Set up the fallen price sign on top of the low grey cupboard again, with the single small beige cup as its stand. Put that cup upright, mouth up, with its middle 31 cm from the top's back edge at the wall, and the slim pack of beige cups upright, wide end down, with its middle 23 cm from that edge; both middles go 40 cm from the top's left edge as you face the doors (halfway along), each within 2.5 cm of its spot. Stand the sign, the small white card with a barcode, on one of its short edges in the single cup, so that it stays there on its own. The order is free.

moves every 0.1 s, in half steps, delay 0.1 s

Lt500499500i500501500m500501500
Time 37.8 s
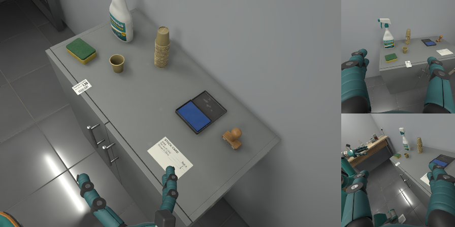C558 R488608285471530591592534519126t500425646i512574647m488574647e518660208 L381619380583530548548507412126t500575645i512426647m488426647e325671326

L505504505t500491500i500509500m500509500
L513508511498498502500t500488500i500512500m500512500
L524518525495496505500t500489500i500511500m500511500
L539528538494496508500t500492500i500511500m500511500
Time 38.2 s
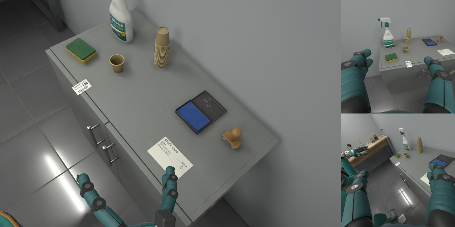C558 R488608285471530591592534519126t500425646i512574647m488574647e518660208 L383620382582532548548507413112t500565646i512436647m488436647e326671327

L553536552492494508500t500493500i500511500m500511500
L562542558490494510500t500494500i500511500m500511500
L568546556490492510500t500494500i500511500m500511500e528496535
L573550551490492510500t500494500i500504500m500504500e533498536
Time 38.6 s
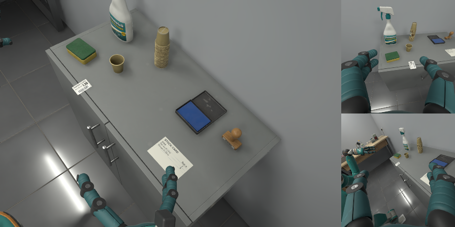C558 R488608285471530591592534519126t500425646i512574647m488574647e518660208 L395629393578540548551504414091t500557646i512449647m488449647e328670332

L577552540490492510500t500493500i500504500m500504500e532498534
L582554527489492513500t500492500i500503500m500503500e534498531
L584554516489490513500i500508500m500508500e539500528
L585554505491492512500t500500499i500502500m500502500e543504525
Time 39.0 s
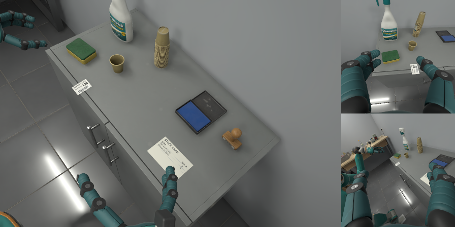C558 R488608285471530591592534519126t500425646i512574647m488574647e518660208 L414642401570552549556502418075t500548646i512455647m488455647e338670341

L586558499490492510500t500501500
L586556499490492510500t500488499i500508499m500508499
L585554497490492510500t500498500i500498500m500498500
L585554497490494510500e565506522
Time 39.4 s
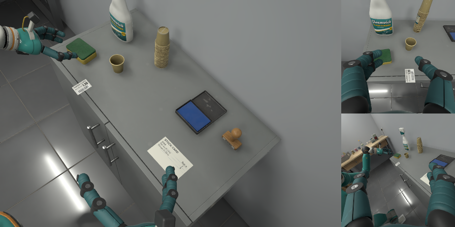C558 R488608285471530591592534519126t500425646i512574647m488574647e518660208 L430653400563560549560501420066t500543646i512460647m488460647e346670345

L579554496490494510500i500495500m500495500e568508518
L573548498490494510500t500502500e565506514
L557536497494496508500
L536524498495498505500
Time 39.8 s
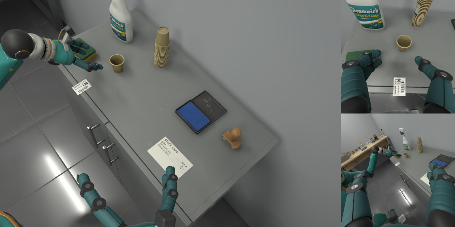C558 R488608285471530591592534519126t500425646i512574647m488574647e518660208 L447664400556568547564500423073t500546646i512455647m488455647e359672349

L518512498
hold
L502500500
L500500500
Lt500499500i500501500m500501500
L505504503t500497500i500502500m500502500
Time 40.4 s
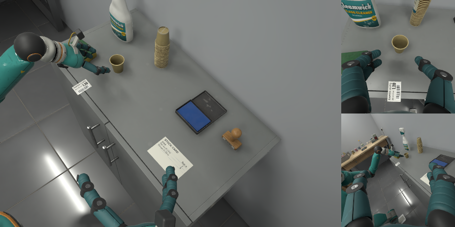C558 R488608285471530591592534519126t500425646i512574647m488574647e518660208 L451666399555570546564500424074t500546646i512455647m488455647e364672350

L512510509t500489499i500509500m500509500
L529522518t500496500i500504500m500504500
L545534527t500488498i500510499m500510499
L546540531t500498500i500502500m500502500e536506498
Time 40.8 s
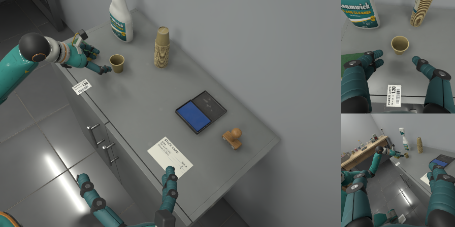C558 R488608285471530591592534519126t500425646i512574647m488574647e518660208 L454669402555570546564500423061t500539645i512461647m488461647e366672350

L539538528t500491499i500507499m500507499
L530532522t500503501i500499500m500499500
L520522516t500504501
L512516509
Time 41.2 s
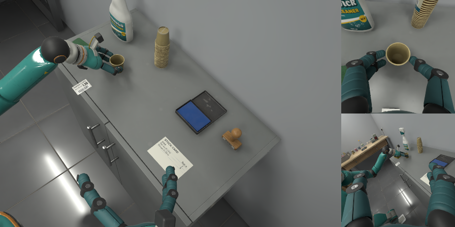C558 R488608285471530591592534519126t500425646i512574647m488574647e518660208 L462676408555570546564500423050t500533645i512466646m488466646e372672350

hold
hold
hold
hold
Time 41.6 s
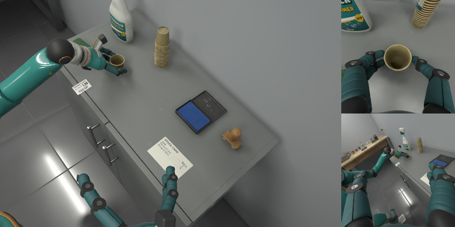C558 R488608285471530591592534519126t500425646i512574647m488574647e518660208 L464678409555570546564500423057t500538646i512464646m488464646e373672350

Lt500495500i500505501m500505501
Lt500488500i500512501m500512501
Lt500488500i500512500m500512500
Lt500498499i500502499m500502499
Lt500496499i500503499m500503499
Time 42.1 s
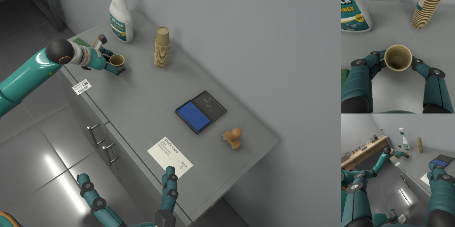C558 R488608285471530591592534519126t500425646i512574647m488574647e518660208 L464678409555570546564500423038t500529646i512473647m488473647e373672350

hold
hold
Li500503500
hold
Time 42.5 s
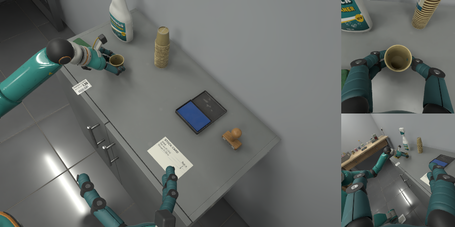C558 R488608285471530591592534519126t500425646i512574647m488574647e518660208 L464678409555570546564500423038t500528645i512473646m488473646e373672350

hold
L501488496
L506476488
L514472464500506500500
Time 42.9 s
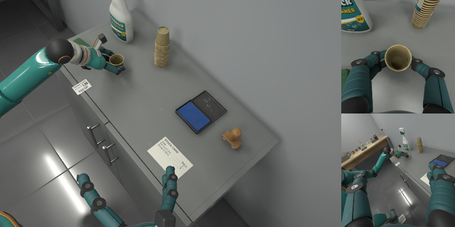C558 R488608285471530591592534519126t500425646i512574647m488574647e518660208 L464677408555569546564500423037t500527645i512474647m488473646e373672350

L525476439500512500500e513506493
L533486419500518500500e515512486
L538494405500522500500e513514485
L539498401500524500500e515514484
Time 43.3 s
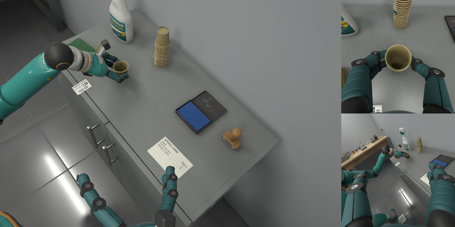C558 R488608285471530591592534519126t500425646i512574647m488574647e518660208 L470672394559569541556500417036t500527645i512474647m488474646e376673349

L540500405498524500500e517512486
L534506416498522500500e515512484
L529514430500516500500
L517522455500510500500
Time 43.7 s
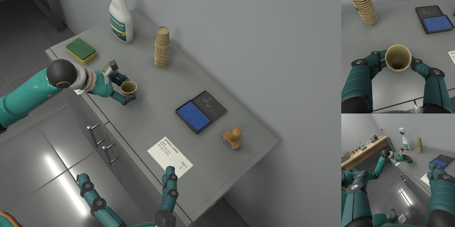C558 R488608285471530591592534519126t500425646i512574647m488574647e518660208 L478673374565569531542500409036t500527645i512474647m488474646e379676346

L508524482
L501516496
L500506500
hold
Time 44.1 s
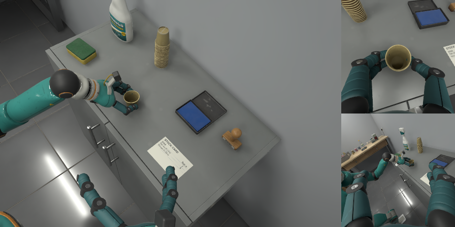C558 R488608285471530591592534519126t500425646i512574647m488574647e518660208 L479677370566569529540500408036t500527645i512474647m488474646e379678343

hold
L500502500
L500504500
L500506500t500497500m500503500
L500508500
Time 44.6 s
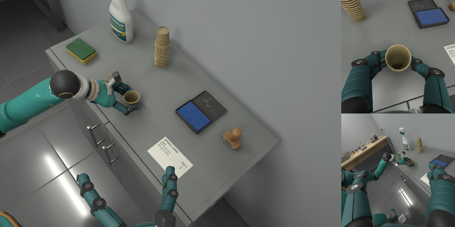C558 R488608285471530591592534519126t500425646i512574647m488574647e518660208 L479678370566569529540500408036t500527645i512474647m488474646e379678343

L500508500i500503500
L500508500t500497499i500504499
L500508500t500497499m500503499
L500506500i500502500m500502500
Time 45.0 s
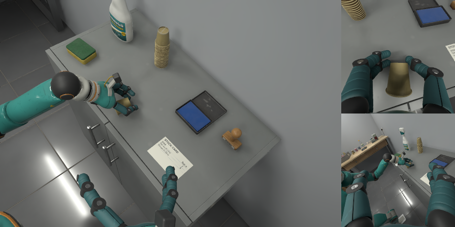C558 R488608285471530591592534519126t500425646i512574647m488574647e518660208 L479679370566569529540500408030t500524645i512477646m488477646e378678343

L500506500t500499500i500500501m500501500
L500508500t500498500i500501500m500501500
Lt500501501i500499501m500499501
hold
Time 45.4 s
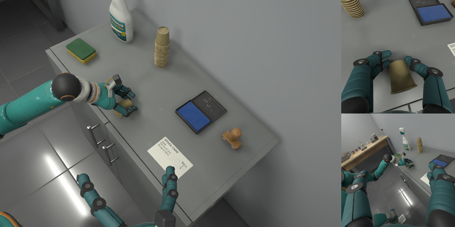C558 R488608285471530591592534519126t500425646i512574647m488574647e518660208 L479681370566570529540500408027t500522645i512478646m488478646e378679342

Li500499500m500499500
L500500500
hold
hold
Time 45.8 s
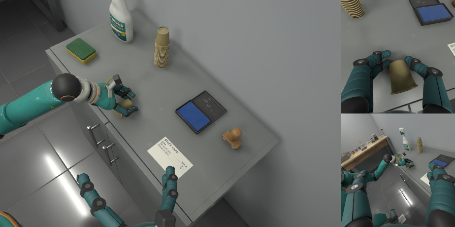C558 R488608285471530591592534519126t500425646i512574647m488574647e518660208 L479681370566569529540500408029t500523646i512477646m488477646e377679342

Lt500506500i500494500m500494500
Lt500510500i500491500m500491500
hold
Lt500505500
hold
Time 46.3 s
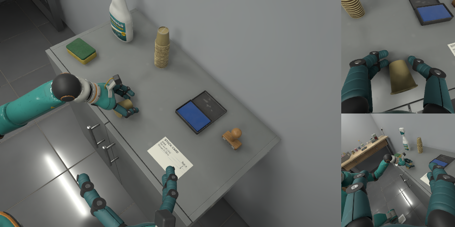C558 R488608285471530591592534519126t500425646i512574647m488574647e518660208 L479681370566569529540500408045t500532646i512470647m488470646e377679342

hold
L500500498t500505500i500495500m500495500
L495500497500494500500
L490500492500490500500
L487500487500486500500
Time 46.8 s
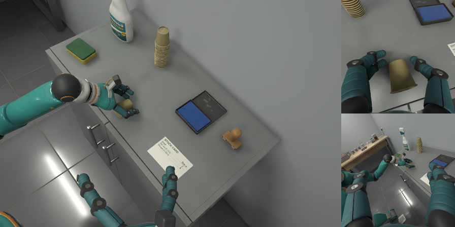C558 R488608285471530591592534519126t500425646i512574647m488574647e518660208 L479681369565569530542500409055t500537646i512464646m488464646e377679341

L482502486502482500500
L482502486502480498500e491504496
L484500485500480498500e474470541
L484498485502480500500e467436581
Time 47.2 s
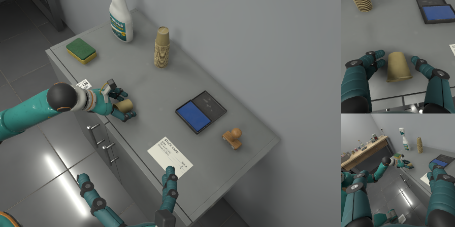C558 R488608285471530591592534519126t500425646i512574647m488574647e518660208 L475681367562569538552500415057t500538646i512463646m488464646e376681339

L485498487502482500500e473420588
L487502489500486500500e485430569
L490500494498490500500e494446546
L493502497e497474523
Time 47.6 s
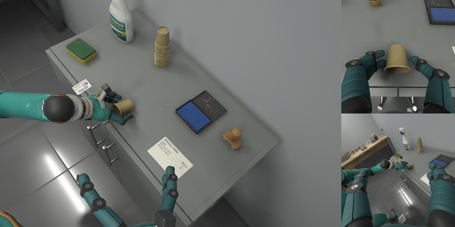C558 R488608285471530591592534519126t500425646i512574647m488574647e518660208 L472681364556568547564501423057t500538646i512463646m488464646e371664357

Le498492509
L500500500500500500500
hold
hold
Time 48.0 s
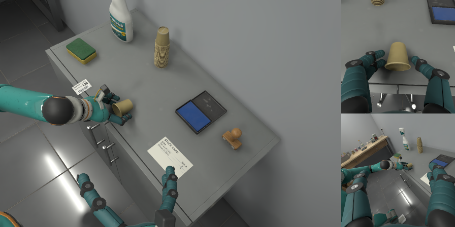C558 R488608285471530591592534519126t500425646i512574647m488574647e518660208 L471681364556568547565500424057t500538646i512463646m488464646e371663358

Lt500494500i500506500m500506500
Lt500488500i500512500m500512500
Lt500488500i500512500m500512500
Lt500498500i500502500m500502500
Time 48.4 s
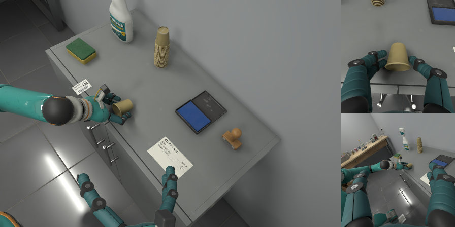C558 R488608285471530591592534519126t500425646i512574647m488574647e518660208 L471681364556568547565500424039t500528646i512472647m488472647e371663358

Lt500495498i500504499m500504499
Lt500494498
hold
Li500504499
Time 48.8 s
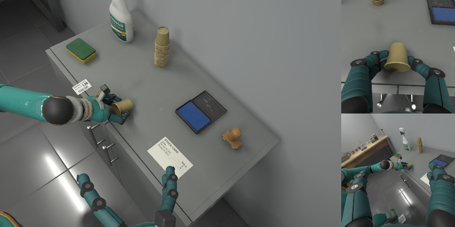C558 R488608285471530591592534519126t500425646i512574647m488574647e518660208 L471681364556568547565500424037t500527645i512473646m488473646e371663358

Lm500504499
hold
hold
L502492502496498501500
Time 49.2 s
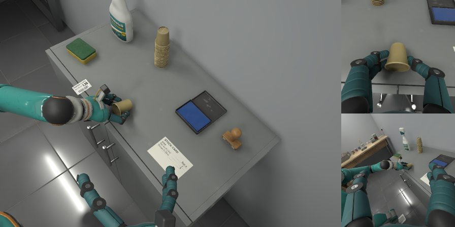C558 R488608285471530591592534519126t500425646i512574647m488574647e518660208 L471681364556568547565500424036t500526645i512474646m488474646e371663358

L505482503491494504500
L507476505481490508500
L509476504476486512500e545472518
L510480506472484512500e545460525
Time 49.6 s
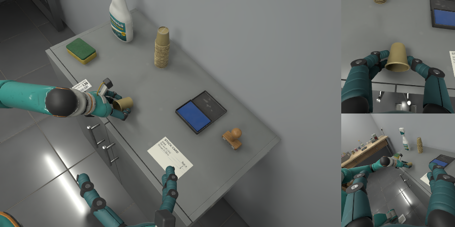C558 R488608285471530591592534519126t500425646i512574647m488574647e518660208 L472678364550575543569496428035t500526645i512474646m488474646e375662360

L510486508470484513500e541456526
L510492506471484515500e538458522
L510492506471484515500e535458519
L508492508470484513500e532462515
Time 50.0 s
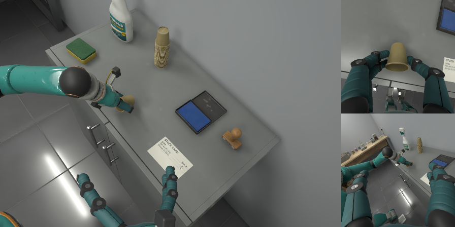C558 R488608285471530591592534519126t500425646i512574647m488574647e518660208 L474675366535589529579488440035t500526645i512474646m488474646e386651366

L508496508470484513500e531472509
L510498506471484515500e532474507
L510496506470484513500e530468507
L510498506470484513500e525466509
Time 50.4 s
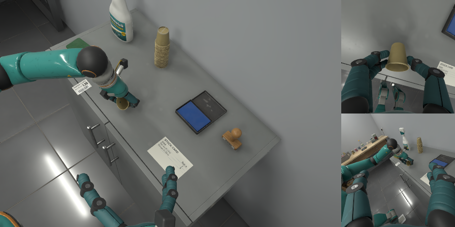C558 R488608285471530591592534519126t500425646i512574647m488574647e518660208 L476675367523597512587485453034t500526645i512474646m488474646e393644367

L508498508470484513500e526464508
L508498508471484515500i500504500m500503500e526466506
L510496508471484515500e528466504
L510498506472484512500e530468504
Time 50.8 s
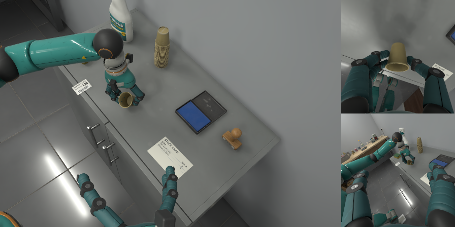C558 R488608285471530591592534519126t500425646i512574647m488574647e518660208 L477674368512599492594486468034t500526645i512475646m488475646e399637369

L510498508472484512500t500496499m500504499e527472500
L508500508470484513500e532480495
L508500506470484513500e533482492
L508504506472484512500e533480492
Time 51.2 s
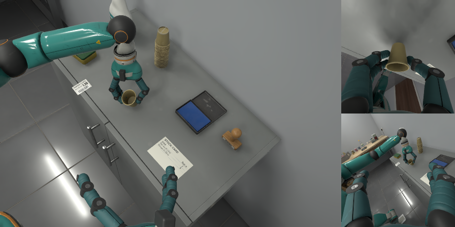C558 R488608285471530591592534519126t500425646i512574647m488574647e518660208 L479674369505596474598490480033t500526645i512475646m488475646e403633369

L508504508472484512500e539484489
L506506507472484512500
L505512503472486512500
L502512502478488511500
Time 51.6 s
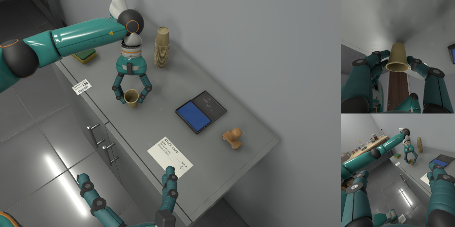C558 R488608285471530591592534519126t500425646i512574647m488574647e518660208 L480675370500589454600497494033t500526645i512475646m488476646e411629366

L500510502485492507500
L500506502495496503500
L500502500
hold
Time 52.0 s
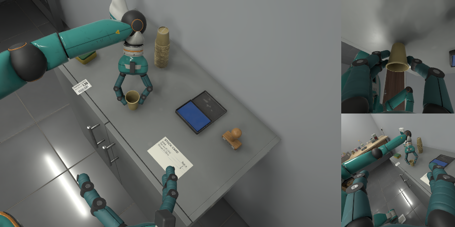C558 R488608285471530591592534519126t500425646i512574647m488574647e518660208 L481677370499584446600501499033t500526645i512475646m488476646e417629363

hold
hold
L500504500
L500506500
L500508500498500500500
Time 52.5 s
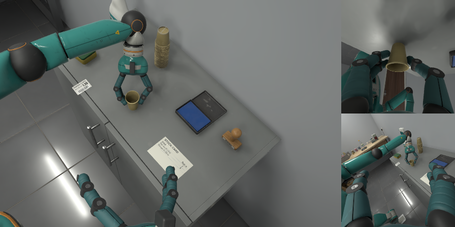C558 R488608285471530591592534519126t500425646i512574647m488574647e518660208 L480677370499584446600501499033t500526645i512475646m488476646e417629363

L500508500
L500508500
L500506500
L500504500
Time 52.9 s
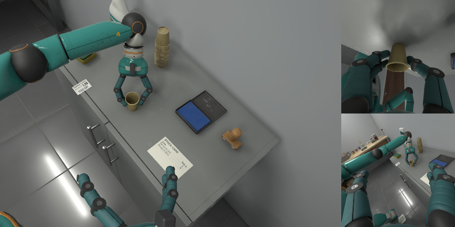C558 R488608285471530591592534519126t500425646i512574647m488574647e518660208 L480679370499584446600501499033t500526645i512475646m488476646e418629363

hold
hold
hold
Lt500498500i500502499m500501500
Lt500501500i500500501m500500501
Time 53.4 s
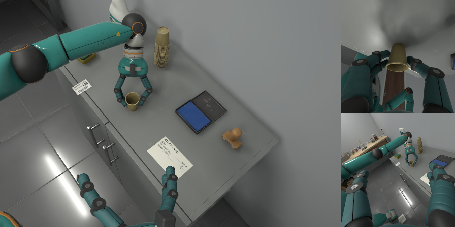C558 R488608285471530591592534519126t500425646i512574647m488574647e518660208 L480679370499584446600501499033t500526645i512476646m488476646e418630362

Lt500502500i500498500m500498500
Lt500503500i500497500m500497500
Lt500504500i500496500m500496500
Lt500508500i500491500m500492500
Lt500513500i500486500m500487500
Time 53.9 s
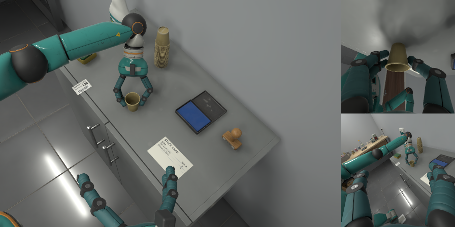C558 R488608285471530591592534519126t500425646i512574647m488574647e518660208 L480679370499584446600501499040t500530645i512472647m488472646e418630362

hold
Lm500492500
hold
hold
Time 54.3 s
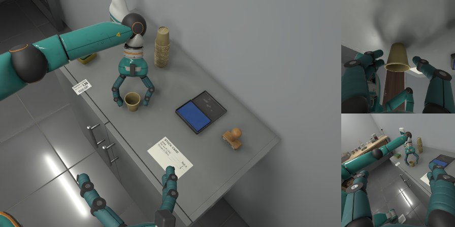C558 R488608285471530591592534519126t500425646i512574647m488574647e518660208 L480679370499584446600501499065t500542645i512459647m488460646e418630362

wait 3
R497504507501498496500t500508500i500492500m500492500 L500490500502500500500
R494512518502496491500t500512500i500488500m500488500 L500476500506502499500
R488520536505494485500t500511500i500489500m500489500 L500454500511508495500
R482530549509492475500t500509499i500490499m500490499 L500436502515512493500t500495500i500504500m500504500e480466519
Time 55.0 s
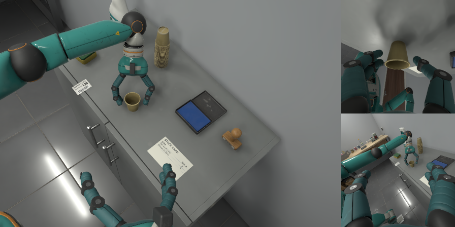C558 R487609286471530591593531520117t500432646i512566647m488566647e518661209 L480677370499585447600501499065t500542645i512459647m488460646e417629363

R478536558510490471500t500507500i500489500m500489500 L503438505518514490500i500505500m500505500e482458519
R475538563509490469500t500506500i500489500m500489500 L509450510524516488500i500505500e483460516
R476540565511490467500t500506500i500488500m500488500 L511464514526520486500t500497500e487464513
R478540566511490467500t500507500i500489500m500489500 L510474516526520486500t500489499i500508499m500508499e486472511
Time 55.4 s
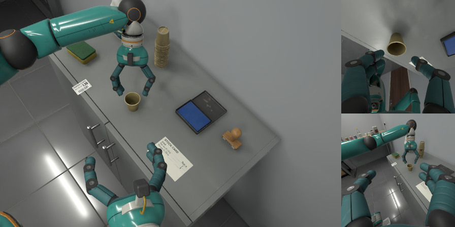C558 R483616298470530591595510528094t500442646i512553647m488553647e514665214 L481665372500592460599495488057t500537645i512463647m488463646e413621367

R476538565511488467500t500507500i500489500m500489500 L510476518526518486500t500496500i500503500m500503500
R475540563509488467500t500508500i500490500m500490500 L510482518526518488500t500502500i500499500m500500501
R473540561509490467500t500509500i500495500m500495500 L510486518528520488500t500505501m500497501
R472540560511490467500t500509500i500496500m500496500 L512488518527520486500i500498500
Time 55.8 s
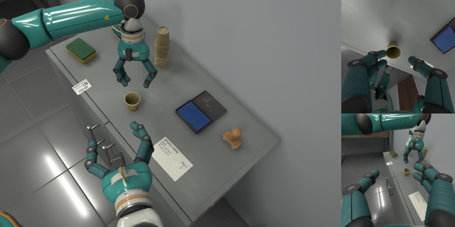C558 R477626314470530590591481537070t500452646i512539647m488539647e509668220 L484659377506598481595489470050t500534645i512466646m488467647e409616369

R468542558511488469500t500509500 L511488520526518486500
R466544557511488469500t500501500i500496500m500496500 L511490520526518488500
R463544554511490467500t500511498i500488498m500488498 L511490520526520488500
R462544552511490467500t500503499i500497499m500497499 L512490518526518486500
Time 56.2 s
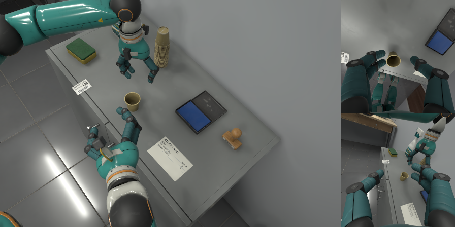C558 R470634326470530590582459541059t500460646i512536647m488536647e507670224 L486657381513599497589487456053t500536645i512465646m488465647e406614371

R460544548509490467500t500502500i500503500m500503500 L507492515520514489500
R457544547509488467500i500506501m500506501 L504494509513510493500
R455546547511488469500
R455546547511488469500
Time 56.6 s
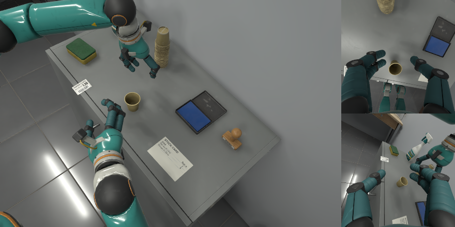C558 R462643337470530590565437543054t500463645i512535646m488535646e504670229 L488655384521597510582488444053t500536646i512465646m488465647e403614372

R455546547509490467500 L500500500500500500500
R455546547509490467500
R455544547511488467500
R457546547511488467500
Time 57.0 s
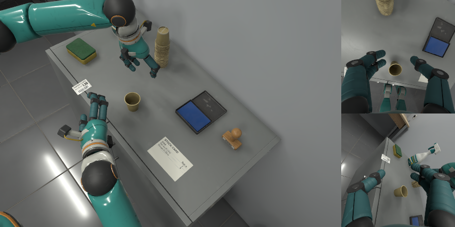C558 R450655348470531590541419541056t500463646i512536647m488536647e498670237 L489655384521597510582488444053t500536646i512465646m488465647e403614372

R455546547509490469500
R455546547509490469500
R455544547511488467500
R457544545511488467500
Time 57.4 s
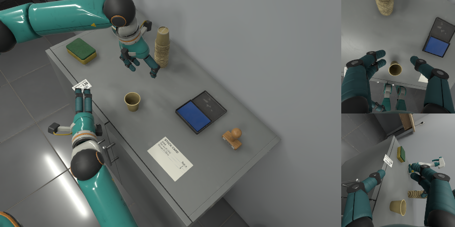C558 R442663358470531590520409537056t500463646i512536647m488536647e494670243 L489655384521597510582488444053t500536646i512465646m488465647e403614372

R460542542510490471500
R463538537508492474500
R474528529506494480500
R484516518503496487500
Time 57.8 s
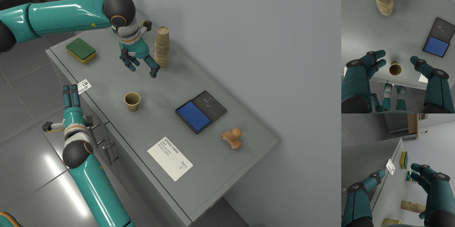C558 R432673368470531590494405530056t500463646i512536647m488536647e488668252 L489655384521597510582488444053t500536646i512465646m488465647e403614372

R494508508
hold
hold
hold
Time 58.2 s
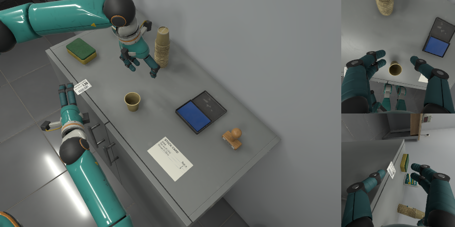C558 R431675369470531590490405529056t500463646i512536647m488536647e487667253 L489655384521597510582488444053t500536646i512465646m488465647e403614372

R498510509t500509500i500491500m500491500
R494520520t500512500i500488500m500488500
R489532531500498500500t500509500i500492500m500492500
R488540540t500509498i500493499m500493499
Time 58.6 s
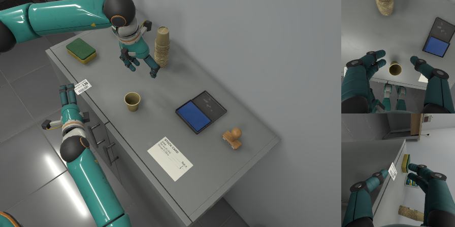C558 R430678372470531590490405529039t500471646i512528647m488528647e485667254 L488655384521597510582488444053t500536646i512465646m488465647e403614372

R490536535t500503500i500497500m500497500
R491526525t500509497i500493498m500493498
R496514511t500518494i500486496m500486496 L500500500
Rt500499500i500500501m500500501
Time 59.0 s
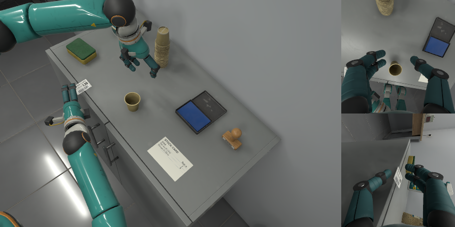C558 R428684379469531590490405529025t500479644i512521646m488521646e479666259 L489655384521597510582488444053t500536646i512465646m488465647e403614372

Rt500493503i500504502m500504502
Ri500507502m500507502
R500500502t500494501i500505500m500505500
R503500505t500497500i500503500m500503500
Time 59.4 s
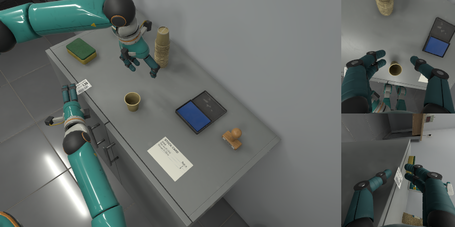C558 R428685379470531590490405529028t500477645i512522647m488522647e479666259 L489655384521597510582488444053t500536646i512465646m488465647e403614372

R508498508
R509498510
R508500508
R505500505
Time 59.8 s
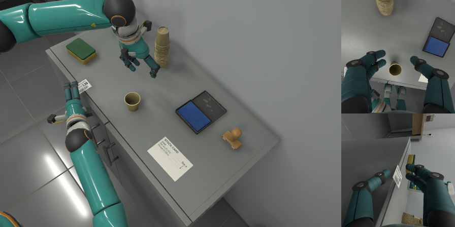C558 R429684381470531590490405529032t500475645i512524647m488524647e479665260 L489655384521597510582488444053t500536646i512465646m488465647e403614372

R502500502
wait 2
Rt500504500i500495500m500495500
hold
Rt500504500i500495500m500495500
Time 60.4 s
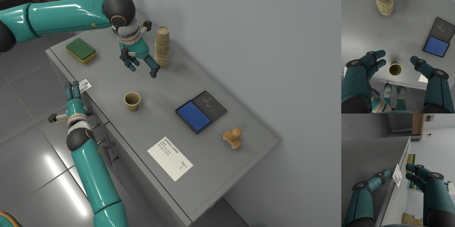C558 R430684381470531590490405529031t500475645i512524647m488524647e480664261 L489655384521597510582488444053t500536646i512465646m488465647e403614372

Rt500504500i500495500m500495500
Rt500504500i500495500m500495500
Rt500504500i500495500m500495500
Rt500504500i500495500m500495500
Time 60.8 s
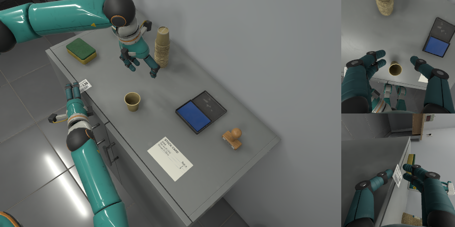C558 R430684381470531590490405529019t500481645i512517647m488517647e480664261 L489655384521597510582488444053t500536646i512465646m488465647e403614372

Rt500504500i500495500m500495500
Rt500504500i500495500m500495500
Rt500504500i500495500m500495500
Rt500504500i500495500m500495500
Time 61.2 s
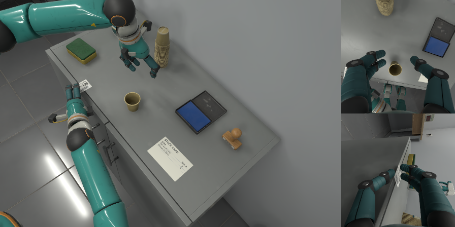C558 R430684381470531590490405529008t500486645i512511647m488511647e480664261 L489655384521597510582488444053t500536646i512465646m488465647e403614372

Rt500504500i500495500m500495500
Rt500504500i500495500m500495500
Rt500504500
Rt500504501
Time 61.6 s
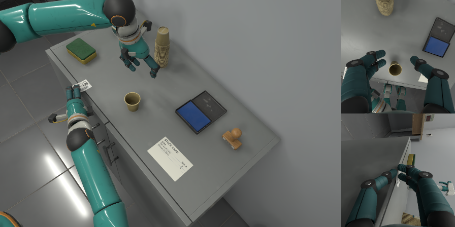C558 R430684381470531590490405529000t500490645i512506647m488506647e480664261 L489655384521597510582488444053t500536646i512465646m488465647e403614372

Rt500501500m500498499
Rt500502499i500497499m500497499
hold
Rt500503499i500496499m500496499
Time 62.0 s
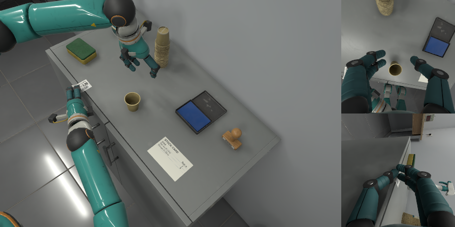C558 R430685381470531590490405529000t500492645i512503647m488504647e480664261 L489655384521597510582488444053t500536646i512465646m488465647e403614372

R500494500t500503499
R500486502
R500476502
R504470501m500497499
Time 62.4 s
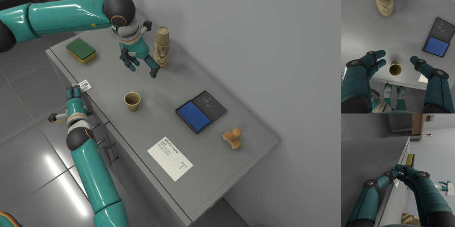C558 R430683381470531590490405529000t500493645i512502647m488503647e480663261 L489655384521597510582488444053t500536646i512465646m488465647e403614372

R512462499498504502500e519484504
R520452496497508507500
R528442489496512511500
R539438483495516515500
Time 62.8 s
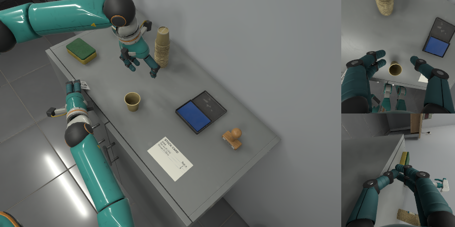C558 R433673381472531591494405531000t500493645i512502647m488502647e485661261 L489655384522597510582488444053t500536646i512465646m488465647e403614372

R550440478494520520500
R560446474492524520500
R568456472492524520500
R576466473493524522500
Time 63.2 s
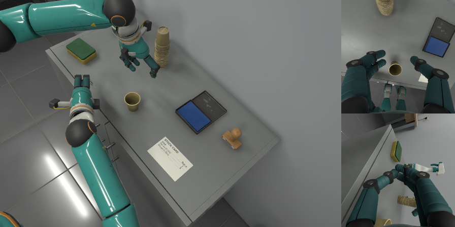C558 R443662376480532593510407535000t500493645i512502647m488502647e487662258 L489655384522597510582488444053t500536646i512465646m488465647e403614372

R582476471493526522500
R583480469493526522500e521510475
R579488470492522520500
R574496473495516515500
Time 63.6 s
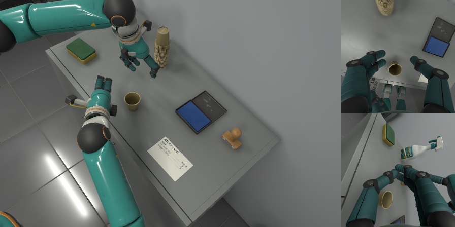C558 R463656369493536593534413536000t500493645i512502647m488502647e493665251 L488655384521597510582488444053t500536646i512465646m488465647e403614372

R557502481496512509500
R540504487497508505500
R519500494
R508502498
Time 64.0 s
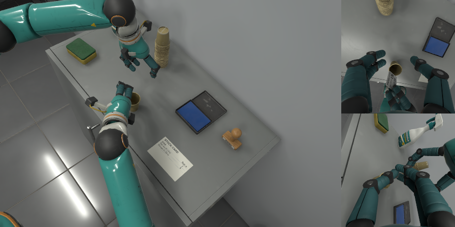C558 R473656365498538592542417536000t500493645i512502647m488502647e496666247 L489655384521597510582488444053t500536646i512465646m488465647e403614372

hold
R500500500
hold
R500504500 L498502500498498500500t500495500i500508500m500505500
R505514503 L494504499494496501500i500510500
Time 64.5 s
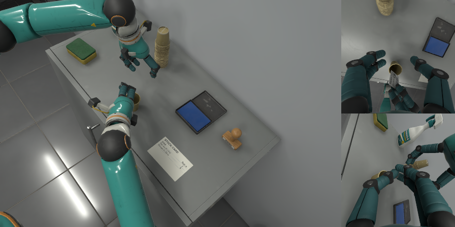C558 R474656365498538592542417536000t500493645i512502647m488502647e496666247 L489655384521597510582488444053t500536646i512465646m488465647e403614372

R507522503 L485506499487492505500t500495500i500505500m500505500
R504526501 L480510501479486507500t500495500i500505500m500505500
R500528500 L475512499475484508500t500495500m500505500
R498528500 L473512498474482510500t500492498i500507499m500507499
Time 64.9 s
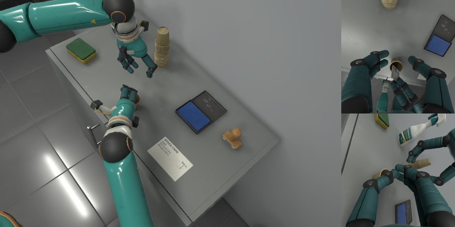C558 R475660365498538592542417536000t500493645i512502647m488502647e496668245 L486657384518598502586485450041t500530646i512473646m488471647e402614372

R500526500 L471512498474482510500t500498500i500501500m500503500
R500524500 L473514498473482508500m500501500
R500518500 L473514498471482509500
L472516496472482511500
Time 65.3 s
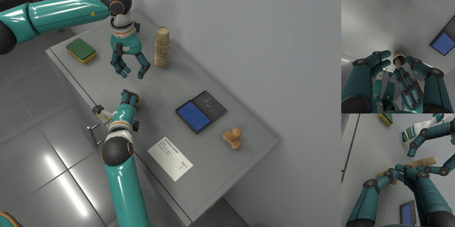C558 R475666365498538592543417536000t500493645i512502647m488502647e494670244 L480659383512598485592483465033t500526645i512476646m488475647e401616372

L476518493474482510500
L481520490473482508500
L488522484473484508500
L493528479474484510500
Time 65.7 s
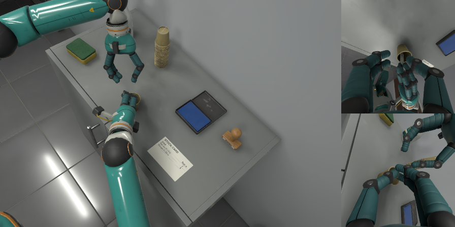C558 R475667365498538592542417536000t500493645i512502647m488502647e494670243 L474664381509593464597484484034t500526646i512476646m488475647e401620372

L497526478477486509500
L500518484485490505500
L502512489492494502500
hold
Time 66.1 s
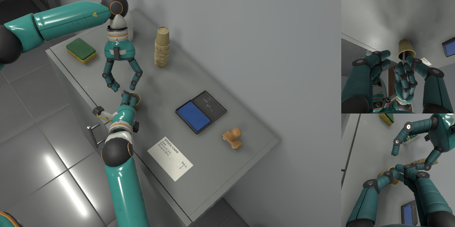C558 R475667365498538592542417536000t500493645i512502647m488502647e494670243 L473668376508587452599488495034t500526646i512476646m488475647e402624371

hold
hold
L501506494
L501514487
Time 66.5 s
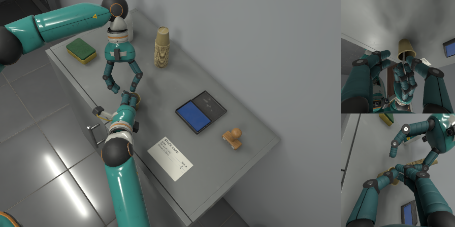C558 R475667365498538592542417536000t500493645i512502647m488502647e494670243 L474669376508587451599488496034t500526646i512476646m488475647e402624371

L502522483
L502526483
L503524485
L502518489
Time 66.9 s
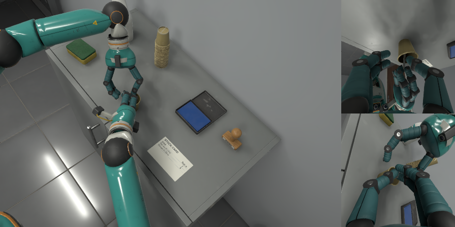C558 R475667365498538592542417536000t500493645i512502647m488502647e494670243 L474673373508587451599488496034t500526646i512476646m488475647e401627371

L501512494
hold
hold
Lt500496500i500504500m500504500
Lt500495500m500505500
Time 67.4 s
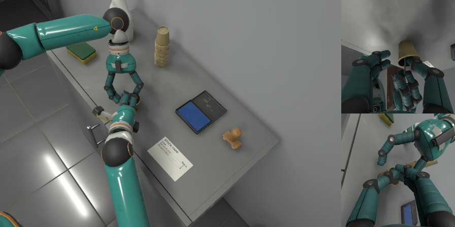C558 R475667365498538592542417536000t500493645i512502647m488502647e494670243 L474676371508587451599488496034t500526646i512476646m488475647e400628371

Lt500495500i500505500m500505500
Lt500495500i500505500m500505500
Lt500495500i500505500m500505500
Lt500495500i500505500m500505500
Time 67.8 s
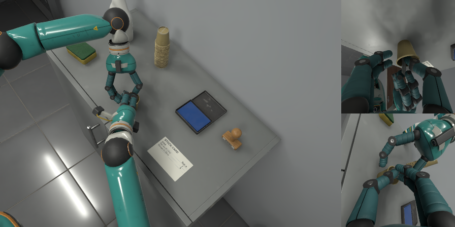C558 R475667365498538592542417536000t500493645i512502647m488502647e494670243 L474676371508587451599488496023t500521646i512480646m488481647e400628371

Rt500503499 Lt500495500i500505500m500505500
Lt500495500i500505500m500505500
Lt500495500i500505500m500505500
Lt500495500i500505500m500505500
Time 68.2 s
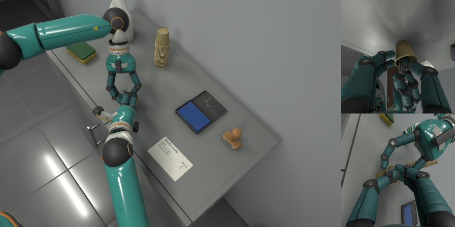C558 R475667365498538592542417536000t500493645i512502647m488502647e494670243 L474675371509587451599488496011t500515646i512486646m488486647e400628371

Lt500495500i500505500m500505500
Lt500495500i500505500m500506500
Lt500495500i500505500m500506500
Lt500498499i500502499m500502499
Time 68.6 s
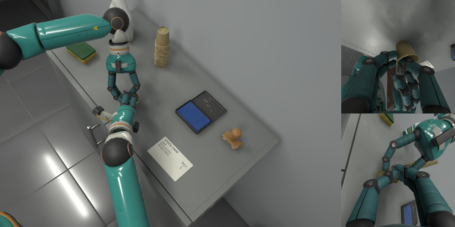C558 R475667365498538592542417536000t500493645i512502647m488502647e494670243 L474675371509587451599488496001t500509646i512491647m488492647e400628371

Lt500491496i500506497m500505497
Lt500484491i500511494m500510494
Lt500481489i500514493m500513493
Lt500481489
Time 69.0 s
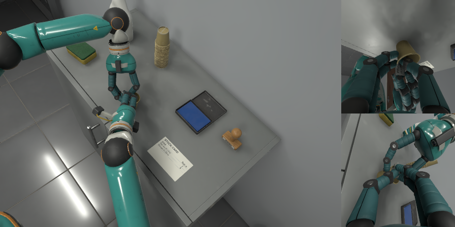C558 R475667365498538592542417535000t500493645i512502647m488502647e494670243 L474676371509587451599488496000t500507645i512494646m488495645e400628371

Rt500501500i500499500m500499500 Lt500480489i500515493m500513494
Rt500499500i500501500m500501500 Lm500514494
Rt500497500i500503500m500502500
Rt500496500i500504500m500504500 Lt500479488i500516493m500514493
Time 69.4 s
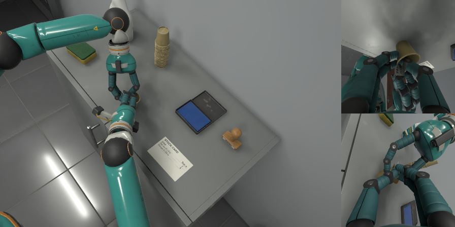C558 R475667365498538592542417536000t500493646i512502647m488503647e494670243 L474676371508587451599488496000t500506645i512494645m488496645e400628371

Rt500494500i500506500m500505500
Rt500486501i500515501m500513500 Li500515493
Rt500484501i500516501
Rt500483502i500518503
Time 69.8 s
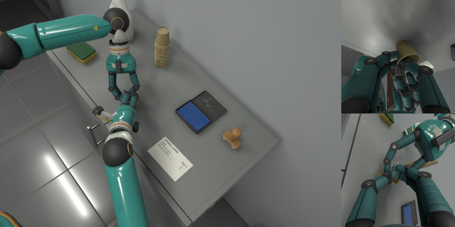C558 R475667365498538592542417536000t500491644i512503644m488508647e494670243 L474675371508587451599488496000t500506645i512495646m488496646e400628371

Rt500486501i500511502
Rt500489501i500502500
R502504500
R502498498t500492502i500498500
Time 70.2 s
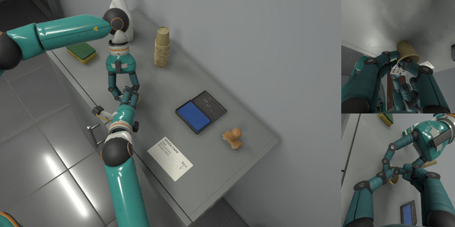C558 R475666365498538593542417535022t500479644i512519647m488517647e494670243 L474676371508587451599488496000t500506645i512495646m488496646e400628371

R503466487t500493503
R504432472t500496502e527478500
R507416451t500503501e536478488 L498502502
R510420428t500509499e539486473 Lm500518491
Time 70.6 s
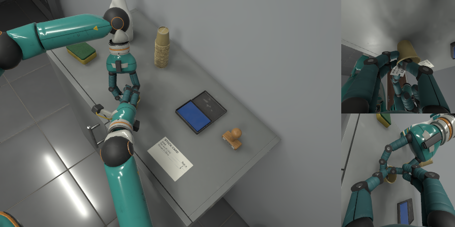C558 R476660363498539592542417536034t500466648i512517647m488517647e496668244 L475675370509587451599487495000t500506645i512496645m488494647e400628371

R507436414t500515497e536496459
R510462409t500514496e533502447
R513482421498500502500t500509498e526506445 Li500514493m500516492
R515486421
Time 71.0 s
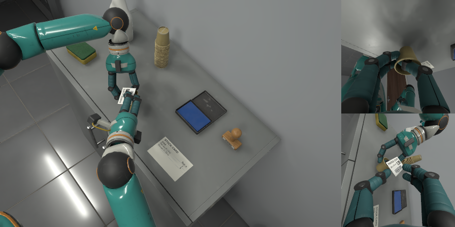C558 R479648347498538593542416535023t500477646i512517647m488517647e504667235 L474675371509587451599488496000t500504644i512496645m488495646e400628371

R513488423
R513490423
R515492423 Li500515492
R514494425
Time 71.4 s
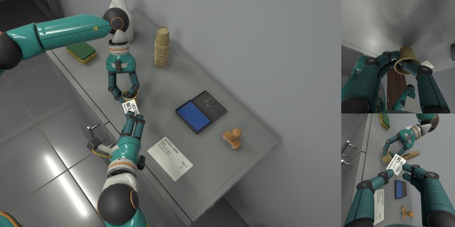C558 R482645330498538592543417535018t500482645i512517647m488517647e508669222 L474676371509587451599488496000t500504644i512496645m488495646e400628371

R510496442
R506500464
R504500483
hold
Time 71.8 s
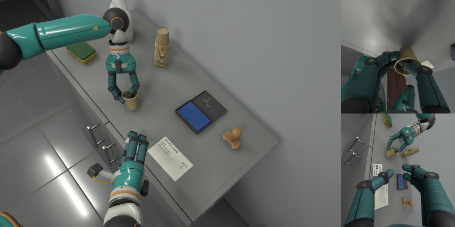C558 R484644317498538592543417535017t500482645i512517647m488517647e510669210 L474676371509587451599488496000t500504644i512496645m488495646e400628371

R500500500
hold
hold
L500500500503500503500
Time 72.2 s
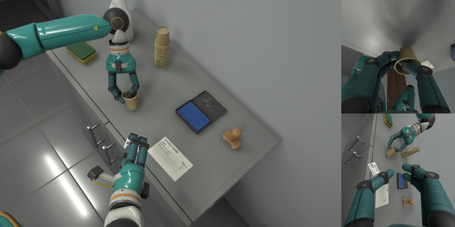C558 R484644316498538592543417535017t500482645i512517647m488517647e511669210 L474676371509587451599488496000t500504644i512496645m488495646e400628371

L502502500510500506500t500482489i500516491m500515492
L504504499516500509500
L504506499521500512500
L505506497523500513500
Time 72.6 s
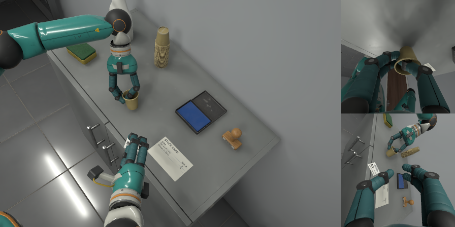C558 R484644316498538592543417535017t500482645i512517647m488517647e511669210 L475676371504591459600493495000t500504644i512497645m488494646e402626371

L505504497522500514500
L504504499517500513500
L504502499512500508500
hold
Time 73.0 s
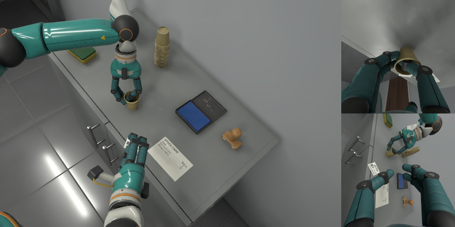C558 R484644316498538592543417535017t500482645i512517647m488517647e511669210 L475677371496596472600502495000t500504644i512497645m488494646e405625370

L500500500
hold
hold
L500502500
L500504500
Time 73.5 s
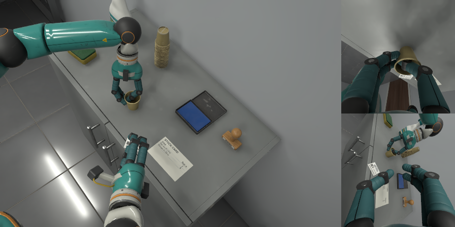C558 R484644316498538592543417535017t500482645i512517647m488517647e511669210 L475677371495596474600504495000t500504644i512497645m488494646e406624370

L500506500
L500508500
L500508500
L500508500
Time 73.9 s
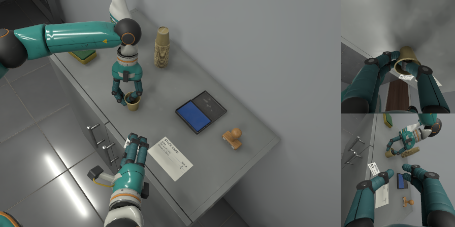C558 R484644316498538592543417535017t500482645i512517647m488517647e511669210 L475679371495596474600504495000t500504644i512497645m488494646e406625370

hold
L500500500
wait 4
Li500517491m500515493
Lt500489494i500510495m500509496
Lt500498499i500502499m500502499
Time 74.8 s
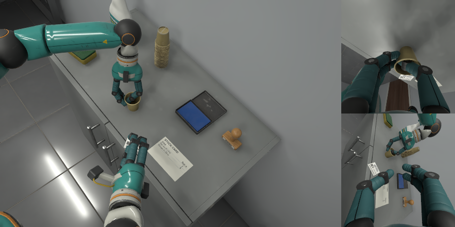C558 R484644316498538592543417535017t500482645i512517647m488517647e511669210 L476679371495596474600504495000t500504644i512497645m488494646e406625370

Lt500501500i500499500m500499500
Lt500502500i500497500m500498500
Lt500503500i500497500m500497500
Lt500506500i500493500m500493500
Lt500508501i500492501m500493500
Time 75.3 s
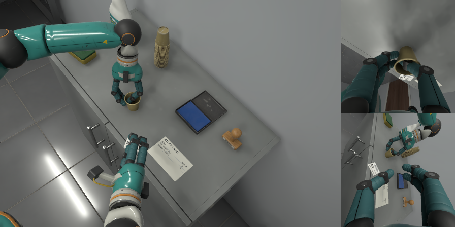C558 R484644316498538592543417535017t500482645i512517647m488517647e511669210 L475679371495596474600504495000t500507644i512494645m488492647e406625370

hold
Lt500504501
Li500498501
hold
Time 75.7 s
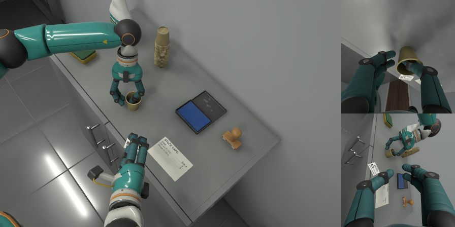C558 R484644316498538592543417535017t500482645i512517647m488517647e511669210 L475679371495596474600504495012t500515645i512486646m488485647e406625370

Lt500501500
hold
hold
hold
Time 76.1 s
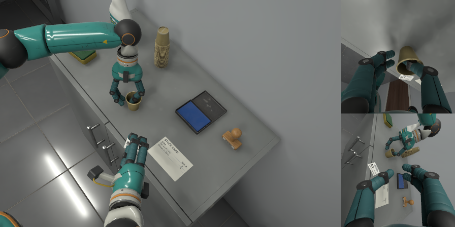C558 R484644316498538592543417535017t500482645i512517647m488517647e511669210 L476679371495596474600504495014t500516645i512485647m488485647e406625370

R499504504494500499500t500493501i500507500m500507500 L500494500t500504500i500496500m500496500
R498510509485498499500t500484501i500515500m500515500 L500488500
R497518515475496497500t500482500i500518500m500518500 L502484500t500509500i500490500m500491500
R498524519466496495500 L502484500
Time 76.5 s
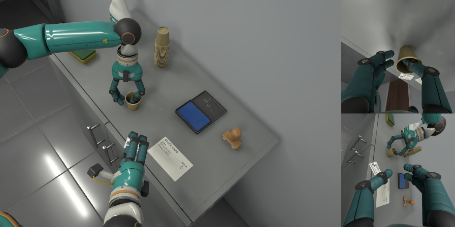C558 R484645317498543590542419540029t500476646i512523647m488523647e512667213 L476678371495596474600504495019t500519645i512483647m488482647e406624370

R499526521464496496500 L500478500
R497526523462494496500 L498472502t500503500m500497500
R497526521462494496500 L500466502504504499500t500510500i500490500m500490500
R497526521462496496500 L501462506505508497500t500511500i500490500m500489500
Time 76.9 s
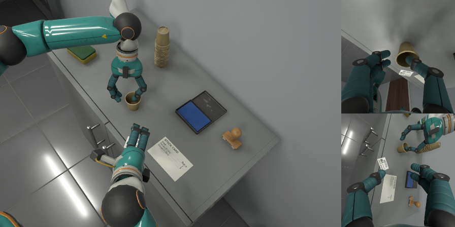C558 R483652322496567574537432564055t500463645i512535647m488536647e516656229 L476672371495596474600504494034t500526646i512475647m488475647e406621370

R495528524462496496500 L503460512510514491500
R495526524464496496500 L506460517516520488500
R495526524464494496500 L513466520519524485500t500501500
R497528523462494496500 L519474520519524485500
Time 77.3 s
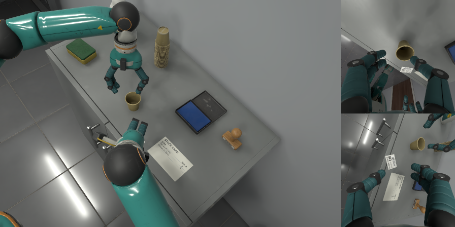C558 R483658326496583555534449579055t500463645i512536647m488536647e516650239 L476665374498598482599499485053t500536645i512466647m488465647e405618371

R497528523462496496500e492446557 L523482521519524485500
R495528524464496496500e492438553 L527482521519524485500
R497532523464496496500e485440553 L527482521519524485500
R497538521464494496500e475452553 L525484521519524485500
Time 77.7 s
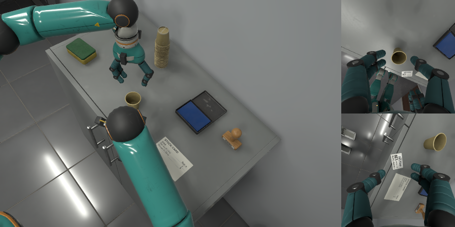C558 R482666331498597526528476593055t500463645i512536647m488536647e512635255 L482659379509600498593491464054t500536645i512465647m488465647e404614371

R498546519469496497500 L526486523520524487500
R502550516475496497500 L525484521518522488500
R502544510481498498500 L520488514514516489500
R501530504489498498500 L510492510510510491500
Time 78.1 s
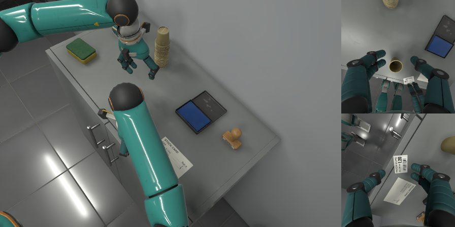C558 R482676334499600503525497597055t500463645i512536647m488536647e505633264 L488656384518598509584489447054t500536645i512465647m488465647e404613372

R500514502495498497500 L505496505
L502500502502502500500
R500500500
hold
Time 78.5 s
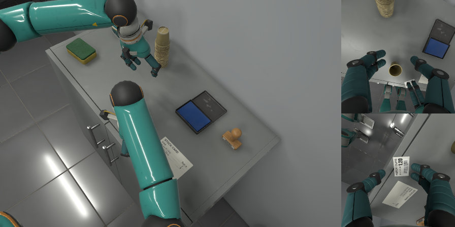C558 R482679335501600500524500597055t500463645i512536647m488536647e504633265 L489655385521597511582489444054t500536645i512465647m488465647e404612372

hold
R500504502
R502506502
R502508500
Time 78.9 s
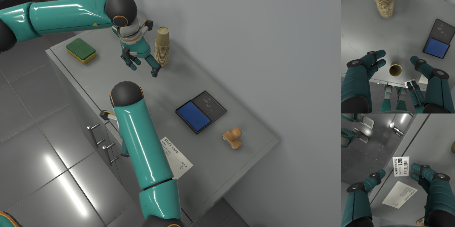C558 R482680335501600500524500597055t500463645i512536647m488536647e504633265 L489655385521597511582489444054t500536645i512465647m488465647e404612372

R502508500
R500506500
R500506500
R500508500
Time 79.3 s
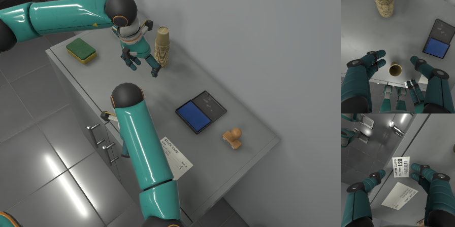C558 R482681335501600500524500597055t500463645i512536647m488536647e504633264 L489655385521597511582489444054t500536645i512465647m488465647e404613372

R500508500
R500506500
R500506500
R500508502
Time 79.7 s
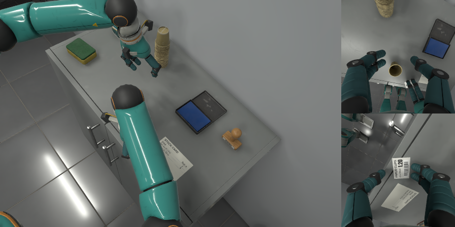C558 R482682335501600500524500597055t500463645i512536647m488536647e504634264 L489655385521597511582489444054t500536645i512465647m488465647e404613372

R500508502
R500506500
R500500500
hold
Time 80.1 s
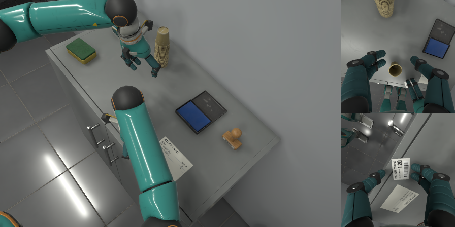C558 R482683335501600500524500597056t500463645i512536647m488536647e503635264 L489655385521597511582489444054t500536645i512465647m488465647e404612372

R500500500
hold
Ri500501500
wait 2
R499500496
R498500492
R498502490
R498502490
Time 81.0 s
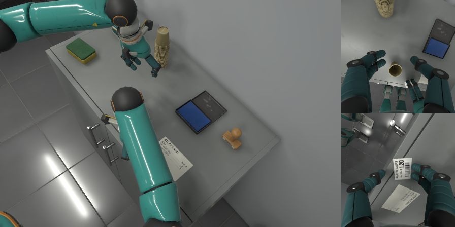C558 R482683334501600500524500597056t500463645i512536647m488536647e504635264 L489655385521597511582489444054t500536645i512465647m488465647e404613372

R498502490i500499500
R498502490
R498502490
R498502490
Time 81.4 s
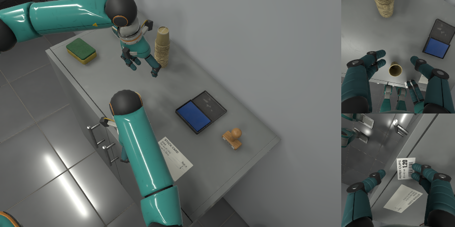C558 R481683332501600501524499597058t500463645i512538647m488538647e505636262 L489655385521597511582489444054t500536645i512465647m488465647e404612372

Ri500496500m500497499
Rm500496499
Ri500493500m500498500
Ri500492499
Ri500491499m500501500
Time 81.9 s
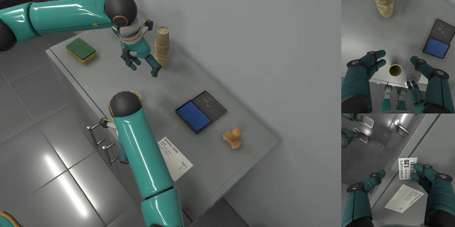C558 R481683331501600501524499597058t500463645i512541647m488535646e506637261 L489655385521597511582489444054t500536645i512465647m488465647e404613372

R499502494i500490499
R499500494i500493500
R499500494
R499500494i500499500
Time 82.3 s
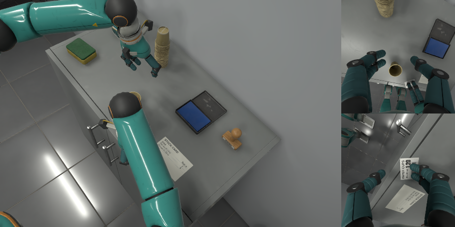C558 R481684330501600500524500597053t500463645i512531646m488536646e506637261 L489655385521597511582489444054t500536645i512465647m488465647e404613372

Ri500501500
Ri500502500
Ri500503500
Ri500504500
Ri500505501
R498494502
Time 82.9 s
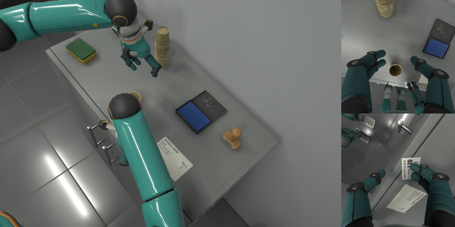C558 R481683330501600500524500597054t500463645i512533646m488536646e506637260 L489655385521597511582489444054t500536645i512465647m488465647e404612372

R498486509i500504501
R499484521i500501500
R499488531
R497494533
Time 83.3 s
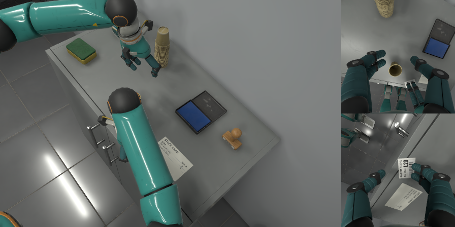C558 R480681334501600500524500597056t500463645i512537647m488536646e504634264 L489655385521597511582489444054t500536645i512465647m488465647e404612372

R498496527i500499500
R499498515
hold
hold
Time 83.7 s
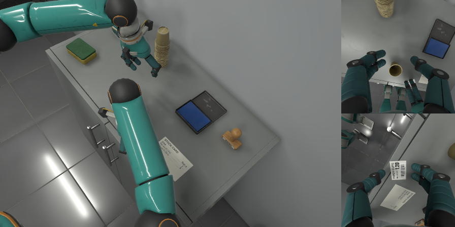C558 R480680337501600500524500597056t500463645i512536647m488536646e501633267 L489655385521597511582489444054t500536645i512465647m488465647e404612372

hold
Rt500495502i500505501m500504502
Rt500484503i500516502m500516503
Rt500473503i500527502m500528502
Rt500471500i500527500m500530499
Rt500479498i500524497m500522497
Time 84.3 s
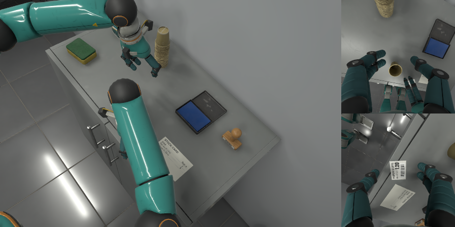C558 R480680337501600500524500597106t500438649i512560649m488562649e501633267 L489655385521597511582489444054t500536645i512465647m488465647e404613372

Rt500487496i500514497m500512497
Rt500494498
hold
Rt500503500i500497500m500497500
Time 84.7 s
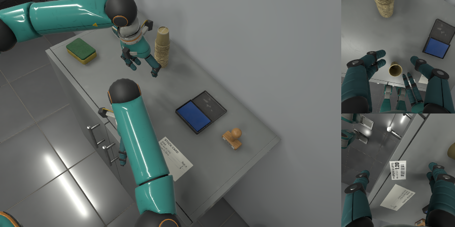C558 R480680337501600500524500597126t500426646i512574647m488573647e501633267 L489655385521597511582489444054t500536645i512465647m488465647e404613372

Rt500512500i500488500m500488500
Ri500488500m500488500
Rt500510499i500489499m500489499
Rt500507500i500489500m500489500
Rt500506500i500489500m500488500
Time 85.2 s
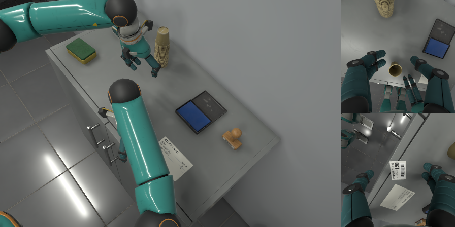C558 R480680337501600500524500597103t500439646i512559647m488559646e501633267 L489655385521597511582489444054t500536645i512465647m488465647e404612372

Rt500505500i500488500m500487500
Rt500506500i500489498m500488497
Rt500507499i500488493m500488491
Rt500508500i500487488m500487485
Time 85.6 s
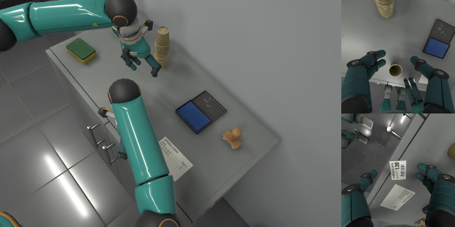C558 R480680337501600500524500597081t500446646i512545646m488543645e501633267 L489655385521597511582489444054t500536645i512465647m488465647e404612372

Rt500509498i500489486m500494491
Rt500509494i500496493m500496493
Rt500510491i500498495m500498497
Rt500510488m500498497
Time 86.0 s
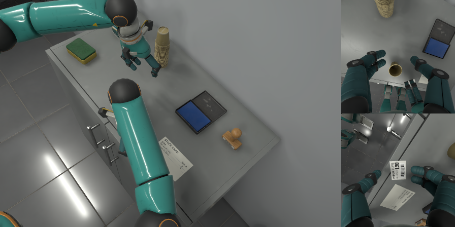C558 R480680337501600500524500597060t500456644i512532633m488534633e501633267 L489655385521597511582489444054t500536645i512465647m488465647e404613372

Rt500505493
Rt500503495
Rt500502496
Rt500502501i500498500m500498500
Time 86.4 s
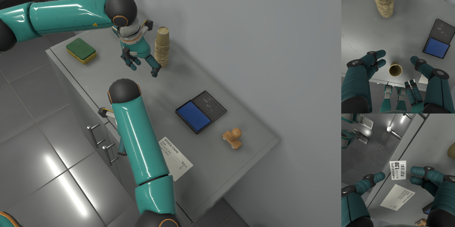C558 R480680337501600500524500597050t500465633i512532631m488532631e501633267 L489655385521597511582489444054t500536645i512465647m488465647e404613372

Rt500499502i500501500m500501500
Rt500501500i500499500m500500499
Rt500501497i500501500m500501500
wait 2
R500512502
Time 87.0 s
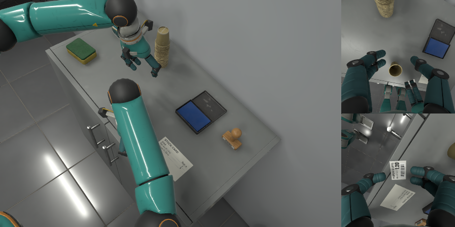C558 R480680337501600500524500597047t500467630i512532631m488532630e501633267 L489655385521597511582489444054t500536645i512465647m488465647e404613372

R500522502502500502500
R500528500
R500526500502502502500
R500516500
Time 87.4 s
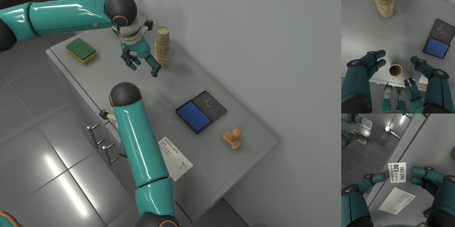C558 R480685338500600501524499597048t500467630i512532631m488532630e501636266 L489655385521597511582489444054t500536645i512465647m488465647e404613372

hold
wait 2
R500502500
hold
R500504500
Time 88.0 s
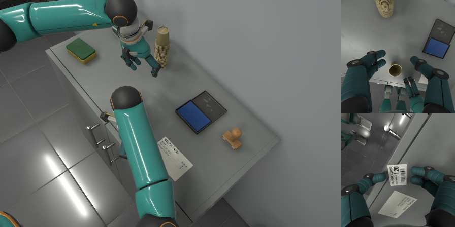C558 R480686338500600502525498597048t500467630i512532631m488532630e501636265 L489655385521597511582489444054t500536645i512465647m488465647e404613372

R500504500
R500506500
R500506500
R500504500
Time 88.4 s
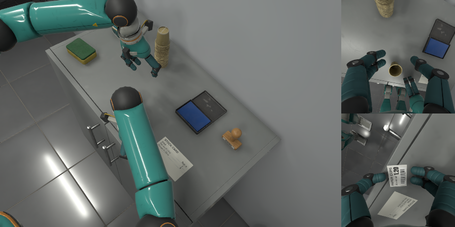C558 R480687338500600502525498597048t500467630i512532631m488532630e501637265 L489655385521597511582489444054t500536645i512465647m488465647e404612372

R500504500
R500504500
R500506500
R500506500
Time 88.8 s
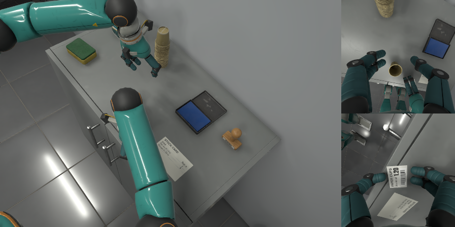C558 R480688338500600502525498597047t500467630i512532630m488532630e501637265 L489655385521597511582489444054t500536645i512465647m488465647e404612372

R500500500
hold
Ri500501501
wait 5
R500502500
hold
R500504500t500503500i500497501m500497500
Rt500511500i500488500m500488500
hold
Rt500512500i500488500m500488500
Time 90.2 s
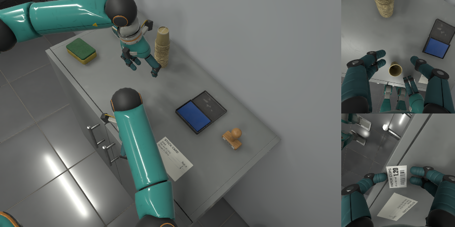C558 R480688338500600502525498597036t500473630i512526630m488526630e501637265 L489655385521597511582489444054t500536645i512465647m488465647e404612372

Rt500501499i500501500m500501500
R500504500t500502498i500500499m500500499
R500504500
Rt500503498i500498499m500498499
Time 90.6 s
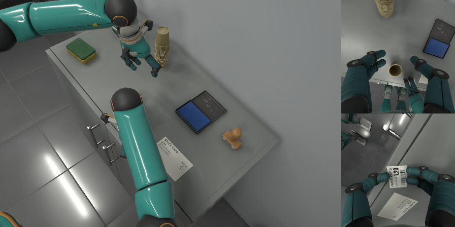C558 R480688338500600502525498597031t500475630i512523630m488523630e501637265 L489655385521597511582489444054t500536645i512465647m488465647e404613372

hold
hold
R500502500
hold
R500504500
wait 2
R500500500496500501500
R500502500492500502500
R500502500488500503500
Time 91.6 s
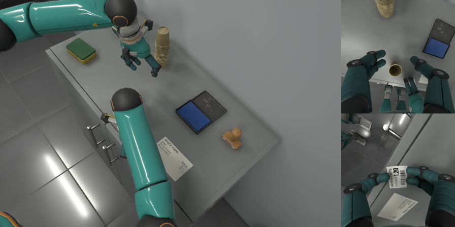C558 R480688338499600500525500597031t500475629i512523630m488523630e500636266 L489655385521597511582489444054t500536645i512465647m488465647e404613372

R500500500486500503500
R500500502486500503500
R500500500486500503500
R500500500488500503500
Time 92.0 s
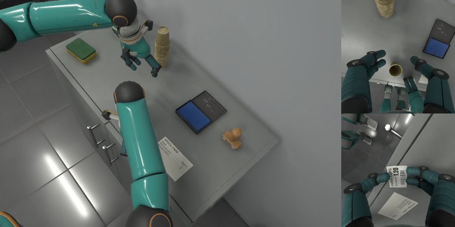C558 R480688338498600492525508597030t500475630i512522629m488522629e497634269 L489655385521597511582489444054t500536645i512465647m488465647e404613372

R500498500488500503500t500504499i500499501m500499501
Rt500504498i500499501m500499501
Rt500504498i500499501m500499501
Rt500504498i500499501m500498501
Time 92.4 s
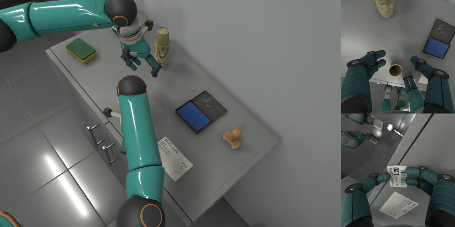C558 R480688338496599485525516596028t500476630i512521629m488521629e493632272 L489655385521597511582489444054t500536645i512465647m488465647e404613372

Rt500504498i500499501
Ri500499500
Rt500505497i500498500m500499500
R500498500m500499500
R500496500
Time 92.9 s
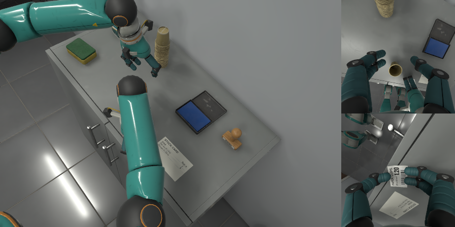C558 R480687338496599485525516596025t500477630i512520629m488519630e493632272 L489655385521597511582489444054t500536645i512465647m488465647e404612372

R500494502m500498500
R500492502t500505497i500499500
R500490502t500505497
Rt500506497i500498500m500499500
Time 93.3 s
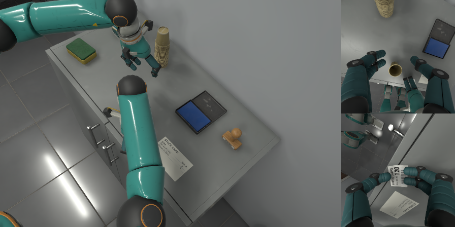C558 R480687338496599485525516596023t500478631i512518629m488518629e493632272 L489655385521597511582489444054t500536645i512465647m488465647e404613372

Rm500499500
Rm500499500
Rm500499500
Rt500502499i500499500m500499500
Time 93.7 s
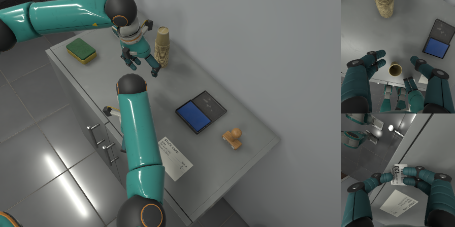C558 R480686338496599485525515596017t500482629i512516629m488517629e494631272 L489655385521597511582489444054t500536645i512465647m488465647e404612372

R500500502t500499501i500501501m500501501
R501500504t500498502
R501500506502500500500i500501501m500501501
R501502506
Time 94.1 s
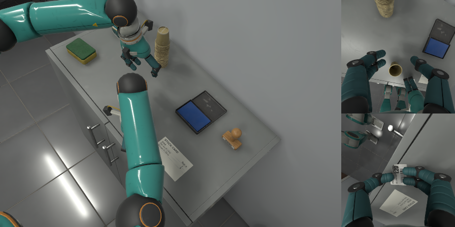C558 R480686338496599485525516596017t500483629i512517630m488517630e493631273 L489655385521597511582489444054t500536645i512465647m488465647e404612372

R503504505506500499500t500499501
R501504504514500497500
R500506502515500495500 L500498500
R500506500515500495500
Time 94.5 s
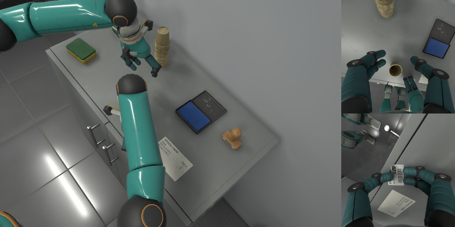C558 R481686339497599490525510596019t500481630i512517630m488517630e495632271 L489655385521597511582489444054t500536645i512465647m488465647e404613372

R500504498514500497500t500501499
R500504498510500498500
R500504498508500498500
hold
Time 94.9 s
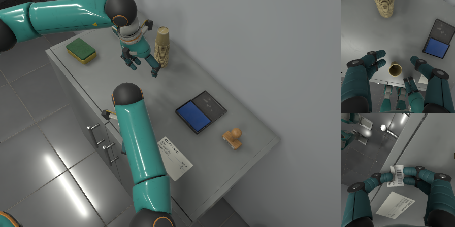C558 R481687339500600500525500597018t500481630i512517630m488517630e499636267 L489655385521597511582489444054t500536645i512465647m488465647e404612372

hold
hold
R500500500
R499500496
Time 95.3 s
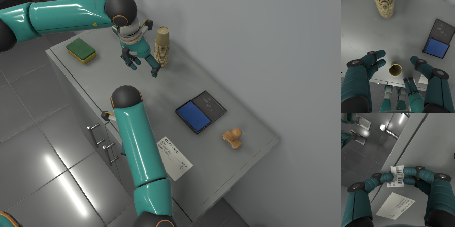C558 R481687339501600502525498597018t500482629i512517630m488517630e500636266 L489655385521597511582489444054t500536645i512465647m488465647e404612372

R499500494
R499502494
hold
Rt500499501
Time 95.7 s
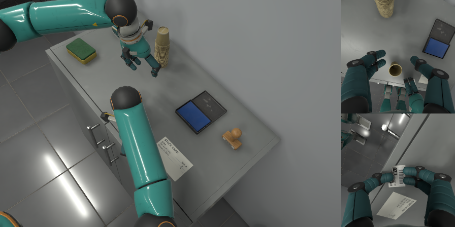C558 R480687338501600502525498597017t500483629i512517630m488517630e501637266 L489655385521597511582489444054t500536645i512465647m488465647e404612372

hold
hold
Ri500496500m500495500
R500502498
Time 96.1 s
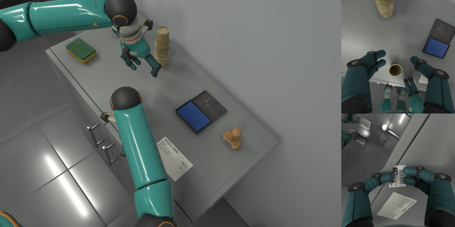C558 R480687338501600502525498597017t500483629i512517630m488517630e501637266 L489655385521597511582489444054t500536645i512465647m488465647e404612372

R499500496i500495500m500495500
R499500494i500495500m500495500
Ri500495500m500495500
R499502496i500495500m500495500
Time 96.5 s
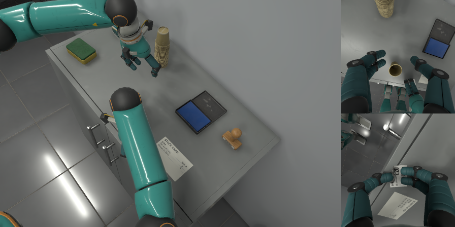C558 R480687337501600502525498597013t500482629i512512630m488512630e501637265 L489655385521597511582489444054t500536645i512465647m488465647e404612372

R499502496i500495500m500495500
R499500496i500495500m500495500
Rt500503500i500500499m500500499
R500500498t500505498i500500499m500500499
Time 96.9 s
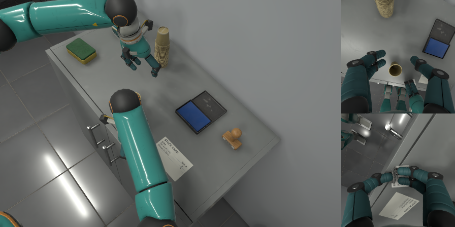C558 R480688337500600502525498597007t500482630i512506630m488506631e502638264 L489655385521597511582489444054t500536645i512465647m488465647e404612372

Rt500506497i500499498m500499498
hold
Rt500505498i500497499m500496499
Ri500497500
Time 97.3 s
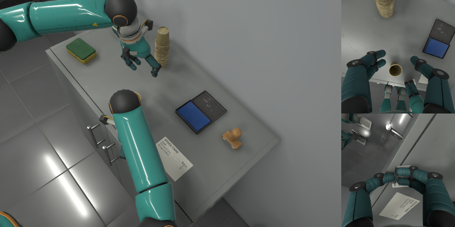C558 R480688336500600502525498597001t500487628i512505629m488505629e502638264 L489655385521597511582489444054t500536645i512465647m488465647e404612372

hold
Rt500503499i500497500m500497499
Rt500504499m500496499
Ri500497499
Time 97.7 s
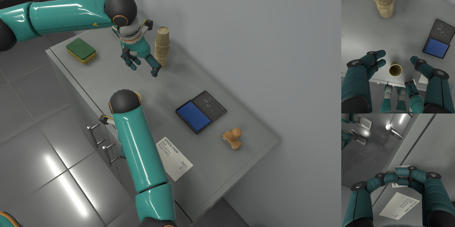C558 R480688336501600502525498597000t500489628i512503629m488503629e502638264 L489655385521597511582489444054t500536645i512465647m488465647e404612372

hold
R502498500i500496498m500496498
R502496502m500495498
R503494503t500504498
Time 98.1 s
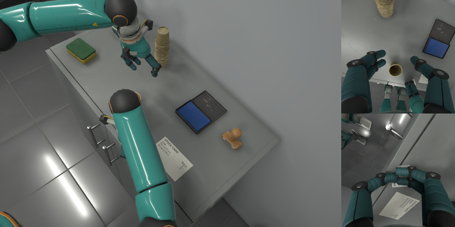C558 R480687336500600502525498597000t500489629i512503630m488503630e502638264 L489655385521597511582489444054t500536645i512465647m488465647e404612372

R503492503
R503490503t500505497
R503490503
R503488503
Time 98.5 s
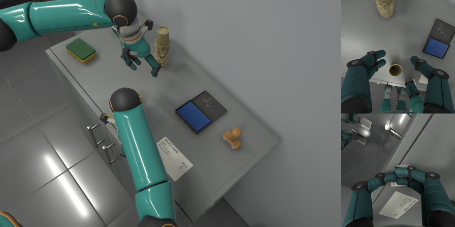C558 R480687337500600502525498597000t500488630i512502629m488502630e501637265 L489655385521597511582489444054t500536645i512465647m488465647e404612372

R503488503t500507495i500497499
R503490503t500508494m500496498
Rt500509494i500498500
hold
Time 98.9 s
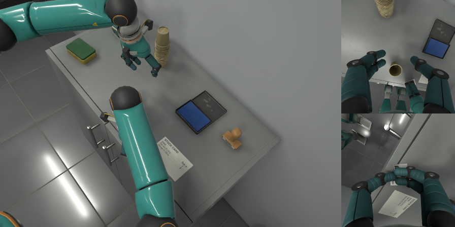C558 R480686338500600502525498597000t500488631i512501629m488501630e501636265 L489655385521597511582489444054t500536645i512465647m488465647e404612372

hold
Rt500509493i500497499
R502492502
R504492501t500509493m500497499
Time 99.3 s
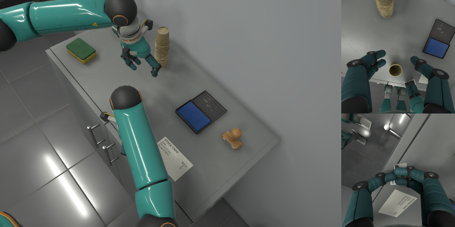C558 R481685338500600502525498597000t500488631i512501630m488501630e501636265 L489655385521597511582489444054t500536645i512465647m488465647e404612372

R505490503
R507488503
R507488503
R507488503t500510492m500496498
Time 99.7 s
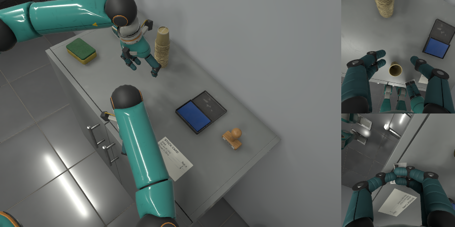C558 R481685338500600501525499597000t500488632i512501630m488501631e501636265 L489655385521597511582489444054t500536645i512465647m488465647e404612372

hold
R503490503i500497499
Rm500497498
hold
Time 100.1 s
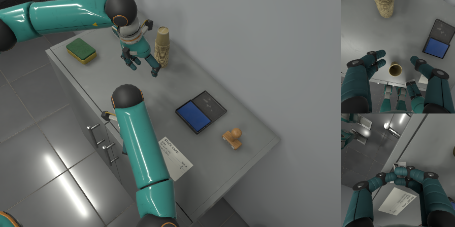C558 R481684338500600501525499597000t500489631i512501631m488498630e502636265 L489655385521597511582489444054t500536645i512465647m488465647e404612372

Rt500511491i500495497
Rt500514489i500492495m500494496
Rt500516487i500490494m500492495
R503492503i500489493
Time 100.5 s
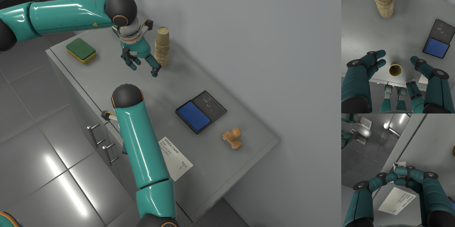C558 R481684338501600501525498597000t500491630i512501631m488498629e502635265 L489655385521597511582489444054t500536645i512465647m488465647e404612372

Rt500500501i500504500m500505501
R502498500t500499501i500504500
R502496502
R502494502t500507495i500496496m500497497
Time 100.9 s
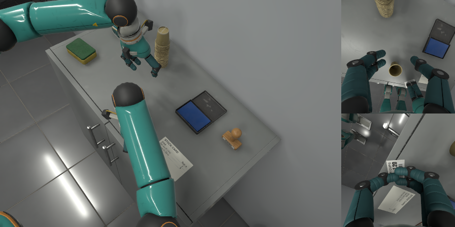C558 R482683338501600502525498597000t500493629i512502630m488501629e502635266 L489655385521597511582489444054t500536645i512465647m488465647e404612372

R500496502t500509493i500493495m500494496
R502496502t500509494i500493495m500493496
R502496502t500504497i500496498m500497499
Rt500499500i500501500m500501501
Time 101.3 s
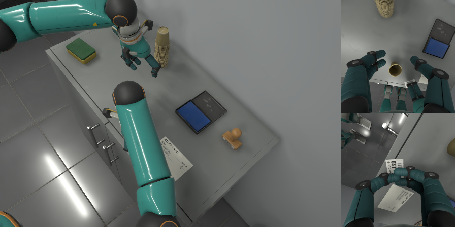C558 R482682339501600502525498597000t500496627i512501629m488500628e502634266 L489655385521597511582489444054t500536645i512465647m488465647e404612372

Rt500497501i500503501m500503502
hold
Rm500502501
hold
Rt500494501i500506501m500507501
Rt500485503i500516501m500516501
Rt500479502i500520501m500520501
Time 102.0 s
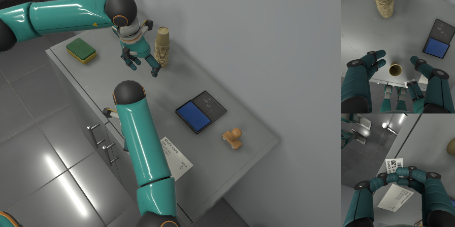C558 R483682339501600502525498597000t500492628i512505630m488504630e502634266 L489655385521597511582489444054t500536645i512465647m488465647e404612372

Ri500519500m500519500
Rt500490499
hold
Rm500503500
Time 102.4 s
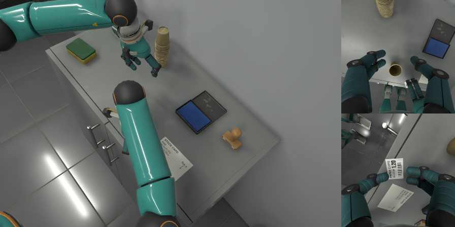C558 R483682339501600502525498597036t500472630i512525631m488525630e502634266 L489655385521597511582489444054t500536645i512465647m488465647e404612372

hold
hold
Rt500498500i500503500m500503500
R494504499t500496500i500504500m500504500
R487510499t500497500
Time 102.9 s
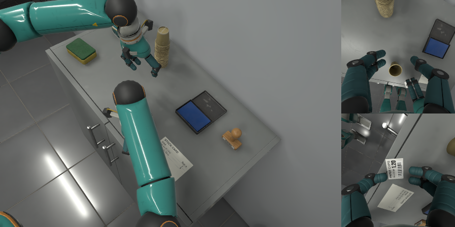C558 R482682339501600502525498597044t500469629i512530631m488530630e501634266 L489655385521597511582489444054t500536645i512465647m488465647e404612372

R484514500
R484516500
R485516499
R489514498
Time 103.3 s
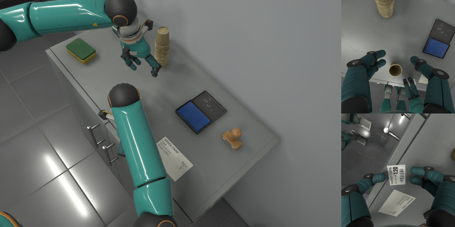C558 R479685338501600502525498597047t500467629i512532631m488532630e500636266 L489655385521597511582489444054t500536645i512465647m488465647e404612372

R496512499
R498510500
R500506500
hold
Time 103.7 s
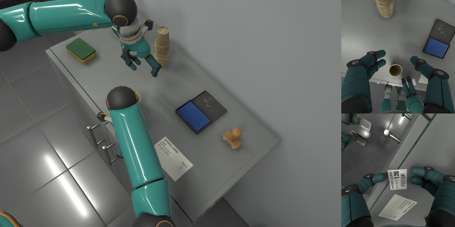C558 R478687338500600502525498597047t500467629i512532631m488532630e500637266 L489655385521597511582489444054t500536645i512465647m488465647e404612372

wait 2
R500502500
R500504500
R500504500
R500504500
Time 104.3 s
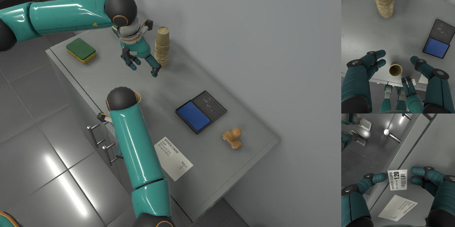C558 R478688338500600502525498597047t500467629i512531630m488532630e500638266 L489655385521597511582489444054t500536645i512465647m488465647e404612372

R500506500t500507500i500492500m500492500
R500504500t500511500i500488500m500488500
Rt500512500
Rt500499500i500501501m500501501
Rt500501499i500501500m500501500
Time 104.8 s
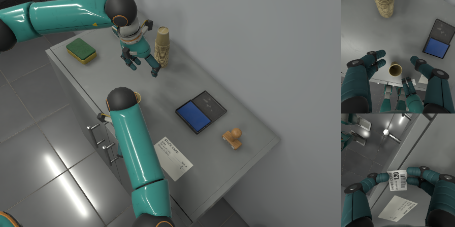C558 R478688338500600502525498597031t500475630i512523630m488523630e500638266 L489655385521597511582489444054t500536645i512465647m488465647e404612372

Rt500502498i500500499m500500499
R500502500t500503499i500499500m500499500
Rt500503499i500498500m500498500
R500500500t500503499
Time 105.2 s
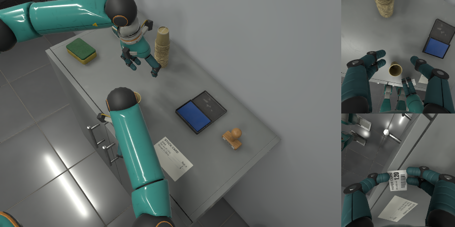C558 R478688338500600502525498597031t500475629i512524630m488524630e500638266 L489655385521597511582489444054t500536645i512465647m488465647e404612372

hold
hold
hold
hold
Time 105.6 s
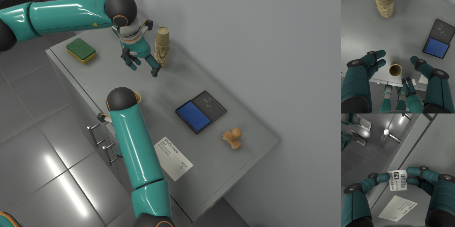C558 R478688338500600502525498597031t500475629i512523630m488524630e500638266 L489655385521597511582489444054t500536645i512465647m488465647e404612372

R500500500
R502498502
R502496502
R502494502t500504499
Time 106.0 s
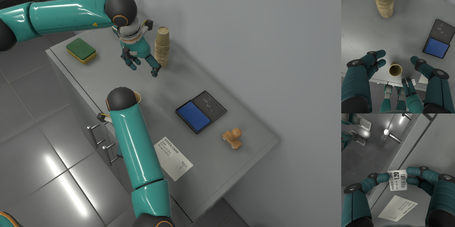C558 R478688338500600502525498597031t500475629i512523630m488524630e500638266 L489655385521597511582489444054t500536645i512465647m488465647e404612372

R502494502i500498500m500498500
R503492503
Rt500504499m500498500
Rt500505498i500499500
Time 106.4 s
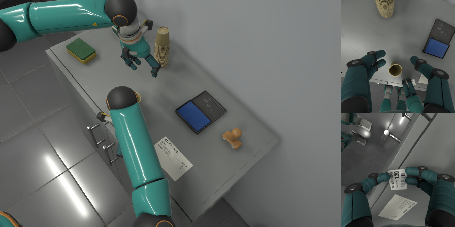C558 R478687338500600502525498597028t500476630i512521630m488521630e500637266 L489655385521597511582489444054t500536645i512465647m488465647e404612372

Ri500499500m500498500
R500500500i500498500
Rt500506498
Rt500506498m500499500
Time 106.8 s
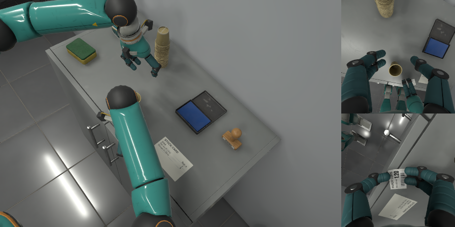C558 R478687338500600502525498597026t500476631i512520630m488519630e500637266 L489655385521597511582489444054t500536645i512465647m488465647e404612372

Ri500499500m500499500
Ri500499500m500499500
Rt500506497i500499500m500499500
Ri500499500m500499500
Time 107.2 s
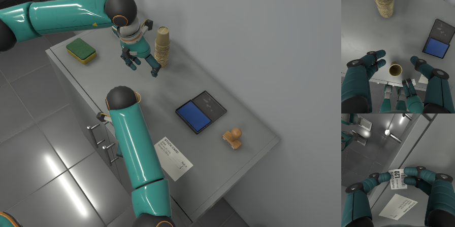C558 R478687338500600501525498597024t500477631i512518630m488518630e500637266 L489655385521597511582489444054t500536645i512465647m488465647e404612372

R503498503i500499500m500499500
R503496505i500499500m500499500
R504492507t500506497i500499500m500499500
R504492507i500499500m500499500
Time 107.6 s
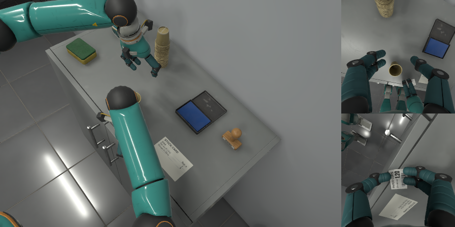C558 R478687338500600501525499597023t500477631i512517630m488517630e500637266 L489655385521597511582489444054t500536645i512465647m488465647e404612372

R504492507t500507497i500499500m500499500
R504494507i500499500m500499500
R504496507
R503500505500498500500t500502499i500501501m500501501
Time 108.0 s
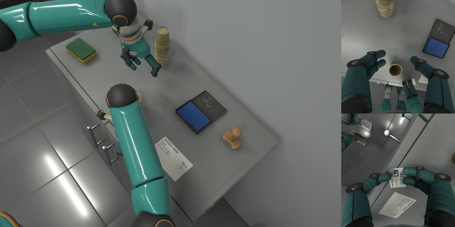C558 R478685339500600502525498597020t500479630i512516630m488516630e499636267 L489655385521597511582489444054t500536645i512465647m488465647e404612372

Rt500499501
hold
hold
R500502502
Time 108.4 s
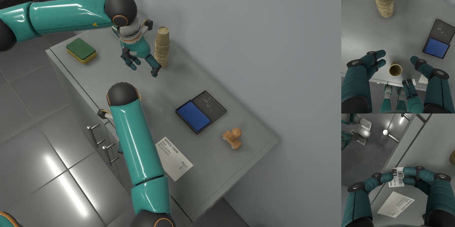C558 R479685339500600502524498597018t500482630i512517630m488517630e499636267 L489655385521597511582489444054t500536645i512465647m488465647e404612372

R501504504
R501504504
R500506502
R500506500
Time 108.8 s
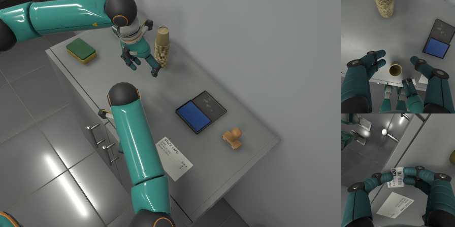C558 R479686340500600502524498597018t500482630i512517630m488517631e499636267 L489655385521597511582489444054t500536645i512465647m488465647e404612372

R500508498
R500506498
R499506496
R499504496
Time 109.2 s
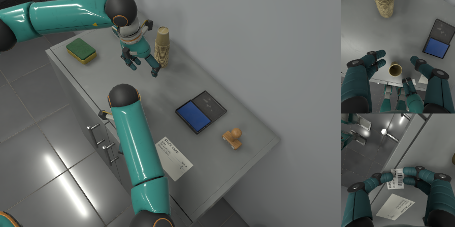C558 R479687340500600502524498597018t500482630i512517630m488517631e499637267 L489655385521597511582489444054t500536645i512465647m488465647e404612372

R499504494
hold
R499500496
hold
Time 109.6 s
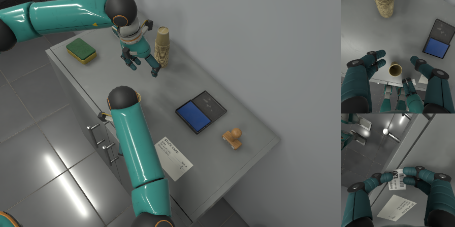C558 R479688339500600502524498597018t500482630i512517630m488517631e499637266 L489655385521597511582489444054t500536645i512465647m488465647e404612372

hold
Rt500502500i500499500m500498500
R500502498t500506500i500495500m500495500
R499502496
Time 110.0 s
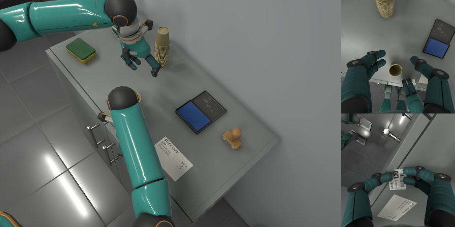C558 R478688338500600502524498597018t500482630i512517630m488517631e499637266 L489655385521597511582489444054t500536645i512465647m488465647e404612372

R499500494i500495500m500495500
R499500494t500498499i500495500m500495500
R499500496i500495500m500495500
R499500496i500495500m500495500
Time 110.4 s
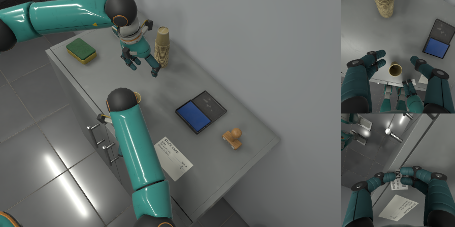C558 R478688337500600502524498597007t500486630i512511630m488511631e500638265 L489655385521597511582489444054t500536645i512465647m488465647e404612372

Rt500499500i500495500m500495500
R500500498t500503499i500499499m500499499
Rt500509496i500495497m500495497
Rt500514493i500492495m500492495
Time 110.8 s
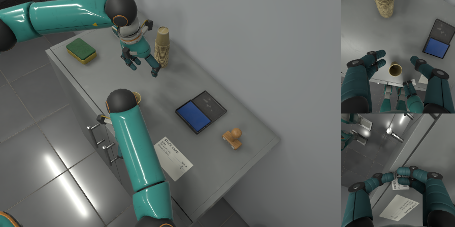C558 R478688337500600502524498597003t500485629i512506630m488506630e501638265 L489655385521597511582489444054t500536645i512465647m488465647e404612372

Rt500513493i500491495m500490495
Rt500499502i500501501m500500501
Rt500503499i500497498m500496498
Rt500508496i500493496m500492496
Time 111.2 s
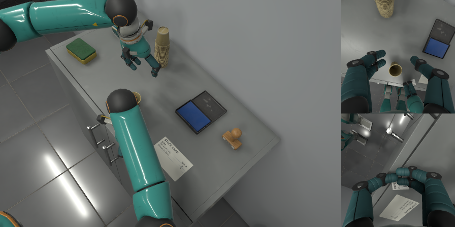C558 R478688337500600502524498597000t500491627i512504629m488504629e500638265 L489655385521597511582489444054t500536645i512465647m488465647e404612372

Rt500510493i500490494m500491494
R500500498500500502500t500510494m500490494
R502498498502500508500i500490495m500489494
R504496499504500516500
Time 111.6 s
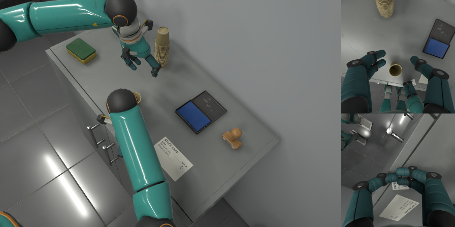C558 R478688337499600502524498597000t500492627i512504629m488504630e501639264 L489655385521597511582489444054t500536645i512465647m488465647e404612372

R506492499505500523500t500510493i500490494m500489493
R510490498509500529500t500511493
R512486497509500531500
R512484499509500531500t500512492i500489493m500491494
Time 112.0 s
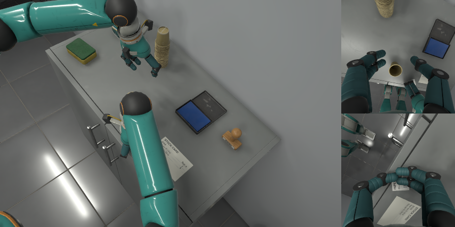C558 R479687337481598506525498597000t500491629i512504630m488501629e504642260 L489655385521597511582489444054t500536645i512465647m488465647e404612372

R514480499509500529500
R512476499509500529500t500514490i500488493m500493497
R514472499508500527500t500514489m500492496
R516468500507500523500t500515488i500486492m500491495
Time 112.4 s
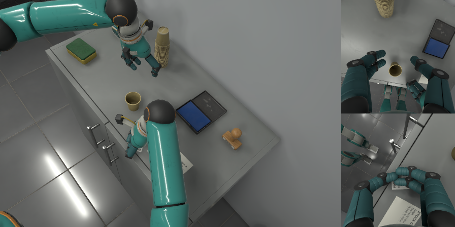C558 R480685336461591511525499597000t500492631i512503631m488499629e506645256 L489655385521597511582489444054t500536645i512465647m488465647e404612372

R519462502507500521500t500516487m500490493
R521460501508500519500t500517486m500491493
R522456499507500515500t500519484
R516476500503500512500
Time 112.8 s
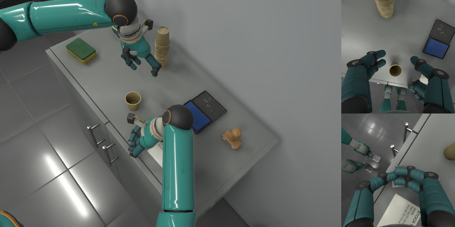C558 R483680336449585515525499597000t500491633i512502631m488497630e508645254 L489655385521597511582489444054t500536645i512465647m488465647e404612372

R509492502t500516487
Rt500512490i500491495m500494495
Rt500508494i500494497m500496498
Rt500499500i500505502m500507502
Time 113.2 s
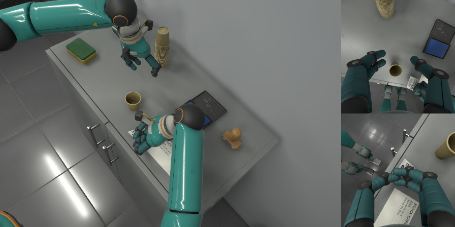C558 R485677337445582515525499597000t500496630i512499629m488497628e508644255 L489655385521597511582489444054t500536645i512465647m488465647e404612372

hold
R500496502500502502500
R499490504501504504500t500502498i500501500m500502501
R497480507499506506500t500503497i500499499m500499500
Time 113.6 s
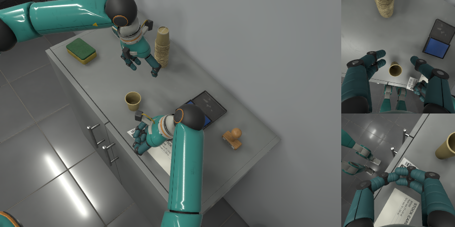C558 R485677337444582516526499597000t500494630i512503630m488502629e508644255 L489655385521597511582489444054t500536645i512465647m488465647e404612372

R496472511498510509500t500504497m500499500
R495466515497514513500
R494464518497516515500
R494468518496518517500t500503498
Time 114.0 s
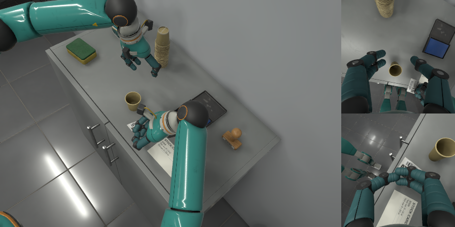C558 R484671339440578519533502594000t500495629i512502629m488502629e508642256 L489655385521597511582489444054t500536645i512465647m488465647e404612372

R494474518496520519500
R494480520496520519500
R496484519496520519500
R494486518496520519500
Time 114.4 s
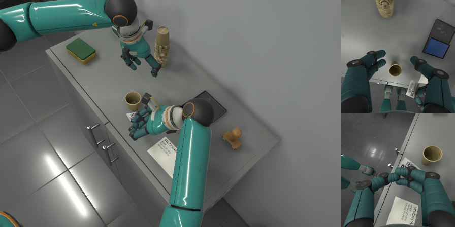C558 R483665343433570526545510589000t500495630i512502629m488502629e507642257 L489655385521597511582489444054t500536645i512465647m488465647e404612372

R493490516496520517500
R494490518498520517500
R494490518498520519500
R494492518496520519500
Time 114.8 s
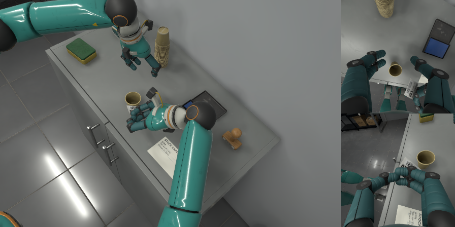C558 R482662347429561534556520581000t500495630i512502629m488502629e506644257 L489655385521597511582489444054t500536645i512465647m488465647e404612372

R494494518496520519500
R494494518496520519500
R494492518496520519500
R494492518496520519500e498516492
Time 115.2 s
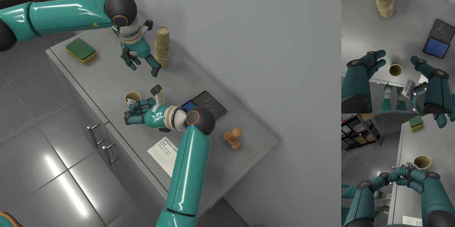C558 R480660351426552543563531571000t500495630i512502629m488502629e504648256 L489655385521597511582489444054t500536645i512465647m488465647e404612372

R492492518496520517500e498516490
R494494518496520517500
R492494518496520519500
R492494518496520519500t500506496i500493498m500493498
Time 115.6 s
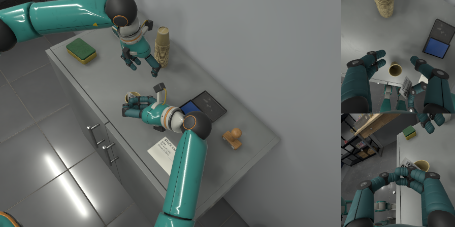C558 R479658356427543553568542560000t500495630i512502629m488502629e503651254 L489655385521597511582489444054t500536645i512465647m488465647e404612372

R492494520498520519500
R493496522498520517500
R491498523496520517500t500504497i500496499m500497499
R489500525496520519500t500503497i500497499
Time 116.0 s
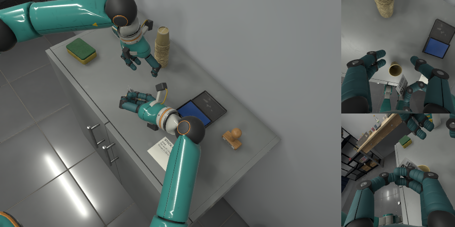C558 R477657361431534564569555547000t500495630i512500630m488500629e500657253 L489655385521597511582489444054t500536645i512465647m488465647e404612372

R490502527496520519500m500498499
R490504527497518515500t500504497
R492506526497516513500
R492504520498510509500
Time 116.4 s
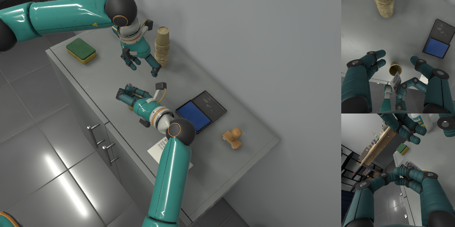C558 R475657367436527572567565536000t500494630i512500630m488500630e495660254 L489655385521597511582489444054t500536645i512465647m488465647e404613372

R496502511499506506500
R499500504
hold
hold
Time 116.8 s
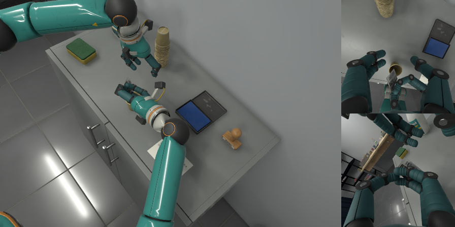C558 R474657369438525574566568532000t500494630i512500630m488500630e494660255 L489655385521597511582489444054t500536645i512465647m488465647e404613372

R498506500497500495500
R498512498493498489500
R498518498491496488500
R500522498491496488500
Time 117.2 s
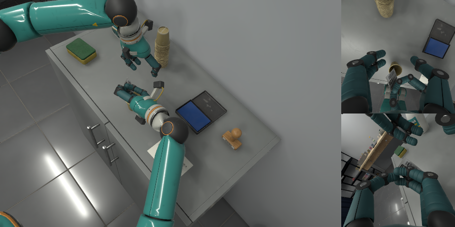C558 R474659369439529573568566531000t500494630i512500630m488500630e495660255 L489655385521597511582489444054t500536645i512465647m488465647e404613372

R500522500494498491500
R500520500497500495500
R500518500
R500516498500500498500
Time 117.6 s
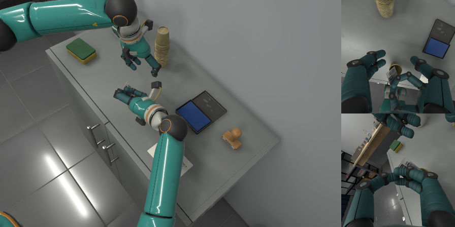C558 R474663369439536571572563529000t500494630i512500630m488500630e496658256 L489655385521597511582489444054t500536645i512465647m488465647e404613372

R500510500
hold
R500500500
hold
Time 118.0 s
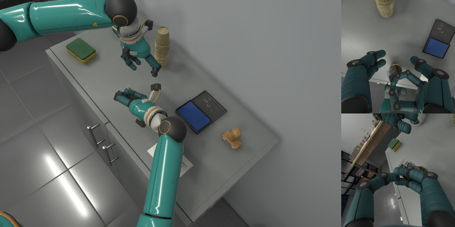C558 R474666369440537571573562529000t500494630i512500630m488500630e495659255 L489655385521597511582489444054t500536645i512465647m488465647e404613372

R500500500500500498500 Lt500496500i500504500m500504500
R500502500501498494500 L496502499496498501500t500488500i500512500m500512500
R498504498502498489500 L492504500489494505500t500491500i500508500m500509500
R496508499502498483500 L484508500481490508500t500491498i500507498m500507498
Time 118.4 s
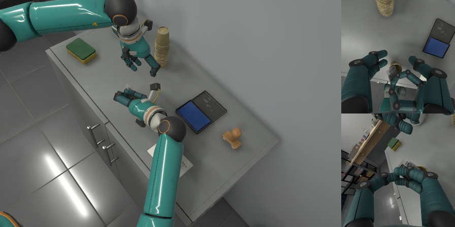C558 R474666369440538571574560530000t500494630i512500630m488500630e495659255 L489655385520597509583488445041t500529646i512472647m488471647e404613372

R494508499502498481500 L479510499476488510500t500497500i500503500m500503500
R494508499500496484500 L477512499472486511500t500492498i500507499m500507499
R496506499501496485500 L477512499472486511500t500482494i500514496m500514496
R498504498 L475514497472486511500t500497500i500502500m500503500
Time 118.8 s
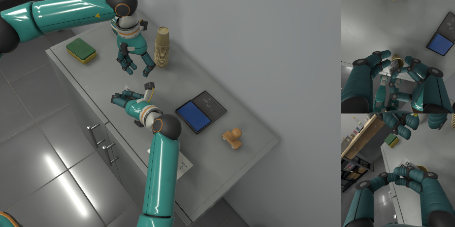C558 R472668368444545570580550532000t500494630i512500630m488500630e496658255 L484658384513599493588485456026t500521644i512478646m488478646e405613371

L475514497472486511500t500506502i500497501m500497501
L475514497470486511500
L477516497470486513500m500496501
L480520492472486512500
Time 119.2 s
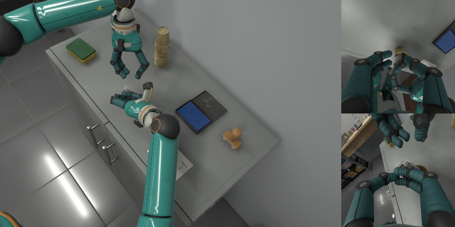C558 R472668368445546570581548533000t500494630i512500630m488500630e496658255 L478661383506595469594485471027t500523645i512479646m488478646e407616370

L484524485474486510500
L489528478476488510500
L495528477479490509500
L499522480485494505500
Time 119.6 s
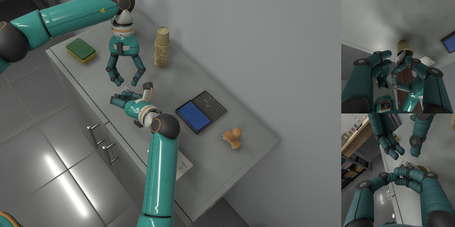C558 R472668368445546570581548533000t500494630i512500630m488500630e496658255 L475666379503589455597487481029t500524645i512478646m488478646e408619369

L500516484491496504500
hold
hold
L500500500
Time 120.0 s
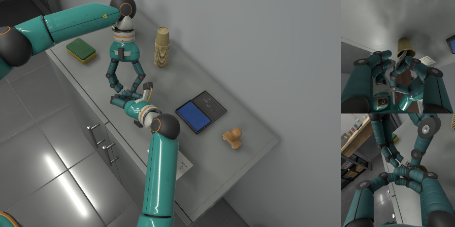C558 R472668368445546570581548533000t500494630i512500630m488500630e496658255 L475669376502586450598489485029t500524645i512478646m488478646e409622369

hold
L500502500
L503506497
L505510493
L504514489
L504516489
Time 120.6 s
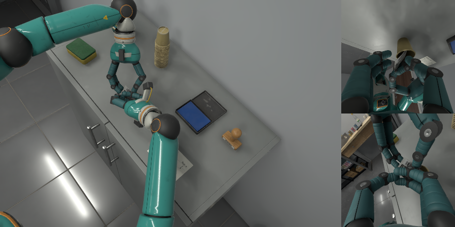C558 R472668368445546570581548533000t500494630i512500630m488500630e496658255 L476670375502586450598489484029t500524645i512478646m488478646e409623368

L504514489
L504514489
L502514489
L500512492t500497500i500503500m500504500
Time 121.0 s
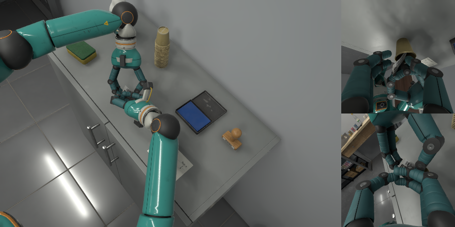C558 R472668368445546570581548533000t500494630i512500630m488500630e496658255 L476673373502586450598489485029t500524645i512478646m488478646e409625368

L499506496t500496500i500504500
L500504498m500505500
Lt500496500i500504500m500505500
L498502500t500496500i500504500m500504500
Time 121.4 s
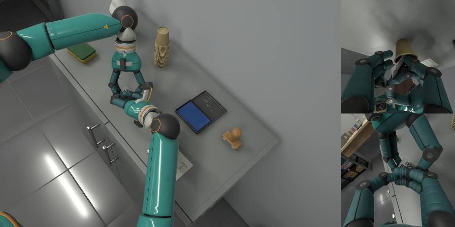C558 R472668368445546570581548533000t500494630i512500630m488500630e496658255 L476675372502586450598489484022t500520645i512481646m488481646e408626368

L496502501t500496500i500504500m500505500
L494502501t500496500i500504500m500505500
L494500501t500496500i500504500m500505500
L496500501t500496500i500504500m500505500
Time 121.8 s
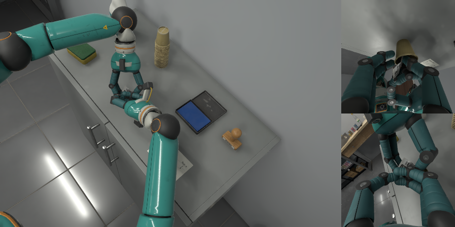C558 R472668368445546570581548533000t500494630i512500630m488500630e496658255 L476675372502586450598489484013t500516645i512486646m488487646e407626369

L496500501t500496500i500504500m500505500
Rt500501499i500504500m500504501 Lt500496500i500504500m500505500
Lt500496500i500504500m500505500
Lt500496500i500504500m500504500
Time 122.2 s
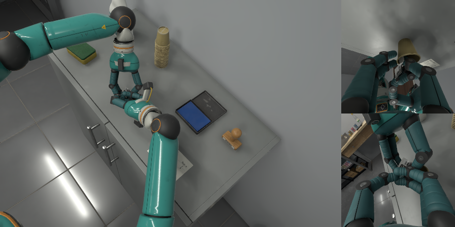C558 R472668368445546570581548533000t500494630i512501630m488501630e496658255 L475675372502586450598489484002t500511645i512491646m488492647e406626369

Rt500503498i500501500m500501500 Lt500498500i500504500
Rt500504497i500498499m500499499 Lt500498499i500501500m500503499
Lt500491496i500506497m500508496
Lt500483491i500512494m500514493
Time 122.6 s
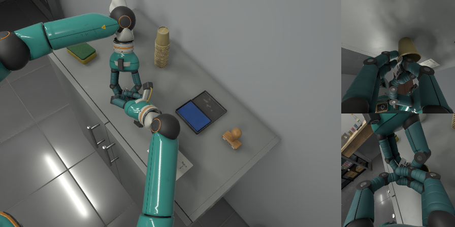C558 R472668368445546570581548533000t500495630i512503630m488502629e496658255 L475675372502586450598489484000t500510645i512493647m488494647e406626369

R500496498 Lt500478487i500515491m500518490
R496472493 Li500515492m500517491
R493452485 Lm500517491
R491454490t500502498i500499500 Lt500480489
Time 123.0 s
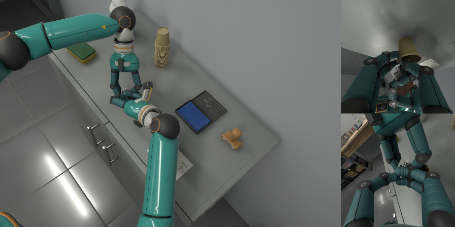C558 R472667368445546570582548533000t500495630i512503630m488502629e497658255 L475675372502586449598488484000t500507644i512495645m488495646e406626369

R492466494502500500500t500500499i500499500m500500501 Lt500482490m500519490
Lt500483491
R498482498t500499499i500499499m500501500
Rt500498499m500501500
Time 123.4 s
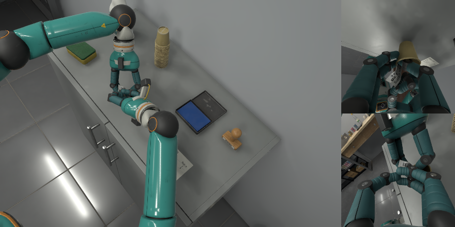C558 R471662366446547570582548532000t500497630i512504631m488503630e498657254 L475674372502586449598488484000t500505643i512495645m488496646e406626369

Rt500500499i500499500m500499500
Rt500506495i500495497m500495498
Rt500508494i500494496m500494497
Rt500505496i500496498m500497498
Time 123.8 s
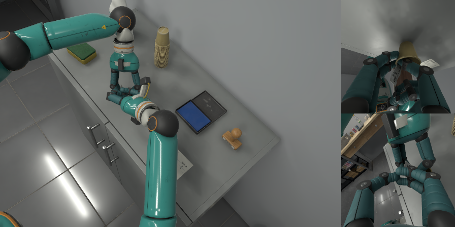C558 R471660366445546570582548533000t500496629i512503630m488502629e498657254 L475675372502586450598489484000t500505643i512495645m488495646e406626369

R500500500t500504497i500497499 L500500500
Rt500503498i500498499m500498499
Rt500502499i500499500m500499500 Lt500484491m500519489
Rt500499500i500501501m500502501
Rt500499500
Ri500501500
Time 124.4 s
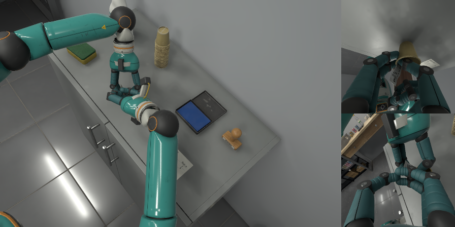C558 R471660366445546570582548533000t500496629i512503630m488503630e498657254 L475675372502586450598489484000t500505643i512495645m488496646e406626369

hold
hold
Rt500501499
hold
hold
Ri500499500
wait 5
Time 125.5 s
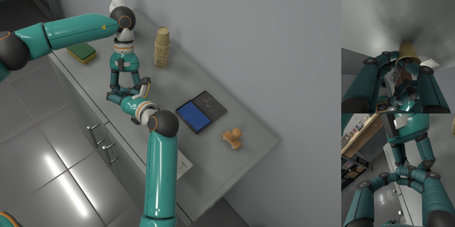C558 R471660366445546570582548533000t500495629i512503630m488504630e498657254 L475675372502586450598489484000t500505643i512495645m488496646e406626369

hold
Lt500484492i500515493m500520489
Rm500499500
hold
hold
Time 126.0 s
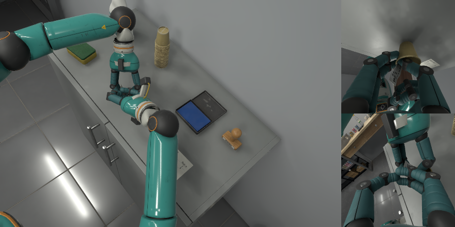C558 R471660366445546570582548533000t500495629i512503630m488503630e498657254 L475675372502586450598489484000t500505643i512495645m488496646e406626369

hold
hold
Rm500501500
hold
hold
Rm500500501
hold
Rm500499500
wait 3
R504494489 L502500500503500505500
R509488475 L502502498507500511500
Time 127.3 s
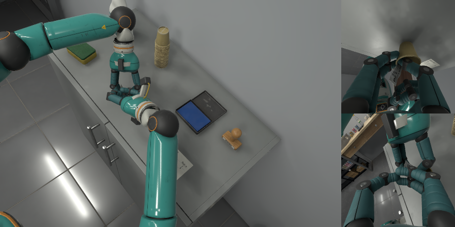C558 R471660365445546570582548533000t500495629i512503630m488503630e499657254 L475675372501587450598490484000t500505643i512495645m488496646e407626369

R517482459501498496500 L503504497509500512500
R526480445500496490500 L503506497509500512500
R534482435502494483500 L503504497506500509500
R541486429503490477500 L502504498
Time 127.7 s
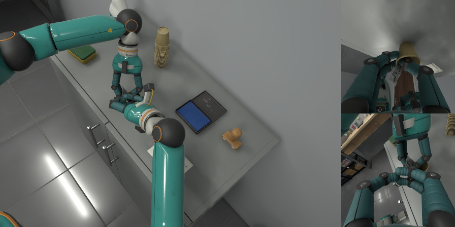C558 R476656354447549569584541535000t500495629i512503630m488503630e505658246 L475676372494589455599499484000t500505643i512495645m488496646e411625367

R541490429503490475500
R537490438501490477500 Lt500485492m500520488
R529494455500492484500
R519496473500496490500
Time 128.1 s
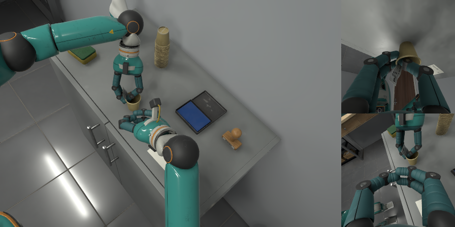C558 R484654341452557567587526541000t500495629i512503630m488503630e512657236 L475676372493589456599500484000t500505643i512495645m488496646e411625367

R508498488
R502498498500498498500
hold
R500500500
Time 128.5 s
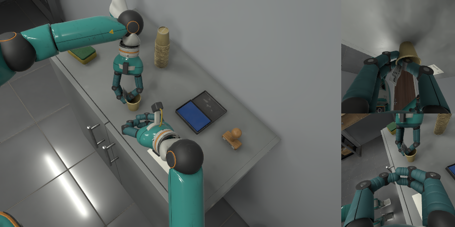C558 R485654339452558566588524542000t500495629i512503630m488503630e513656235 L475676372493589456599500484000t500505643i512495645m488496646e411625367

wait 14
Lt500485493i500515492m500521487
hold
hold
hold
hold
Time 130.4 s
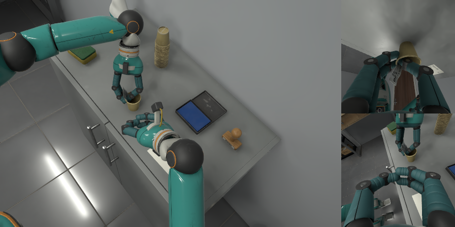C558 R485654339452558566588524542000t500495629i512503630m488503630e513656235 L475676372493589456599499484000t500506644i512495645m488496646e411625367

hold
hold
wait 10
Lt500489495i500512494m500516491
L500502500t500496498i500504498m500506497
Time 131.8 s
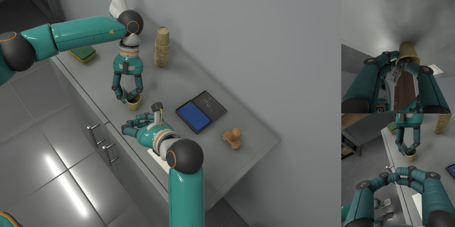C558 R485654339452558566588524542000t500495629i512503630m488503630e513656235 L475676372493589456599499484000t500506644i512495645m488496646e411625367

Lt500501500i500499500m500499500
Lt500502500i500498500m500498500
Lt500503500i500497500m500497500
Lt500504500i500496500m500497499
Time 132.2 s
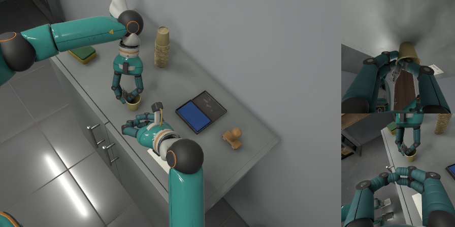C558 R485654339452558566588524542000t500495629i512503630m488503630e513656235 L475677372493589456599499484000t500507644i512493646m488494647e411625367

Lt500511501i500490501m500489500
hold
Lt500506501
Lm500497500
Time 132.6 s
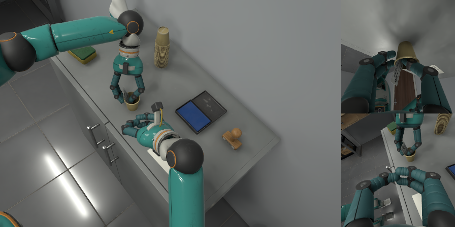C558 R485654339452558566588524542000t500495629i512503630m488503630e513656235 L475677372493589456599500484014t500516645i512486646m488486646e411625367

hold
hold
L502500500
L504500499
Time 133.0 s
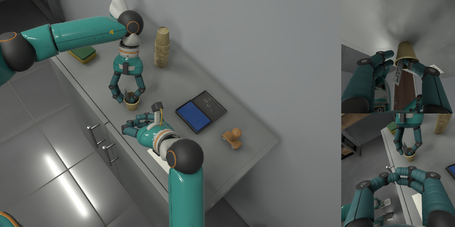C558 R485654339452558566588524542000t500495629i512503630m488503630e513656235 L475677372493589456599500484018t500518645i512483647m488483646e411625367

L504500499
L504500499
L503500497
L503498497
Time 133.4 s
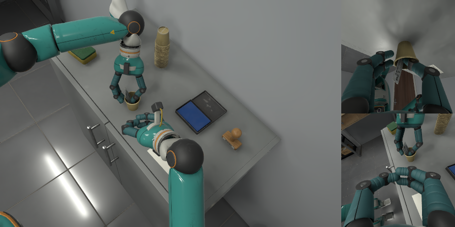C558 R485654339452558566588524542000t500495629i512503630m488503630e513656235 L476677372493589456599500484018t500518645i512483647m488483646e412625367

hold
hold
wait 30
L500494500t500505500i500496500m500496500
L498488500i500495500
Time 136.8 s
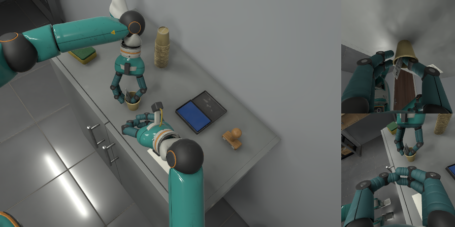C558 R485654339452558566588524542000t500495629i512503630m488503630e513656235 L477676371493589456599500484018t500518645i512483647m488483646e412625367

L497484503t500510500i500490500m500490500
L497480505t500503500i500496500m500496500
L497472507t500510500i500490500m500490500
L497464507t500507500
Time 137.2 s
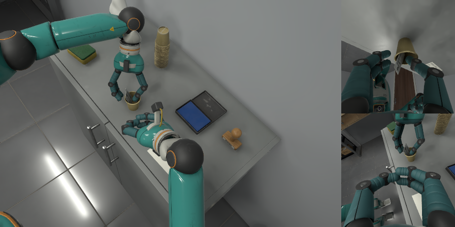C558 R485654339452558566588524542000t500495629i512503630m488503630e513656235 L476673372493589456599499484033t500526645i512475647m488476646e412623367

L498450511
L499442513e507458503
L500452510e504460501
L499466506e504468501
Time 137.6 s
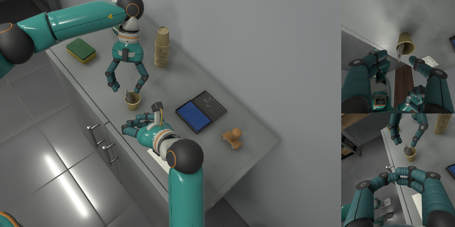C558 R485654339452558566588524542000t500495629i512503630m488503630e513656235 L476663374493589456599499484047t500533645i512468647m488469647e412617368

L499482504
hold
R500502500
hold
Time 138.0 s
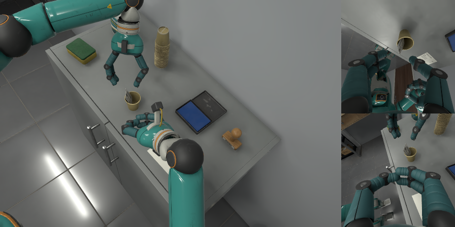C558 R485654339452558566588524542000t500495629i512503630m488503630e513656235 L476658375493589456599500484047t500533645i512468647m488468647e413613368

hold
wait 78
R504496489 L501498504505504497500t500504500i500496500m500496500
R509492475t500494503i500508504m500508504 L505496511511508493500t500513500i500487500m500487500
R514488464t500479509i500522509m500522509 L508492519518512490500t500516500i500484500m500484500
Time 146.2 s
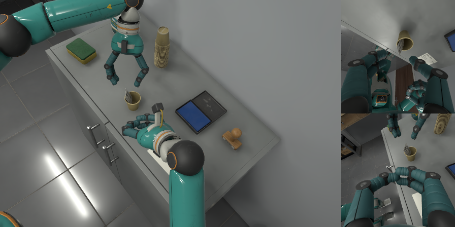C558 R486653337452558566588524542000t500495629i512503630m488503630e514657234 L476658376494591458598498482051t500535645i512466647m488467647e412612368

R517486459t500468510i500531510m500527509 L509492523523514485500t500512500i500488500
R516486462t500470507i500529507m500530507 L510490526525516482500
R512490471i500519503 L509492529527518484500
R507494484t500492501 L511490530527518484500
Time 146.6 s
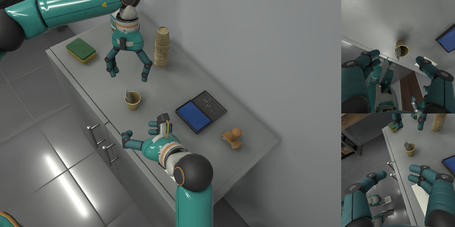C558 R489650329453558566588524542058t500461640i512536641m488536641e517657227 L478656382501597477594491468079t500549646i512453647m488452647e408609370

L511492528527518484500
R500500500 L509492529527518482500
L509492529527516482500
L511492528527516484500
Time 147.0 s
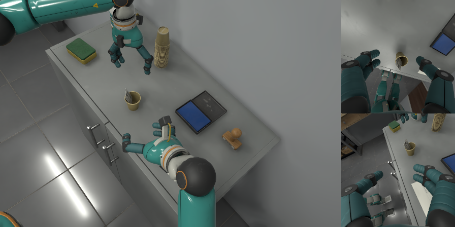C558 R490650328452558566588524542064t500459640i512540641m488540641e517657227 L481654389512599496588487454079t500549646i512453647m488452647e402608372

L511492528527518484500
L511492528527518482500
L509492531527516482500
L509492531527516484500
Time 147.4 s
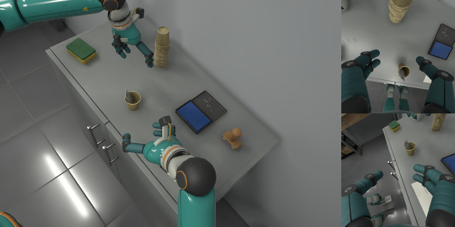C558 R490650328452558566588524542064t500459640i512540641m488540641e517657227 L483653395526596513579487440079t500549645i512452647m488452647e396608374

L509492531527518484500
L509492531527518482500
L509494529527518482500
L509492529527518484500
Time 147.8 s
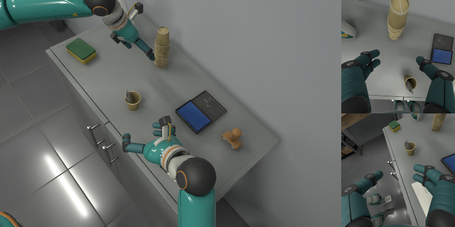C558 R490650328452558566588524542064t500459640i512540641m488540641e517657227 L486651402538589525570490429079t500549645i512452647m488452647e391608375

L509494531527518484500
L511494530527516482500
L509494529525516482500
L507494521520514487500
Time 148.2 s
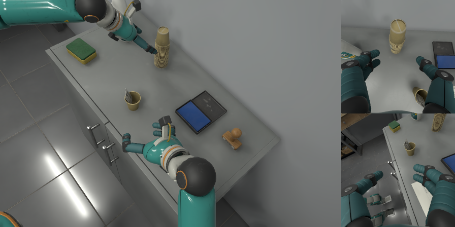C558 R490650328452558566588524542064t500459640i512540641m488540641e517657227 L488649409555575537558498418079t500549645i512452647m488452647e383610376

L504496516514508491500
L502498508507504496500
hold
hold
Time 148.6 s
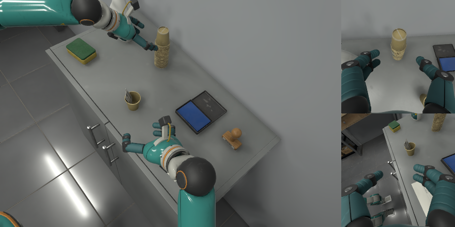C558 R490650328452558566588524542064t500459640i512540641m488540641e517657227 L489648411559571539554501416079t500549645i512452647m488452647e381611376

hold
L505508503t500497500i500501500m500502500
L512518508t500490500i500506500m500507500
L523532513t500496500i500502500m500502500
L531540520t500490500i500507500m500507500
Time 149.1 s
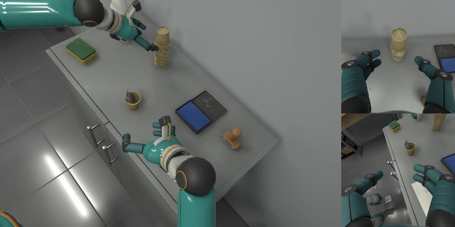C558 R490650328452558566588524542064t500459640i512540641m488540641e517657227 L491651412559571539554501416071t500543646i512455647m488456647e382612376

L536548525t500498500
L538548524t500498500
L533544519t500491498i500507499m500507499
L526534517t500501500i500501500m500501500
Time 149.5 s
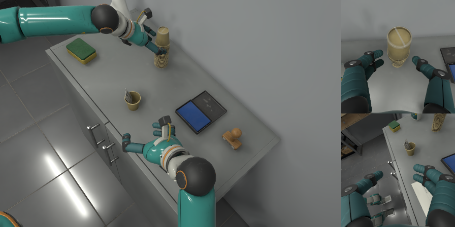C558 R490650328452558566588524542064t500459640i512540641m488540641e517657227 L499661417559571539554501416062t500540646i512460647m488461646e391617375

L520524514t500502500
L514516509
L507508505
hold
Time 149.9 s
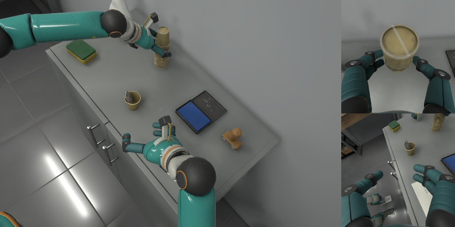C558 R490650328452558566588524542064t500459640i512540641m488540641e517657227 L503666419559571539554501416061t500539645i512461647m488462646e397621373

hold
Lt500496500i500504500m500504500
Lt500493500i500507500m500506500
Lt500496500i500503500m500503500
Lt500498500i500503500m500503500
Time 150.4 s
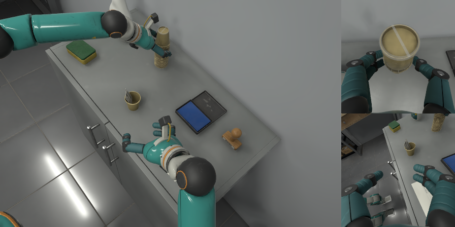C558 R490650328452558566588524542064t500459640i512540641m488540641e517657227 L503666419559571539554501416052t500535645i512466647m488466647e397621373

Lt500495500i500505500m500505500
hold
Lt500499500i500505500m500501500
Lt500498499i500501499m500503499
Lt500494499i500503499m500505499
Lt500493499
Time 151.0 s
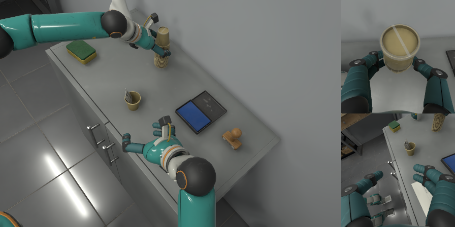C558 R490650328452558566588524542064t500459640i512540641m488540641e517657227 L503666420559571539554501416047t500533645i512469647m488468646e397621373

Lt500493499i500504499m500506499
Lt500493499i500505499
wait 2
L499488496
L497476488
L492468467500502498500
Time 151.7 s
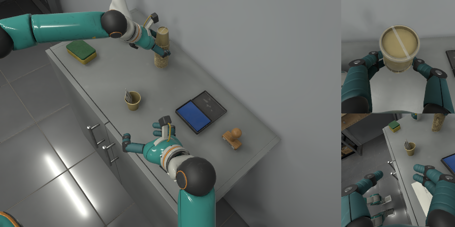C558 R490650328452558566588524542064t500459640i512540641m488540641e517657227 L503665419559571539554501416046t500532645i512470646m488468646e397621373

L489470443500506498500
L482480422500510500500
L481492408500512502500
L480498402500512500500
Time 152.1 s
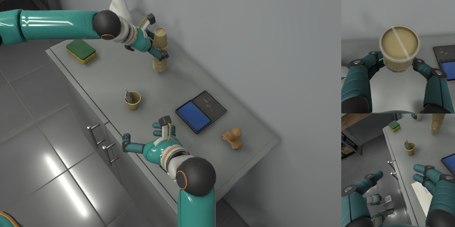C558 R490650328452558566588524542064t500459640i512540641m488540641e517657227 L500659408561570537551501414046t500532645i512470646m488468646e390618375

L481500406500512500500
L482510422500510500500
L486522440498506500500
L494526464498504500500
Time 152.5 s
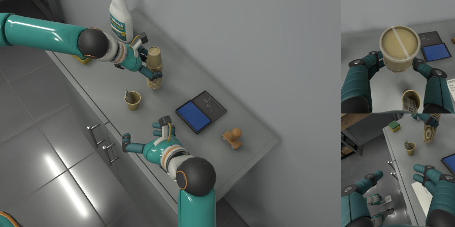C558 R490650328452558566587524542064t500459640i512540641m488540641e517657227 L496660388564570532544502410046t500532645i512470646m488468646e384618376

L498526484
L499516494
hold
hold
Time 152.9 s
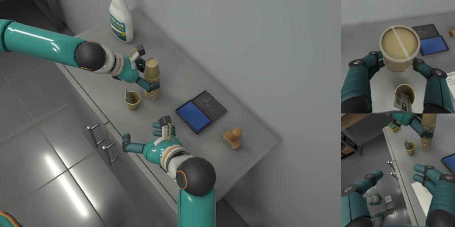C558 R490650328452558566588524542064t500459640i512540641m488540641e517657227 L495664383564570530542501409046t500532645i512470646m488468646e383620376

hold
L500502502
L503504503
L502506502
L500506500
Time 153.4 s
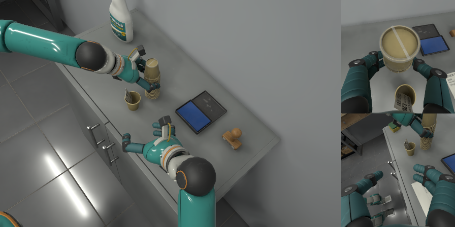C558 R490650328452558566588524542064t500459640i512540641m488540641e517657227 L495665383564570530542501409046t500532645i512470646m488468646e383621375

L500506500
L500506500
L500504500
L500500500
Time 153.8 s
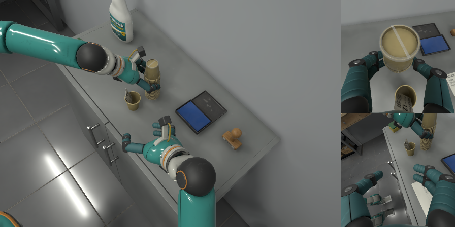C558 R490650328452558566588524542064t500459640i512540641m488540641e517657227 L495666383564570530542501409046t500532645i512470646m488468646e383621375

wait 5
Lt500495499i500503500m500505500
Lt500498500i500501500m500502500
Lt500501500i500499500m500499500
Lt500502500i500498500m500498500
Lt500503500i500497500m500497500
Lt500504500i500496500m500496500
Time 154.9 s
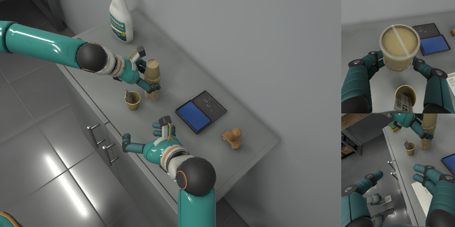C558 R490650328452558566588524542064t500459640i512540641m488540641e517657227 L495666383564570530542501409049t500534646i512468647m488466647e383621375

Lt500511500i500489500m500490500
hold
Li500492500m500494500
hold
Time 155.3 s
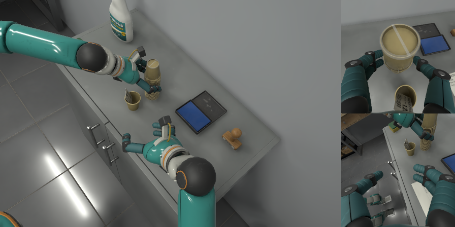C558 R490650328452558566588524542064t500459640i512540641m488540641e517657227 L495666383564570530542501409068t500544646i512459647m488458647e383621375

L498498500
L493492497
L486482493
L472464486
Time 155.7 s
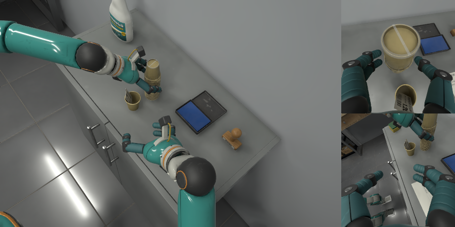C558 R490650328452558566588524542064t500459640i512540641m488540641e517657227 L495665383564570530542501409071t500545646i512456647m488457647e383621375

L458448479
L447436475
L443432474
L447434473
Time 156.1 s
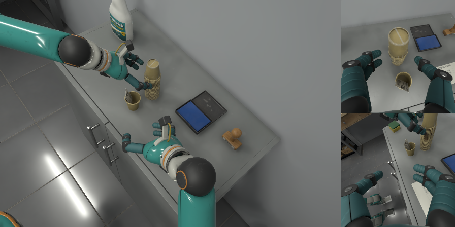C558 R490650328452558566588524542064t500459640i512540641m488540641e517657227 L486655379564570531542501409071t500545646i512456647m488457647e375614376

L454444478
L468460485
L481474490
L491488496
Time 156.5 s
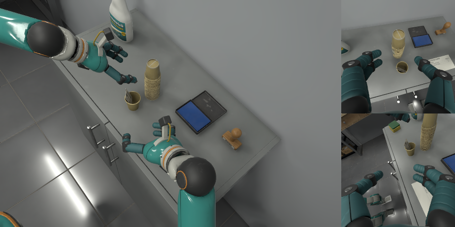C558 R490650328452558566588524542064t500459640i512540641m488540641e517657227 L476643374565570531542501409071t500545646i512456647m488457647e366606376

hold
hold
hold
hold
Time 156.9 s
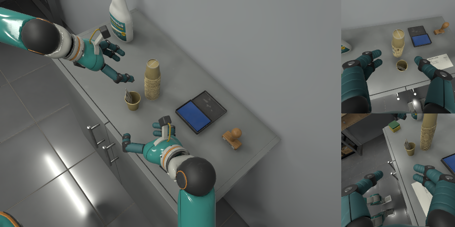C558 R490650328452558566588524542064t500459640i512540641m488540641e517657227 L475641374564570530542501409071t500545646i512456647m488457647e365605375

hold
hold
hold
hold
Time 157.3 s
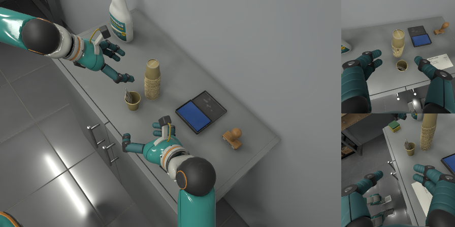C558 R490650328452558566588524542064t500459640i512540641m488540641e517657227 L475641374564570530542501409071t500545646i512456647m488457647e365605375

hold
hold
hold
hold
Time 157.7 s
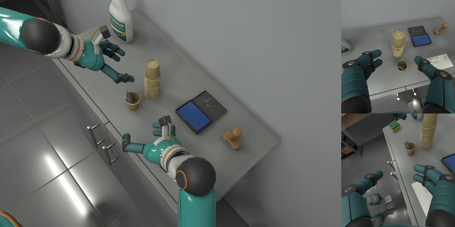C558 R490650328452558566588524542064t500459640i512540641m488540641e517657227 L475641374564570530542501409071t500545646i512456647m488457647e365605375

done
